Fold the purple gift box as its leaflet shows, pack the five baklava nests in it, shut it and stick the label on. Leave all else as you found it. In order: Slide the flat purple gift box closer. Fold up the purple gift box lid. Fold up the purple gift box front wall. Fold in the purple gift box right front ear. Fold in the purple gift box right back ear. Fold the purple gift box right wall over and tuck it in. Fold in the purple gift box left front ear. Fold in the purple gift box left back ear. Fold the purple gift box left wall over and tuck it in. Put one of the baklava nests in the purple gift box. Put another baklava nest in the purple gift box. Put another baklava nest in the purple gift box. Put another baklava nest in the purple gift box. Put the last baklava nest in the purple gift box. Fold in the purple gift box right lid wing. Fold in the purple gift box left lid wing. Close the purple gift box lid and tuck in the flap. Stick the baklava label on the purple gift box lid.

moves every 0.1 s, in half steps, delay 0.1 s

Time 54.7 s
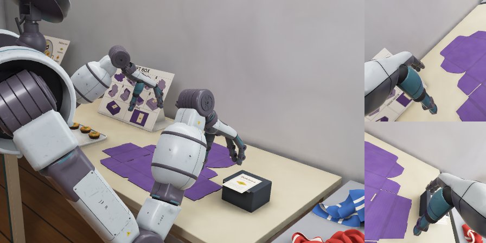C518 R536632553500600500587500549119t521486652i530630654m506630655e477663475 L466625679500600499413500451119t521514652i530370654m506370654e356639646

hold
R500492500 L500492500e494488505
R500476500e497480505 L500476500e482462513
R501454502502500499500e494462511 L501454502502500499500e476436518
R501442502e494450511 L500442500e474422519
R500440500e495446510 L500438500e477420517
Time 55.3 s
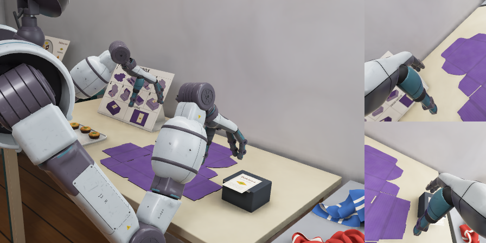C518 R537624553501600501587499549119t521486652i530630654m506630655e477657477 L467617679501600500413500451119t521514652i530370654m506370654e352628649

R500446500e492448507 L500446500e479424513
R500456500e487452500 L498458501e477430507
R499476498e478458493 L499478498e472438501
R499496498498500501500e478480493 L499496498498500501500e474458501
R497506500 Le486482502
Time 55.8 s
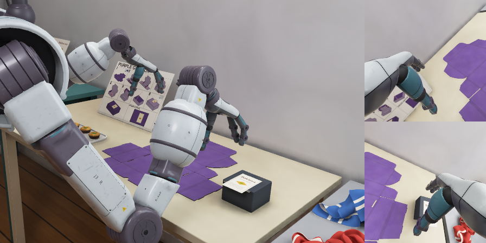C518 R537615553501600501587499549119t521486652i530630654m506630655e475647477 L467608679500600500413500451119t521514652i530370654m506370654e348613651

L500508500
hold
hold
hold
B497499502
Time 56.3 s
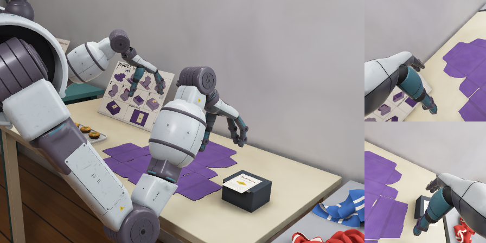C518 R536616553500600500587500549119t521486652i530630654m506630655e473646477 L466609679500600499413499451119t521514652i530370654m506370654e346611651

B489496507
B477492515
R496496495 B463488524
B452484531
B444481537
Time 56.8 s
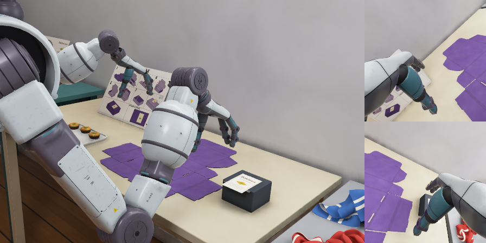C518 R527616553500600500585500553119t521486652i530630654m506630655e468646474 L451610676499600499415499447119t521513652i530370654m506370654e335611644

B439479540
B436478542
B436477542
B438478541
B443480537
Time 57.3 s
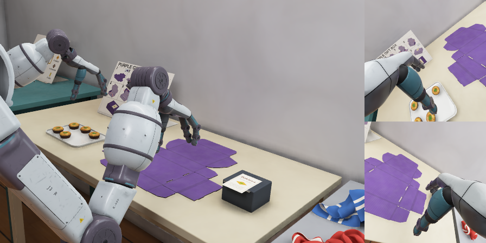C518 R493615548500600500575500566119t521486652i530630654m506630655e446646460 L398609657500600499425500434119t521514652i530370654m506370654e286611605

B452484532
B462487525
B474491518
B487496509
hold
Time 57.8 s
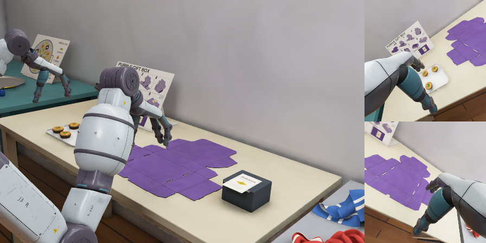C518 R476615543501600500570499572119t521486652i530630654m506630655e437646452 L373608644501600500430500428119t521514652i530370654m506370654e266611584

hold
hold
hold
hold
hold
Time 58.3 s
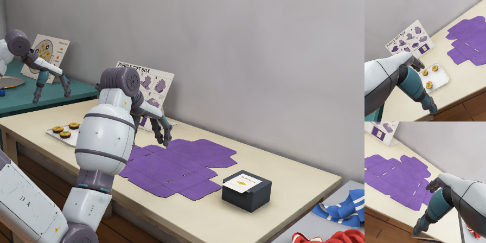C518 R477616544500600500570500571119t521486652i530630654m506630655e437646453 L374609645500600499430499428119t521514652i530370654m506370654e266611585

R500500500
hold
hold
hold
E496499
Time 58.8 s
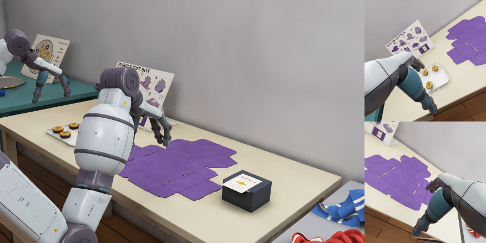C518 R476616544500600500570500572119t521486652i530630654m506630655e437646453 L374609645500600499430499428119t521514652i530370654m506370654e266611584

E477497
E450493
E427490
E424489
E444492
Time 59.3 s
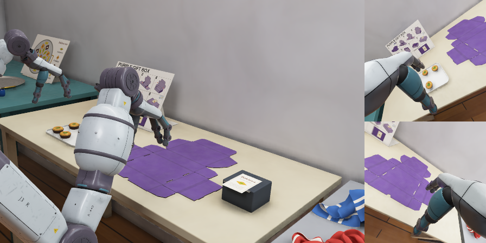C518 R476616544500600500570500572119t521486652i530630654m506630655e437646453 L374609645500600499430499428119t521514652i530370654m506370654e266611584

hold
hold
hold
hold
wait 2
R525512512499500501500t500501500i500499500m500499500e534486484 L538516502499500501500t500499500i500501500m500501500
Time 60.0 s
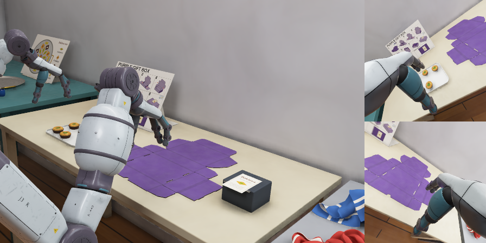C518 R476616544500600500570500572119t521486652i530630654m506630655e437646453 L374609645500600499430499428119t521514652i530370654m506370654e266611584

R553524523497500503500t500504501i500496501m500495500e570470469 L576530504497500503500t500496501i500504501m500505500
R575534528496500504500t500508501i500493501m500492500e580462467 L603540506496500504500t500492501i500507501m500508500
R576534529496500507500t500510501i500491501m500490500e553468485 L605540507497500506500t500490501i500509501m500510500
R570530529497500506500t500510500i500490500m500490500e530476505 L599538507496500504500t500490500i500510500m500510500
R565528529499500504500t500510500i500490500m500489500 L595536506497500503500t500490500i500510500m500511500
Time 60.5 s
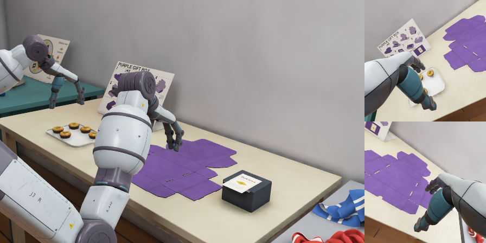C518 R490622549497600496570505571103t522496653i530620655m506620654e451638449 L394617646496600496430495428103t522504653i530380655m506380654e287614589

R565530529499500504500t500510500i500490500m500489500 L595538506497498503500t500490500i500510500m500511500
R570530529499500504500t500506500i500496500m500495500 L598538506499500504500t500494500i500504500m500505500
R573530529497500503500t500505500i500497500m500495500 L600540506497500503500t500495500i500503500m500505500
R570532529497500503500t500504500i500497500m500496500 L599540504497500503500t500496500i500503500
R567530529497500503500 L598538506497500503500m500503500
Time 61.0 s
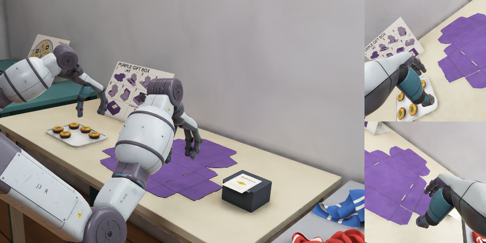C518 R505629556493599493569510571082t522507653i530609655m506609654e455634453 L415625647493599492431490429082t522493653i530391655m506391654e306615590

R567530529497498503500t500502500i500499500m500499500 L596538507499500504500t500498500i500501500m500501500
R567530529497500503500t500507500i500497500m500498500 L598540506497500503500t500493500i500503500m500503500
R569530531497500503500t499500500i500499500m499500500 L598540506497498503500t499500500i500501500m500501500
R567532529497500503500t500498500m500501500 L599538507499498501500t500502500
R565528526497500503500t500497500m500501500 L592536506499500501500t500503500m500499500
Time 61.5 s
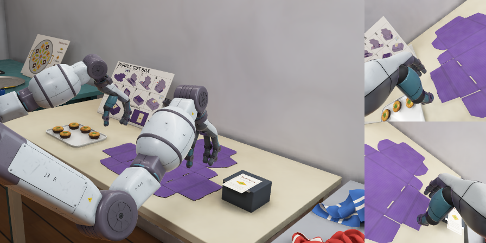C518 R524637564489599488568516571073t521512653i530605655m505605655e462624462 L442636648489599488432483429072t521488653i530395655m506395654e335612588

R542518518 L561524502
hold
hold
L494498500501500499500
hold
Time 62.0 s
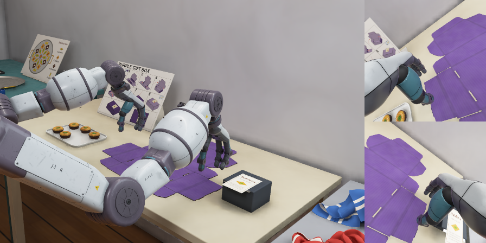C518 R531640567487598487568518571075t521511653i530606655m506606654e463621465 L453640649488598487432482429075t521489653i530394655m506394654e343610587

R507516504 L506516503
R514540512 L513540507
R515556516 L515556510
R512558516501498499500 L514560512
R510552510 L510552510
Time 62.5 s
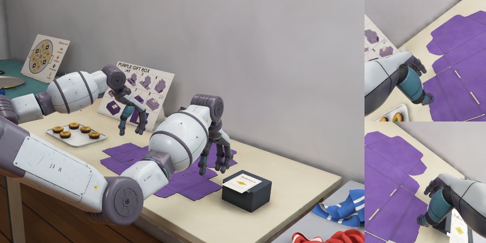C518 R533648569488598487568518571075t521511653i530606655m506606654e462621466 L455648650488598487432482429075t521489653i530394655m506394654e345611585

R504546504501500499500 L504546504
R500538500 L500536500
R497528500 L499528499
R499524499 L500518500
hold
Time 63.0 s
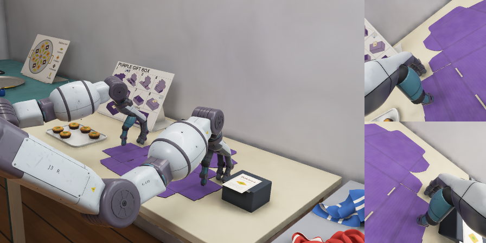C518 R534655570489599489568515571075t521511653i529605655m506606654e461623465 L455657651488599488432483429075t521489653i530394655m506394654e345613583

L501512501
Ri501501500
Ri501502500
R497520497 L500510500
R492514491 L493510493
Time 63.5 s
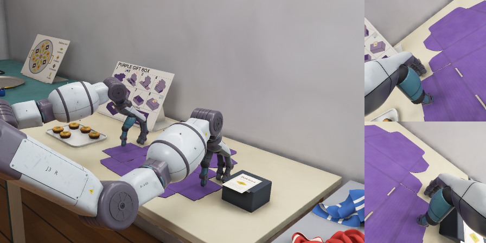C518 R534655570490599490569514572074t521511653i530605654m506606654e460624465 L455657651489599488432484429075t521489653i530395655m506394654e345614583

R482508484i501502500 L483508486i501500500
R471506473 L471508473
R462504464 L462508461
R458504457i500495501m500499500 L454508453i500504500e443528496
R455504454i500495501 L450508448i500504500
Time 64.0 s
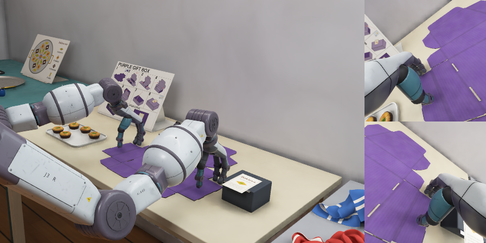C518 R528655564490599490568515571077t521511653i531609654m506606654e458630457 L450657645490599489432485429076t521489653i530392655m506394654e335620582

R454504453i500496500 L449508447
R453506451i500496500 L449508447i499503500
R456506451 L449508447
R456504451i499498500 L449508447
R454504453 L449508447i500503500
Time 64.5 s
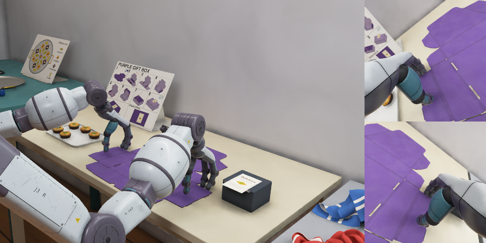C518 R517655553490599489568515571075t521510653i530605655m506605654e452639446 L437657632490599489432485429075t521490653i530394654m506394654e319627579

R454504453 L449508447
R454504453 L449508447i500502500
R455504454 L450508448
R460504458 L456508451
R465504464m500501500 L460508458
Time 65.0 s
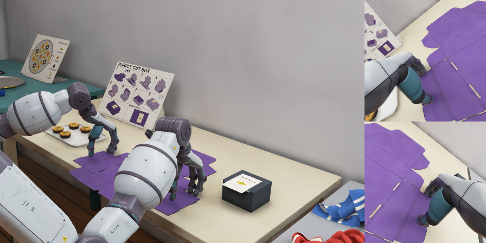C518 R506655541489599489568515571074t521510653i529604654m506605654e447645434 L425657620490599489432485429075t521490653i530395654m506394654e306632575

R471504470i500500501 L467508466
R476504476 L474508473
R486504486i501500500 L485508484m499500501
hold
Rm500499500 Li500501501
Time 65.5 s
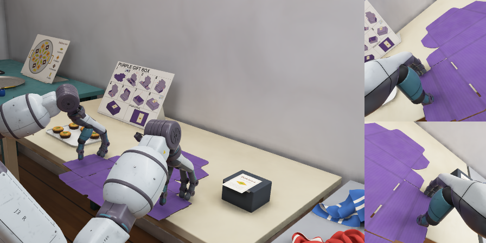C518 R500655535489599489568515571075t521510653i530606655m506607654e444647430 L419657613490599489432485429075t521490653i530395654m506394655e300634573

L499510499
hold
R504494504 L503498500i501500500
R514472517 L513476504i501500500
R521460541500498500500 L519462488499504501500m501500500e521486516
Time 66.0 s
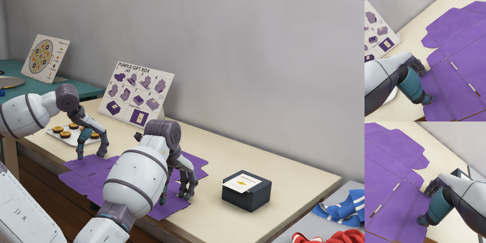C518 R501655536489599488568516571075t521510653i530605655m506606654e446646432 L419656613489599488432484429075t521490653i530395655m505394655e302633574

R523466564501498499500 L513462454503508497500i500499500m501500499
R520486584503498497500i499501500 L503480411504514496500
R518496596504496496500 L496490381504518493500
R520500604506496494500 L495494368504520493500
R521504608506496494500 L495498366504522493500
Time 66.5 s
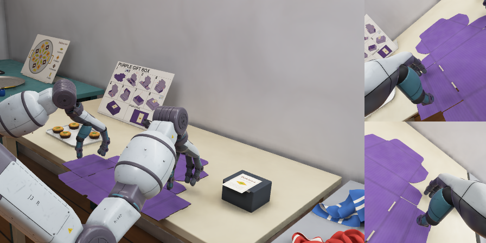C518 R506649552490599489567515573075t521510653i530606655m506606654e450640446 L421649598491599492425488434075t521490653i530395655m506394654e300635572

R522504609506498494500e513462571 L495500366504522493500
R521504608507498493500e530452557 L494500364506522492500
R520502606509496494500e543442547 L494498364506520492500
R521504605509496494500e542436549 L494498364504520493500
R522504606509496494500e539430554 L496498392503516494500
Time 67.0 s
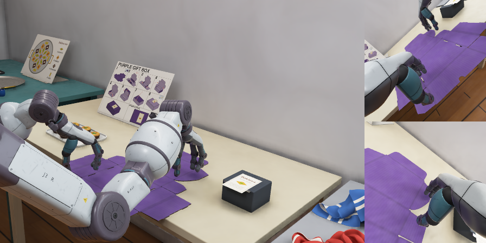C518 R512650582494600493565509576075t521510653i529606655m506606654e458625466 L420648561498600500413498450075t521490653i530395655m506394654e294643561

R521506608509498494500e520436567 L498500443500510497500
R521504608509498494500e502442579
R519506609509496494500
R521504608509496494500
R521504608507498493500
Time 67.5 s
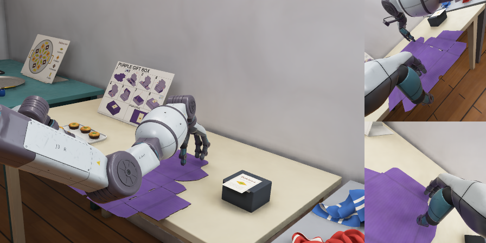C518 R518651609498600497563504578075t521510653i529606655m506606654e459608487 L419648551500600501410500455075t521490653i530395655m506394654e294644559

R516500585506498494500
R508500545
R503502511
hold
hold
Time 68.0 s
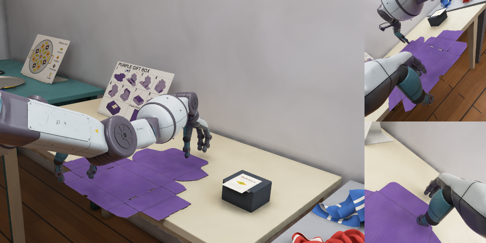C518 R520651623500600500562500578075t521510653i529606655m506606654e456597499 L419648551500600500410500455075t521490653i530395655m506394654e294644559

hold
hold
L499502501
R500502500
hold
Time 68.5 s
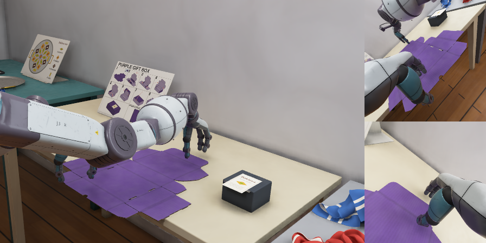C518 R520651623500600500562500578075t521510653i529606655m506606654e456598499 L419648551500600500410500455075t521490653i530395655m506394654e294644559

hold
L501500501
hold
hold
Rt520507501i501512499m500505501
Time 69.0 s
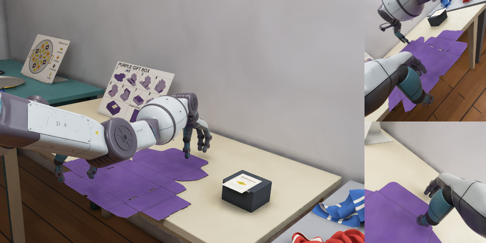C518 R520651623500600500562500578075t521510653i529606655m506606654e456598499 L419648551500600500410500455075t521490653i530395655m506394654e294644559

Rt554537493i503534492m500523502
Rt566567473i506554479m500553494
Rt544586451i506551472m500563482
Rt497584444i505533475m501548477
Rt481553463i502515486
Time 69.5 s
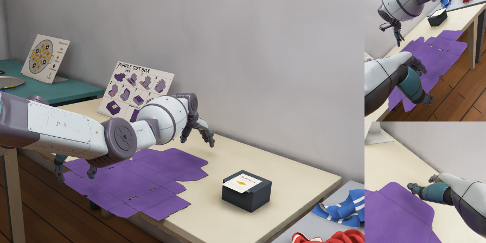C518 R520651623500600500562500578048t594603607i536670627m506674640e456597499 L419648551500600500410500455075t521490653i530395655m506394654e294644559

R500500500i501505495m500513488
Ri500491507m500503497
Rt501498502i498464518m500479512
Rt504495504i497442512m500445517
Rt504494506i497446499m501435504
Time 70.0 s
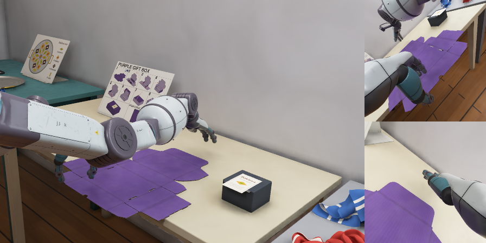C518 R520651623500600500562500578001t577625594i535636639m506657646e456597499 L419648551500600500410500455075t521490653i530395655m506394654e294644559

Rt507493504i498464490m501450493
Rm500476492
Rt504497501m500491496
Rt501499501
R501502501 L499504499
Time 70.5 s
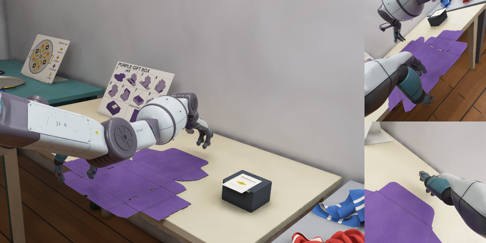C518 R520651623500600500562500578000t584618598i533600629m507606638e456597499 L419648551500600500410500455075t521490653i530395655m506394654e294644559

R503512503 L502520490
R504522504 L502538482
R506530506 L503544480
R506530506 L502540484499500499500
R504530507 L502532493
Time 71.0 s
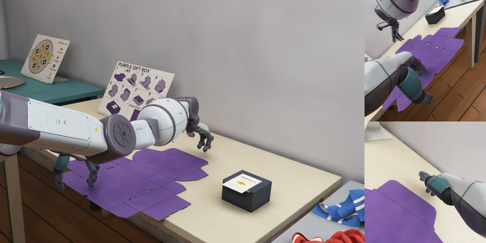C518 R521657624500600500562500578000t583618598i533600629m507606637e454595502 L420656548500600500410500455075t521490653i530395655m506394654e291646555

R504528507 L500526497
R504516504 L500524500
L500524500
L499516501
Le497496506
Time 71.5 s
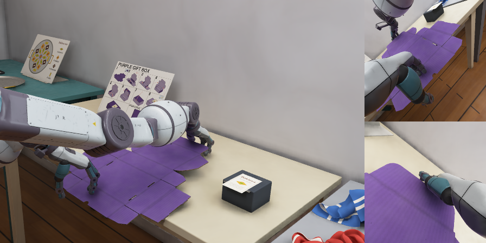C518 R522660625500600500562500578000t583618598i533600629m507606637e453593504 L420661547501600500410501455075t521490653i530395655m506394654e289647553

Lm500500501
hold
hold
hold
R492502491
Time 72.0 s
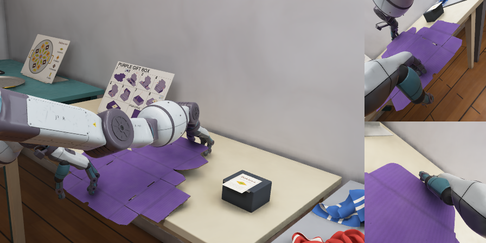C518 R522660625500600500562500578000t583618598i533600629m507606637e453593504 L420662547501600500410501456075t521490653i530395655m506394654e289646554

R480502483500502500500
R476504476t500499500
R479500476 Lm499500501
R478500477
R479502478 L499500501
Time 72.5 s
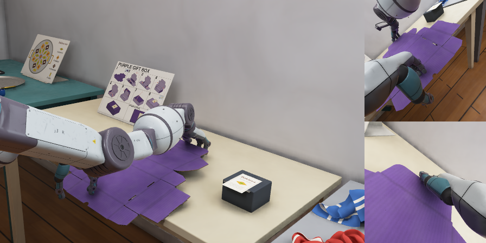C518 R517660620500600501563499578000t583618598i533600629m507606637e454606494 L420662547501600500410501456074t521490653i530395655m506395655e288646554

R485502487t500500501 L497480508499498501500m500499500
L494460520499496501500
L492446532499494501500
L489452541499494501500
L489466569501492501500
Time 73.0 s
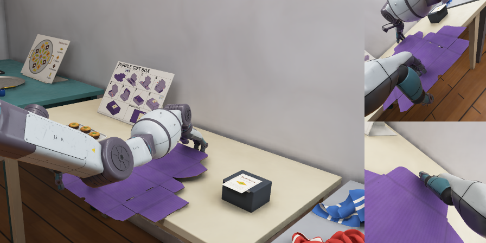C518 R515661618500600500563500578000t583618599i533600629m507606637e454608492 L418653553501600499412500453075t521490653i530395655m505394655e290644558

Rt501500500 L490480599501488501500
L488494626500486500500
L489502638500484500500
L488506645500484500500e478466538
L489504644500484500500
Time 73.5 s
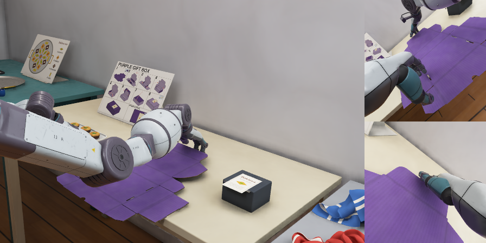C518 R515660618500600500563500578000t584618599i533600629m507606637e454608492 L415651583500600499418499443075t521490653i530395655m505394655e286637566

L488506640501486499500
L489510630501486499500
L491518600501488499500
L495528566501492499500
L500540531
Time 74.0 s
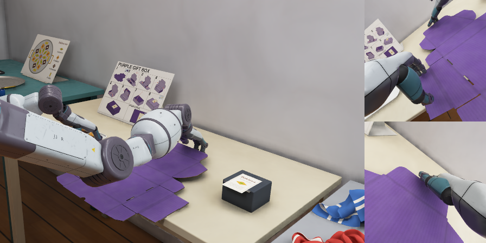C518 R515661618500600500563500578000t584618599i533600629m507606637e454608492 L413654611500600499424499435075t521490653i530395655m505394655e285632572

L500542511
L500530497
L497524497
hold
Lt500501500
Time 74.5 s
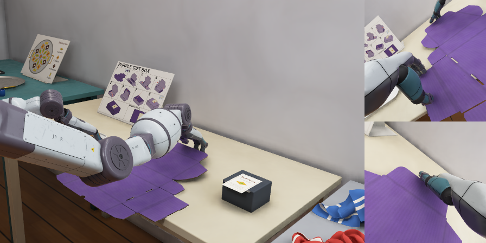C518 R515660618500600500563500578000t584618599i533600629m507606637e454608492 L413658613501600500425500434074t521489653i530395655m506394654e285633571

Li500499499
Ri500500501
Lm501499500
R503500503
Li500500501
R503500503
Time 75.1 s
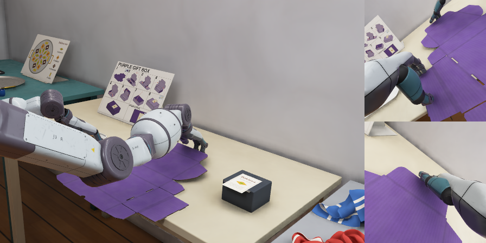C518 R515660618500600500563500578000t584618599i533601630m507606637e454608492 L413658614500600499425500434075t522490653i530394654m506394654e285633571

Ri500500499 Lm500499501
Lt500501501
hold
R499488499 Lt499501501i499500500
R493460490500502500500
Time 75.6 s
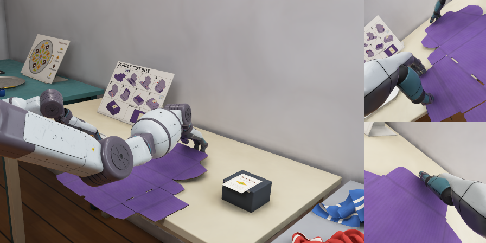C518 R515659618500600500563500578000t584618599i533601630m507606637e454608492 L413658614501600499425500434075t522489654i530395655m506394654e285633571

R486430483501502499500e520512469
R478408480504502499500
R466396474509500494500 Lt500502500m500499501
R457390470513500490500
R447390462517500486500e528526434 Lt500498500i500502500m500501500
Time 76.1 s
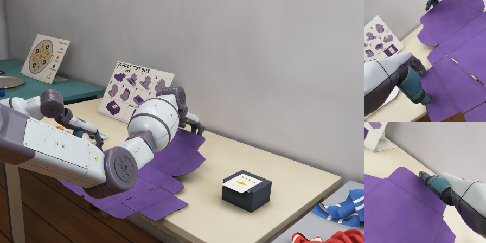C518 R509636612505600507564491577000t584618599i533602630m507606637e458614481 L414658614501600499425500434075t521490654i529395655m506395654e285633571

R437394455519500485500i501498500e537522426 Lt500495500i500504500m500502500
R427404445520500483500e512538429
R420418438521498482500e490554438 Lt500496500i500503500m500501500
R413428434523498481500i500498500e483556433
R409440426524500479500e483556425 Lt500497500i500502500
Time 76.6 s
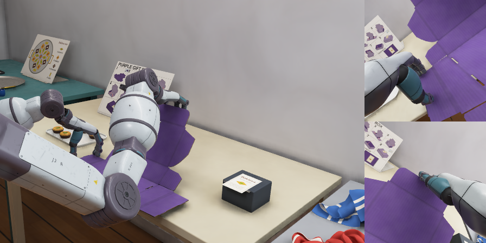C518 R493614599519595524561469573000t584618599i534601630m507606637e461622467 L413658613501600499425500434074t521490654i530395655m506395654e285633571

R404454421526500478500i499499500e474560419 Lt500498500i500501500
R401468418527500476500e465564412 L497524497501500501500t500499500
R397484416529500475500e455566405 Lm500500501
R395500415529500475500e445566397
R395516415527500476500e435566390 Li501500500
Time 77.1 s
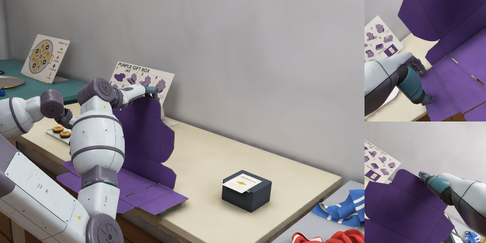C518 R469603579538580547551440561000t584618599i533600630m507606637e454638445 L413658614501600500425500434074t521490653i530395655m506395654e285633571

R397530416526500478500e424564384
R399544419524500476500e413558376 Lt501500500
R404558421524500476500e403552366
R411572425526500478500e396540361
R416588428526500478500e400526360 Li499500500m499500500
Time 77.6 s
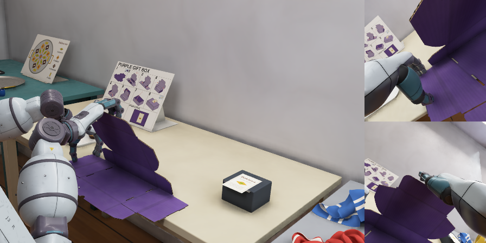C518 R442612556552556564536417542000t584618599i533600630m507606637e429655408 L413658614501600500425500434075t521490653i530395655m506395654e285633571

R425598434524500476500e426506372
R432606441523500478500i501500499e448492392
R443606452522498479500e452490416
R454602461516498485500
R465592473510500490500
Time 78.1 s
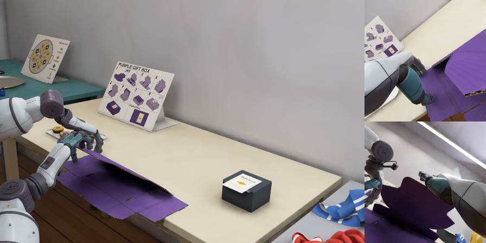C518 R428632542560533573522406525000t584618599i534601629m507606637e416654385 L413658613501600500425500434075t521490653i530395655m506395654e285633571

R476576481507500493500
R483566488i499499500
R487558490501500496500
R490544493
R494526497
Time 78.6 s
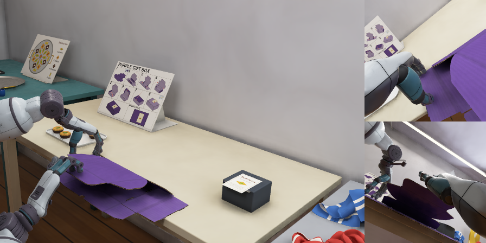C518 R422649537561526575516403520000t584618599i533601630m507606637e414653380 L413658613501600500425500434075t521490653i530395655m506395654e285633571

Ri500498500
hold
R501502504500500500500
hold
hold
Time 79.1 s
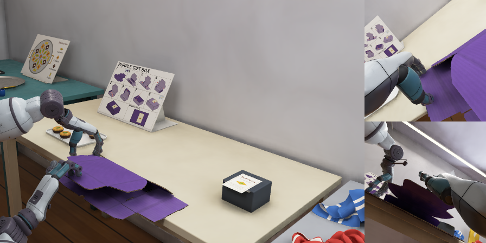C518 R422650537561526575517403520000t584618599i533600630m507606637e413653380 L413658613501600500425500434075t521490653i530395655m506395654e285633571

R501500501
hold
R507480507497500503500
R519436520493500504500
R533398534489500508500i501500500
R543384545484500512500e495516538
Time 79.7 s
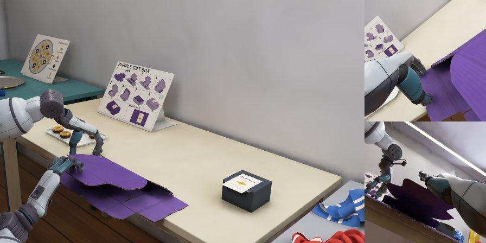C518 R424642539561529574518404523000t584618599i533600630m507606637e413654381 L413658613501600500425500434075t521490653i530395655m506395654e285633571

R550388552481500515500e505518562
R558396560479500518500e528516587
R567404566477500519500i499500500e559506610
R572416572476500521500e586494626
R579426576476498521500e600480635
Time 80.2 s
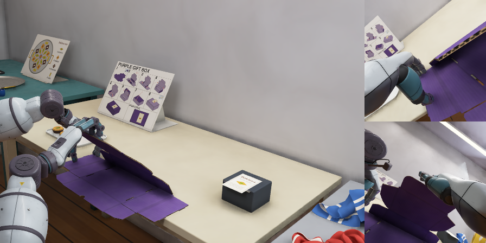C518 R438617553555551566532414539000t584618599i533600630m507606637e422657404 L413658613501600500425500434075t521490653i530395655m506395654e285633571

R588436579474498522500e603466637
R593446582474498522500e598454633
R598458586473500521500e591444629
R600472589471500522500e582438622
R602486591471500525500e572434614
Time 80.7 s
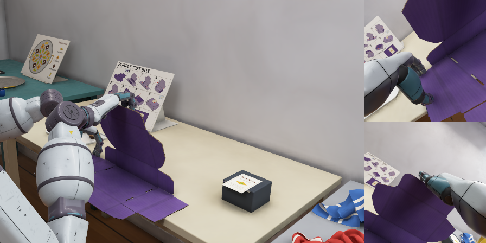C518 R460605572544573552546432557000t584618599i533600630m507606637e446645437 L413658613501600500425500434075t521490653i530395655m506395654e285633571

R600494586471500525500e562432604
R595498581474500522500e551432596
R582482571477500519500e542432587
R567446555484500515500e541428583
R552410536490500510500e541424574
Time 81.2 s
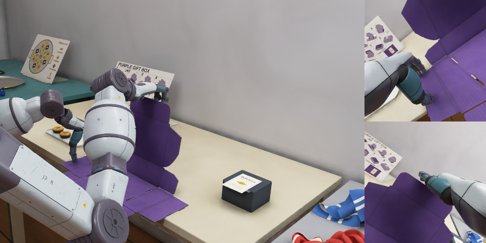C518 R482602591528590534557456570000t584618599i533600630m507606637e458628461 L413658613501600500425500434075t521490653i530395655m506395654e285633571

R539394515493500507500
R527400491494500506500 L497514494500504500500
R513428454 L496490484501516501500
R501460418 L502466473501528501500
R489490385 L510452465500538500500t499501500m501500500
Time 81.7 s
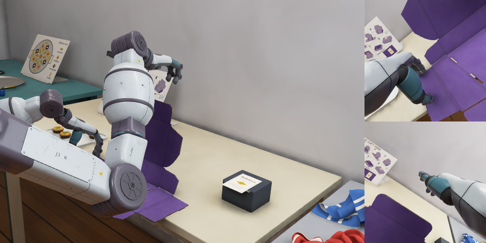C518 R489580587524593529559462572000t584618599i533600630m507606637e466617466 L413657612500600500420500440074t522489653i529395655m505395654e283631573

R479510370 L520458458500546500500i500499500
R472532371501500499500e500550388 L533480454500552500500
R466550385503498497500e489556377 L545494451497556500500
R461570399507498493500e472564368 L549502450497558500500
R453586412511496492500 L549500450497558500500
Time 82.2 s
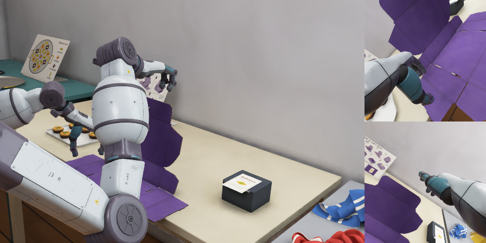C518 R482585557526591533557458571000t584618599i533600630m507606637e465630438 L421650601500600500402500478075t521490653i529394655m506395654e288625579

R447600426513496490500 L546502450499556501500
R444604437516496488500e445546336 L546498450497556500500
R439616445517494486500e476502312 L547502448497556500500
R437620447520494486500e497466305 L549502450497556500500
R434618449520492486500e476474334 L549502450500554500500
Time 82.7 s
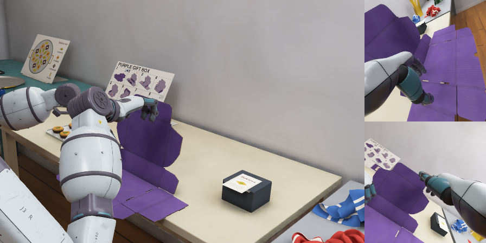C518 R469609541535582545549443566000t584618599i533600630m507606637e455637396 L432650589500600500404500527075t521490653i529394655m506395654e302623584

R431612455521492488500e433502367 L543502455500552500500t500501500m500499500
R424612459520492489500e425508389 L536508462499544501500t500505500i500496500m500495500
R420612461520494486500e436496403 L529514469499536501500t500508500i500492500m500492500
R419610462520494486500e421506415 L520528478499522501500t500510500i500490500m500490500
R416606465521494488500e389524429 L513536487500510500500t500511500i500489500m500489500
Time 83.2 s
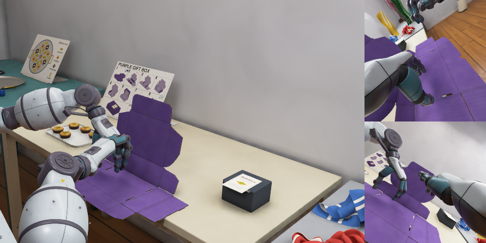C518 R452635531541568561538426556000t584618599i533600630m507606637e439637368 L442652579500600500421500562087t521496653i529388655m506388654e316622584

R414602466520494489500 L504542496500504500500t500511500i500490500m500489500
R416596470519494488500e402518456 L500538497t500510499i500491500m500489500
R418596470517494489500e465500475 L501536499t500509499m500491500
R418600470519494488500e496496490 L501532499i500495499m500491500
R417606469520494486500e491506503 Lm499490500
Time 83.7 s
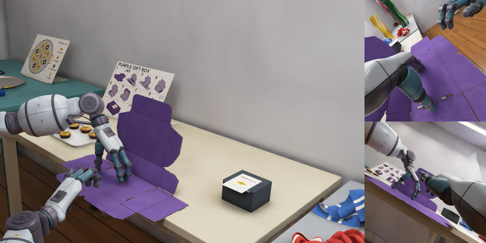C518 R431658523544552573527414544000t584618599i533600630m507606637e421640358 L443658578502600499423502564116t521512652i530373654m507377654e316624582

R440576481516494490500e487510507
R472536494 L500528497m498488501
Lt501501500m498487501
Lm498486501
Lm498485501
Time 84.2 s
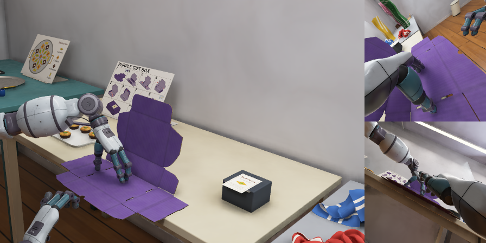C518 R421669520545542579520409537000t584618599i533600630m507605637e419642359 L443658578504600499423504564119t521513652i530371654m506376654e315625582

Lm498485500
Lt501501499m499487499
R504502501
Lt502499500
Lt502498500m499497500
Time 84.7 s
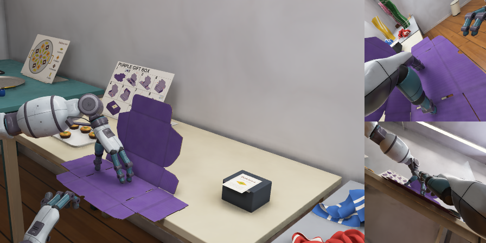C518 R421670519545542579521409537000t584618599i533600630m507605637e419641359 L443658578503600499423503564119t521515650i530371654m505363654e316625582

Lt502495501m499499501
Lt502494502m500501502
Lm500502502
Lm500504502
Lm500505502
Rt503496502i500502504 Lm500507502
Rt514470519i499508515m500503504 Lm500508502
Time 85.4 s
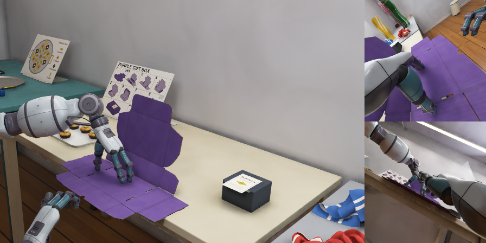C518 R421670519545542579521409537000t584618599i533600630m507605637e419641359 L443658578503600499423503564119t522514651i530371654m505363654e316625582

Rt505433542i498520522m499512511 Lm500509502
Rt468402550i498529515m499519514 Lm500510502
Rt430405535i498515508m499518511 Lm500511502
Rt436435511i499502503 Lm500512503
Rt468472499i499499501m500505502 Lt502493502m501513503
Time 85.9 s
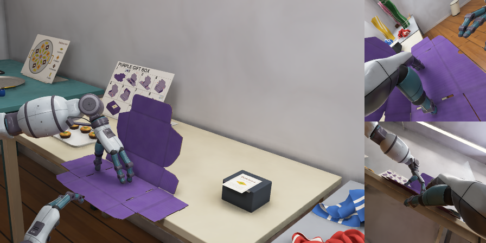C518 R422670519545542579521409537101t546507656i530630653m506627653e419641359 L444659578503600499423503564119t522515651i530371654m505364653e316625582

Rt488487497 Lm501514503
Rt494494498 Lm501515503
Lm501516503
Lm501517504
Lt501493502m501518504
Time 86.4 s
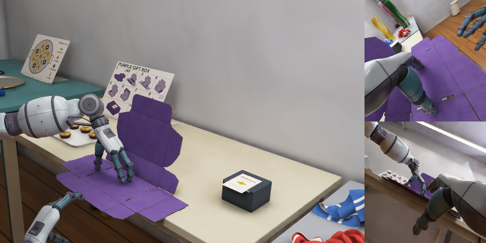C518 R422670519545542579521409537119t522487652i530629654m506630654e419641359 L444659577503600499423503564119t522515651i530371654m505365653e316625582

hold
Lm501519503
Lm501519503
Lm501520503
Lm501521503
hold
Lt500493502m501522503
L494526503t500493501m501523502
hold
Lt500492502m501522502
Lm501519502
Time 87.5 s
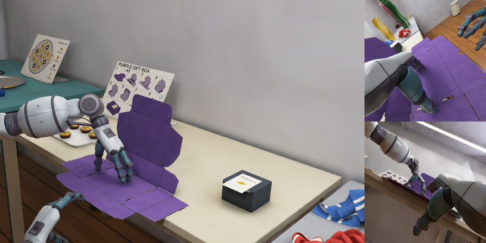C518 R422670519545542579521409537119t522486652i530629654m506630654e419641359 L444658577504600499423503564119t522513651i530371654m506371654e316625582

R504512504
R508542511506500497500 Lm501518503
R517566520511500495500 Lm501517503
R526562530511500495500
R538538539 Lm501516503
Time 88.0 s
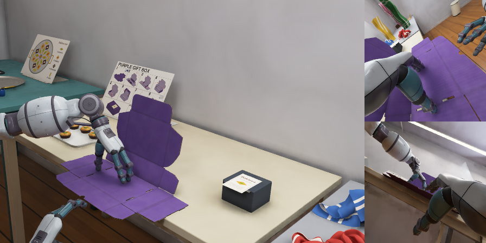C518 R425679523546536581518407531119t522487652i530629654m506630654e421645366 L444658577504600499423504564119t522513651i530371654m506372655e316625582

R539514540 Lt500495501
R535494536
R524468522493502504500 Lm501515502
R518450516486500508500 Lm503514502
R515440513479500512500 Lt500497500m504512502
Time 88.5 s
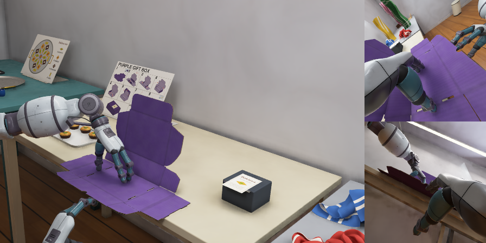C518 R431675529546538580519407532119t522486652i530629654m506629654e422646369 L444658578504600499422504563118t521511652i530371654m503374655e316625582

R518440516476498512500m500503500
R524442522473498515500 Lm505510502
R529446527471498517500 Lt501496501m505509502
R533454532471500517500 Lm504508502
R538462536470500518500e565492535 Lm504507502
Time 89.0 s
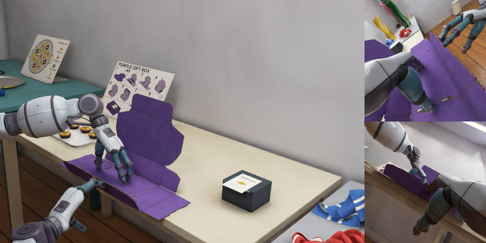C518 R436663533541558570529419550119t522486652i530630654m506627655e421645367 L444658578504600499422504563118t521511651i530371654m506374655e316625582

R539476537469498519500m499505499e601480550 Lt502496501m504506502
R539488535469498519500m499507499 Lt502497501m504505502
R514500512487498507500m498509499 Lm503504501
R485506487511500492500m498508499 Lt502497501m502503501
R461516465526500486500t500507501i500498500m499499500 Lm502502501
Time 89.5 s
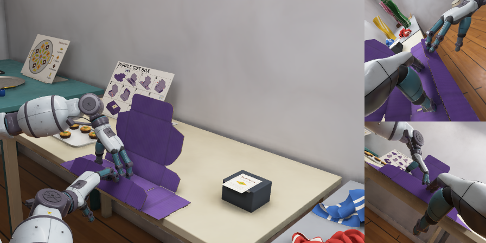C518 R441660537535572561536430562119t522487652i530630654m505633654e436642375 L444658578504600499422503563118t522511652i530371654m507374655e316625582

R455520454524504488500t500510501i500495501m500491500e396516445 Lm502501502
R460520447514508492500t499499500i500499500m501495501e416504448 Lm502500502
R480506436499516501500t499493499i500503499m501501500e444490448
R507492424484520510500t500493499e474476447 Lm502499502
R537488417481522512500e504464443 Lm502499501
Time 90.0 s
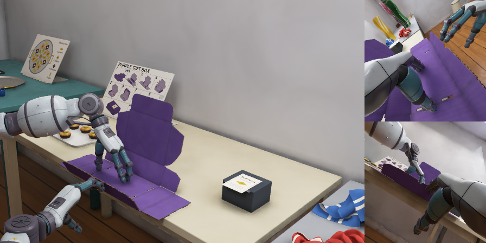C518 R434662522544564563537423552119t521487652i530629653m506629654e414643359 L444658578504600499422503563117t522509652i530371654m507373655e316625582

R558494413483522511500i500501500m500501500e519456442 Lm501498501
R569498413486520511500e525450442
R566498419487520510500e525450448 Lm501497501
R545500448491514506500e516468468 Lm501496501
Lt503498501
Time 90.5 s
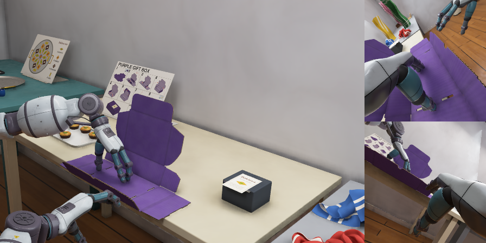C518 R448661502546574549552433553119t522486652i530630653m506630654e420632346 L444658578504600499423503563116t521509652i530371654m506373655e316625582

Lm501495500
Lt503499500m501494500
Lt503500500
R503502500 Lm501494500
Lt503500500m501493500
hold
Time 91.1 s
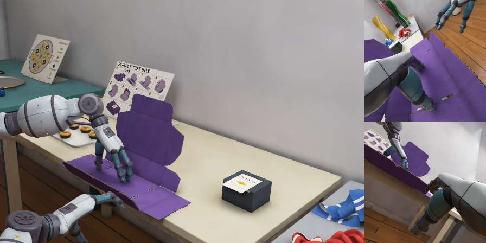C518 R448661501547574548552433553119t522486652i530630653m506630654e419632346 L444658578503600500423503563116t522508652i530371654m506372655e316625582

Lm501492500
Lt503499500
Lm501492500
Lm500491500
Lt504500500
Lt504501500m500491500
hold
Lm501491500
hold
Lm500492500
hold
R508500503497498503500
R531498512491496508500
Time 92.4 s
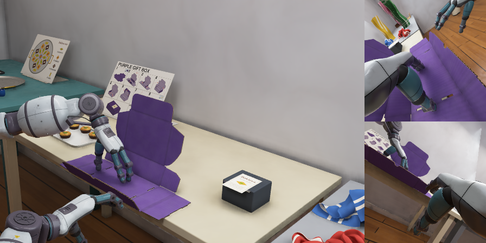C518 R448661501547575547552434553119t522486652i530630653m506630654e420632346 L443658578503600500423503564119t522509652i530371654m506367654e316625582

R556496524484494515500 Lm500495500
R565492535480494519500e603480545 Lt504500500m500497500
R557486542477496522500e607482558
R549480545473492524500 Lm500499500
R549474545468486525500
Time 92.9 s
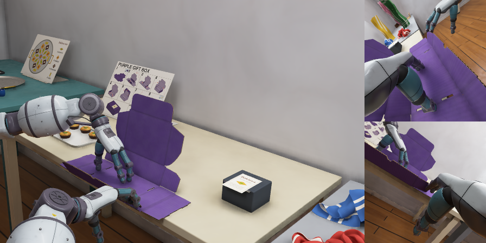C518 R460659508534587537558450564119t522486652i530629654m506630654e438628354 L444658578503600500423502564119t522510651i530371654m506366654e316625582

R545472546467482526500e592476572 Lm500500501
R537468550467480526500e561500583 Lm500501501
R523466556468480525500e548514596 Lm500502502
R510466557470478524500i501502499e558502603
R494468554473476518500 Lm500503502
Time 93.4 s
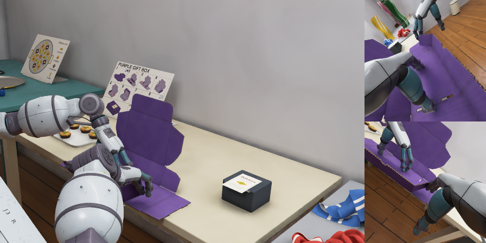C518 R467651520508599512552486584119t522486652i530629654m506630654e461626379 L444658578503600500423502564119t522511651i530371654m506366654e316624582

R481470549477476514500
R467478538484480510500i500501500 Lm500504502
R460488528490484507500i500499500 Lm500504502
R456496518i501500500 Lm500505502
R469500511i501500500 Lm500506502
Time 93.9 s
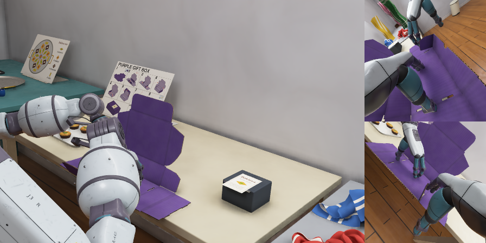C518 R459646528500600499539500592119t522486652i530629653m506630654e468626395 L444658578503600499423503564119t523511651i530371654m506367654e316624582

R511502503500506500500i500497501
R557504495500512500500i500496501 Lm501507502
R584504491500518500500i500495501 Lm501507502
R585508490501522501500i500499500 Lm501508502
R586506486501522499500i500503500
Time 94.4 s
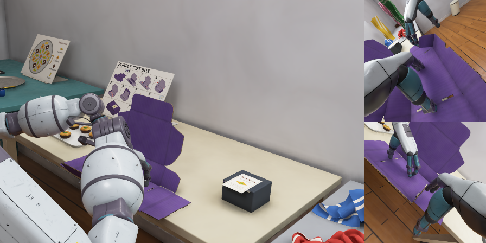C518 R470647526500600500549500587119t522486652i530625654m506630654e468624393 L444658578503600499423503564119t523512651i530371654m506367654e316624582

R588506484504518496500i500505499 Lm500508502
R589504497507516493500e507486479 Lm500509502
R589508517511514492500
R584510538511510492500
R577512551511506492500 Lm501510503
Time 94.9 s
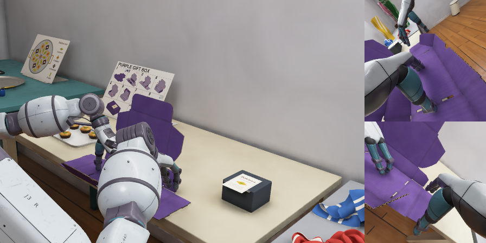C518 R492648528505600506560492580119t522486652i530626655m506630654e469623391 L444658578503600499423503564119t523512651i530371654m505368654e316625582

R568514562510502490500
R556516563510500490500
R527516560507500493500 Lm501511503
R498512549504500496500 Lm501511502
R471512528501496499500
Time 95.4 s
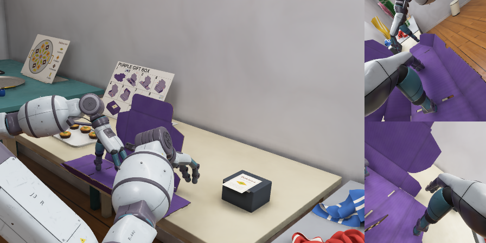C518 R503650541510599512560484578119t522486652i530626655m506630654e469626401 L444658578503600499423503564119t523512651i530371654m506368654e316625582

R463508502500492500500 Lm501512502
R458504477497488503500e505488468
R462502464496486504500
R474506473494488503500i502503499
Lm501512502
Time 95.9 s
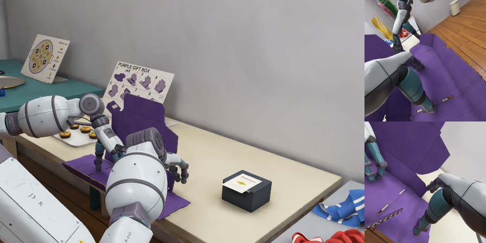C518 R494650537508599512553485583119t522486652i528628654m506630654e469625396 L444658577503600499423503564119t523512651i530371654m506369654e316625582

R497508503497498503500
Ri503503499
Lm501513503
Ri503503499
Ri503503499
R489506497494492503500
R471502481490484504500i503503499
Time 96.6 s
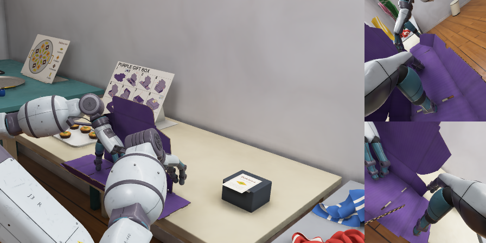C518 R493651537508599512553486583119t522486652i529629654m506630654e469624396 L444658577503600499423503564119t523512651i530371654m506369654e316625582

R459498478484472507500 Lm501514502
R458490488480462508500
R464484509483452508500
R471484528489446505500
R481486541496444504500 Lm501514502
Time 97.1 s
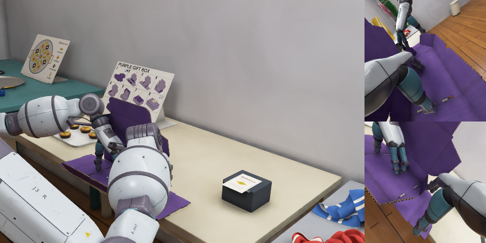C518 R484649533502600502531498595119t522486652i531630654m506630654e474618396 L444658577503600499423503564119t523512651i530371654m506369654e316625582

R492490549499448501500i500502499
R503494552500456503500 Lt502496501
R508500554500462503500 Lm501515503
R508500526500480503500i500505498
R502498479500508500500i499503499
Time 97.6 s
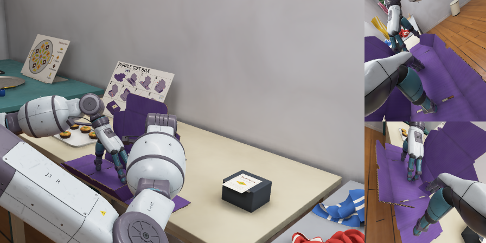C518 R482646545501600500487500599119t522486652i531627654m506629654e480614410 L444658577503600499423503564119t523513651i530371654m506369654e316625582

R492484440500528500500m500501500 Lm501515502
R480466433500534500500
R481464437506532500500
R494486439513532499500
R511514437521534496500t500503501i500496501m500496500e475484388
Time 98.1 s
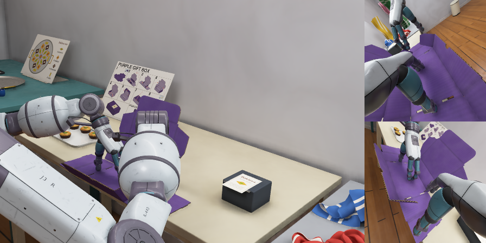C518 R479640532501600503510497599119t522486652i530630654m506630654e478612391 L444658577503600499423503564119t523512651i530371654m506369654e316625582

R518536435527536493500t500507501i500493501m500493500e475466374 Lt501496501m501515503
R509544441533534491500t500510501i500491500m500490500e472460377
R488542453534532486500t500506500i500496499m500495500e461478396
R471536461534530484500t499503500i500501498m500499500e446506419 Lm501516502
R465532467534528484500t500509501i500501500m500496500e435530432
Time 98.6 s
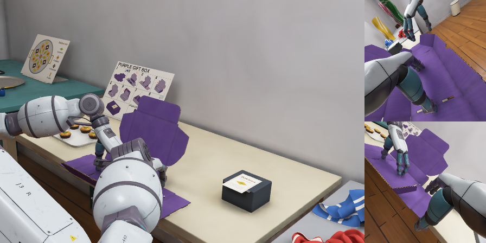C518 R480648518513596526537471588104t522496653i530618655m506621654e469606364 L444658577504600499423503564119t523512651i530371654m506369655e316625582

R464534468533528482500t500502500i500499500m500497500e423548444
R465540473533526482500t500504500i500496500m500498500e410562453
R465546478533522479500t500497499i500499499e385580461
R465554481531518478500t500498500i500501500
R468554481527516476500 Lt501496501
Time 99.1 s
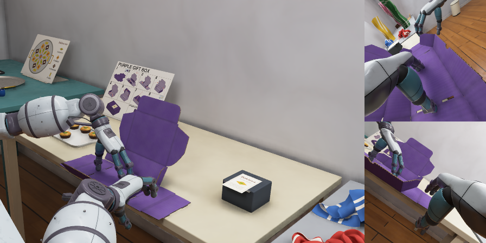C518 R472655512534581548547442566098t522499653i530617654m506619654e444622352 L444658577503600499423503564119t523513651i530371654m506370654e316625582

R472554483524514479500
R475554485524512479500e325582497 Lm502515502
R479558490523510481500e350566509
R485560496520508481500e406544515 Lt500496501
R491558503520508481500e470524521
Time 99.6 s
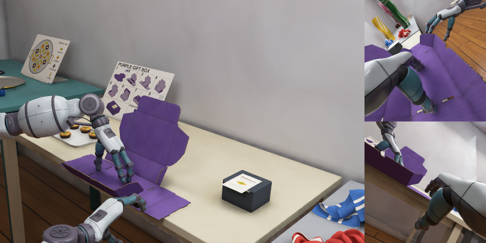C518 R467667508552562559541421546100t521498653i530618655m506619654e409640351 L444658577503600499423503564119t523512651i530371654m506370654e316625582

R498562510522506479500e514518531
R507568518524502479500e530520546
R515560527521500482500 Lm501514502
R523542536516498485500
R530524540509500492500
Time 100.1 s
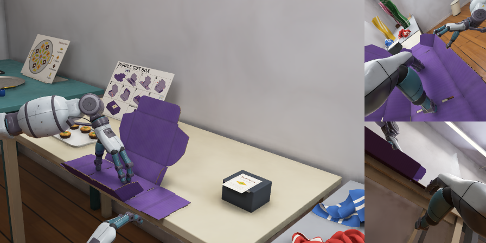C518 R468680512562539568527408528100t521498653i530618655m506619654e414645362 L444658577503600499423503564119t523512651i530371654m506371654e316625582

R536512543504500496500
R528504532501500499500
hold
R501504504 Lm501513503
R501502501500500500500
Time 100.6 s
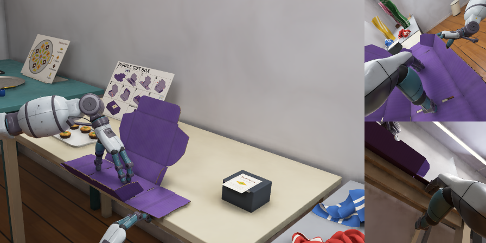C518 R474682518564534569523406525100t521498653i530618655m506618654e418647369 L444658577503600499423503564119t523512651i530371654m506371654e316625582

hold
Lm501513502
hold
hold
Lm501512502
hold
Lt500497500
hold
Lm500512502
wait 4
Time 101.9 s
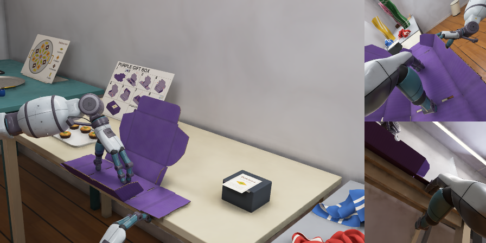C518 R474682518564534569523406525100t521498653i530618655m506618654e418647369 L444658577503600499423503564119t523512651i530371654m506370654e316625582

Lt500497501m501512502
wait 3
R497482503497500503500
R496462504493498507500 Lt499496501m501511502
R494448506489500508500
R496446504486500511500e466500477
R494442508484500515500
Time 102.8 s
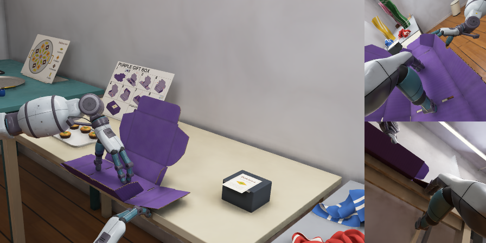C518 R472674519562541567527409530100t521498653i530618655m506617654e414647365 L444658577503600499423503564119t522512651i530371654m506370654e316625582

R494438511483500517500
R493436518483500517500i500502499e462510504
R490436521483502517500e510500507
R487436527483508517500i501503499e553494518 Lm501510503
R485438531480516519500e560504539
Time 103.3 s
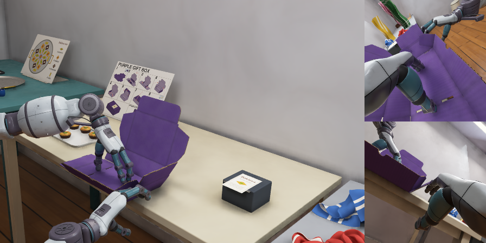C518 R470661521556557560539418541099t521498653i529616655m506618654e408648364 L444658577503600499423503564119t522512651i530371654m506370654e316625582

R480438536478522521500e537524573 Lm501510502
R475440538478528524500i501502500e507542602
R472442541480534525500e479556634
R471444545480536525500
R474450548480536525500
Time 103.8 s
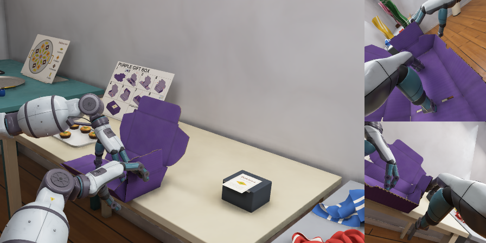C518 R464644529552577536565436542101t521498653i530620654m506619654e412658392 L444658577503600499423503563119t522512651i530371654m506370654e316625582

R478460549483532525500e470532671
R494474548488522520500i500499500e499512634
R511488545493512513500e531496590
R519498543494504508500e540492559
R521500541496498507500i500499500e533490546
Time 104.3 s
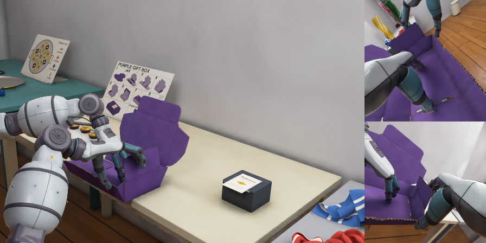C518 R461637539544588519581452534101t521497653i530619654m506619654e413661421 L444658577503600499423503563119t522512651i530371654m506370654e316625582

R509504541497488506500e524492524
R495508538497474506500i500499500e528492500
R487516535496464507500t502502500e539490479
R488520534494456508500
R493522527496462510500t504503501
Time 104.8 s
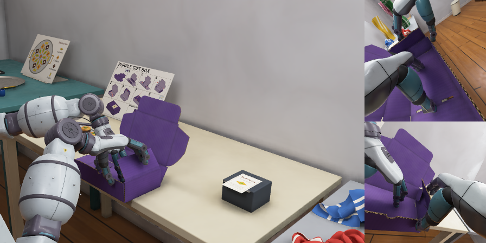C518 R461638547535591523575458551102t519496653i528618654m506619654e421658421 L444658577503600499423503563119t522512651i530371654m506370654e316625582

R501524516497474508500t504504501
R504520510t504505501i502499500 Lm501509503
R506514506t503506501
R503512506499498501500t502507501i503499501
hold
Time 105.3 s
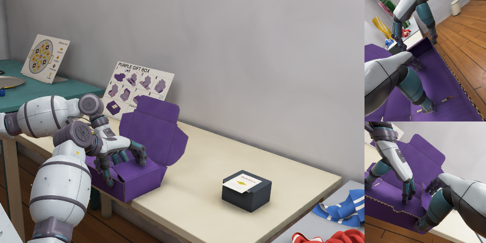C518 R460641549528592526568462562104t522495653i529619654m506619654e425657418 L444658577504600499423503563119t522511651i530371654m505370655e316625582

Rt502507501i503498501
Rt502507502i503498501
Rt502508502 Lm502509502
Ri503497501 L494520503
L491484503503498509500
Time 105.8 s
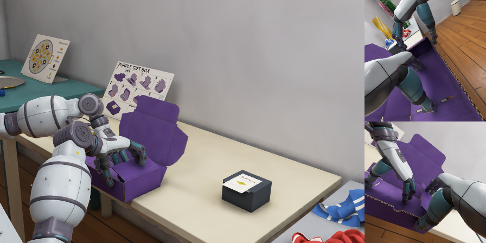C518 R460641549528593526568462563103t522496653i530619655m506619654e426657418 L444658577504600499423503563119t522511651i530371654m505370655e316625582

Rt500506501i501499500m500499500 L491442503501496507500m502510501
Rt499506501i499496501m500498501 L493402504501492504500t500502501m501503500
R503508500t499506500i498493501m500497500 L494384503500488503500t500504500m499494498
L497378503499480499500t500504500m499492499
L501372507499472496500m499494499
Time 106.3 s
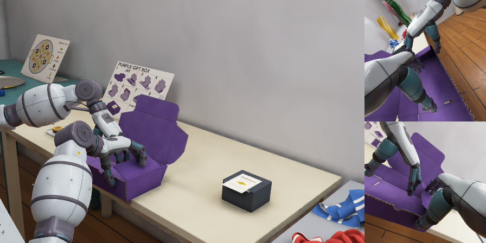C518 R460641550528593526568462563098t522501654i530621654m506616655e426657418 L442639578501600500418501558119t521512652i530371654m507374655e316618587

Ri500493501m500498500 L503364511496462493500
Rt499502500m500499500 L507356513496456490500
Rt499501500i500495500 L510356513495452489500m500499500
L517362514496450487500
Rt499500500i500496501 L531386523497452489500
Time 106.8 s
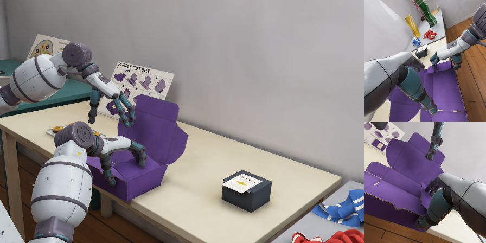C518 R460641550528592526568462563097t522500653i530620654m506615654e426656418 L444603581509600498404509525119t521514652i530371654m506370655e319609593

Ri500496501m500501500 L550414532499454487500
Ri500495501m500500501 L576452544499456487500
L597482554500456486500
Rm500499500 L611508560503458486500
L609524561506464486500
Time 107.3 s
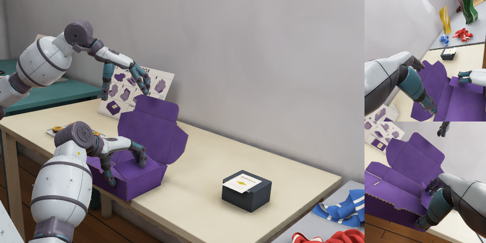C518 R460641550528592526568462563098t522500653i530620654m506615655e426656418 L458587590519598501402519489119t521514652i530371654m506370655e331605594

L590548555504476490500
L563566545504486493500
L531580526
Rm500501500 L504582504
Ri500496501 L481572480
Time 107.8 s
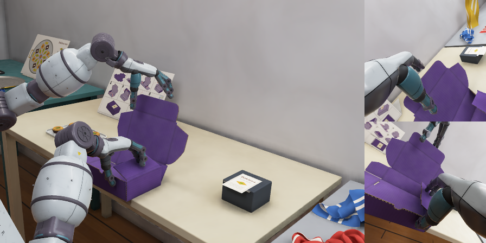C518 R460641550528592526568462563097t521499653i530620654m506614655e426656418 L478600602524597507408525470119t521514652i529371654m506370655e340611587

L464546460
L450514443
L443494435i501501500
L440478433i501500500
L439478431
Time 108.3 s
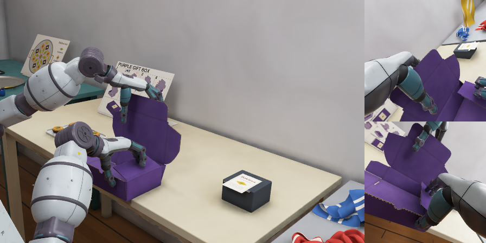C518 R460641550528593526568462563098t521499653i530620654m506615655e426656418 L467605590526596508408527470119t521514652i530373654m506370655e330619585

L437482430e466506502
L437488430i500497499
L437494430
R500508500499500501500 L443500435
R497518506497498503500 L462500458
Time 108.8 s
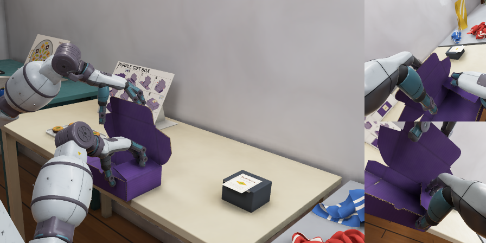C518 R460642550528593526568462563098t521499653i530620654m506615655e426656418 L451601573526596509409527470119t521514652i530371654m506370655e321622584

R496530513494494506500
R497540511494494506500
R500540506494494506500
R500530500
hold
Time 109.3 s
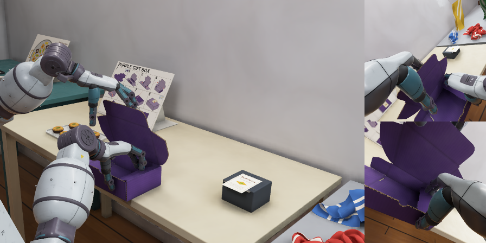C518 R459647552524594524566466567097t521500653i530616655m506618654e426656417 L448601569525596508408526470119t521514652i530371654m506370655e320622584

Rt500499500i500501499m500500501
hold
Ri500501500
Rt501499500i500501500m499500500
hold
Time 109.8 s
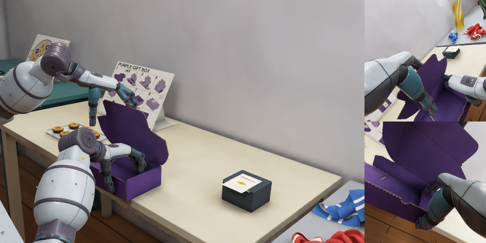C518 R459648552524594524565466568099t521499653i530618654m506619655e426656417 L448601569525596508408526470119t521514652i530371654m506370655e320622584

L503502500
Rt500499500m499499500
L501502499i500499500
hold
hold
L501496501
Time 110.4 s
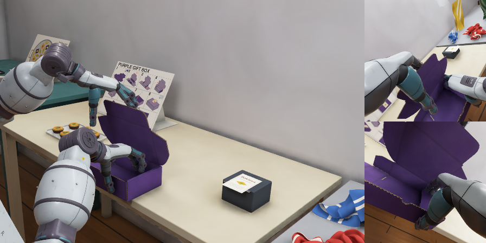C518 R459648552523594524565467568101t521497653i530618654m506619654e426656417 L448601569525596508408526470119t521514652i530370653m506370655e320622584

Rm499498501 L506474506
L510448510499500501500
L501430501
L489430491501504501500
R501506499 L480444488507518504500
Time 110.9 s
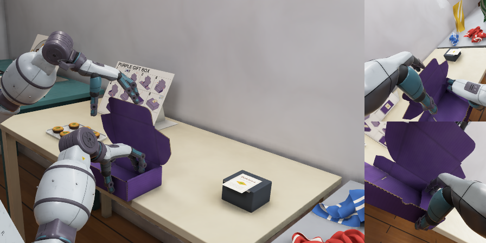C518 R459648552523594524565467568100t521497653i530618654m506618655e426656417 L448591570525597507408526471119t521514652i530370653m506370655e325618586

L479462495510532507500
L480480505514542509500
Rm500498500 L483490511517550512500
L484494515518554513500
L486492514517554512500
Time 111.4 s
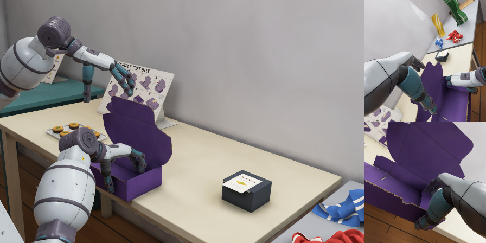C518 R459648552523594524565467568101t521497653i530618654m505619655e426656417 L443583570521597512402520505119t521514652i530370653m506370655e324609593

Rm500498500 L484494512517554512500
L484494512517554512500
L484500512517550512500
L487512513514546512500
Rm500497500 L489540508511538509500
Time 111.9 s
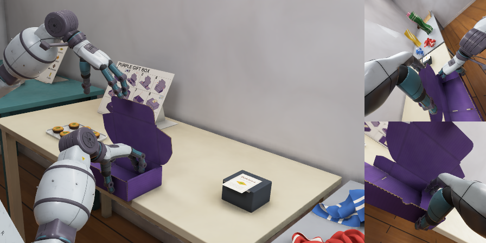C518 R459648552523594524566467568100t521497653i530618654m506619654e426656417 L439583573519596519416506553119t521514652i530370653m506370655e321598599

L491568508507528507500
L496602507504516504500
L500622506
L503638503
L506636506500500500500
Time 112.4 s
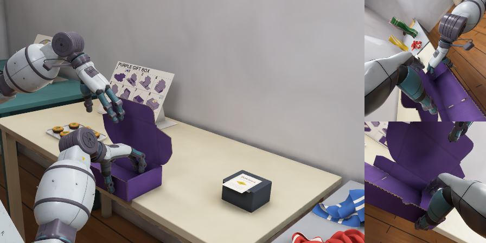C518 R459649552523594524566467568100t521497653i530618654m506618654e426656417 L438608575518596520424501564119t521514652i530370653m506370655e313608595

L508636509
L511634511
Rm499497501 L511634511
L510630513
L507616510
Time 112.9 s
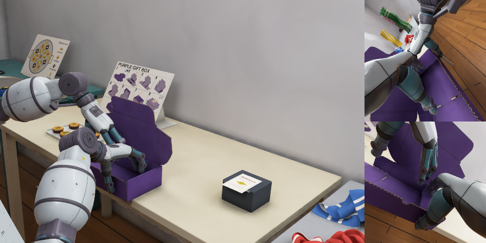C518 R459648552523594524565467568100t521497653i530618654m506618655e426656417 L440642577518596520424501565119t521514652i530370653m506370655e306620586

L506594506
L504554501
L501520501
hold
hold
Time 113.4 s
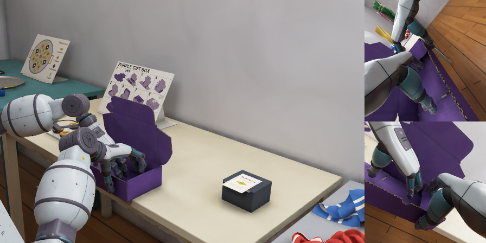C518 R459648552523594524565467568100t521497653i530618654m506618655e426656417 L441655578518596520424501564119t521514652i530370653m506370655e304624583

Rm500498500
L501508501
L501520504500498500500
L503532506500496500500
L501536507501494499500
L501528504
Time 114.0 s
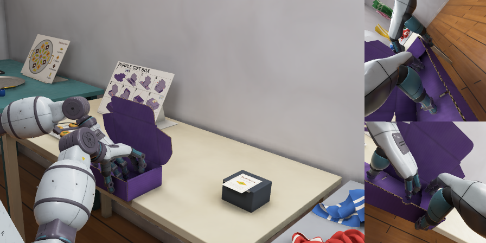C518 R459648552523594524565467568100t521497653i530618654m506618655e426656417 L441658579518596520422501563119t521514652i530369653m506370655e303625582

L500524506i500502501
Rm499498500
Lt503500500i501503501
Lt503500500i501503501
Li501503501
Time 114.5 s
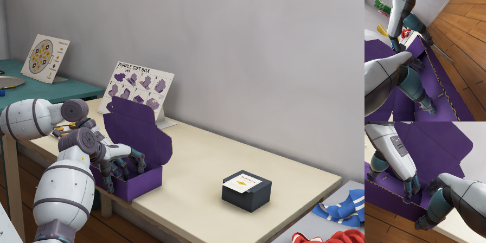C518 R459649552523594524566467568100t521497653i530618654m506618654e426656417 L441659579520596521422502562119t520514651i529369653m506370655e303626581

R501506501496500501500 L501524507t504499501
R492510500480494497500m499497500e525490520 L500530506m499500499
R482516498462490495500 L500538506
R486526500452494499500
R494536500452500505500 L500538508t505497501i502502501
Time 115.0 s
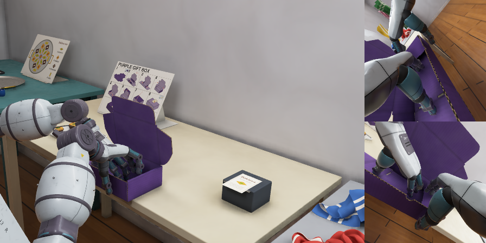C518 R457650551525596513562474574101t521497653i530618654m506619654e430655421 L441659578520596521422503563119t519515651i529370653m505370654e303626581

R510532496465504507500 Lt506497501m501500501
R521524490479504507500 Lt507497501
R526512486
R524504488
R524502488m498500500 Lt507497502i503504502
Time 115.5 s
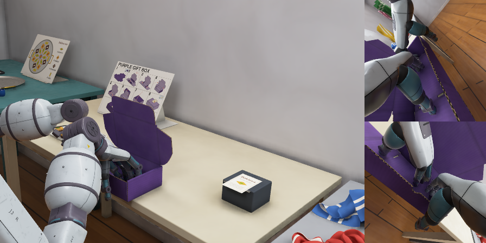C518 R458655547522597489563495578100t521497653i530618654m507617654e434653429 L441659579520596521422502563119t520515651i529369653m506370655e303626581

R529502486 Lt508496502i503505502
R531500484 Lt508497501
R533500482m495500501
R533500482m493500501 Lt509497501i503507503m500501500
R531500484 Li503508503
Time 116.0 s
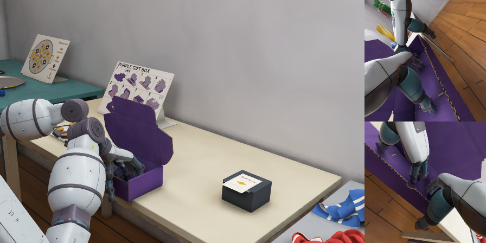C518 R461655544522597489561495579100t521497653i530618654m512618654e436652425 L442659579519596522422502562119t520514651i530368653m506369654e303626581

R527500488m492499501 Lt509496501
Rm490498500 Lt509495501i502509503
Rm489498500 Lt510496501i502510503m499501500
Rm488497500
Rm490497500 Li502512504m500502500
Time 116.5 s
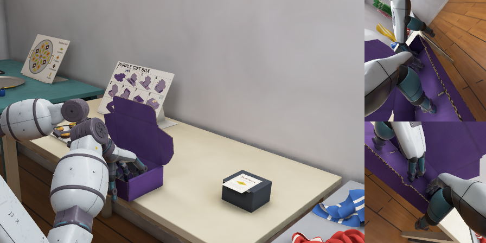C518 R463654543521597489560496580101t521497653i530618654m510619655e437652424 L442659579519596522422501562119t520513651i530366652m505369654e304626581

Rm490497500 Lt510497501i502514505
Rm489497500
R513500502m489496500 Lt511497501i502515505
R501498510m488496500 Li502515505
R493494515503510497500e493502521
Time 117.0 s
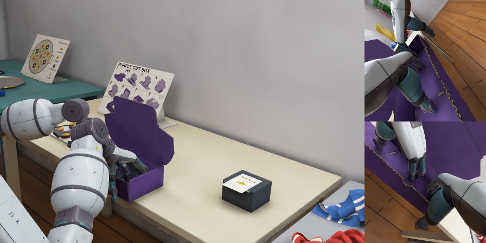C518 R462654543521597489560496580101t521497653i530618654m508619655e437652425 L442659579519596522422501562119t521513651i530367652m505370654e304626581

R486486517507508496500 Li502516505m500499500
R486476511518506496500m493497499
R486464503535502496500m496499499 Li502516505
R492454491548498498500m503502500 Li502516505
R500448483548498501500m507503500
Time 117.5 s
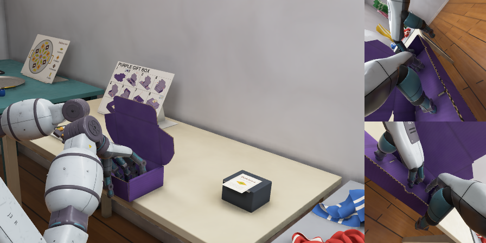C518 R459648545523597505561482577099t521497653i530618654m495615654e432654419 L442659579519596522422502563119t521514651i530369653m506370654e304626581

R512458480537498501500m507503500 Lt510496501i502517505
R521480482520500500500m506501500 Lt509495501
R523502486508500500500
R516514496 Lt508495500
R507522502m501500500e502498482 Lt508495501
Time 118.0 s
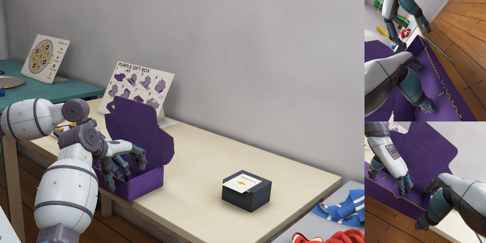C518 R462641541522594526561466572100t521497653i530618654m505618654e430654406 L442659579520596522422502563119t521514651i530369653m506370654e303626581

R501526504 Li502517505
R503522503 Lt505494501
Lt505493502i502518504
hold
Rm500498501 Lt507494502
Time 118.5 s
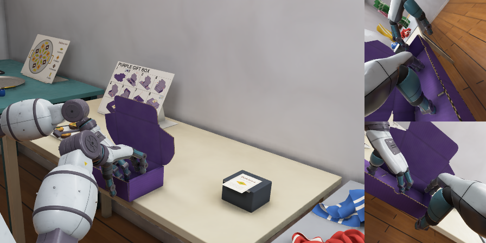C518 R462644541523594527560465571101t521497653i530618654m506620654e430654404 L442659578520596521422502562119t519514650i529369653m506370654e303626581

Li503520505
Rm500498501
Rm500498501
R500504508500500500500 Li503521506
R490480513510500493500m500497501
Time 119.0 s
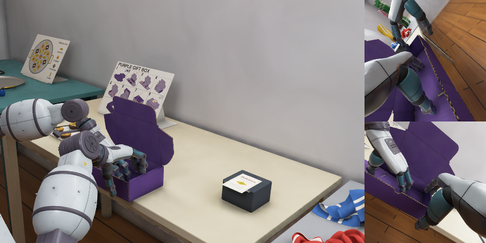C518 R462644541523593527560464571101t521497653i530618654m506619654e430654404 L442659578520596521422502562119t519514651i530368653m506370654e303626581

R481456521519500485500 Li503521506
R481440535524500479500m500501500 Li502520505
R486440552526500478500 Li502520505
R496440568526500478500e484510544
R506446578523500481500
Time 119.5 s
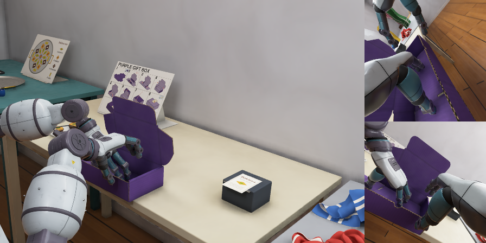C518 R458632549536583543553444563100t521497653i530618654m506618655e423657409 L442659578520596521422502562119t520514651i530370653m506370654e303626581

R524460577516500488500
R536476571509498492500
R547486566
R553494563501500499500e535486553
R556504563
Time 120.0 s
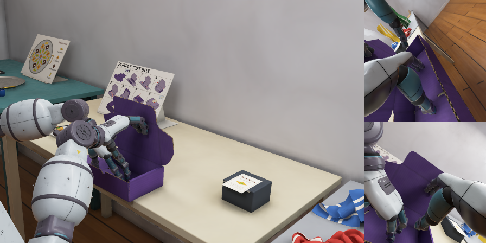C518 R464623565543575551548433557100t521497653i530618654m506618655e426656421 L442659578520596521422502562119t520514651i530370653m506370654e303626581

R543510553
R512506519
R482500481i499502500
R467500460 L494540508501500504500
R464504457e481510457
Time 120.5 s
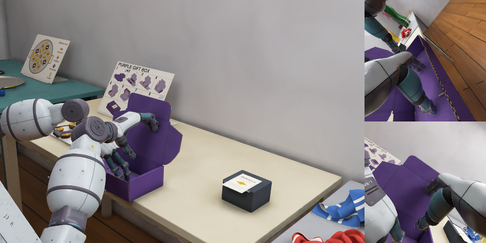C518 R469622570543574551548433557101t521497653i530618654m506618655e428655425 L442659578520596521422502562119t520514651i530370653m506370654e303626581

R462510458e480510453 Li502521505
R467512463
R479510478i501499500
hold
hold
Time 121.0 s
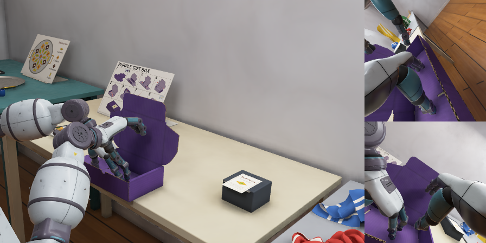C518 R461623561543574551548433557101t521497653i529619654m506618655e424657417 L442659578520596521422502562119t520514651i530370653m506370654e303626581

hold
hold
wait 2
R503506506
R501508507
hold
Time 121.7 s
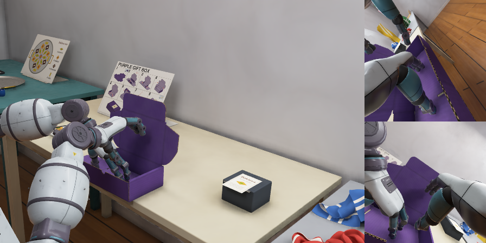C518 R461623561543574551548433557100t521497653i530618654m506618655e424657417 L442659578520596521422502562119t520514651i530370653m506370654e303626581

R503504506 Li503521505
hold
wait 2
R511502500490484504500 L494502508
R520498497482468507500 L494464508i502522505
R527492493476458510500 L494430508499496504500t504497501
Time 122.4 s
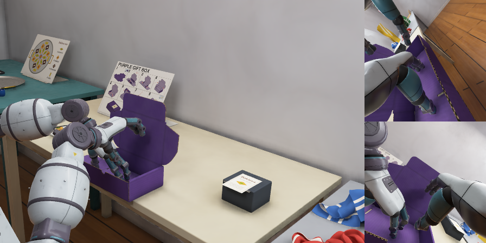C518 R462624561539577550545436563100t521497653i530618654m506618655e434653415 L441657579519596521422502562115t524510652i531380656m506370654e303625582

R523492489474456511500 L493412501493488501500t497502500i499494499
R520490486474456511500 L479418498484476498500t496504500i498482496
R520492489476458510500 L466432502476466498500i498483496
R520494492476458510500 L457444505470458495500t498502500i499490497
R520496495474456511500 L455452505470454492500
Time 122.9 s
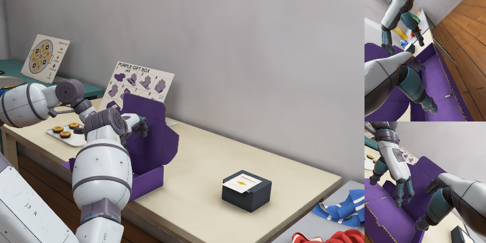C518 R466622559519588544524453585100t521497653i530618654m506618655e460636409 L437639579516598514413507549119t522513652i530376655m506370654e301622585

R518498496474456511500 L449470496475454488500
R511502500473456509500 L442486492483454483500
R500512508472456505500 L435508485492452477500e379518450
R490518518473456501500 L431522481499454473500e364502448
R480526528475458500500 L435534476505458470500e367498443
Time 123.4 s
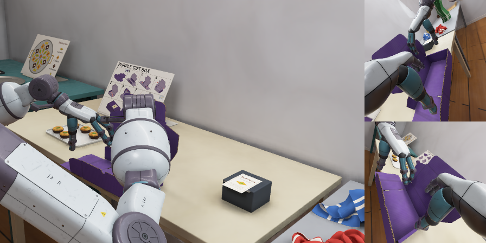C518 R468624558500597523488477597100t521497653i530618654m506618655e481613416 L423633578527596505404527504119t521514652i530370654m505370654e273625575

R474532531476460498500 L441538474508462470500e382508430
R474538531479464495500 L444538474509464472500e400524411
R478542527482470495500 L445536475509466475500e414536391
R478546524485476496500 L447538474509466475500e427546370
R483552517489482497500 L447538474510464473500e437556346
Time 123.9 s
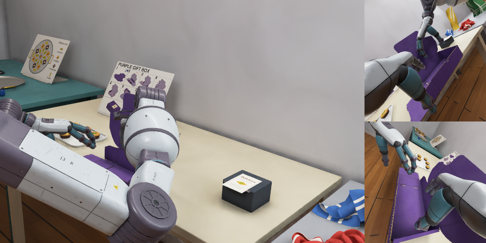C518 R462632565499600505458495591100t521497653i530618654m506618655e482610433 L409640573545587522416549476119t521514652i530370654m505370654e248631552

R489562511493488498500 L447538474510464473500e449560321
R494564506494492500500 L447538474510464476500e462558300
R499560501 L449538474510464476500e481550290
R499560499 L454540475509464478500e498544282
R501558496 L459548475506466483500e520534283
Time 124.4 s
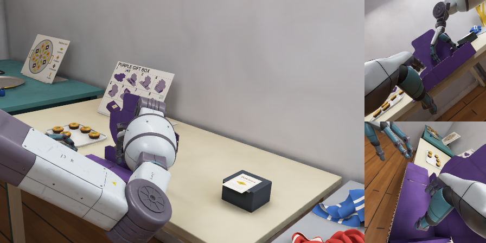C518 R460645567500600499450500587100t521497653i530618654m506618655e480613436 L397648569553575540437566459119t521514652i530370654m505370654e240641516

R507546496 L469568471497466497500e544528307
R511540492 L482578470491470508500
R510540490 L495554480
R510532493
R506524494 L499504501499498501500
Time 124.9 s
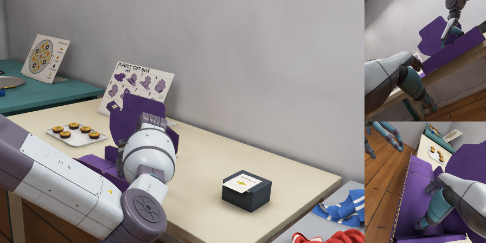C518 R461657565499600500450500587101t521497653i530618654m506619654e478617433 L390662563544574551452567444119t521514652i530370654m505370654e247647476

hold
Rm499498501
Rm499498501
hold
Rm499497501
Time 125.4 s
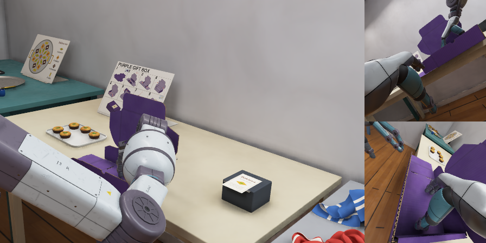C518 R462657565500600501450499587101t521498653i530618654m506620654e478617433 L389662563543575551452567443119t521514652i530370654m505370654e248647476

hold
L504500504
Rm498496501
Rt500501500
hold
R506522497t500501500m499495502
Rm499495502
L514498517493500507500
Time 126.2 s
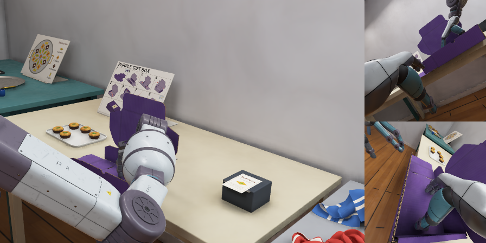C518 R461657565500600501450499586101t521497653i530618654m506620654e478617433 L390662563543575551452567443119t521514652i530370654m505370654e248648476

L526494539483500514500
R504524499496502499500 L535486553473502524500
Rm499494501 L530480551466508531500
R506524497 L532474547464514535500
Rm498494501 L537470547466518533500e563484698
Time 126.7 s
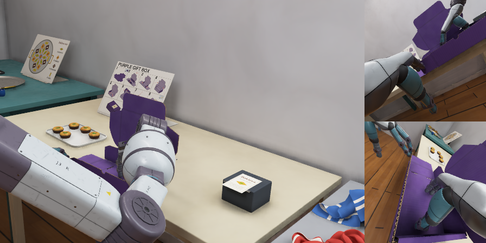C518 R461657565500600502450499586101t521497653i530618654m506619654e477617432 L395660571533587537443550435119t521513652i530371654m505370654e252651505

Rt500502501 L547468543468520533500
L555468536468522533500
L561472519473524532500i500498499
L565476504477526528500
Rt500503500 L561482485484524521500
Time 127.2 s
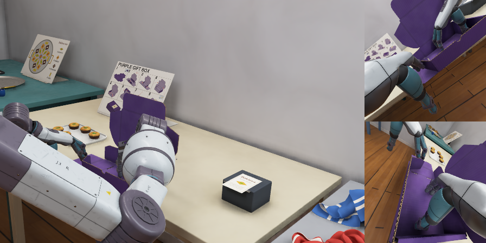C518 R461657565500600501450499586101t521497653i530618654m506619654e478617433 L406653578508599507420510440119t521514652i529372654m505370654e279646551

L553490471490520513500i501495498
L539496460494514506500
L526500452i501493498
L514504451i501493497
Rt500504500 L505504453i501493498
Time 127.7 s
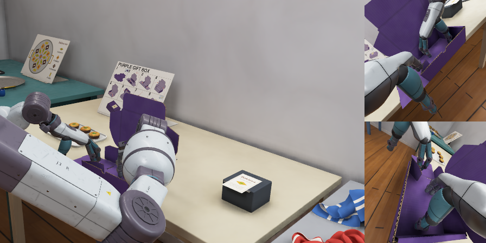C518 R461657565500600501449499586101t521497653i530618654m506619654e478617433 L416651569500600500413500450119t521513652i530371654m505370654e290647553

Rm499493501 L502502487500498500500
Rt500504501m499493502 L499502537500494500500
L497498572500492500500
L492494580499492501500i500501501
L483490575500488500500i500504501
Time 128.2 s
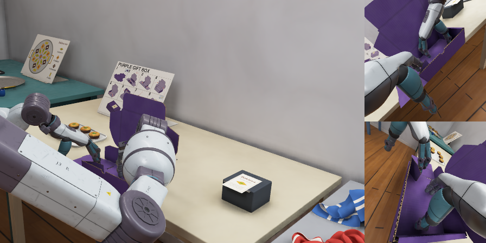C518 R462657565500600502450498586101t522497653i530618654m506619655e478617432 L415650573500600500415500447119t521513652i530366652m505370654e290646555

Rm498493501 L475488569500482500500
L468494565501480499500i500502501
Rt499504501m498492501 L464498566503482497500i500497499
L473504573506484494500
L493504585509486492500
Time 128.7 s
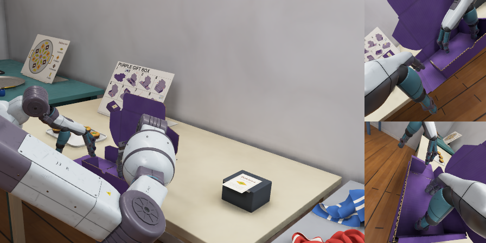C518 R461657565500600502450498586101t521497653i530618654m506619655e478617432 L407648590502600501424502435119t521514652i530373654m505370654e284643557

Rt500505500 L517508587511488489500
Rm499492500 L534514581511492489500
L544518566511496489500
L549520547510498490500
L548518518509500494500
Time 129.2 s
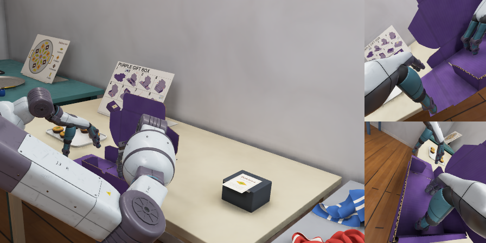C518 R462657565500600501450499586100t522497653i530618654m505618654e478617433 L413650609510599509429514430119t521513652i530372654m505370654e287644558

L544514488506502497500e526508495
L523508466499512501500
Rt499506501 L494504459494522506500
L479502470493522507500
Rm500494502
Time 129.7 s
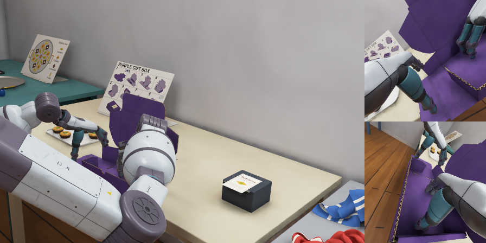C518 R462657565500600501450499586100t522497653i530618654m505618654e478617433 L417652605510599509423514437119t521513652i530372654m505370654e287643559

L500504497i500498499
hold
hold
Li501496499
Li501495498
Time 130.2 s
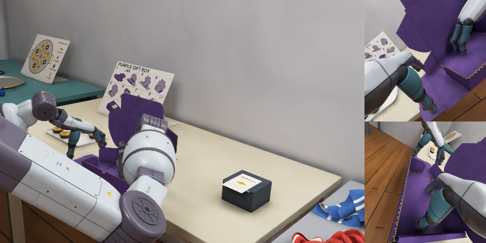C518 R462657565500600502450499587100t522498653i530618654m506618655e478617432 L416652603510599507421512439119t521513652i529373654m505370654e286642559

L501502499500502503500
L493498484496512507500
L488496467493522513500i501495498
Rm499494501 L495494460491536514500
L509494461491546514500
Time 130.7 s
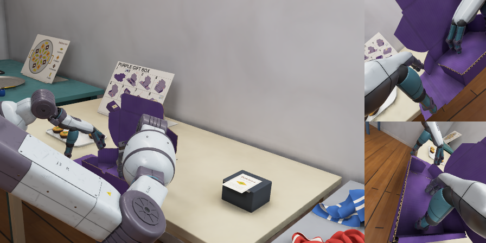C518 R462657565500600502450499587100t522498653i530618654m506618655e478617432 L414651599505600504415506448119t521513652i530371654m505370654e285639563

Rm499495501 L526496472493552510500
L536500482497554506500
L544502494499548501500i501495498
L547502502497542500500
Rm500495501 L548502506497534500500
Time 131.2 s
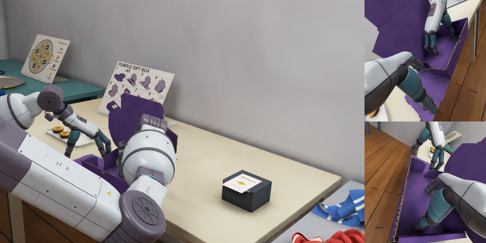C518 R462657565500600502450499587100t521498653i530618654m506618654e478617432 L421650593500600501401500488119t521513652i530371654m505370654e291632573

L542502509499526499500i500497499
L501502504499504499500i500499500m501498500
L458494502499482499500
Rm499495501 L438470491500470500500m500498500
Rt498505500 L447450482499468499500m500499500
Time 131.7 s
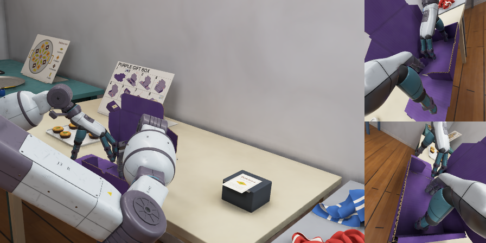C518 R462657565500600501450499587100t522498653i530618654m506618654e478617432 L421649593500600500400500493119t521513652i530370653m506370655e288631574

Rm499496501 L452458485500468494500
Rt498505501 L451482495504466487500t500494501i499505501m500502500
Rt498505501 L439516506507466479500t500491501i499508501m500506500e389498457
L435536510512466472500t500492501i500507501m500509500e359480455
L442546495517466466500t500495500i500505500m500510500e359480441
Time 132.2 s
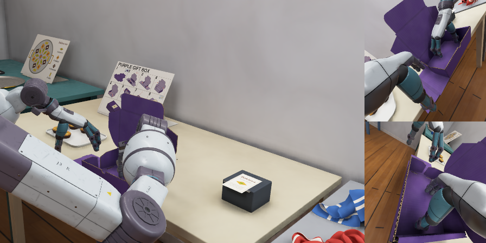C518 R462657565500600501450499587099t522498653i530618654m506618654e478617432 L407644592511599505407512465111t521506653i530377655m506373655e266630566

L455544474522466462500t500497500i500504500m500505500e385504416
L465538458523466464500t500499500i500501500m499500500e411526391
L471536456523468464500i500501500m500501500e437544369
L478538457525472465500i500501500m500502500e457560338
Rt498504500 L479550459527476468500e473564317
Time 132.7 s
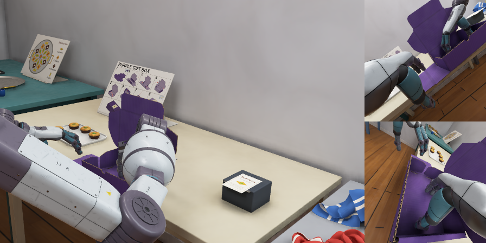C518 R462657565500600501450499587100t521498653i530618654m506618654e478617432 L397652586536589529430546446102t521503653i530381655m506380655e245637538

L482552462527480471500e487556312
L485550467524484476500e501544326
Rm500496502 L491548473522488479500e517538333
L495544477520490481500e535536327
L496542479519492482500e555532318
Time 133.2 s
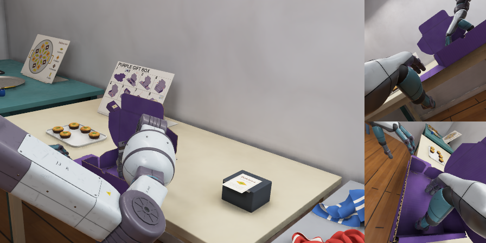C518 R462657565500600501450499587100t521498653i530618654m506618654e478617432 L393661579548572550449569448101t521503653i530382655m506382655e244646504

L499536484516494485500e566526336
L500534492513496490500e567516368
L500534497509496494500e547508422
L503530497507496493500e520502469
Rm499496501 L504528496509496492500e491500517
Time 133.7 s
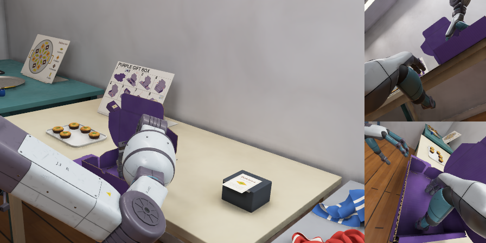C518 R462657565500600502450498587099t521498653i530618654m506618655e477617432 L392670575553559561461581456101t521503653i530382655m506382655e258651469

L504526496510498490500e474498551
Rt499503501 L507534502511498489500e463498591
L514550512519500485500e470498635
L519560520522500482500e495504636
L526550530519502485500
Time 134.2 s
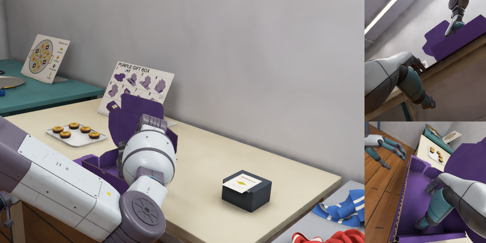C518 R462657565500600502450499587099t521498653i530618654m506618655e478617432 L394676575557547567470588464101t521503653i530382655m506382655e252651486

L533532534513500490500
L539514540507500496500
Rm499498500 L533508534503500497500
L519504520
L507502507
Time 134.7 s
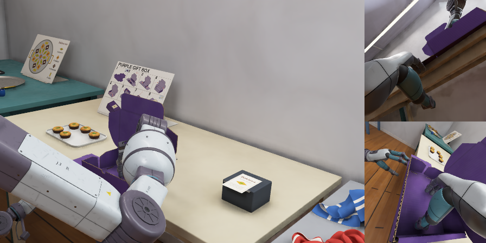C518 R462657565500600501450499587099t521498654i530618654m506618654e478617433 L402683584561533572478594474101t521503653i530382655m506382655e260654505

hold
Rm499498502
hold
Rt499502500
L501504501
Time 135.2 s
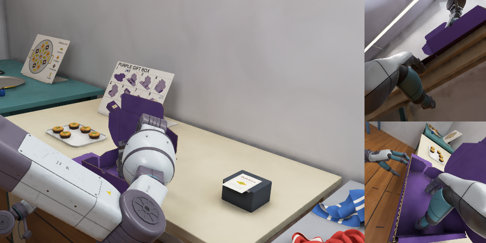C518 R462657565500600501450499587099t521498654i530618654m506618654e478617432 L402683584561534572478594474101t521503653i530382655m506382655e260654505

hold
L501504501
hold
hold
L501484499497500503500
Rt499502499 L501464499493500507500e489500466
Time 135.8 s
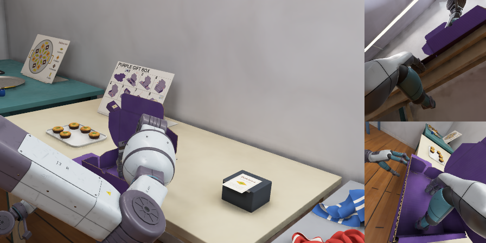C518 R462657565500600501450499587100t521498653i530618654m506618654e478617432 L402683584561534572478594474101t521503653i530382655m506382655e260654504

L504450499489500511500e492502446
Rt499502500m500498502 L506446497487500513500e504504427
L510440496484500512500e524510404
L511442495481500515500e549514381
L511452495484500512500e564514382
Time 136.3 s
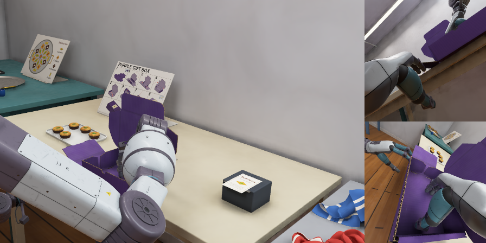C518 R462657565500600502450498587100t522497653i530618654m506618655e478617432 L403670583557548567469588464099t521503653i530384655m506382655e263656484

L511462495491498508500i500497499e561508410
L511472497493498507500i501496499e540506453
Rm499498501 L511472500493498507500e508504503
Rt498502501 L513474499491498508500e479502548
L520464495487492510500e470502587
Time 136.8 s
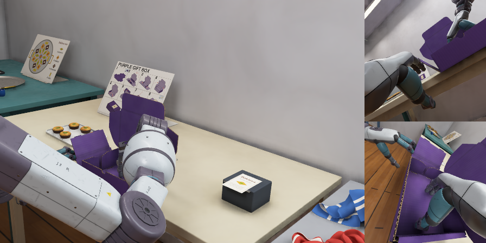C518 R462657565500600502450498587100t521498653i530618654m506618655e478617432 L404662581553557563464582457101t521503653i530382654m506382655e271657473

L528450489481486515500e493508599
L534440489477490519500e512510611
L537438492476502521500e521506622
Rm500499500 L540442495477510519500i500499500e528502629
L543448495478512518500e542500621
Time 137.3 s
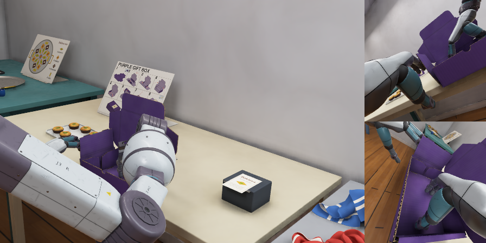C518 R462657565500600502450499587099t521498654i530618654m506618655e478617432 L410650579542572556457570443101t521503653i530381654m506382655e271659497

Rt499501499 L551460487480510517500
Rm500499501 L560472481480506517500i500501500
L565492476480502517500
L567506474481500515500
Rm500499502 L563524476478500518500e592508517
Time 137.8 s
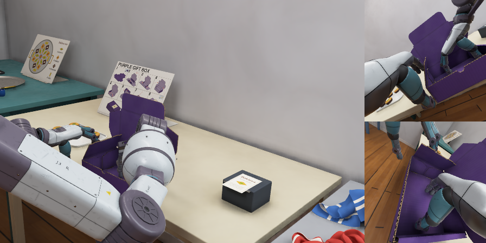C518 R462657565500600501450499587100t521498653i530618654m506618654e478617432 L424641574533586539444550434101t521503653i528382654m506382655e293661516

Rt499502501 L556538477476500521500i502500501e574496548
L537534486481500518500e547490554
Rt499501501 L517520497
Li500501500
Rt498501500m499499501 Lm501502500
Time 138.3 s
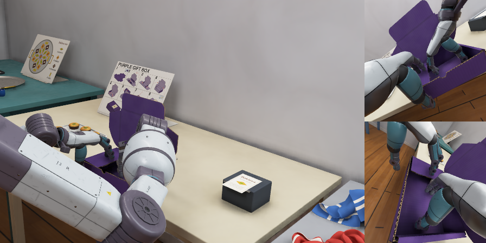C518 R462657565500600501451499587100t522498653i530618654m506618654e478617432 L432647569522594527439535429102t521503653i530381655m505380654e304660524

hold
Lm501503500
Rt499500500 L506510506498500507500
R503528497 L515526507497498525500m500504501
R503532497m499499502 L521540507494496542500e571482556
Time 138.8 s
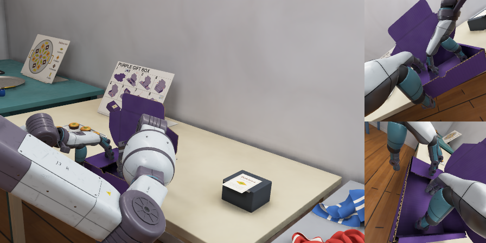C518 R462657565500600501450499587100t521498653i530618654m506618654e477617432 L433648569519594527438533429101t521503653i530382655m506381654e307660525

R503538497 L517546506489494549500e580476571
R504540499 L504544513488494545500e567478552
L493534515487496529500e539490520
R504540496 L486520520491496517500e511496511
L483510522
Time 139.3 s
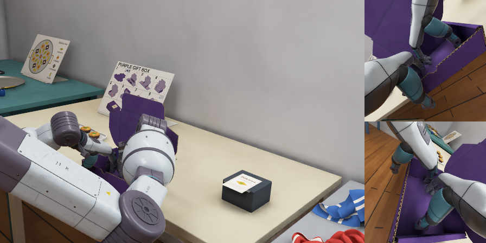C518 R462657565500600502450499587100t522497653i530618654m506617654e477617433 L432657570487597520434506425100t521503653i530382655m507383655e319656535

Rm499501501 L483506522m498501500
Rt499501500 L481506524e487504493
L478504527e490506484
L478504529m493501501
L477502531m491501501
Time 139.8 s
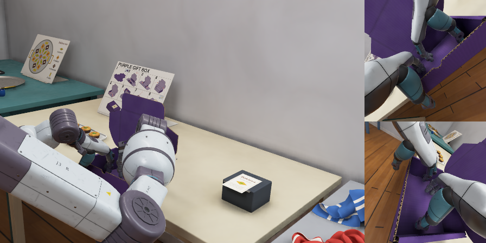C518 R462657565500600501450499587099t521499653i530618654m506619654e477617433 L429656572486597519432505427101t521503653i530382655m512382654e316656535

L478500529m491501501
Rt499500500m499499502 L483500525
Rt499499500 L487500521m493502500
Lm492503500
Rt499497500m499494502
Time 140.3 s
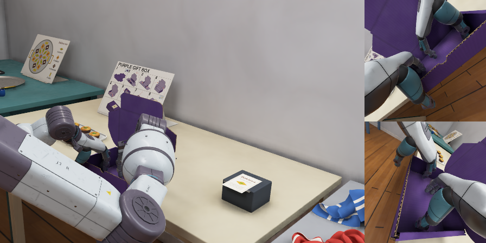C518 R461657565500600501450499587100t522500653i530618654m506623654e477617433 L426656575486597518431504427101t521503653i530382655m510380655e314656536

Rm499493502
Rm499492502 Lm491504500
Rt498496499m499491502 L501500510
Rm499491502 L511498500m490505499
Rt498496499m499490502 L518492493503492494500m490505499
L519484488506494489500m491505499
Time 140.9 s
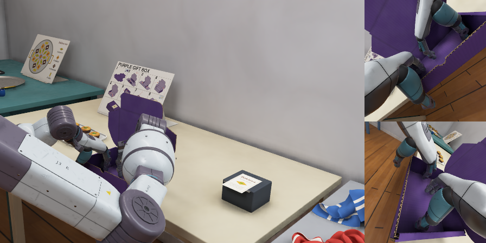C518 R461657566500600502450499587101t522498653i530618654m506621655e477617433 L427655574486597518432504427100t521503653i530382655m503383654e316656535

Rm499490501 L509472486509498475500
L500458486511500459500
Rm499490501 L490452493508502453500m503498501
L483452500505502456500m506497501
L480466511503502469500m506497500e431502492
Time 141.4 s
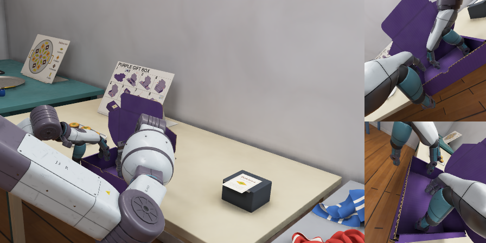C518 R461657566500600502450499587102t521497653i530618654m505620654e477617433 L427646572512596524436526428099t521503653i530382655m500384654e308659530

Rm500489501 L478486518m504498500
L486506520501500496500
Rt499499500 L496518513
L501526504
Rm500489501 L504526501
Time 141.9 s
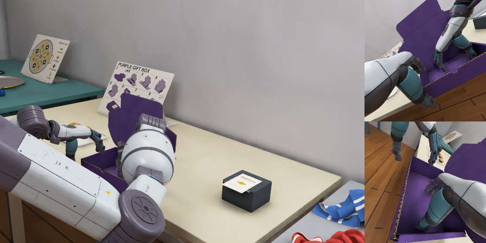C518 R461657566500600502450499587102t521497653i530618654m506620654e477617433 L424645574522594525439533428101t521503653i530382655m505382655e296658529

Rm500488501 L504520501
Rt499499500
Lm501503501
Rm500488502
Rm500488502
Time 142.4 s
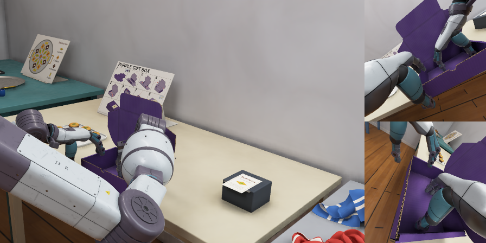C518 R461657566501600501450499587100t521498653i530618654m506619654e477617433 L423646574523593527439536429102t521503653i530382655m506380654e294659527

Rm500488502 L504504507493500504500t500497500i500501500m500504501
L498476521489502508500t500494500i500505500m500507501
R507538496496494499500t500496499i500503500m500490501 L492448541486506514500t500491500i500508500m500511501
R497528508502478490500t500495499m500491501 L481438558484514515500t500490500i500510500m500511500
R488516522509460483500t498495499m500492501 L472448569486524517500t500489500i500510500m500511500e500456603
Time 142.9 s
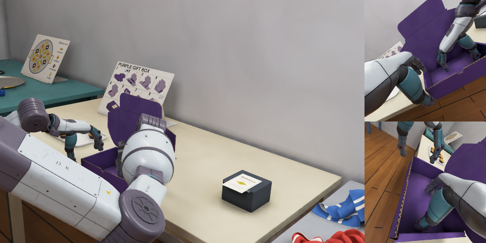C518 R461657566501600502448499585102t524497653i530620654m505618654e477617433 L422639579519596521436528429086t521495653i530389655m506389655e298657533

R481504529510452479500t496497500m501496502 L458464583486536517500t500499500i500499500m500500499
R478494535510452479500m502502502 L449472594486544517500t500493500i499504500m500502500
R483488537510458482500t500502501m502506501 L442480601487548515500t499500500i500502500m500503500
R494486537509468486500i500501500m501508499 L442484607490546513500t500496500
R511494534503482492500t501503500m500508498 L444494615493544510500t500497500i500504500m500504500
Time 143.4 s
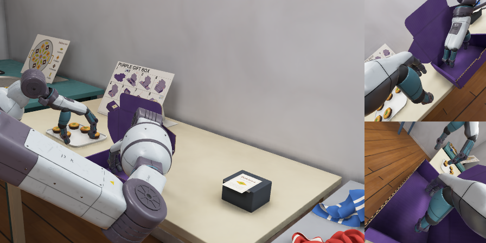C518 R458655576515597517419502559105t521493653i530621654m507616656e478614443 L408631602508600505410510457070t521487653i530396655m506397655e288640564

R523502536501492496500 L444504624494540508500t501492500i500505500e455438563
R532506536 L444510632496538507500t500501500i500500499m500501500e468442553
R535506536500502500500 L441514635497538506500t500501500i500501500m500501500e479446551
R536500537500504500500 L443512636499538504500
R538504536500504500500 L443516633499536504500i500501500
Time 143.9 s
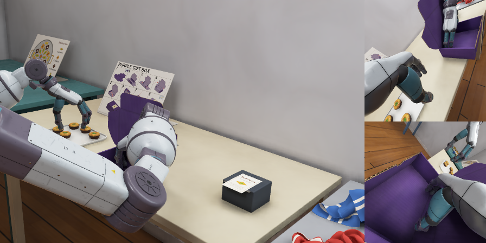C518 R466655585516597518418503557106t521495653i530622654m506621654e477611453 L394633634503600501401503490065t522485653i530399655m506399655e281624579

R540502539500504500500 L446512634499536504500
R540502539500506500500 L444514632500536506500
R540504539 L443512633500536506500
R529496527501504499500 L450512615501532504500
R497474497e511488492 L471506570503518503500
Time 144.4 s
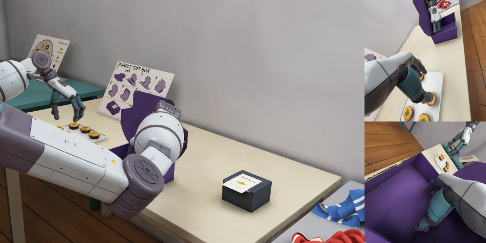C518 R475655594516597517420503560106t521495653i530622654m506621654e475608462 L380636667500600499402501521065t522485653i530400655m506400655e289608593

R467450466 L488504522503506503500
R458420454
R468406456499502501500t500504500i500497500m500497500
R485410459499506504500t500508500i500493500m500494500
R505430453498512507500t500510500i500491500m500491500 L501506501
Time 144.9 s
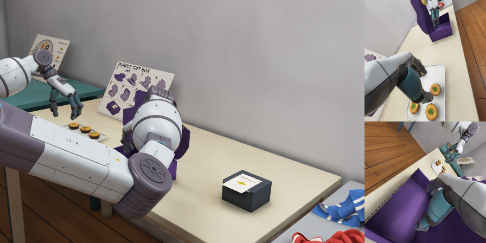C518 R468636585517597517421503562098t522499653i530618654m506618654e481604454 L379636670499600500403499524065t522485653i530400655m506400655e291607594

R531452440498520510500t500510500i500490500m499490500
R552468427497526514500t500510500i500490500m499489500
R565480418496530515500t500511500i500489500m500489500e524492413
R569486416496532515500t500511500i500489500m500489500
R573488418497534514500t500511500i500489500m500489500
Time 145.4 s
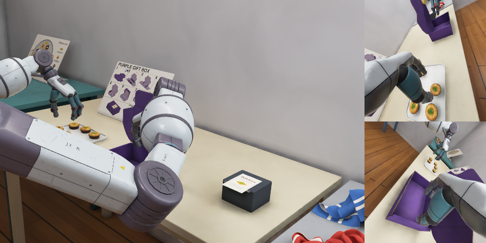C518 R480627567510599512437497578065t522516653i530601654m506601654e487602434 L379636670499600500403499524065t522485653i530400655m506400655e291607594

R573490418498536516500t500509500i500490500m500489500
R572490416498534516500t500509500i500495500m500495500
R573490415497534514500t500502500i500495500m500495500
R575490416497534514500t500502500i500496500
R565492426497530514500t500499500i500499500m500499500e504480424
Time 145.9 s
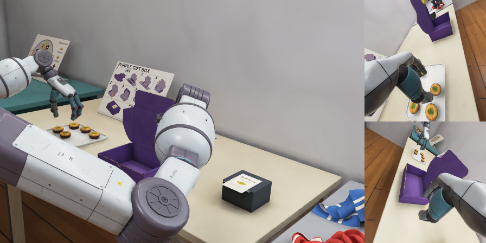C518 R498624545501600509464492593044t522525653i530590654m506590654e489600411 L379636670499600500403499524065t522485653i530400655m506400655e291607594

R537496455497518508500t500507499i500496499m500498499
Rt500501500i500499500m500499500
Rt500502500i500499500
R499500504500500500500t500506499i500496500m500497500
Rt500499500i500501500m500501500
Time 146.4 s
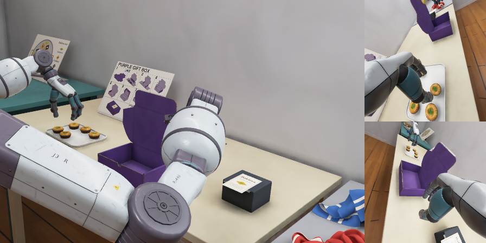C518 R503624540498600508472492596039t522528653i530588654m506588654e489598405 L379636670499600500403499524065t522485653i530400655m506400655e291607594

Ri500501500m500501500
hold
R499500496 L499500499
R499498496 L499498499
R499498496
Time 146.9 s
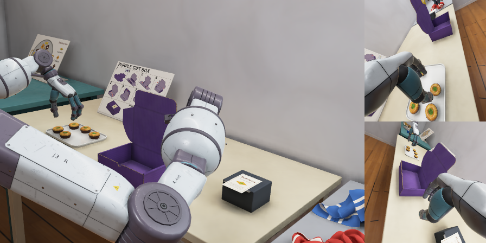C518 R503624539497600508472491596040t521528653i530588654m506589654e489598405 L379636670499600500403499524065t522485653i530400655m506400655e290607594

hold
hold
hold
L497542497
L493582496499500499500
L493600496
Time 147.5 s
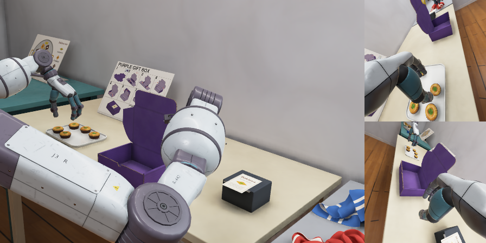C518 R503623539497600508472491596040t521528653i530588654m506589654e489598404 L379641669499600500403499524065t522485653i530400655m506400655e290609593

L496580499t500499500i500502500m500502500
L499558499t500495500i500505500m500505500
L501540499
L500518500t500499500i500501500m500501500
Lt500495500i500504500m500502500
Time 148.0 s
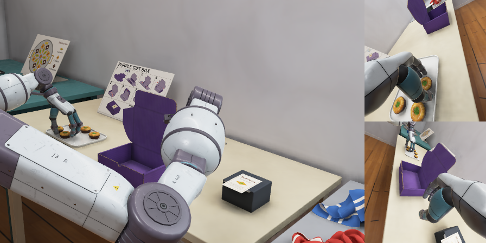C518 R503623539497600508472492596040t521528653i530588654m506589654e489598404 L378656669500600499403500524057t522481653i530404655m506404655e290613590

Lt500499500i500501500m500501500
Lt500498500i500502500
Lt500501500i500499500
hold
hold
L499502501
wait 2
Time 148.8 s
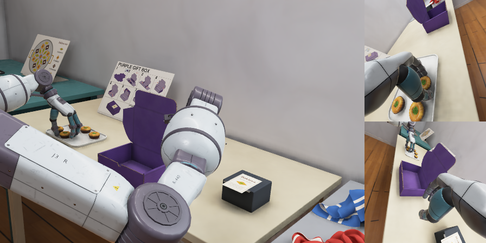C518 R503623539497600508472491596040t521528653i530588654m506589654e489598404 L378658669500600499403500524054t522479653i530405655m506405655e290614590

hold
Lt500496500i500503500m500504500
Lt500495500i500505500m500505500
Lt500495500i500505500m500505500
Lt500495500i500505500m500505500
Lt499500500i500505500m499500500
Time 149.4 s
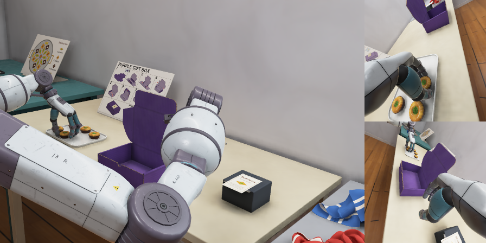C518 R503623539497600508472491596040t521528653i530588654m506589654e489598404 L378657669500600499403500524045t522475654i530410655m506410655e290614590

Lt500498500i500501500m500501500
Lt500494499i500502499m500501499
Lt501493498m500502499
Lt500493498i500504499m500503499
Lt500494499
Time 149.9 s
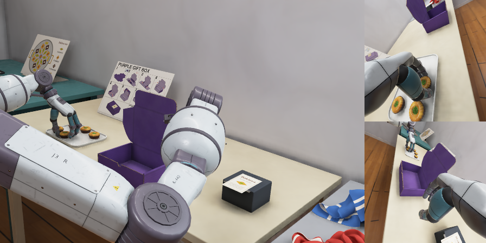C518 R503623539497600508472491596040t521528653i530588654m506589654e489598404 L378658669500600499403500524043t522474653i530411654m506410654e290614590

hold
hold
L501470499
L504440496
L517420480
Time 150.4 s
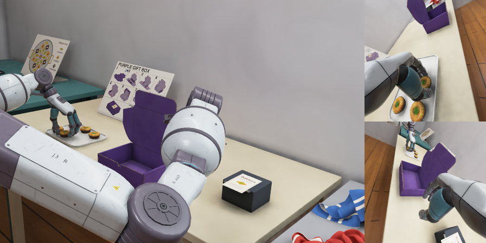C518 R503623539497600508472492596040t521528653i530588654m506589654e489598404 L378652669500600500403500524041t522473653i530412654m506411654e290612591

L535424461
L556424437500502503500
L571424420
L579428409500502503500
L581432408500502503500
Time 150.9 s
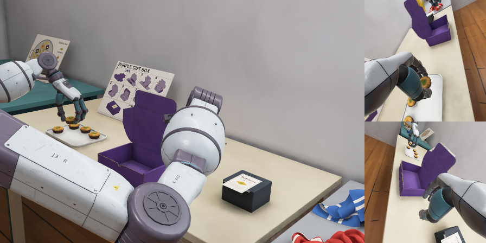C518 R503623539497600508472492596040t521528653i530588654m506589654e489598404 L390634655498600500403498525040t522472653i530412654m506411654e291612591

L582442407500502503500
L585456404500502503500
L589472400500502503500e558520491
L589484397
L592498394500502503500
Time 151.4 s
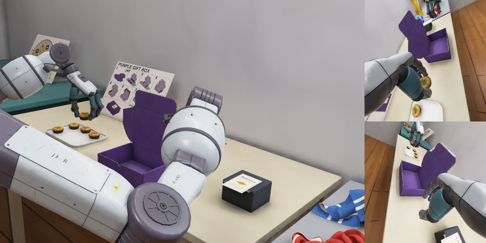C518 R503623539497600508472492596040t521528653i530588654m506589654e489598405 L411623631495600502404495526040t522472653i530412654m506412654e301614591

L591506395
L592516394500502503500
L591524395
L592532397500502503500
L591538398
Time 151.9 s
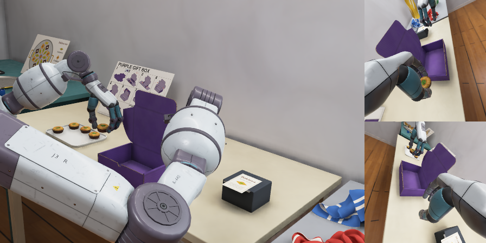C518 R503623539497600508472492596040t521528653i530588654m506589654e489598405 L436627602492600502404491527040t522472653i530412654m506412654e321621585

L588542398501502501500
L582538404501502501500
L553524437501500501500
L522508476
L500502500
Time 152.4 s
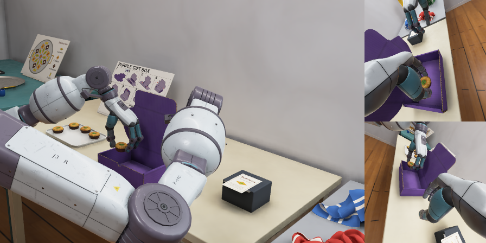C518 R503624539497600508472491596040t521528653i530588654m506589654e489598405 L452634583489599503405489528040t522472653i530412654m506412654e334625578

hold
Lt501496500m500502500
hold
L500504500
L496530499t501495499i500504500m500502500
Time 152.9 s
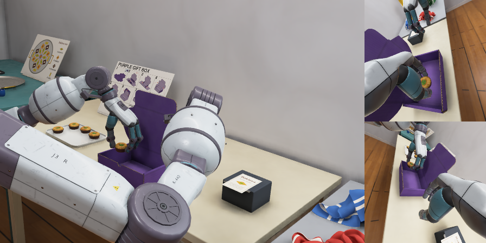C518 R503623539497600508472491596040t521528653i530588654m506589654e489598405 L452634583490599503404490528040t522472653i530412654m506412654e333625578

L493558498500502500500e481526480
L493574498
L497570500
L500562500
L500556500
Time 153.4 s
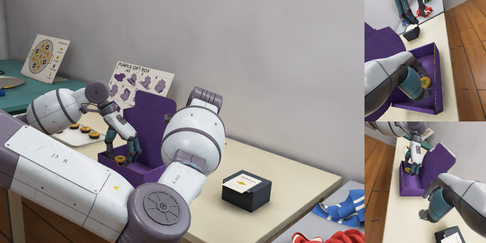C518 R503623539497600508472491596040t521528653i530588654m506589654e489598404 L451650583490599503405489529039t522472653i530413655m506412655e329631573

L501540501
L500528500t500496499
L500514500t500499500i500501500m500501500
Lt500501500i500499500m500499500
hold
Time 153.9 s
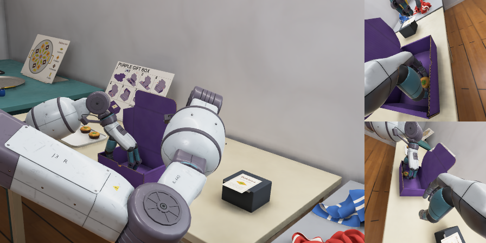C518 R503623539497600508472491596040t521528653i530588654m506589654e489598404 L451657583490599503405490528040t522473653i530412655m506412655e328633572

Lt500501500i500498500m500498500
hold
Lt500503500i500496500m500497500
Lt500506500i500493500m500494500
Lt500505500i500492500m500495500
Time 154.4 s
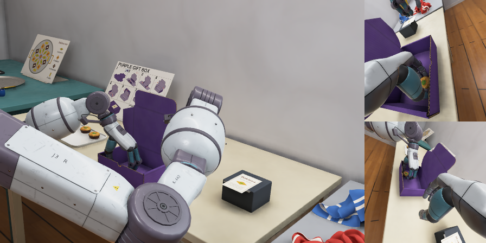C518 R503623539497600508472491596040t521528653i530588654m506589654e489598404 L451657583490599503405490528048t522477653i530409654m506408655e328633572

Lt500502500i500493500
Li499495500
Li499497500
hold
Li500499500
Li500500501
hold
L500480500i500501500
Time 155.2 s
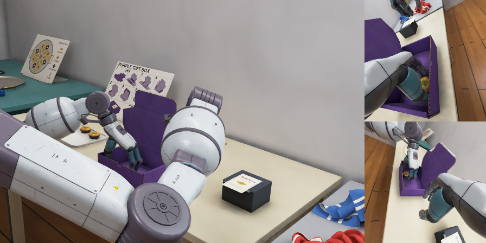C518 R503623539497600508472491596040t521528653i530588654m506589654e489598404 L451656583490599503405490529054t522479653i529403655m506405655e328633572

L500440500
L501406501i500502500
L497396503500498500500
L486412514500496500500t500504500i500497500m500496500
L467432535499492499500t500506500i500495500m500495500
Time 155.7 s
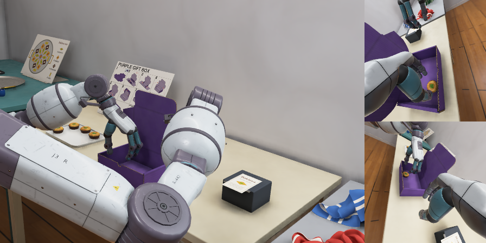C518 R503623539497600508472491596040t521528653i530588654m506589654e489598404 L450637584491600504404490527055t522479653i529404655m506404655e331627577

L442458561499486499500
L418482585499480499500
L406500602499476496500
L406506613499474496500e411500508
L416510620499474496500e424496507
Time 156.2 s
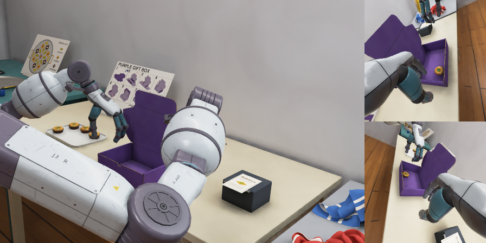C518 R503623539497600508472491596040t521528653i530588654m506589654e489598404 L431632605493600501401493510064t522484653i529400655m506400655e313625582

L427510626501472496500e439490512
L440510633501472496500e456484515
L453510641501474496500e477480517
L464506647501474496500
L471510648501472496500
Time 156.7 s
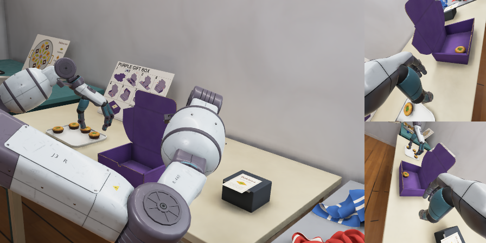C518 R503623539498600508472491596040t521528653i530588654m506589654e489598404 L417634636497600499401497490064t522484653i529400655m506400655e304622584

L472508649501472496500
L468508651504472496500
L471504617504478496500
L483502561
hold
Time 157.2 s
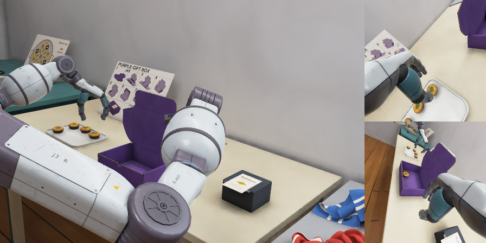C518 R503623539497600508472492596040t521528653i530588654m506589654e489598404 L410636670501600498405500468064t522484653i529400655m506400655e307614591

hold
hold
L501500501501500501500
hold
L501520501
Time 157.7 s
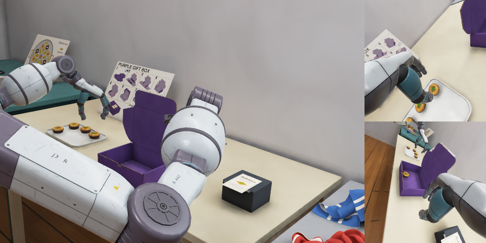C518 R503623539497600508472491596040t521528653i530588654m506589654e489598404 L410636670500600500405500468064t522484653i529400655m506400655e307614591

L501554501
L501580501
L503580503
L501564501501500501500t500495500i500504499m500504499
L497544497t500496500i500502499m500501499
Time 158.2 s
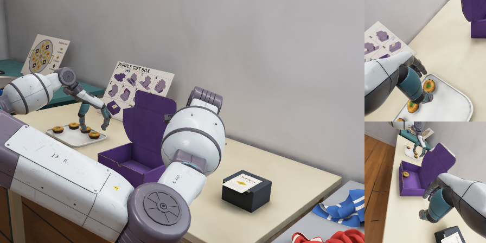C518 R503623539497600508472492596040t521528653i530588654m506589654e489598404 L411652671500600500405500468062t522483653i529401655m506401655e307618587

L492526494t500493500i500503500m500502500
L489512494t500498500m500502500
L490506496t500498500m500501500
L493512496t499501500m500501500
L497514497t500499500i500501500
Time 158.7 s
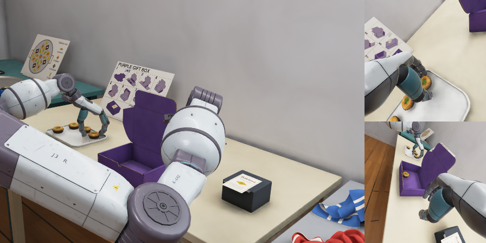C518 R503623539497600508472491596040t521528653i530588654m506589654e489598404 L408656669499600500405500468055t522478653i529404655m506403654e305621586

Lt500501500m500501500
Lm500501500
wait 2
Lt500499500i500502500m500501500
Lt500495500i500505500m500505500
hold
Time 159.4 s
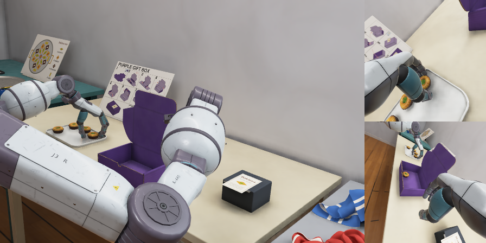C518 R503623539497600508472491596040t521528653i530588654m506589654e489598404 L408657669499600500405499468053t522479653i529406655m506405654e305621585

Lt500496500i500505500m500505500
Lt500496500i500505500m500505500
Lt500501500i500501500m500499500
Lt500497500i500501500m500500499
Lt500494499i500502499m500501499
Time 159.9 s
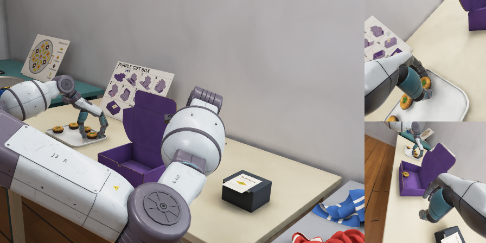C518 R503623539497600508472491596040t521528653i530588654m506589654e489598404 L408657669499600500405499468046t522476653i529411655m506409654e305621585

hold
Lt500494499i500504499m500503500
hold
hold
L501470499
L502440493
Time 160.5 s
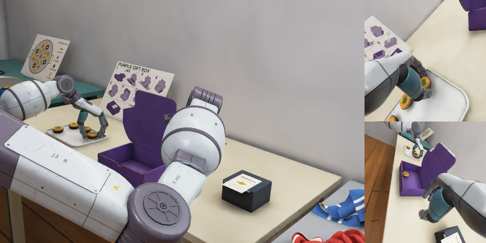C518 R503623539497600508472491596040t521528653i530588654m506589654e489598404 L408657669499600500405499468042t522474653i529412654m506411654e305621586

L509424472500502500500
L516434442499504501500
L528442409497506503500
L536444385499506504500
L540448372499508504500
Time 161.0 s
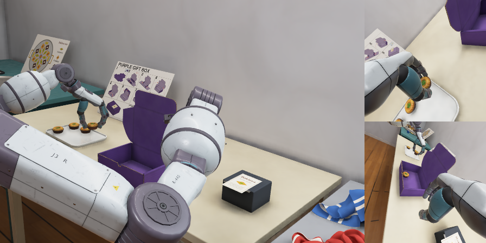C518 R503623539497600508472491596040t521528653i530588654m506589654e489598404 L411642659499600500405499470042t521473653i529412654m506411654e303620586

L542448371499508504500
L543450372497508503500
L546454372496508504500
L554460375496508504500
L564464379496508504500e564512488
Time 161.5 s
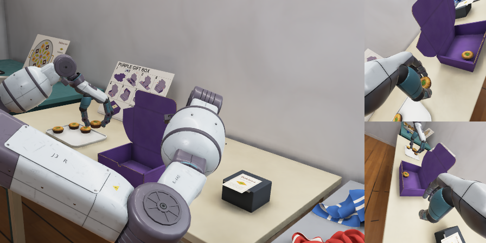C518 R503623539497600508472492596040t521528653i530588654m506589654e489598405 L423628624496600500403496477041t522473653i529412654m506411654e308624583

L575474385497508503500
L584480391499508504500
L595490397499508504500
L602494401497508503500
L605504404497508503500
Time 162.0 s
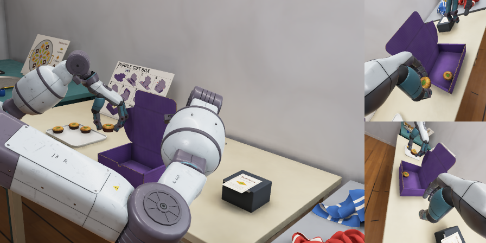C518 R503623539497600508472492596040t521528653i530588654m506589654e489598405 L441622598493600499402493483041t522473653i529412654m506411654e324625580

L600514408500508503500
L580548419500508503500
L555578436499506501500
L525566465
L507528487500502497500
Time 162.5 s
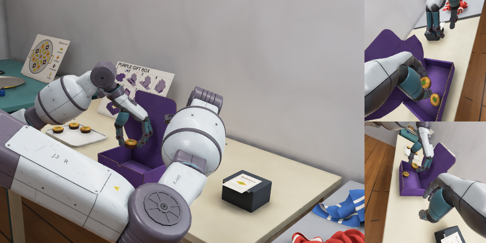C518 R503624539497600508472492596040t521528653i530588654m506589654e489598404 L463633576489599499401489490041t522473653i529412654m506411654e343628571

hold
hold
hold
L503530503
L506560503499502501500
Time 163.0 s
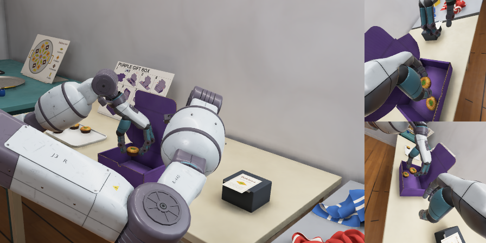C518 R503623539497600508472491596040t521528653i530588654m506589654e489598404 L464634575490600499401490490041t522473653i529412654m506411654e342629570

L504580501
L501572501
L500564500
L499556499501500499500
L500542500
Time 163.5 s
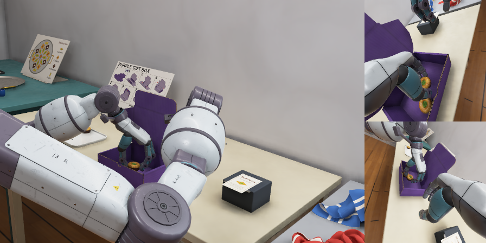C518 R503623539497600508472492596040t521528653i530588654m506589654e489598404 L464652575489599498401489491041t522473653i529412654m506411654e338634566

L500530500i500502500
L500514500t500499500i500501500m500501500
Lt500501500i500499500m500499500
hold
Lt500501500i500498500m500498500
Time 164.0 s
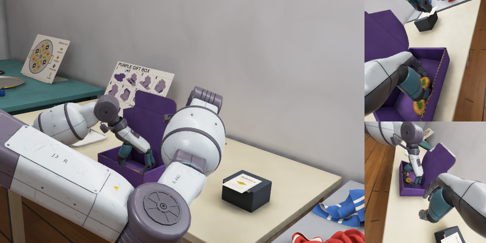C518 R503623539497600508472491596040t521528653i530588654m506589654e489598404 L464657575490599499401490491042t521474653i529412654m506411654e337635565

Lt500501500i500498500
Lt500503500i500496500m500497500
Lt500504500i500494500m500497500
Lt500503500
Lt500501500i500495501
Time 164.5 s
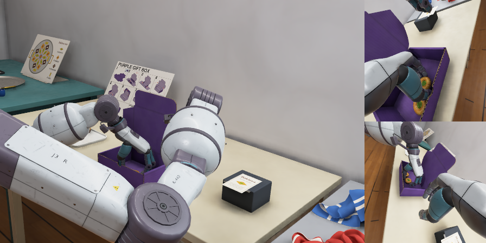C518 R503623539497600508472491596040t521528653i530588654m506589654e489598404 L464657575490599499401490491050t521478653i529408654m506407654e337636565

hold
hold
L500462500
L500420500i500498500
L500392503m500499500
L494402506t500501500m500498500
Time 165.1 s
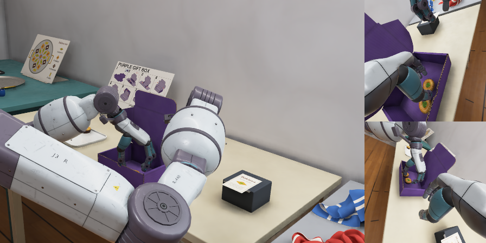C518 R503623539497600508472491596040t521528653i530588654m506589654e489598405 L464644576490600499401490491052t521478653i529405654m506406654e340632568

L478420524t500505500i500496500m500495500
L458440546t500506500i500495500m500494500
L432468574499502499500
L414486595500504497500
L401500607
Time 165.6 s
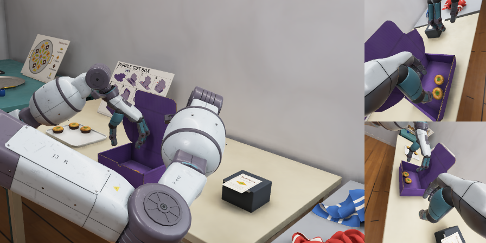C518 R503624539497600508472491596040t521528653i530588654m506589654e489598404 L454631586491600499401491492063t521483653i529400654m506400654e337627575

L396504612499504499500
L396506614499504499500
L398506613500504497500
L396508612e416484520
L396506612500502497500e422482517
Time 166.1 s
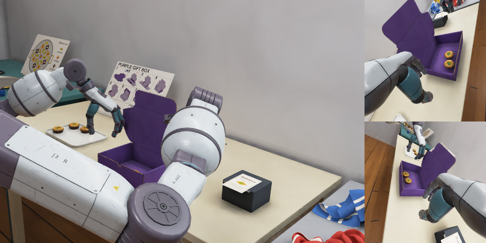C518 R503623539497600508472491596040t521528653i530588654m506589654e489598404 L429632615494600500400494496064t521484653i529400654m506400654e313624583

L396506612499504499500e426478516
L396504614500504497500e433472517
L398506613
L396508612501502499500
L396506612501504499500
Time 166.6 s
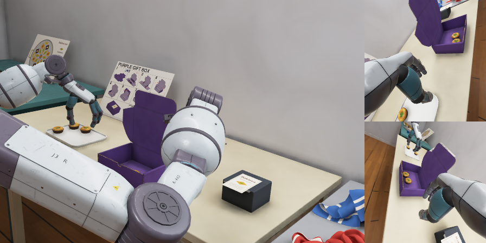C518 R503623539497600508472491596040t521528653i530588654m506589654e489598404 L403634643496600499400496498064t521484653i529400654m506399654e294618587

L395506613500504497500
L398504613500502497500
L398506613501502499500
L398506613501504499500
L404506605501504499500
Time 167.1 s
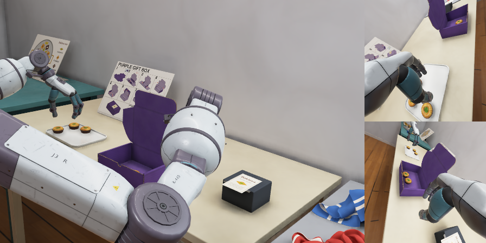C518 R503623539497600508472491596040t521528653i530588654m506589654e489598404 L374636674499600499400499502064t521484653i529400654m506399654e285607593

L435502568
hold
L500500500
hold
hold
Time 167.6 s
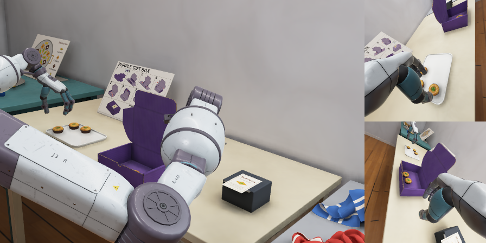C518 R503623539497600508472491596040t521528653i530588654m506589654e489598404 L366636683499600500400499503064t521484653i529400654m506399654e285604595

hold
L500544503
L501582504
L503600503499500499500
L501578504t500497500i500502500m500502500
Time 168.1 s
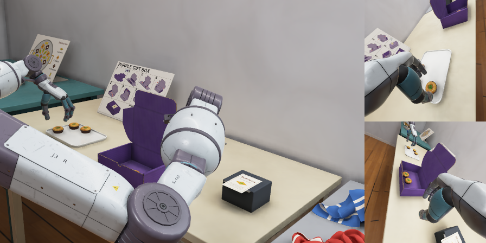C518 R503623539497600508472492596040t521528653i530588654m506589654e489598404 L366646683499600500400499503064t521484653i529400654m506399654e285606594

L500556503t500495500i500505500m500505500
L500540500t500498500i501500500m500501500
L500520500t500496500i500502500m500501500
Lt500499500m500501500
Lt500499500m500501500
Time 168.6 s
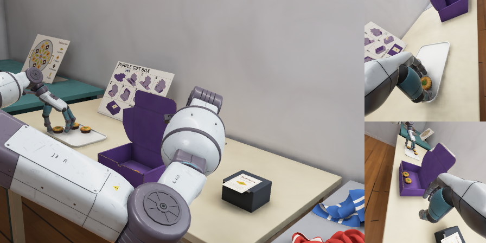C518 R503623539497600508472491596040t521528653i530588654m506589654e489598404 L366657684500600500400500503056t521479653i530403654m506403654e288610592

Lt500495500i500504500m500503500
Lt500501500i501500500m501500500
Lt500497500i500502500m500502500
Lt500499500i500502500m500503500
Lt500496500i500505500m500505500
Lt500496500i500505500m500505500
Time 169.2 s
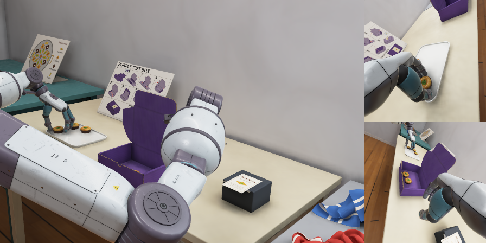C518 R503623539497600508472491596040t521528653i530588654m506589654e489598404 L366657684500600500400500503048t521476653i530408655m506407654e288610592

Lt500496500i500505500m500505500
Lt500501500i500501500m499500500
Lt500497500i500502500m500500499
Lt500494499i500503499m500500499
Lm500501500
Lt501494499i500504499m500503500
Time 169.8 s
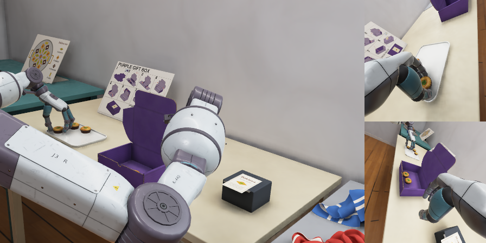C518 R503623539497600508472491596040t521528653i530588654m506589654e489598404 L366657684500600500400500503045t521474653i530410654m506409654e288610592

hold
hold
L501470499
L506442494
L520422481501502499500
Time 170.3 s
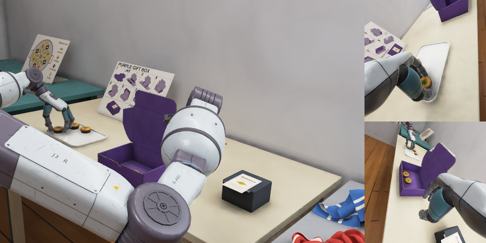C518 R503624539497600508472492596040t521528653i530588654m506589654e489598404 L366656684500600499400500503043t522474653i530411654m506411654e287610592

L542428460
L567432437499506499500
L583436422499508499500
L592438414499508496500
L592440411499506496500
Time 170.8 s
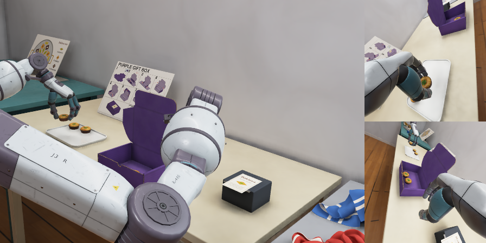C518 R503623539497600508472492596040t521528653i530588654m506589654e489598404 L380636670501600501400501507042t522473653i530411654m506411654e288610592

L589446405499506496500
L588454401497508497500
L585466395497508497500
L582474392497508497500
L577486384499508496500
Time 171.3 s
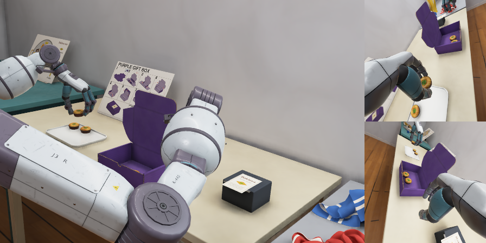C518 R503623539497600508472492596040t521528653i530588654m506589654e489598405 L403624646503600500401503513042t522473653i530411654m506411654e295614590

L573490382499508496500
L575500382499508496500e540538475
L582504390499508496500
L591514395497508497500
L596516407497506497500
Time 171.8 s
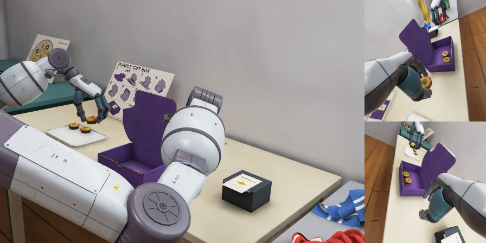C518 R503623539497600508472492596040t521528653i530588654m506589654e489598405 L422623617506600500402506519042t522473653i530411654m506411654e306623584

L603522417499506496500
R500500500 L610526424499508496500
L618530433499508496500
L624532438499508496500
L625534440501506496500t499495500i500503500
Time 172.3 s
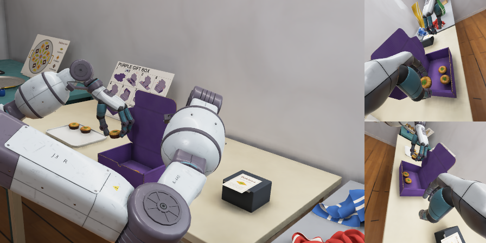C518 R503623539497600508472492596040t521528653i530588654m506589654e489598405 L450629597508600498404509525042t522473653i530411654m506411654e328626579

L618532444501506496500e594504465
L577520464e563504473
L531506486t501494499i500504500m500503500
hold
L494500503
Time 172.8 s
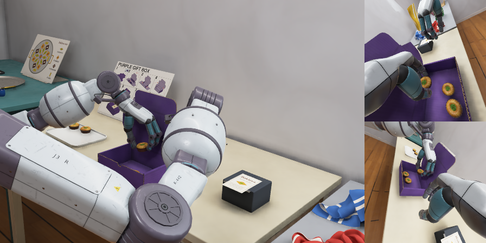C518 R503624539497600508472491596040t521528653i530588654m506589654e489598405 L470634587509600498405510529041t521472653i530411655m506412654e341627574

hold
hold
hold
L501502501
hold
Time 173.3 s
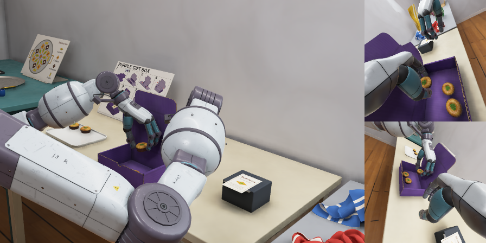C518 R503623539497600508472491596040t521528653i530588654m506589654e489598405 L470634587510599498405510529040t521472653i530412655m506412655e341627574

hold
hold
hold
L500528503
L500558506497500500500
L499576504
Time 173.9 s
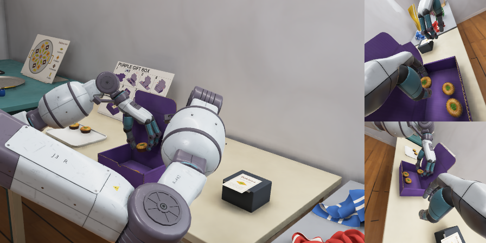C518 R503623539497600508472491596040t521528653i530588654m506589654e489598404 L470638588510599498405510528040t521472653i530412655m506412655e340628572

L500570503
L500564500
L500554500
L500540500
L500528500t501496499
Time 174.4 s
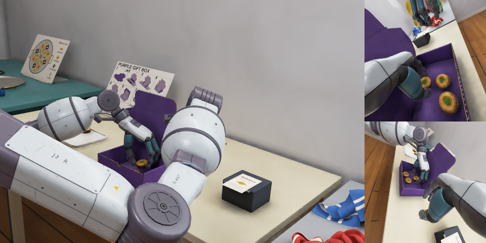C518 R503623539497600508472491596040t521528653i530588654m506589654e489598405 L470654588510599496405511528040t521472653i530412655m506412655e337633569

L500514500t500499500i500501500m500501500
Lt500501500i500499500m500499500
hold
Lt500501500i500499500m500499500
Lt500501500i500499500m500499500
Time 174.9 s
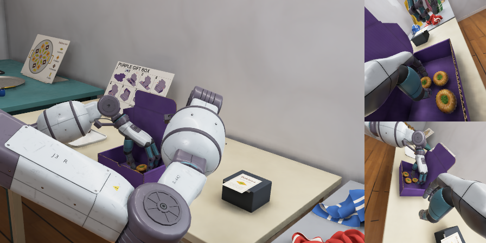C518 R503623539497600508472491596040t521528653i530588654m506589654e489598405 L470657588510599496405511528043t521474653i530410655m505411655e337633568

Lt500503500i500497500m500497500
Lt500507500i500494500m500494500
Lt500507500i500496500
Lt500506500
Lt500504500
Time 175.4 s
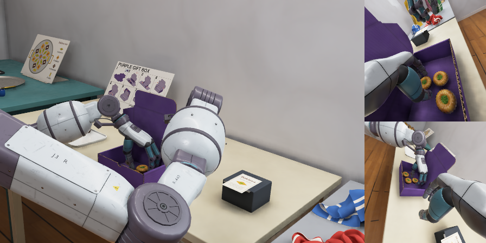C518 R503623539497600508472491596040t521528653i530588654m506589654e489598405 L470656588510599496405511528055t521480653i530405655m505405655e337633568

hold
Lt501502500
hold
Lt501501500
Lt501500500
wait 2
Lt500499501
L500494500
L500460500t500498500
L500422500
L499398501
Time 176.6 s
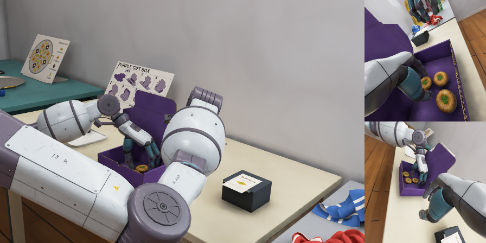C518 R503624539497600508472492596040t521528653i530588654m506589654e489598405 L470654588510599496405510528055t521480654i530405655m505405655e337633569

L491404506t500501500i500499500m500499500
L476420521500498500500t500505500i500495500m500495500
L454440539500494503500
L426466561500492503500t500504500
L404486579500490503500
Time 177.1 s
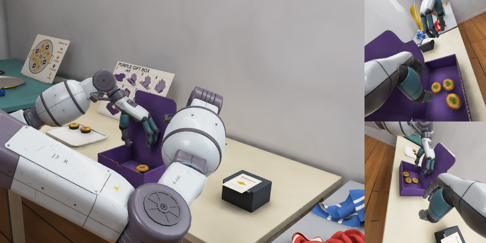C518 R503624539497600508472491596040t521528653i530588654m506589654e489598404 L463631593509600498404510526062t521483653i530401655m505400655e334625578

L388502589500488503500
L385506594499486504500e411498520
L385506597499486504500e413494517
L390508599500488506500e419488517
L394506603501488504500
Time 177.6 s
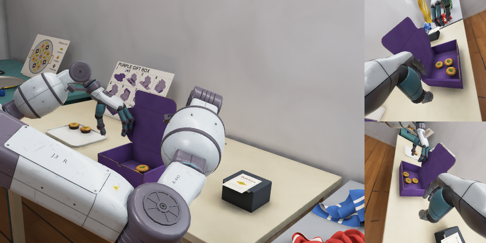C518 R503623539497600508472491596040t521528653i530588654m506589654e489598404 L435632617508600498401508515064t521484653i530400655m505400655e311624583

L399508609501486504500
L406506613500486503500
L412506619500486506500
L419506623500488506500
L424504629501488504500
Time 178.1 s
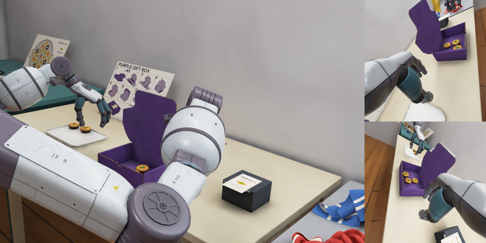C518 R503623539497600508472491596040t521528653i530588654m506589654e489598404 L413633642505600499400505505064t521484653i530400655m505400655e300619587

L430504632503486503500
L431506633503486503500
L434506636501486504500
L434504636501486504500
L430504635504486504500
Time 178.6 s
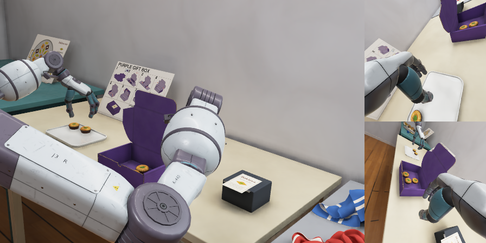C518 R503623539498600508472492596040t521528653i530588654m506589654e489598404 L393635679502600498400502493064t521484653i530400655m505400655e301605596

L429504622504486504500
L452502577
L481500529
hold
hold
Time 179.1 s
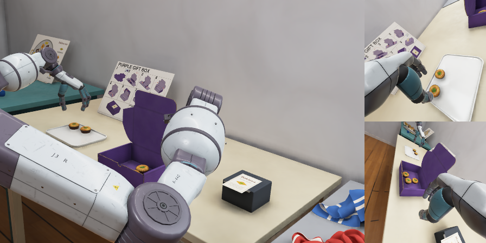C518 R503623539497600508472492596040t521528653i530588654m506589654e489598405 L382636699501600499401500486064t521484653i530400655m505400655e305596601

hold
L497538503
L491572506501498501500
L490588504
L494572503t500497500i500502500m500502500
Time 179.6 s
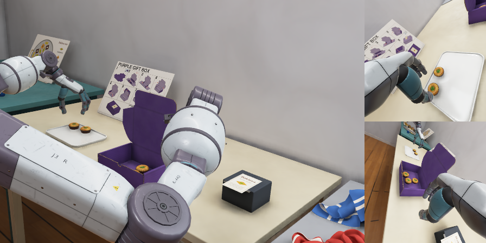C518 R503623539497600508472492596040t521528653i530588654m506589654e489598404 L381645699499600500401499485064t521484653i530400655m505400655e305600600

L496554499t500498500i500501500m500501500
L497536494t500495499i500503499m500502499
L496516493t500499500m500502500
L494508491m500501500
L494510494t500496500i500503500m500502500
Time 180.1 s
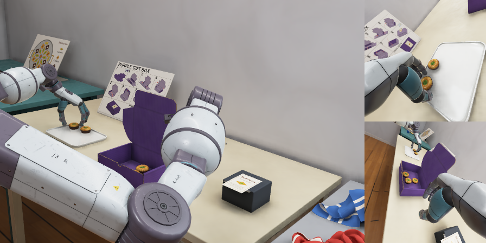C518 R503623539497600508472491596040t521528653i530588654m506589654e489598404 L380655698499600501401500485057t522481653i530404654m505402655e305603598

L497514497t500501500i500499500m500501500
Lt500497500i500502500m500502500
L501504499t499500500i500500501
hold
Lt500501500
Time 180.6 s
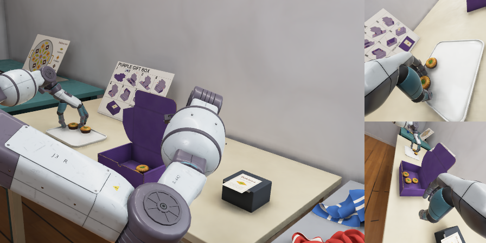C518 R503623539497600508472492596040t521528653i530588654m506589654e489598404 L379657698499600501401500485054t521479653i530405655m506404655e304604597

hold
hold
hold
L499498501
hold
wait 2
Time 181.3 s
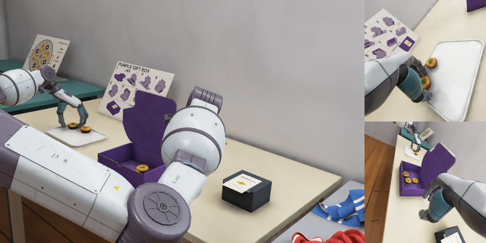C518 R503623539497600508472491596040t521528653i530588654m506589654e489598405 L379657698499600501401500485055t521480653i530405655m506404655e304604597

Lt500498500i500503499m500502500
Lt500495500i500507499m500505500
Lm500505500
Lt500496500i500504500m500505500
Lt500501500i500500501m500505500
Lt500498500m500501500
Lt500494499i500503499
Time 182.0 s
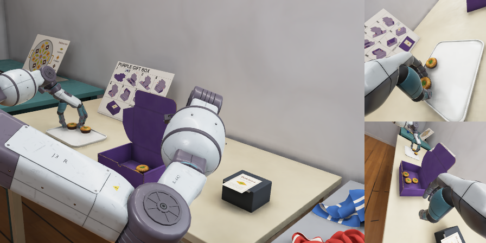C518 R503623539497600508472491596040t521528653i530588654m506589654e489598404 L379657698499600501401500485046t521477653i530411655m505411655e304604597

hold
Lt500493499i500504499m500503499
hold
hold
L500470497
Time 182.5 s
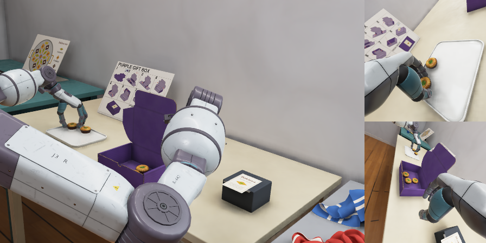C518 R503623539497600508472491596040t521528653i530588654m506589654e489598404 L379657698499600501401500485042t521474653i530412654m505410655e304604597

L503440494
L517420478501498499500
L533426454
L552430427500496497500
L566430411500494497500
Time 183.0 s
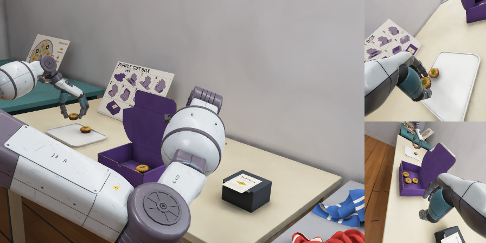C518 R503623539497600508472491596040t521528653i530588654m506589654e489598405 L383642692500600502401500483041t521473653i530413654m505411654e300604597

L574434398499492496500
L574438392499492496500
L570448388499492496500
L565458384499494496500
L561470379499494496500
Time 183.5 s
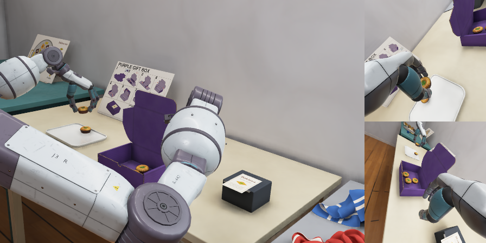C518 R503623539497600508472491596040t521528653i530588654m506589654e489598405 L401626666503600503403503476041t521473653i530413654m505411654e296612592

L557480375497494497500
L553492371497492497500
L552498369499492496500
L557508372499494496500
L567512379500494497500m501503500
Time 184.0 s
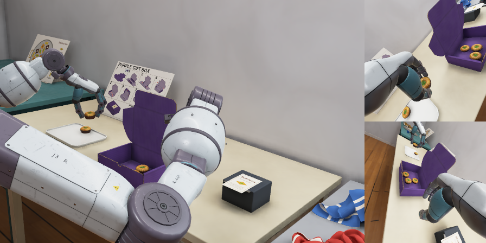C518 R503623539497600508472492596040t521528653i530588654m506589654e489598405 L416623630506600503405507469041t521473653i530413654m505411654e296623583

L579518392500494497500
L591526401500494497500
L603532411499494496500e581540460
L610536418499494496500
L614538423500492497500
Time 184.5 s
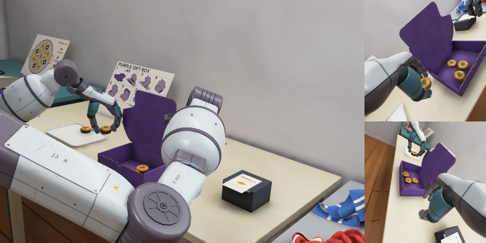C518 R503623539497600508472492596040t521528653i530588654m506589654e489598405 L440629606508600503407509464040t521473653i530413654m506412655e314632574

L607536430501492496500
L570524452
L527510482
hold
hold
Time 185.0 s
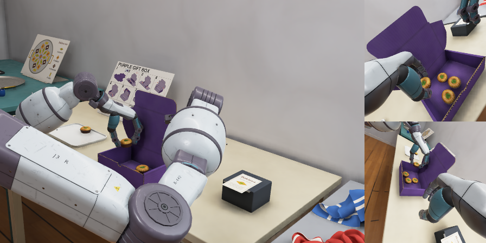C518 R503623539497600508472491596040t521528653i530588654m506589654e489598405 L455634596510599504409510460040t521473653i530413654m506412655e326636569

hold
Lt501495500i500503500m499503499
L501502499
hold
Lt500493499i500504500m500503499
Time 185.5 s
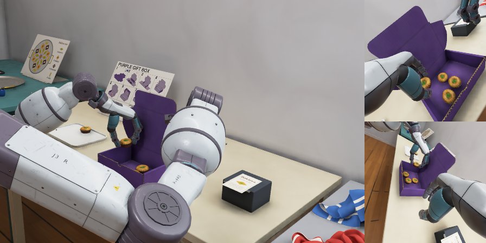C518 R503623539497600508472491596040t521528653i530588654m506589654e489598404 L455634596510599504409511460040t522473653i530414655m505412655e325636568

hold
hold
hold
L499530499501500501500
L499558499
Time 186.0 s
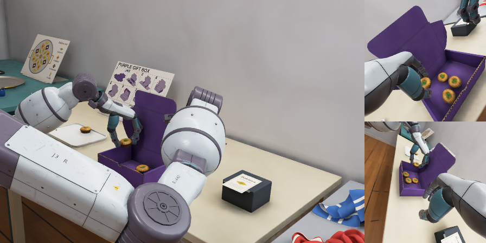C518 R503623539497600508472491596040t521528653i530588654m506589654e489598404 L455636596510599504409511461039t521473653i530414655m505413654e325636568

L499578499
L499568501
L500564500
L500554500
L500542500
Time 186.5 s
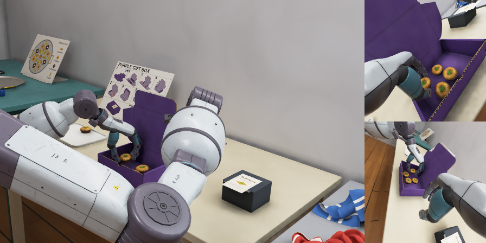C518 R503623539497600508472491596040t521528653i530588654m506589654e489598404 L454653596509599504409510460039t521472653i530414655m505413654e320641563

L500528500t500495499i500502499
L500514500t500498500i500501500m500501500
Lt500501500i500499500m500499500
hold
Lt500501500i500499500m500499500
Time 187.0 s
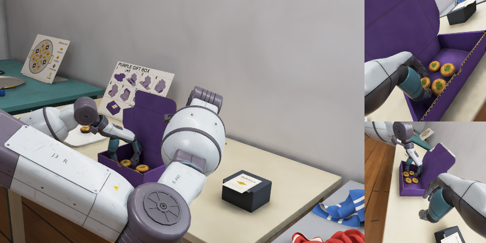C518 R503623539497600508472491596040t521528653i530588654m506589654e489598404 L454657596509599504409510460041t521474653i530413655m505411654e319642562

Lt500501500i500499500m500499500
Lt500504500i500497500m500497500
Lt500508500i500492500m500493500
Lt500508500
Lt500507500
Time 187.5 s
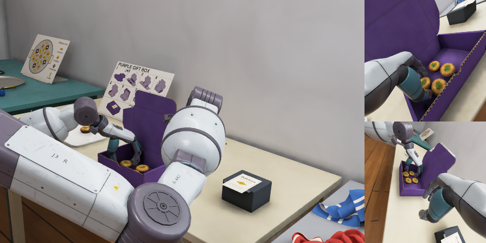C518 R503623539497600508472491596040t521528653i530588654m506589654e489598405 L454656596509599504409510460053t521479653i530406655m505406655e319642562

L500502500i499499500m501498500
Lm501498500
hold
Lt500502500
hold
Lt500501500
Lt501500500m500501500
Lt500498500i500502499
L500480500t500494500i500505499m500502500
L500442500
L500406503t500499500i500498500m499500500
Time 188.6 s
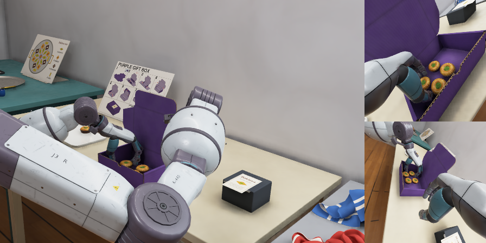C518 R503623539497600508472492596040t521528653i530588654m506589654e489598404 L454654596509599504409510460050t521478653i530408654m506406655e320641563

L499396504t500502500m500499500
L486410514500504503500t500505500i500495500m500497500
L467428529500508503500t500507500i500494500m500494500
L441456554500514503500
L417480575497522503500
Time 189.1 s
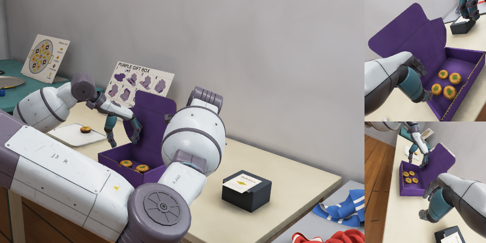C518 R503623539497600508472491596040t521528653i530588654m506589654e489598404 L450632599509599505407510464060t521482653i530402654m506401655e320634572

L401498593499528504500
L394504603499530504500
L396508609499530504500
L403508613499528504500
L412508619499528504500
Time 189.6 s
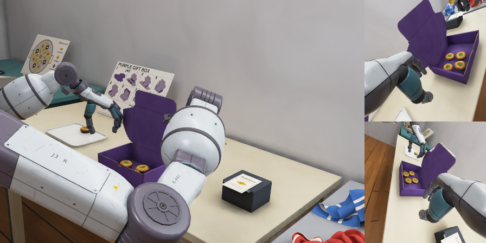C518 R503623539497600508472491596040t521528653i530588654m506589654e489598404 L425632624507600503401507488064t521484653i530401654m506400655e299623583

L422508626499530504500e484452538
L433508632497530506500
L444508638500530506500
L451506639500528506500
L455506635500526506500
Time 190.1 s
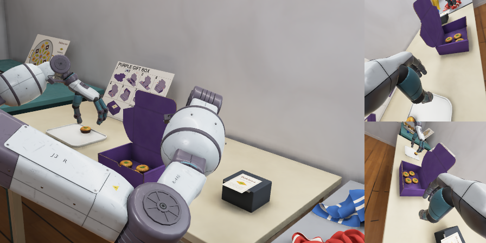C518 R503623539498600508472492596040t521528653i530588654m506589654e489598404 L408634656504600501401504514064t521484653i530401654m506400655e302609594

L460504625501524504500
L463504608501522504500
L466504591503518506500
L470504579504516504500
L479502551504510504500
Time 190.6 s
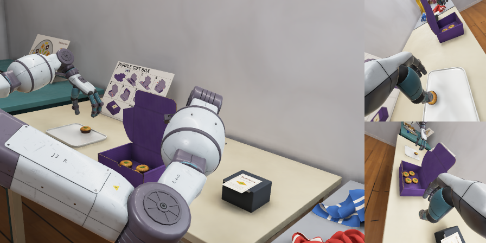C518 R503623539498600508472492596040t521528653i530588654m506589654e489598405 L398636684501600499406502533064t521484653i530401654m506400655e320589604

hold
hold
hold
hold
hold
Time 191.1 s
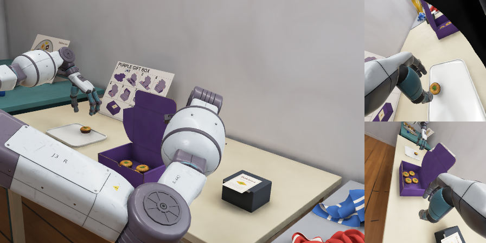C518 R503623539497600508472491596040t521528653i530588654m506589654e489598404 L396636688500600500407500536064t521484653i530401654m506400655e322586605

L500536497
L500570494500502500500
L500588494
L500574497t500496500i500502500m500502500
L499554496t500495500i500504500m500505500
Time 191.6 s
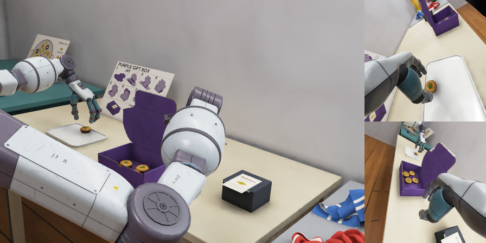C518 R503623539497600508472492596040t521528653i530588654m506589654e489598405 L396649688500600500407500537064t521484653i530401654m506400655e324589603

L496536493t500495500i500502500m500501500
L493516490500500500500t500499500m500501500
L493508487m500501500
L494510491t500497500i500503500m500503500
L497514494t500499500i500501500m500501500
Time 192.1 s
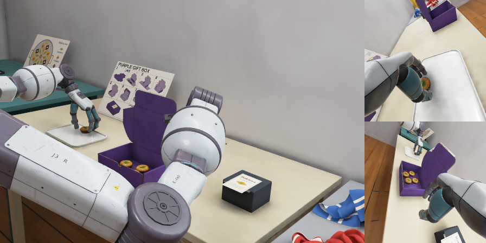C518 R503623539497600508472491596040t521528653i530588654m506589654e489598404 L395656685500600500407500537056t521480653i530403654m506403655e322594601

Lt500499500m500501500
Lt500501500i500500501
hold
L500500500i500501500
hold
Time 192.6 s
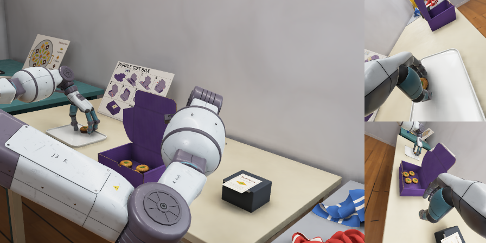C518 R503623539497600508472491596040t521528653i530588654m506589654e489598404 L395657685500600500407500537054t521479653i529404655m506405655e322594601

Lt500497500i500505500m500504500
Lt500495500i500505500m500505500
Li500505500m500505500
Lt500496500i500506500m500505500
Lt500501500i500506500m500501500
Li500506500
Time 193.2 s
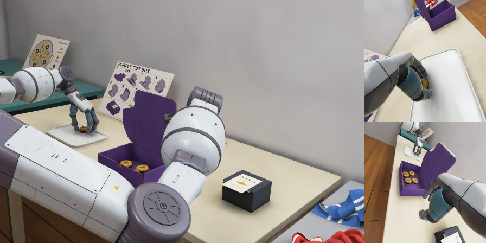C518 R503623539497600508472491596040t521528653i530588654m506589654e489598404 L395657685500600500407500537044t521475653i529412655m506410655e322594601

Li500506500
Li500506500
Li500506500
Li500506500
Li500506500
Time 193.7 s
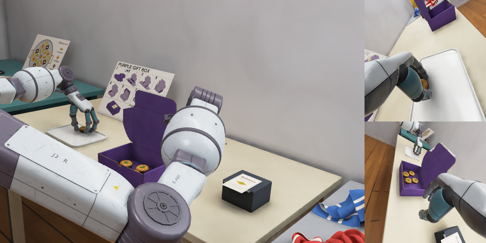C518 R503623539497600508472491596040t521528653i530588654m506589654e489598404 L395657685500600500407500537040t521476653i529422655m506410655e322594601

Li500507500
Li500507500
Li500507499
Lt500498500i500504499m500501500
Lt500493500i500503499m500502500
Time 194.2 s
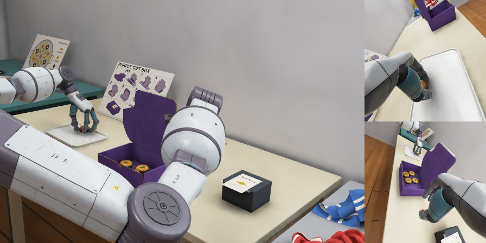C518 R503623539497600508472491596040t521528653i530588654m506589654e489598404 L395657685500600500407500537035t521476653i529432655m506410655e322594601

Lt500494499
Lt500495499i500502499m500503499
Lt500497500i500502500
Lm500503500
Lt500500501i500498500m500500501
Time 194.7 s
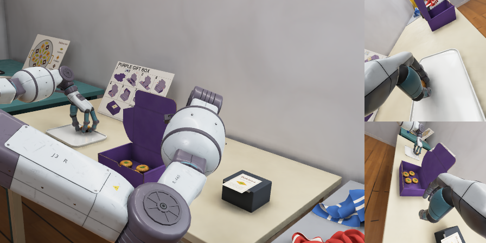C518 R503623539497600508472491596040t521528653i530588654m506589654e489598404 L395657685500600500407500537026t522470653i529435654m506413654e322594601

Lt500498500i500499500m500501500
Lt500495500i500502500m500502500
Lt500496499
Lt499498500i500487501m500505500
Lt499503500i500479500m500501500
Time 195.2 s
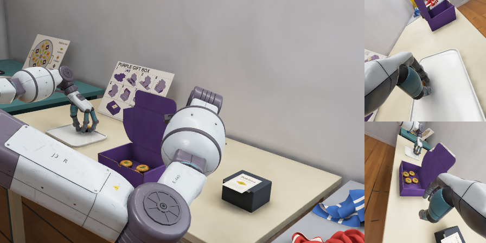C518 R503623539497600508472491596040t521528653i530588654m506589654e489598404 L395657685500600500407500537020t522466653i529436654m506415655e322594601

Lt499508501i500480501m500496500
Lt500510500i500484500m500491500
Lt500509500i500488500m500491500
hold
hold
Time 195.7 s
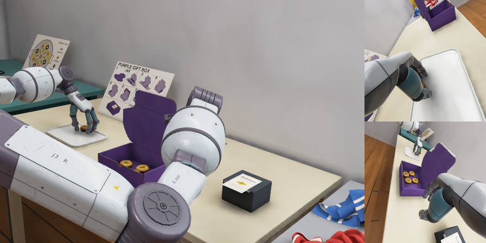C518 R503623539497600508472491596040t521528653i530588654m506589654e489598404 L395657685500600500407500537047t521476653i529409655m506408655e322594601

hold
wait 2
L500496500
L500478500t500504500i500497500m500496500
L500456503t500506500i500494500m500494500
L501440510500498500500
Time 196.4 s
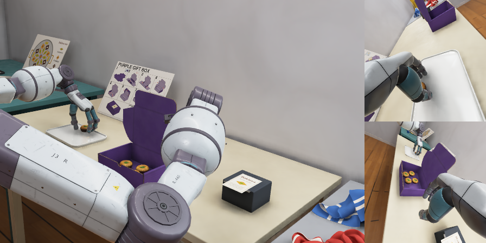C518 R503623539497600508472492596040t521528653i530588654m506589654e489598404 L395655685500600500407500537056t521480653i529404655m506404655e321594601

L504434516500496500500
L507428524500494500500
L507430527500494500500
L504454518
L501484507
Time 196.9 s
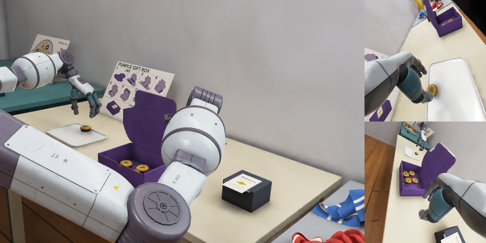C518 R503623539497600508472491596040t521528653i530588654m506589654e489597404 L396637690500600500406500533063t521484653i530400655m506400655e323585605

hold
hold
hold
hold
L497538506
L497574511
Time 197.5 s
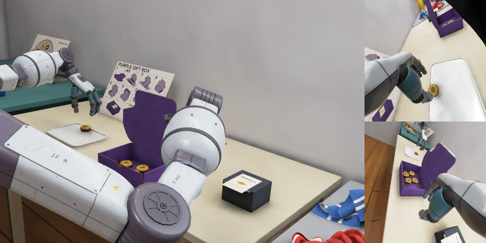C518 R503623539497600508472491596040t521528653i530588654m506589654e489597405 L396637690500600500406500533063t521484653i530400655m506400655e324585605

L496590510
L498570507t500496500i500502500m500502500
L493546504i500505500m500505500
L489524503t501495500i500502500m500502500
L483506505t500499500i500501500m500501500
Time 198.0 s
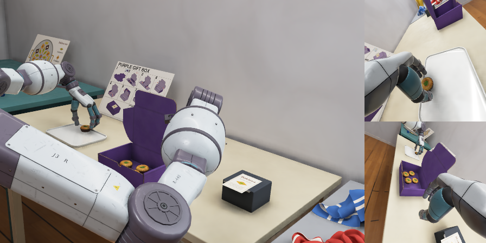C518 R503624539497600508472492596040t521528653i530588654m506589654e489598405 L395654692500600499406500533058t521481653i529402655m506402655e331583604

L480502505i500501500m500501500
L480502505t500497499i500504499m500503499
L482504504t500495499i500505499m500503499
L489508503t500501500i500501500m500501500
L493512501m500499501
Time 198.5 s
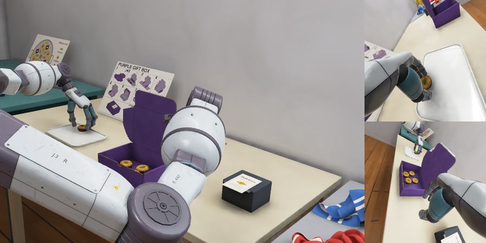C518 R503623539497600508472491596040t521528653i530588654m506589654e489598404 L390655693500600500406500533050t521476653i529407654m506406654e329583605

L497512500i500498501
L500506500t500501500
hold
hold
hold
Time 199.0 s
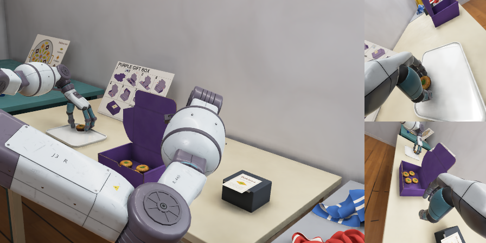C518 R503623539497600508472491596040t521528653i530588654m506589654e489598405 L389657693500600500406500533054t521479653i529405655m506405655e329583605

hold
Lt500498500i500503499m500503499
Lt500495500i500506499m500506499
Li500505500
Lt500496500i500504500m500505500
Lt500501500i500504500m500499500
Lt500499500i500501500m500499500
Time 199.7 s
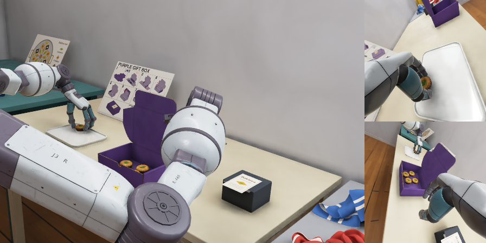C518 R503623539497600508472491596040t521528653i530588654m506589654e489598404 L389657693500600500406500533046t521477653i529411654m506409654e329583605

Lt500495500i500502500m500501500
Lt501493499
Lt501493499i500503499m500503499
Li500505499m500503499
hold
hold
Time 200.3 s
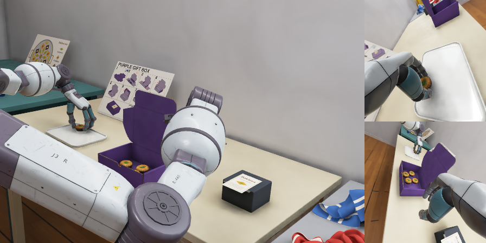C518 R503623539497600508472492596040t521528653i530588654m506589654e489598404 L389657693500600500406500533043t522474653i529412654m506411654e329583605

L501470499t500495499m500502500
L504442496500498500500
L513428479499496499500e438540493
L528434457499492499500e431554489
L545440431500488497500e428568480
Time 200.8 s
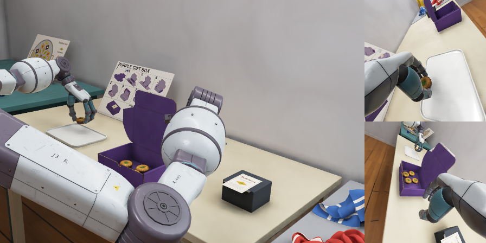C518 R503623539497600508472491596040t521528653i530588654m506589654e489598405 L391646691500600500405500531042t522474653i529412654m506411654e323587604

L559442415499486496500
L568446403499484496500
L572446396499482496500
L571450392499482496500
L567454391497482494500
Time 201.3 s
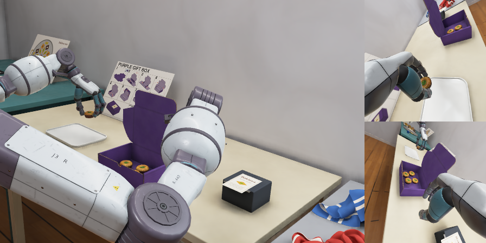C518 R503623539497600508472491596040t521528653i530588654m506589654e489598404 L409630666502600502401502517041t522473653i529412654m506411654e307605597

L565462386497482494500
L563468384497482497500
L558478379497482497500
L557484378499482496500
L553494374499482496500
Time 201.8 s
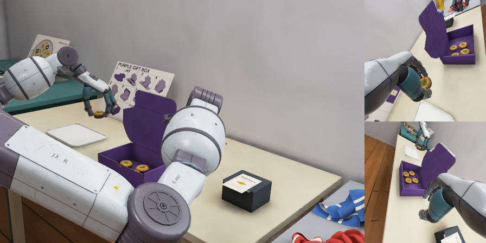C518 R503623539497600508472491596040t521528653i530588654m506589654e489598405 L422623640504600501400504502041t522473653i529413654m506411654e306612592

L552496372499482496500
L556504374499482496500
L561508379499482496500
L570514385500484497500
L574516392500484497500
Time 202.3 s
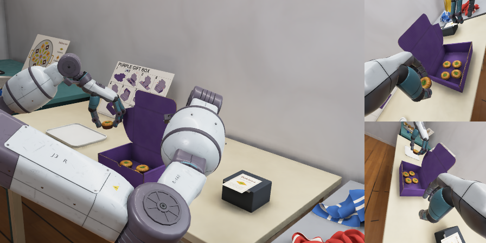C518 R503623539497600508472492596040t521528653i530588654m506589654e489598405 L439623605507600502402507484041t522473653i529413654m506411654e312625582

L584520399500482497500
L592524405500482497500
L599528410500482497500
L603532414500482497500
L606534417501482496500
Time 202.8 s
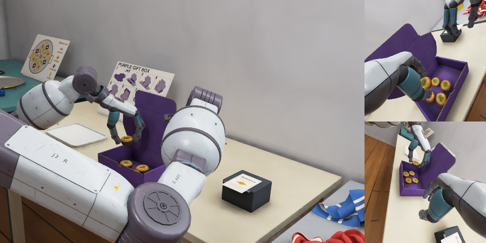C518 R503623539497600508472492596040t521528653i530588654m506589654e489598405 L459629584508600503405509470041t522473653i529413654m506412654e328631573

L605534418501482496500
L574522442
L533510474501496499500
L504500501501498499500
hold
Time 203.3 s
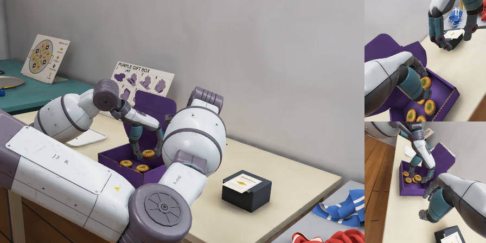C518 R503623539497600508472491596040t521528653i530588654m506589654e489598405 L477634570510599504409510460041t522473653i529413654m506412654e346635561

L499500501t499495500m500502500
L500512500
L503540500
L503564503
L501574501t500494499i500504500m500503499
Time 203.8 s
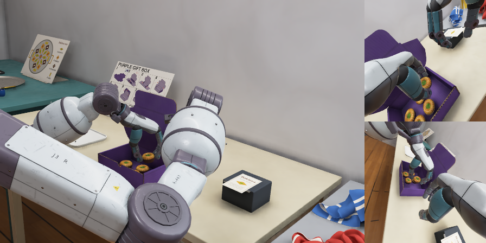C518 R503623539497600508472491596040t521528653i530588654m506589654e489598404 L477641570510599504409510460040t521473653i529413654m506412655e344637559

L500568503
L500562500501502499500
L500552500
L500538500
L500524500500498500500t500497500i500502500m500502500
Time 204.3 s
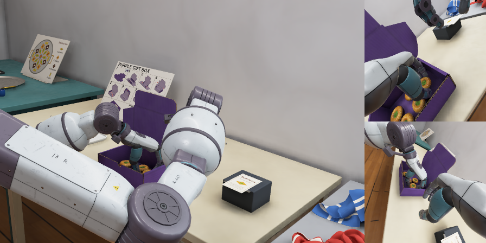C518 R503623539497600508472491596040t521528653i530588654m506589654e489598404 L477655570510599504409511461040t521473653i529413655m506412654e340641556

L500510500t500499500i500501500m500501500
Lt500501500i500499500m500499500
hold
Lt500501500i500499500m500499500
Lt500502500i500499500m500499500
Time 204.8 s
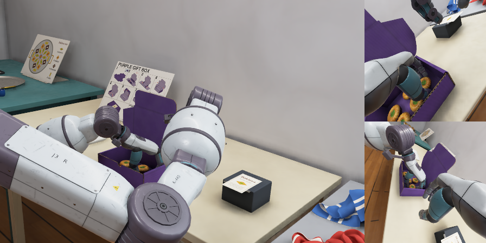C518 R503623539497600508472491596040t521528653i530588654m506589654e489598404 L477656570510599504409511460042t520473653i530411655m506411655e339642555

Lt500506500i500496500m500495500
Lt501508500i500492500m500493500
Lt501508500i500495500m500495500
Lt501507500m500499500
hold
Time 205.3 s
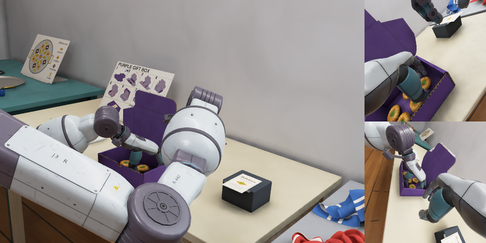C518 R503623539497600508472491596040t521528653i530588654m506589654e489598404 L477656570510599504409511460055t521479653i530405655m505404655e339642555

hold
hold
R498496510500490497500t500498500i500502500m500502500 L500460500
R497490520500482497500t500495500i500506500m500505500 L500420500
R495486527500478494500t500492500i500509500m500508500 L499392504500502500500t500498501
R495490524499478496500t500491500i500509500m500508500 L490402507500506503500t500499501i500498500m500497500e523464539
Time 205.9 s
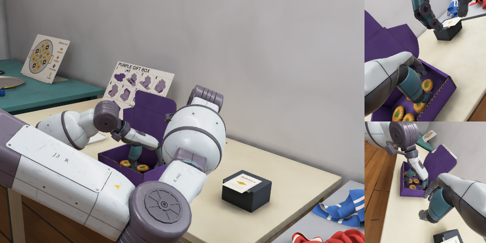C518 R502622541498600508465492593047t521525653i530592654m506592654e490597410 L477646570510599504409511460058t521483653i530405655m505405655e343639558

R497490525499476496500 L476414518500518503500t500501500i500497500m500496500
R497488525500476497500 L460432530500528506500t500501500
R495488524501476496500 L440452547498542507500
R495488524500478494500 L425464561498550507500
R495488524500478494500 L415474568497556508500
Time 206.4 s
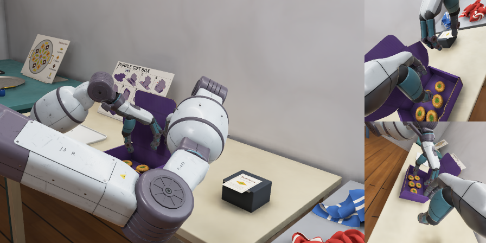C518 R502619547500600508446493584061t521517653i530599654m506599654e491596420 L468629577507600503402508482061t521483654i530402655m505401655e336629573

R495488527499478496500 L415474568497558508500
R497488525499476496500 L420476567498560507500
R497488525499476496500 L430476565500558506500
R497488523499478496500 L440476567501556504500
R495490524499478496500 L452474566503556503500
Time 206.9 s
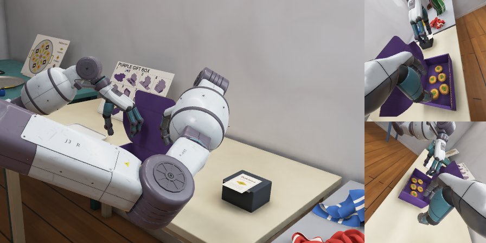C518 R501616554503600508430496571062t521517653i530599654m506599654e492594432 L448622594503600502405503532061t521483654i530402655m505401655e324617587

R497488523501478496500 L465474567504556501500
R495488524501476496500 L475470566506554497500
R497488523500478494500 L479472568507552496500
R495490524499478496500 L482474562507550496500
R498494516 L489482541504532499500
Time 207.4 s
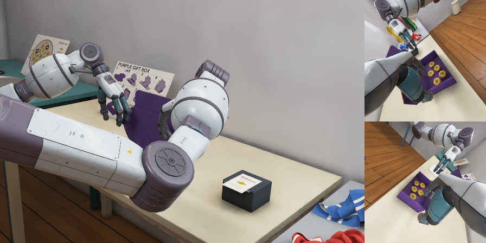C518 R500613560505599510417499556062t521517653i530599654m506599654e491590443 L441616610508600506430501572061t521483654i530402655m505401655e327605595

L497492517501514499500
R501500499
R500498497501500499500
hold
L500502500
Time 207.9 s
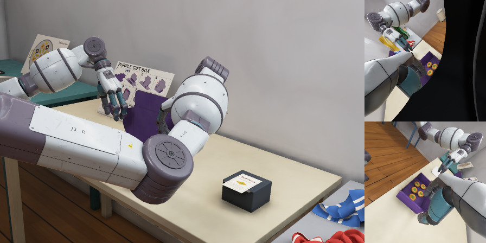C518 R500613561506599510415500552062t521517653i530599654m506599654e491590444 L440614614510599506438501579061t521483654i530402655m505401655e328603595

hold
R500502500
R501502501 L499502501
hold
hold
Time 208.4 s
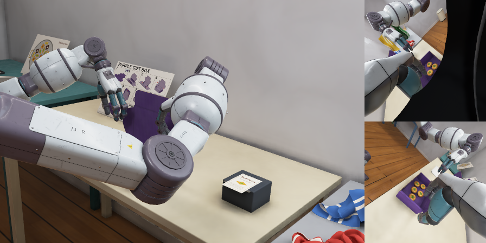C518 R500613561506599510415500552062t521517653i530599654m506599654e491590444 L440614614509599506438501579061t521483654i530402655m505401655e328604595

R499500501
hold
hold
R519502520499480501500 L518500519500518500500
R536502540499460501500 L538500539499538501500
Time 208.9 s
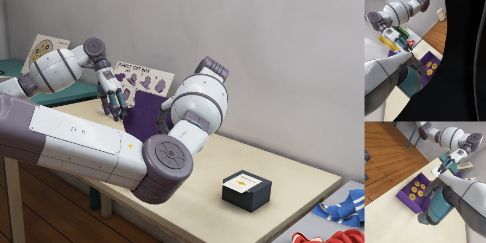C518 R500613561506599510415500552062t521517653i530599654m506599654e491590445 L440614614509599506438501579061t521483654i530402655m505401655e328604595

R544502557500450503500 L552500550499548501500
R542506557499454501500 L552506547499546501500e593422507
R520502550500466500500 L546502528501534501500e571430504
R499496542500480497500 L540494506503520500500e554448501
R480496534500492497500 L534494484e535478493
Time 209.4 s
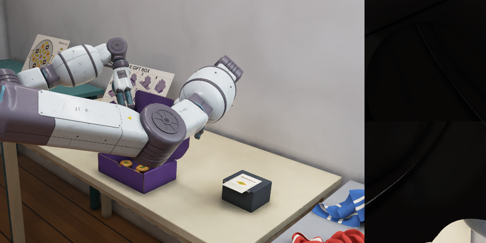C518 R508614574499599511402497519062t521517653i530599654m506599654e485577473 L452615624510599501470502595061t521483654i530402655m505401655e351586597

R470496529500500497500t500503500i500498500 L532498472503498500500t500497500i500502500m500502500e518500493
R471498514500518497500t500505500i500495500 L517500472503482500500t500498500i500501500m500501500
R476502498499536499500i500498500m500499500e518534444 L502502476500464500500t500494499i500504499m500502499
R482498487499546499500t501509500i500495500m500496500e522536425 L490498479500454500500t500499500i500502500m500502500
R479496487500548500500t501515498i500492499m500493499e520534428 L489496477500452500500t500496500i500505500m500505500
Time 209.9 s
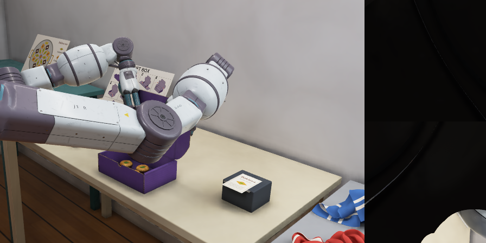C518 R502614578502600509405499532056t521521653i530596654m506599654e486581467 L456615618509600504457501590055t521479653i530405654m506403654e346591596

R478498491500546500500t502517498i500490499m500492499 L492498477501454499500t501500500i500505500
R482500495500546500500t502516497i500491499m500492499 L497500480501454499500i500506500m500506500
R480500500501544501500t502514497i500493499m500492499 L502500482500456500500t502499500i500506500m500505500
R482500501503542500500t502512498i500494499m500493499 L503500483500458500500t502499500i500505500m500505500
R482498501501538499500t502511498i500495499m500494499 L506500480500462500500m500505500
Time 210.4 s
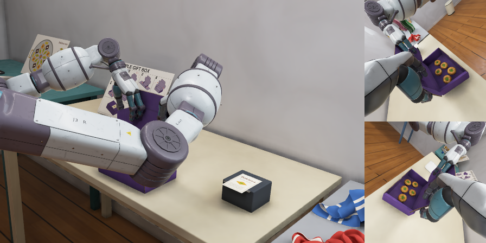C518 R497613576507600507425501566029t521536651i530582653m506589653e489588454 L455614613506600508425499566051t519483653i529413655m506410655e336599596

R482496504500534500500i500496500m500495500 L507500482501466499500t502494499i500502499m500501499
R487498504500526500500t502509499i500496500m500495500 L506500486500474500500t503487498i500506498m499500499
R491500506500518500500t502508499i500496500m500496500 L504500493500482500500t504481498i500509498m499501499
Rt502508498i500495499m500496499 L503498497500490500500t503484498i500508498
R499500501t502508498i500495499m499495499 L501500501t503486498i500508499m500505500
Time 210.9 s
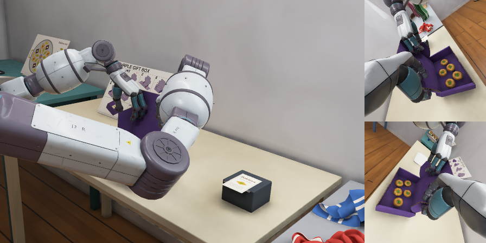C518 R494613577509600505443501582013t521545651i530575652m507581653e489590450 L456614610503600509412499548032t520471652i529422653m506415653e333602595

Lt502489498i500507499m500506499
R501500499t501507499i500498500m500497500 Lt502490498i500506499m500506499
R501500499499498501500i500498500m500497500 L500500500499502501500t501491498i500505499m500506499
R503498500t501506498i500497500 L499500501t501492499i500504500m500505500
R501498501t501506498i500497500m500497500 L500498503t501492498i500504500m500504500
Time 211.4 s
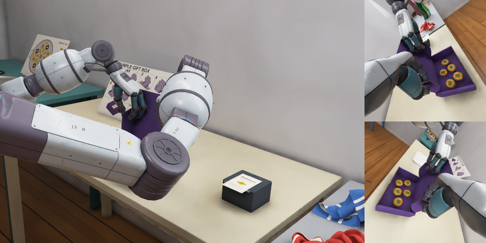C518 R495613577508600504442501582003t522550650i530570652m506575652e489590450 L456614610503600509412498547012t522460651i529432651m506423652e333602595

Rt501507498i500497499m500497500 L500498503500502500500t501492498i500504500m500504500
Ri500497499 Lt501492498i500504499m500504500
R500498500500498500500t501507498m500498500 Lt500493499i500503500m500504500
Rt501508498i500497500m500498500 Lt500492499i500504500m500503500
Ri500496499 Lt501492498i500505499m500503500
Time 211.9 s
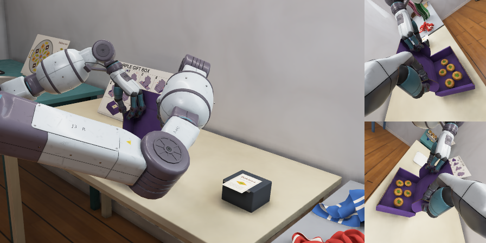C518 R495613577508600504441501581000t522550650i530569652m506573653e489590451 L456614611503600509412498548002t522455651i529436652m506429652e333601595

R500500500t501509498i500495499m500497500 L500500500t501490498i500506499m500503500
Rt501509497m500497499 Lt501490497i500507498m500504500
R501498501t501510497i499494499m500496499 L501498501t501489497
R503498500t501511496i499494498 L501498501499502499500t501488496i499508497m500503499
R503498500 Lm500503499
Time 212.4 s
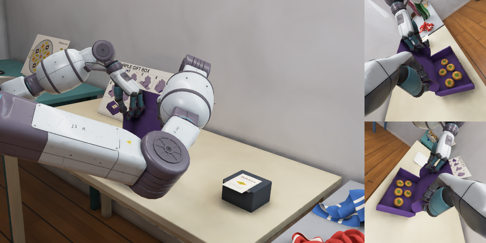C518 R495613577508600504441501581000t522550651i529568653m506572653e489590451 L456614611503600509412499548000t522455651i530437653m506433653e334601595

R500502497503500497500t501508497i500496498 L497500497503502497500t501492498i500505499m500501500
R494502494506500494500t501506498i500497499m500497499 L493502493507500496500i500504499
R482508481517502486500 L483510480517498486500
R467516468527506476500 L474516464527494474500t502490497i500505498m500503499
R460524458536508468500t501508498i500496499 L465524453534494467500t502489497i500506498
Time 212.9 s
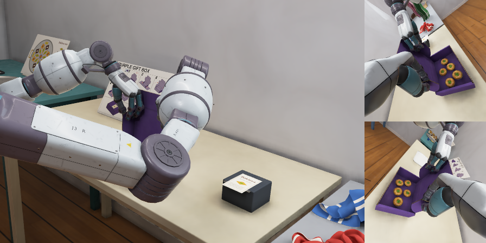C518 R494614575515598512442499581000t522550651i529568653m505572654e490594441 L454615609510598516412501548000t522456652i529438653m506433653e325606594

R457528458540506467500t501510497i500495499 L465530450539494465500t502487496i500507497m500503499
R460534461542506468500t502512496i500494498m501496499 L467536454537494464500t502485496i499508497m500504499
R462540464542504468500 L470540457537496464500t502484495
R465546467540504467500t502513495i500493497m500496498 L471546461537496464500m500503499
R467550468540502467500 L474552464537498464500t503485495i500509496
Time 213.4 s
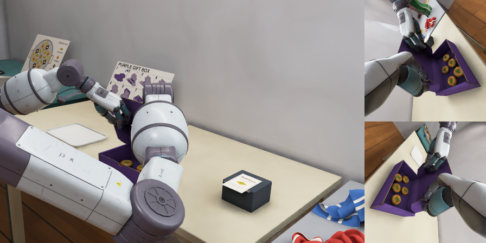C518 R486620567539583539445488583000t522550652i529568653m506571654e486606418 L447621600534583544412512545000t521455652i529438653m505434654e303619587

R469556471539500465500 L476556467540500464500
R475558474539498462500 L478558471542504465500
R481556477532494461500 L479558476543506472500
R485554479523490461500 L480554483543510481500
R492546483516488462500 L485546490541512491500
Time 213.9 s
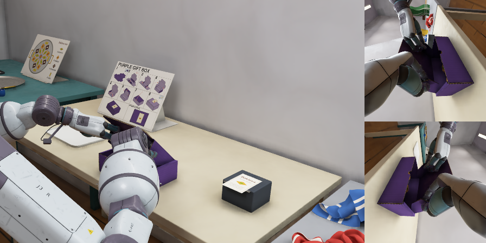C518 R480631561561548563437480575000t522550651i530568653m505570653e470623394 L442633593555548568418520553000t522456652i529438653m505435653e279635567

R496540487509488463500 L486540497538514496500
R499528493505490473500 L492526500527510499500m501501499
hold
R501506499 L501504499
hold
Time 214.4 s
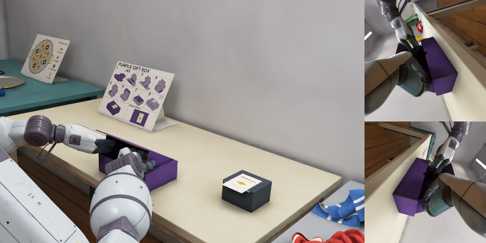C518 R479637559564531570429490569000t522550651i530568653m506570653e468623390 L439638593562531572423510562000t522456652i529438653m506435653e273633566

hold
hold
R499502501499500499500 Lt502490497i500506498m499500500
Lt500498499i500501499m499500500
Lt500501500i500499500m500499500
hold
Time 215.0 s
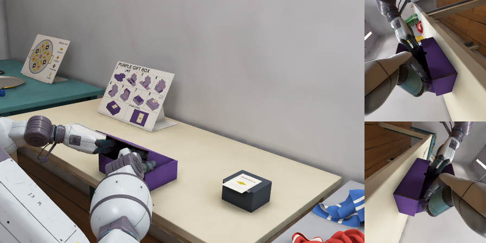C518 R479637558564531570428491569000t522550651i530568653m506570653e468623390 L439639592562531572423510562000t522456652i529438654m506435653e273633566

Lt500500499i500499500m501498500
Ri500492497m501498500 Lt500500499i500499500
Lt500503500i500496500m500496500
Lt500505501i500490501m500492501
Lt500505501i500488501m500492501
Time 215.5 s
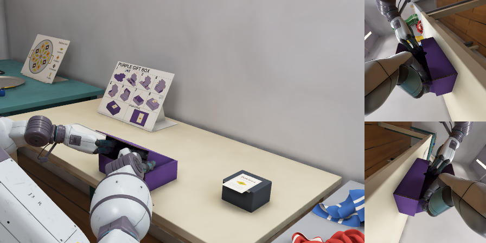C518 R479637558564531570428491569000t522550651i530568653m506570653e468623390 L440639592562531572422510562008t521461652i529434653m506431653e274633566

R501502501 Lt500505501m500494501
Lt500501500
Lt500499500i500498500
L492498494t500499500i500497500m499497500
L467494471500500503500t500499500
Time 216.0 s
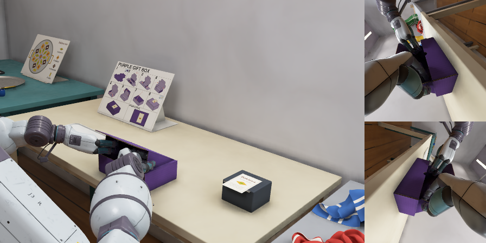C518 R479637558564531570428491569000t522550651i530568653m506570654e468623390 L439639592562531572422510562021t521465653i529423654m506423654e273633566

L440488458496500504500t500501500i500496500m500496500
L414484477483498508500t500505500i500494500m500494500e424464499
L405482511467494512500t500502500i500497500m500497500e418434527
L412476538454488516500t500504500i500496500m500496500
Rt501511496i500494498 L433468551446482516500t500506500i500494500m500494500
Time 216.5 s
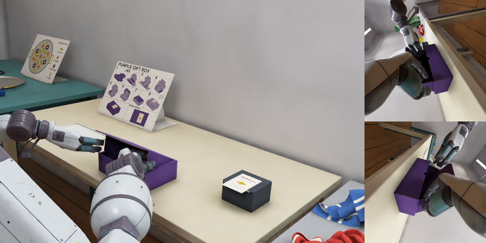C518 R479637558564531570428491569000t522550651i530568653m506570654e469623390 L421636588558545568420513559030t521467653i529417654m506417654e256622569

Rt502513496i500493498 L468450556440474516500t500510500i500491500m500491500
L499440554436468517500t500511500i500490500m500490500
Ri499492497 L525432551435462519500t500511500i500489500m500489500
Rt502514495i499491497m500496499 L539434552435458519500t500511500i500489500m500489500
L552446547435456519500t500511500i500489500m500489500
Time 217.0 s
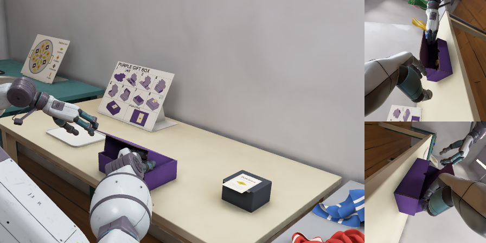C518 R479637558564531570429491569000t522551652i530568653m506571654e468623390 L417624600534583544407524526059t521482653i530402654m506402654e270617581

L566462545436454520500t500511500i500489500m500489500
L579478541439454520500t500511500i500489500m500489500
L591492540440452522500t500510500i500491500m500491500
L598504538442452523500t500506500
L604512536443452525500
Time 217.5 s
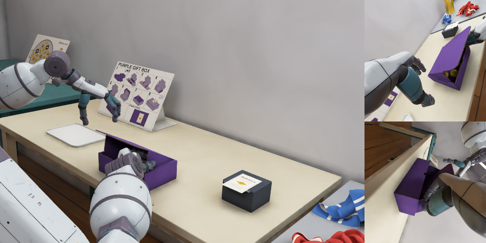C518 R479637558564531570429491569000t522550652i529568654m506570654e468623390 L434618609507600500403507477093t521498653i530386655m506386654e309617588

L606516531446452525500
L604520521447452523500
L602522507449452522500
L598528486449452522500
L598532463449454522500
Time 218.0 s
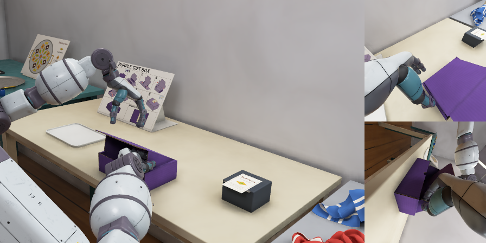C518 R479637559564531570429491569000t522550652i529568654m506571654e468623390 L459622611497587451422467446095t521500653i530385654m506385654e346611585

L593536446453456520500
L586540439457460519500e570488469
L569548444464466515500e536484491
L540558464477478508500e504494501
L510564479491490503500
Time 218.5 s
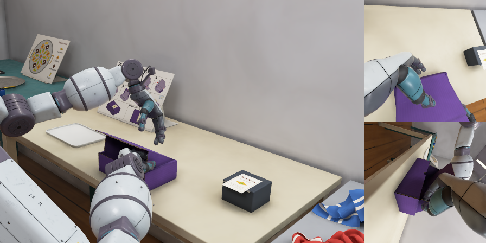C518 R479637558564531570428491569000t522550652i529568654m506571654e468623390 L480630596505562422450434445095t521500653i530385654m506385654e362607580

L490548484
L486528483
L490512490
Rt503513495i500492497m500496498
Rt502509497i500495498m500497499
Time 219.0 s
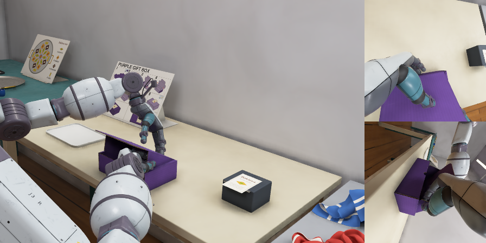C518 R479637558564531570428491569000t522550652i529568654m506571654e469623390 L479638593507561421451433444095t521500653i530385654m506385654e358612578

hold
Rt503511496i500494497m500497498
Rt503513495i500493497m500496498
Rt503510497i500495498m500497499
L500500500
Rt502511496i499494498
Rt503513495i499492497m500496498
Rt503514495
Rt502509497i500495498m500497499
Ri500494498m500497499
R500500500t501504498i500497499m500499499
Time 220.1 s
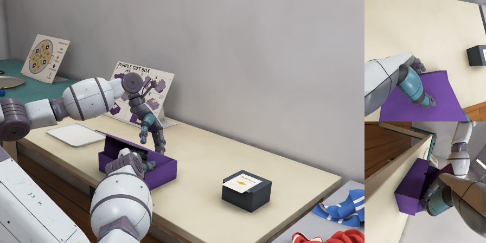C518 R479637559564531570428491569000t522550652i529568653m506571654e468623390 L479638593507561421451433444095t521500653i530385654m506385654e358612578

R500498500501502501500t500501500i499500500m500500499
Rt501500500i500501500m500501500
R499500499t500501500
R485496479499498501500t501501499
R460490450494498503500
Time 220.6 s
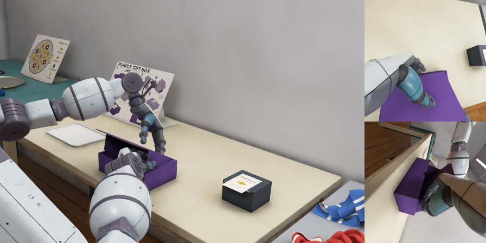C518 R478637557564531570429490569002t521548652i529570654m506573654e468623389 L479638593507561421451433444095t521500653i530385654m506385654e358612579

R446478430488502517500t501497500i500504500m500503500
R443466427484510538500t500490501i500509501m500507500
R452456436479518556500t500488501i500511501m500508500
R456452448475522566500t499497501i501502501m500499500
R462442473478530566500t500504500i500496500
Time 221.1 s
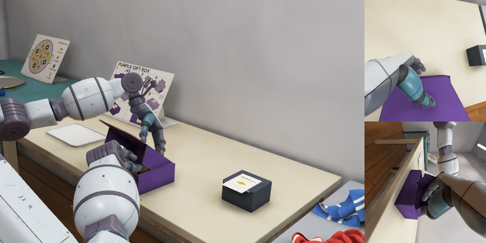C518 R466631541556556560439480576020t522539653i529579655m506580654e467619379 L479638593507561421451433444095t521500653i530385654m506385654e358612578

R468432495482538565500t500505500i500495500m500495500
R469426516486546563500t500505500i500494500m500495500
R474420531488552559500i500495500m500495500
R477426542489554558500t500503500i500494500m500495500
R479434548492552561500t500504500i500494500m500495500
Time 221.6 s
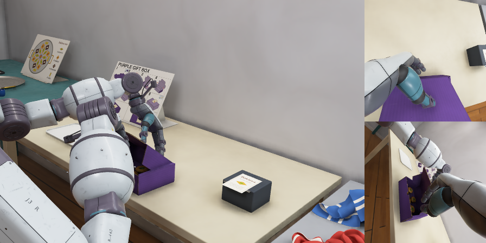C518 R457615541533588534485469594005t522545653i530571655m506571654e466628397 L479638593506561421451433444095t521500653i530385654m506385654e358612579

R484448552495550564500i500494500m500495500 L500500500
R485460554498548564500t500504500m500495500
R485472556500546564500t499500500i500498499m500499500
R486480558503546564500t500506498i500495498m500498499
R485486559505544565500t501512496i500491497m500497498
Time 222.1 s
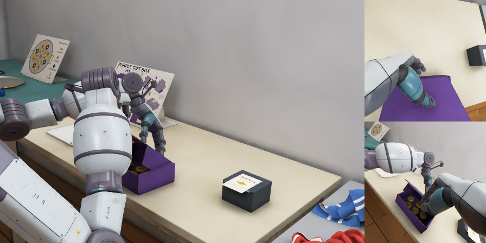C518 R451605555487595527544481588000t521549653i530565655m506565654e455639436 L479638593506561421451433444095t521500653i530385654m506385654e358612578

R485488556505544565500t502517494i499489495m500495497
R489492541504532547500t501508498i499494498m500498500
R495496521501516521500t501500500i500498499m500502501
R500498506t501500500i501498500m500502501
Rm500501500
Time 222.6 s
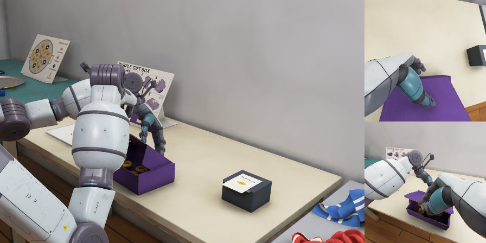C518 R448603564464586535566497575000t521550653i530565655m506564654e444643448 L479638593506561421451433444095t521500653i530385654m506385654e358612579

Ri500498499
hold
R499500501
hold
R499498501
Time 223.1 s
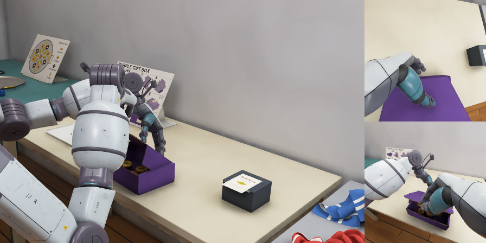C518 R448603564464587535566497575000t521550653i530565655m506564654e444643448 L479638593507561421451433444095t521500653i530385654m506385654e358612579

hold
hold
hold
R489512497501508501500 L499500493499504501500
R479524495503516500500 L499500484499510501500
R475534491507516493500 L499502479499514499500
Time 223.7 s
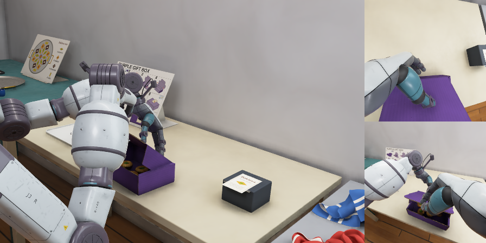C518 R446604563465586537568497573000t521550653i530565655m506564653e441645447 L479638592505560420451432446095t522500653i530385654m506385654e358611578

R478536488513510485500t501503499i499497499 L499502479499512499500
R480544486519504479500 L499502484500508500500
R483548486524500476500
R486552486527500474500
R489554489529500469500t501502499i500498499
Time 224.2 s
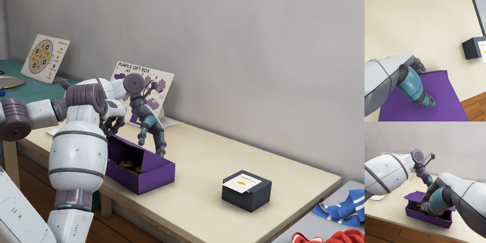C518 R442613561481584551571476567000t521550653i530565655m506561652e431654428 L478638588499560420446432449096t521500653i530385654m506383654e359611578

R493556493529500469500
R499556499527500474500
R504558504524500476500 Lm499505501
R508558509522500479500 Lm499507501
R515556513519500482500 Lm498510501
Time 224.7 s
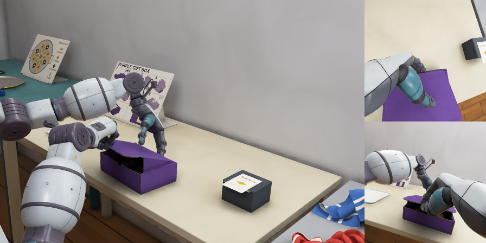C518 R441625560499573568562447558000t521548653i530564654m506555648e416659407 L479638589500561421446434449099t521500653i530385654m507377654e359611578

R521552519517500483500i500498500m499510506e474504470 Lm498512501
R529546525513500485500e486502486 Lm497514501
R533544529510500487500 Lm497517501
R538534533509498492500i500498499 Li500504501m497519501
R533526532507498493500t500503499 Lm498517501
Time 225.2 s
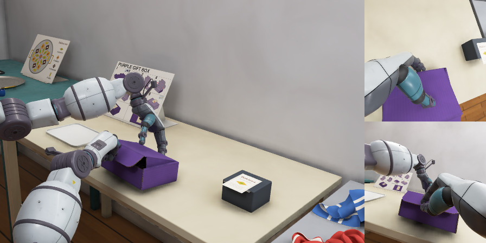C518 R446635565508565576555434551000t522549653i530564655m506555648e411660404 L479638589500561421445434449097t521500653i530384654m506381654e359612578

R525512520 Li500501500m499513500
Li500499500
Lm500509499
Lm500508499
Lm500507499
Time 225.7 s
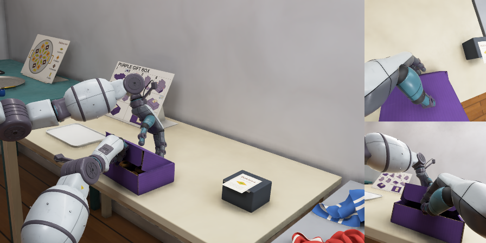C518 R449637568509562578552431550000t522549653i530564654m506561652e412660406 L479638589499561420446433449094t521500653i530384655m505388655e359612578

R503504503500500500500 Lm501506500
R504502501503500497500 L497500497501500499500m501505500
R506502500506500494500 L493502493506500494500m501504500
R507502499509500492500 L490504490509500489500m500503499
R506502497510500490500 L490506490512500486500m500502499
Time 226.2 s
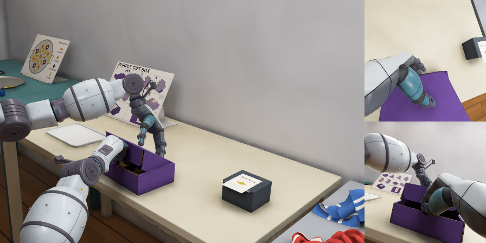C518 R449637568511560579550428548000t522549653i530564654m506561652e409661405 L478639588501563422444436448094t522500653i530384655m506388655e356614578

R504500499511500489500 L490508490513500487500
R501500499511500489500m500504502 L493510490513500487500m500499500
R501500499511500489500t500502499 L493510490513500487500t496499500m500498501
R501500499509500489500 L492514489513500485500m500497501
R501498499507500490500 L492514489513500485500t495499500m500496500
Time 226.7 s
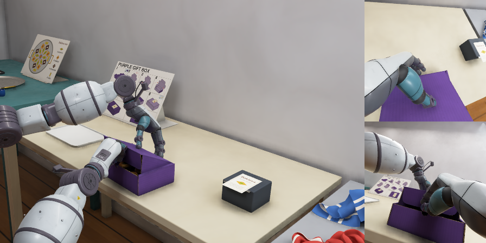C518 R449637567516551584544420540000t522548652i530564654m506558651e401662404 L477639587508570429438447442094t525500653i530384655m506388655e349619577

R499496499507500493500 L492516489514500486500t494499500
R497494497 L493518487516498485500t492500499
R494494491 L493520487514498486500
R489486486 L493520487514500486500t491500499
R479480478494498503500 L496516490514500486500
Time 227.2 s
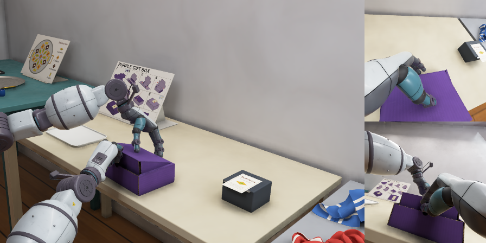C518 R448637565518547586541416537000t522548652i530564654m506558651e396662403 L475640586515574435434459438094t524499653i530384655m506385654e343623576

R465472467491498508500t501503500 L494510494514500486500
R457464458489500511500 L493508496512500486500t496500500
R461470465490500510500 L492510494512500486500t497500500
R479482481 L493510496512500486500t498500500
L496512496513500487500t499500500
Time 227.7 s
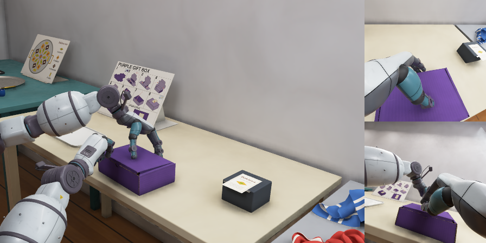C518 R439630557514554583546422543000t521549653i530564654m506564654e398661395 L474643585524579443430474434096t518500653i530384655m506384654e334630573

L496510496513500487500e469514494
L496508496509500489500t500499500
Lt500499500
L499512496503500497500
hold
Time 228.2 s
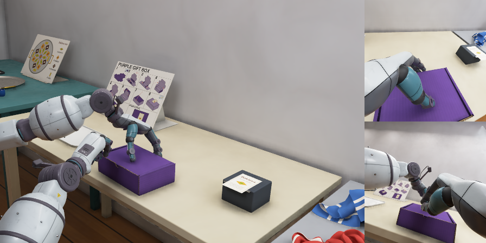C518 R438630557514554583546422543000t521549653i530564654m506564654e398661395 L474643585530580448428483433096t521500653i530384655m506384654e330631572

Lt498499500
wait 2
Lt497498501
R503500500
hold
Lt498499500
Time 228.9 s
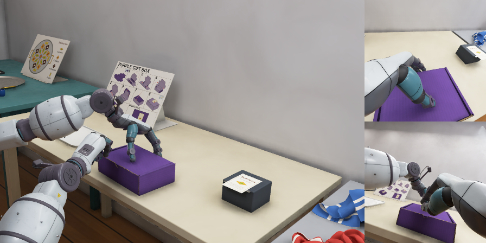C518 R439630557514554583546422543000t521549653i530564654m506564654e398661395 L474644585529581448428483433096t522501654i530384655m506384654e331631573

Lt499496500i500502500m500502500
Lt500491500i500505500m500503500
R509498497e511498497 L503506497501498499500t500486501i500508501m500505500
R555490482496506499500t500498499i500502500m500504500e550490488 L508484503496498504500t500482501i500509501m500506500
R608480465490510496500t500490500i500509500m500512501e589478477 L514460509491498511500
R641472456487514493500t500486501i500515501m500516501e611468473 L515444513493504513500t499487500i500509500m500507500
R644472453487514493500t500488500i500514500e611462471 L510448513497510511500t500490499i500509499m500508500
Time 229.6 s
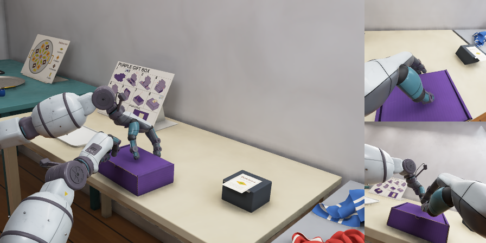C518 R449628553518557580546423544001t521546652i530567654m506569654e407659393 L475640585527580446429478433073t522485654i530394656m506389654e334629574

R635474455487514493500t500493500e602458470 L498458516507522504500t499507499i500495499m500501500
R587482469490508496500m500502500e565472481 L494474511510520502500t499507499i500495499m500501500
R534492486t500500501e523488495 L494492506506512500500t499503499i500499499m500504500
R501502499499502499500e496502501 Lt500494500i500507500m500508500
Rt500501500 Lt500491500i500509500m500510500
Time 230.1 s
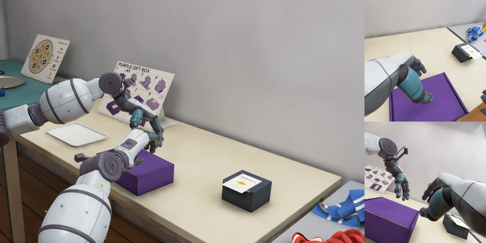C518 R476623544527562573546425547026t521534653i530581654m506581655e427651387 L475632587516582445422476442067t521484653i530397654m506397654e339621580

Lt500490500i500510500m500511500
Lt500490500i500511500m500511500
Lt500491500i500511500m500511500
Lt500491500i500511500m500511500
Lt500490500i500511500m500511500
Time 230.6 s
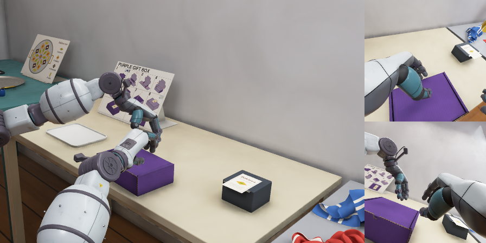C518 R475623544528562573546425547026t521535653i530581654m506581655e426651387 L475632588516582445422476442035t521470653i530413655m506414654e339621580

R509498497 L499498501501502499500t500491500i500510500m500505500
R531494489496502499500 L497494503507510499500t500497500i500505500m500505500
R563490478494506497500 L494488506514520497500i500501500m500501500
R600482468490510496500 L487482510521536496500t500493498i500504499m500504499
R627478458489512494500 L480482514528546495500t500498500i500501500m500501500
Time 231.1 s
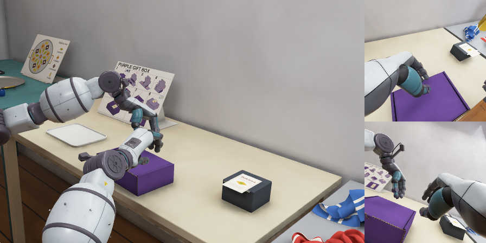C518 R484622542530564571547425547026t521535653i530581654m506581655e434647385 L474630589512586450417481448018t522461653i530423655m506423654e339618582

R639470454487512493500e592436469 L477478517531552492500t500496499i500503499m500501499
R641476453487514493500e585434470 L477480514531554492500t500502501i500499501m500499501
R641474453486514491500e580434476 L476478515530552493500m500500501
R639472454486514491500e571434481 L476478512531552495500
R639472454487514493500e568434484 L474482514531552495500
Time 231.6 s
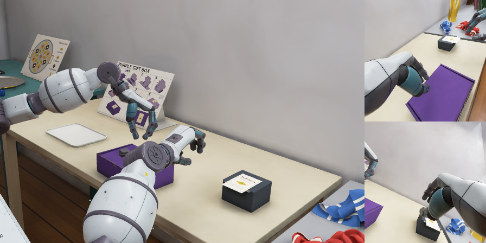C518 R519615530542569560547428550026t521535653i530581654m506581655e455631378 L467625593500596473401497487014t522459653i530425655m506424655e336611589

R622476459489512494500e557442490 L474478514531554492500
R573488474492508497500 L473482512530552493500
R524494490 L476482512527546493500
L486488508516528496500
hold
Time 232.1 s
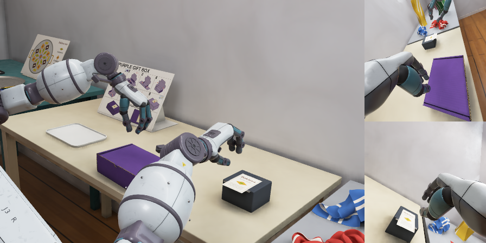C518 R540611522548571552549430552026t521535653i530581654m506581655e463622376 L462621597500600498404501527015t522459654i530425655m506425655e333606593

hold
hold
R499540501510500490500 L500500500
R496578501519502482500
R492610500522502479500
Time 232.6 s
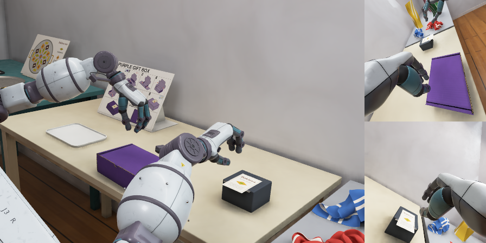C518 R540612523550569553547427550026t521535653i530581654m506581655e460625377 L461621598500600500405501531015t522459654i530425655m506425655e333605593

R494600500523502478500
R500596503522502479500
R506586509517502483500
R512564519510502490500
R521544524504502496500
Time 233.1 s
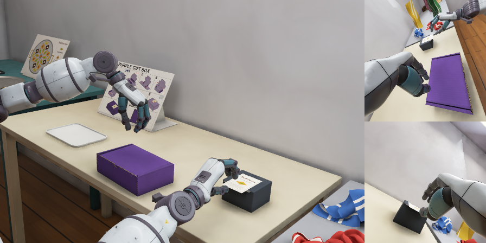C518 R540637524560548564533412535026t521535653i530581654m506581655e427653395 L461621598500600500405500531015t522460654i530425655m506425655e333605593

R525522526
R524512524
R521504522500500500500
R519502520
R513502513
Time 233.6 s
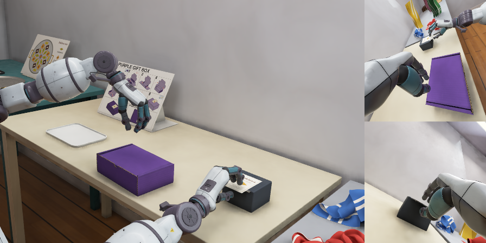C518 R546642530561547564532411534026t521535653i530581654m506581655e429654403 L461621598500600500405500531015t521459654i530425655m506425655e333605593

hold
hold
hold
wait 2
Rt500501500i500499500m500498499
Rt500505500i500496500m500494499
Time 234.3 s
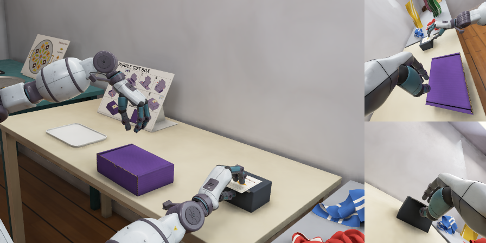C518 R547642532561547564532412534025t521535653i530581654m506581655e430654404 L461621598500600500405500531015t522459654i530425655m506425655e333605593

Rm500495500
Rt500504500i500496500m500496500
Rt500504500i500496500m500496500
Rt500504500i500496500m500495500
Rt500504500i500496500m500496500
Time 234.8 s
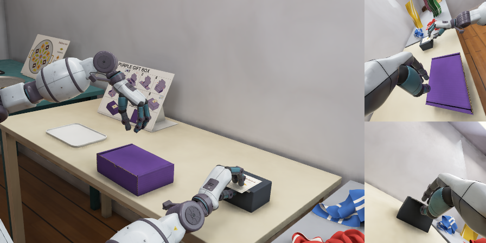C518 R547642532561547564532412534011t522542653i530574654m506573654e430654404 L461621598500600500405500531015t522459654i530425655m506425655e333605593

Rt500504500i500496500m500495500
Rt500504500i500496500m500495500
Rt500504500i500495500m500495500
Rt500504500i500495500m500501500
Rt500499500i500495500
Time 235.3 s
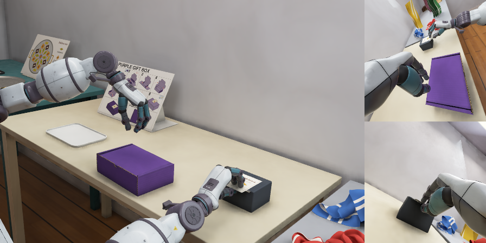C518 R547642531561547564532412534002t522547654i530568655m506569655e430654404 L461621598500600500405500531015t521459654i530425655m506425655e333605593

Rt500505498i500497498m500496498
Rt501510496i499494497m500494498
Rt501515495i499492496m500494498
Rt501512496
hold
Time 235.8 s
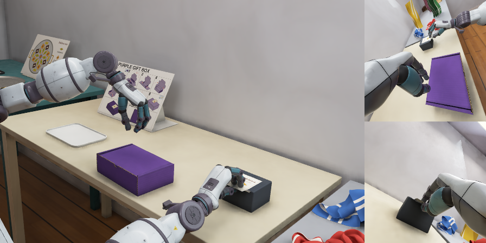C518 R547642532561546564532411534000t521549652i529568654m506568654e430654404 L461621598500600500405500531015t521459654i530425655m506425655e333605593

Rm501494498
hold
hold
R493498493
R486490486
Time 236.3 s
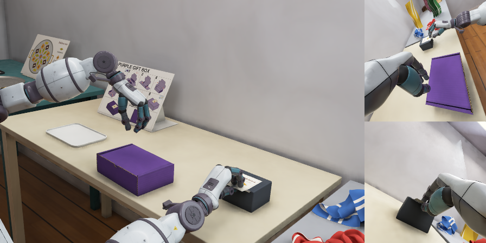C518 R547642531561546564532411534000t522550652i529567654m506568655e430654404 L461621598500600500405500531015t522459654i530425655m506425655e333605593

R478482477
R472474471
R474468470
R474462470
R472454471
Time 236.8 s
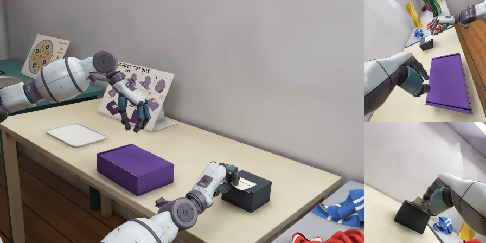C518 R541635525561547564532412534000t522551652i529567654m506566655e428653395 L461621597500600500405501531015t522460654i530425655m506425655e333605593

R472444471
R474428473
R478422474
R485446484
R494480494
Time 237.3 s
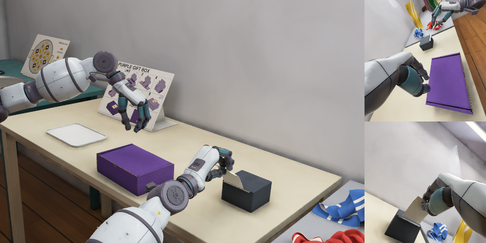C518 R535619518561547564532412534000t522551652i529567654m506566655e431648384 L461621598500600500405501531015t522459654i530425655m506425655e333605593

hold
Rt501508497m500495497
hold
R477498517e493506510
R437496550501500499500
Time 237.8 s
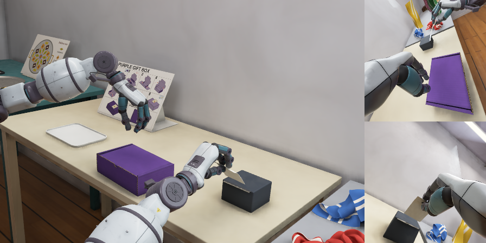C518 R534619519561547564532412534000t522550652i529566654m506566654e431648384 L461621598500600500405500531015t521460654i530425655m506425655e333605593

R403494581
R391492592503502497500
R391490592
R391492589503502497500e409540596
R393490587503502497500e408532595
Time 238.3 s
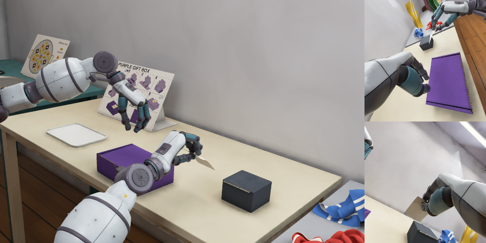C518 R508617541563544564531410532000t522550652i529566654m506566654e411660406 L461621598500600500405500531015t521460654i530425655m506425655e333605593

R393490587503502497500
R393492590503500497500
R391492589503500497500
R391492589e404500582
R393492587501502499500e433496563
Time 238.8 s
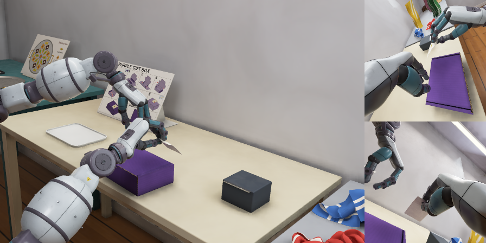C518 R480615563565542564529409529000t522550652i529566654m506566654e385664430 L461621598500600500405500531015t522459654i530425655m506425655e333605593

R408508575501502499500e458496538
R436534551501500499500e466498516
R464542529501498499500e476500501
R486526511e490500496
Re503500497
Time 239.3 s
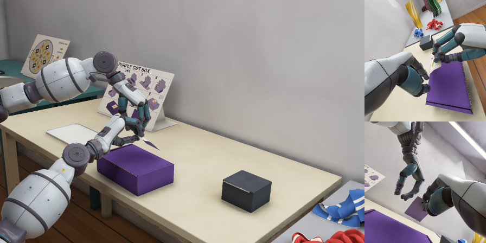C518 R466620575566540564528408528000t522550652i529566654m506566654e376663436 L461621598500600500405500531015t522459654i530425655m506425655e333605593

hold
hold
R497512500504502499500e472496505
R492526500507504496500e449494511
R489534500506504497500e456496504
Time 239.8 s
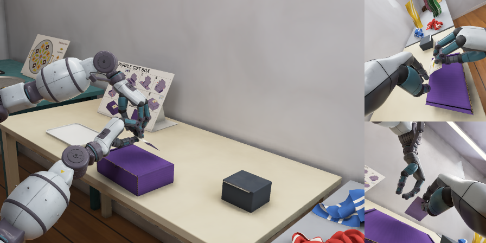C518 R466621575566539564528408526000t522550652i529566654m506566654e375663436 L461621598500600500405500531015t521459654i530425655m506425655e333605593

R492530500503504497500e486500494
R494526497503502497500e516504479
R493530493504500496500e536508462 L504502496
R492530489504500496500e565510446 L516516485
R487530487506500494500e584508441 L530528471501502501500
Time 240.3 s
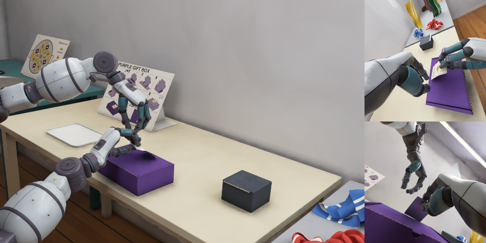C518 R463629573569533564525406522000t522550652i529566654m506566654e376664429 L462622597500600500405501531015t521460654i530425655m506425655e334605593

R489530489506500494500e591504442 L540538464
R490532490506500494500t500508497m500495497e581500452 L543538461
R494520494e554498473 L542536462
L537536464
L529536467
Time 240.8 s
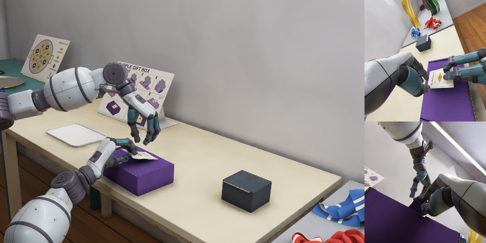C518 R461635571570528565522404518000t522550652i529566654m506565653e392664420 L472631587499600500405499532015t522459654i530425655m506425655e342609588

L522538471
L513540476
L507536482
L502530490
R500500500 L499522496
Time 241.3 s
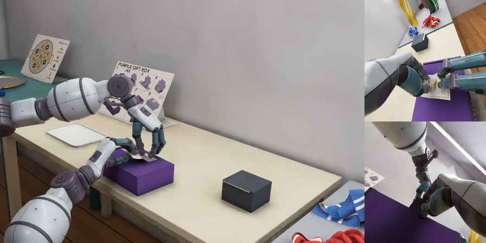C518 R461634571570528565522404518000t522550652i529566654m506565653e392664420 L475640582500600500405500532015t521460654i530425655m506425655e343613584

hold
hold
L499514501i500500499m500499499
Lt500499499
hold
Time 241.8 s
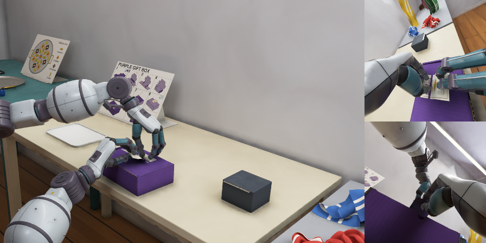C518 R461634571570528565522404518000t522550652i529566654m506566653e392664420 L475640582500600500405500532014t521459653i530425654m506424654e343614584

hold
Li500498501
Rt500504499i500497499m500498499 Lt500495499i500501500
Rt499500500i500499500m500499500 Lt501494499m500501500
Rt500499500i500501500m500501500 Li500502500
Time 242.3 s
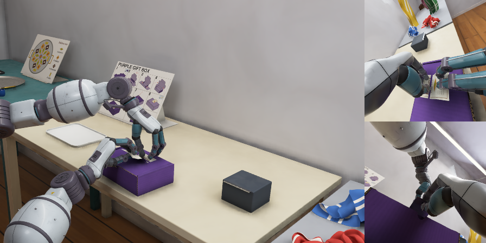C518 R461634571570528565522404518000t522549652i529566654m505566654e392664420 L475640582500600500405500532012t522457652i530426654m506424654e343614584

Lt500496499
Rt500499500i500501500m500501500 L499512501t500496499i500503499m500501500
Rt500498500i500502500m500502500 Lt500496499m500502500
Rt500495500i500504500m500505500 Lt500499500i500501500m500501500
Rt500494500i500504500m500504500 Lt500501500
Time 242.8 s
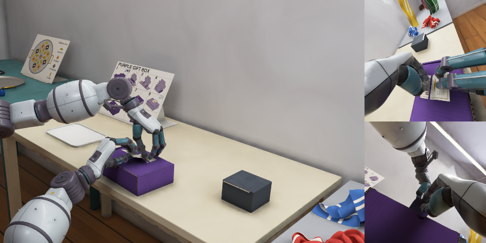C518 R461634571570528565522404518002t522546652i529569654m505569654e392664420 L476640581501600500405501532004t522452651i530428653m506427653e343614584

Lt500503501i500499501
Rt500497500 Lt500504501m500499501
R496502496e507498490 Lt499506502i500496502m500498501
R483502486e519498476 Lt499507502
R475500477e530496462 Lt499507501i501495501m499498501
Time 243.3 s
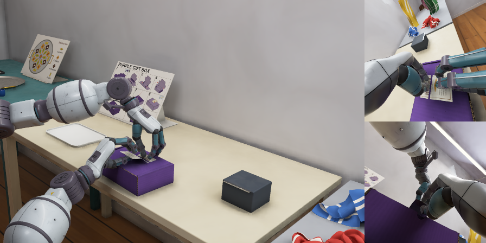C518 R459635570570528565522404518011t521540652i529572654m505571654e394664418 L475640581501600500405501532009t522456653i529428654m506426654e343614584

R472500474t500502500i500501500m500502500e536496460 Lt500506501m499498501
R491494467i500502500m500503500e552490456 L497506500t500509501i501492501m499495501
R521486455i500503501m500503501e553488449 L496492499t500508501i500492501
R548476443t500500501 L486484488t500507501i500492501m500495501
R553474437t500499501 L474486473t500499500i500497501
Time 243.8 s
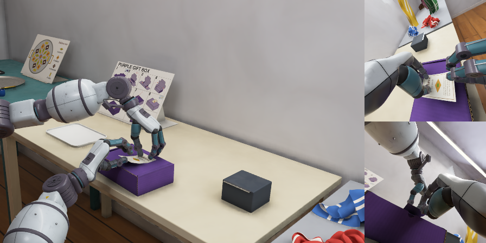C518 R460632560570529565522404518012t521542653i529575655m505574655e405662406 L474639581500600500405500532025t521465654i530419655m505421655e342614585

R550472437m500501500 L464496465t500497500i500503500m501501500
R550472437 L464506468
R552474439 L475514480
R553474440 L490522490t500499500
R542478451 L499522496i500501500
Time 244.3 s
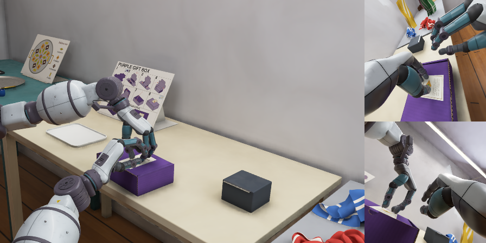C518 R472625546570529566522404518014t521541653i529575655m505575655e410658394 L467639574500600501405500532021t521463654i530422655m506422655e336617584

R522488473 L500514500
L497508500t500502500i500497500m500497500
L496494499i500496500
L487488490t500503499m500497500
L476486476
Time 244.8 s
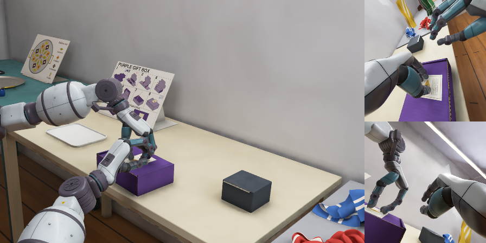C518 R476623541570529565522404518014t521541653i529575655m505575655e412656389 L467639574500600500405500532025t521464653i530419655m506419655e335617584

L468496467t501500500
L469504471i500501500m500501500
L479514481t500499500
L492524491
L499522499
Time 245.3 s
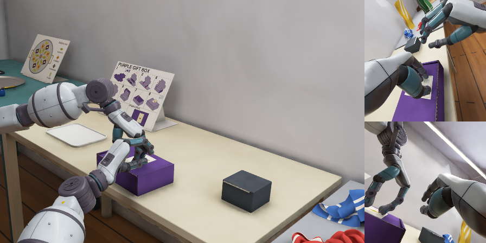C518 R476623541570528565522404518014t521541653i529575655m505575655e412656389 L461640568500600500405500532024t521464653i530420654m506420654e329620584

hold
L500514503m500499500
R501502501
Li500498501m500498501
hold
Lt500500501i500497501
hold
Lm499498501
R501502501 Lt500501500i500497501
R503504503 Li500496501
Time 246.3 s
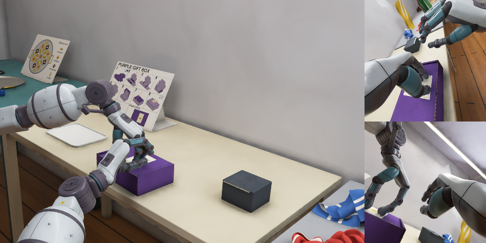C518 R476623541570528565522404518014t521541653i529575655m505575655e412656389 L461640568501600500405501532022t521463654i530421654m506420654e329620583

Lt500502500
Lm500498501
R501500501
Lm500497501
Rt500499500i500502500m500501500 L500510503i499495501
Rt500495500i500505500m500505500 L500488503
Rt500492500i500508500m500508500 L499462504t500502500i500494501m500496501
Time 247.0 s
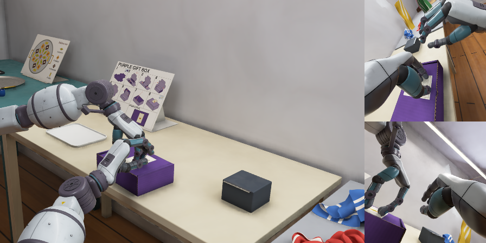C518 R476623541570528565522404518015t521540653i529576655m505576655e412657389 L461640568500600500405501532025t521465653i530420655m505419655e329620584

Rt500490500i500510500m500510500 L487444513501496499500t500505500i500494500m501495500
Rt500489500i500511500m500511500 L470442521500490497500t500507500i501494499m500494499
Rt500490500i500510500m500510500 L446456536499482493500t500510500i500493499m500492499
Rt500493500 L430462548499476487500t500508500i500494500m500493500
L418470560499472487500
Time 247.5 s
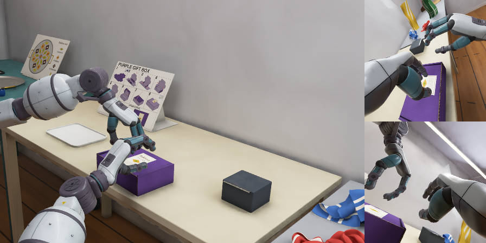C518 R476623541570528566522404518046t521525653i530591655m505592655e413656389 L453628573504600500403504523044t521474653i530409654m506410654e319617588

L416470562499472487500
L416472562499472487500
L414474561500472486500
L414472561500470486500
L414472561499470487500
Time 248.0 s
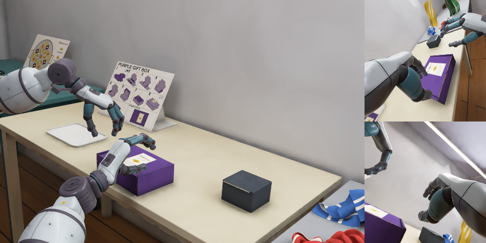C518 R476623541570528566522404518050t521523653i530593655m505593655e413656389 L433621589516599502401516499050t521477653i530407655m506407655e291616588

L416472562499470487500
L423474558500474489500
L450484537500482492500
L480494514
hold
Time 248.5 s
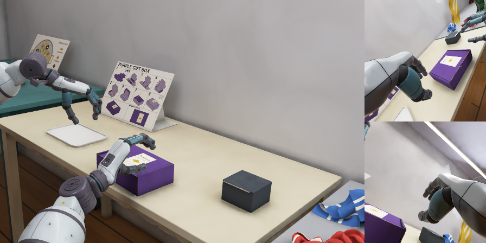C518 R476623541570528566522404518050t521523653i530593655m505593655e412656389 L415614602525597506406526478050t521477653i530407655m506407655e273613585

hold
hold
L500500500
hold
R499500499
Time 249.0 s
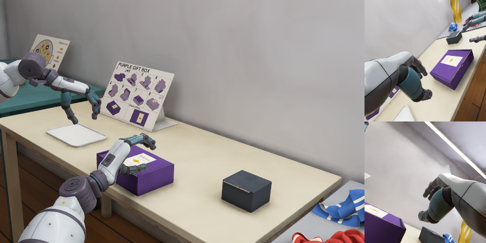C518 R476623541570528565522404518050t521523653i530593655m505593655e412656389 L416615602525597506406526478050t521477653i530407655m506407655e273613585

R497500497
hold
hold
hold
hold
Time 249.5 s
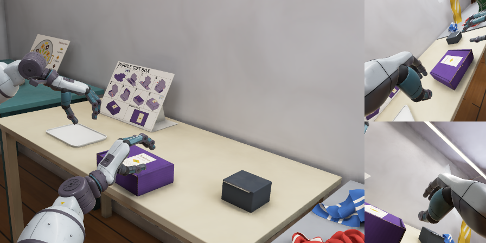C518 R476623541570528565522404518050t521523653i530593655m505593655e412656389 L416615602525597506406526478050t521477653i530407655m506407655e273613585

hold
hold
hold
hold
hold
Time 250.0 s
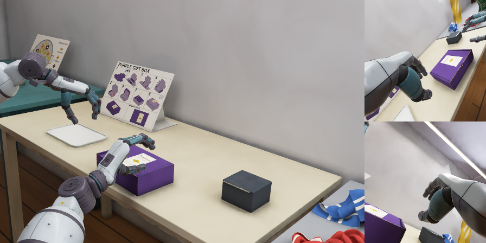C518 R476623541570528565522404518050t521523653i530593655m505593655e412656389 L416615602525597506406525478050t521477653i530407655m506407655e273613585

hold
hold
hold
hold
hold
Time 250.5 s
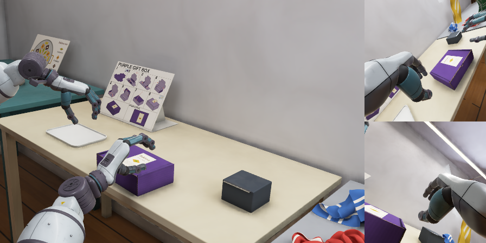C518 R476623541570528565522404518050t521523653i530593655m505593655e412656389 L416615602525597506406525478050t521477653i530407655m506407655e273613585

done
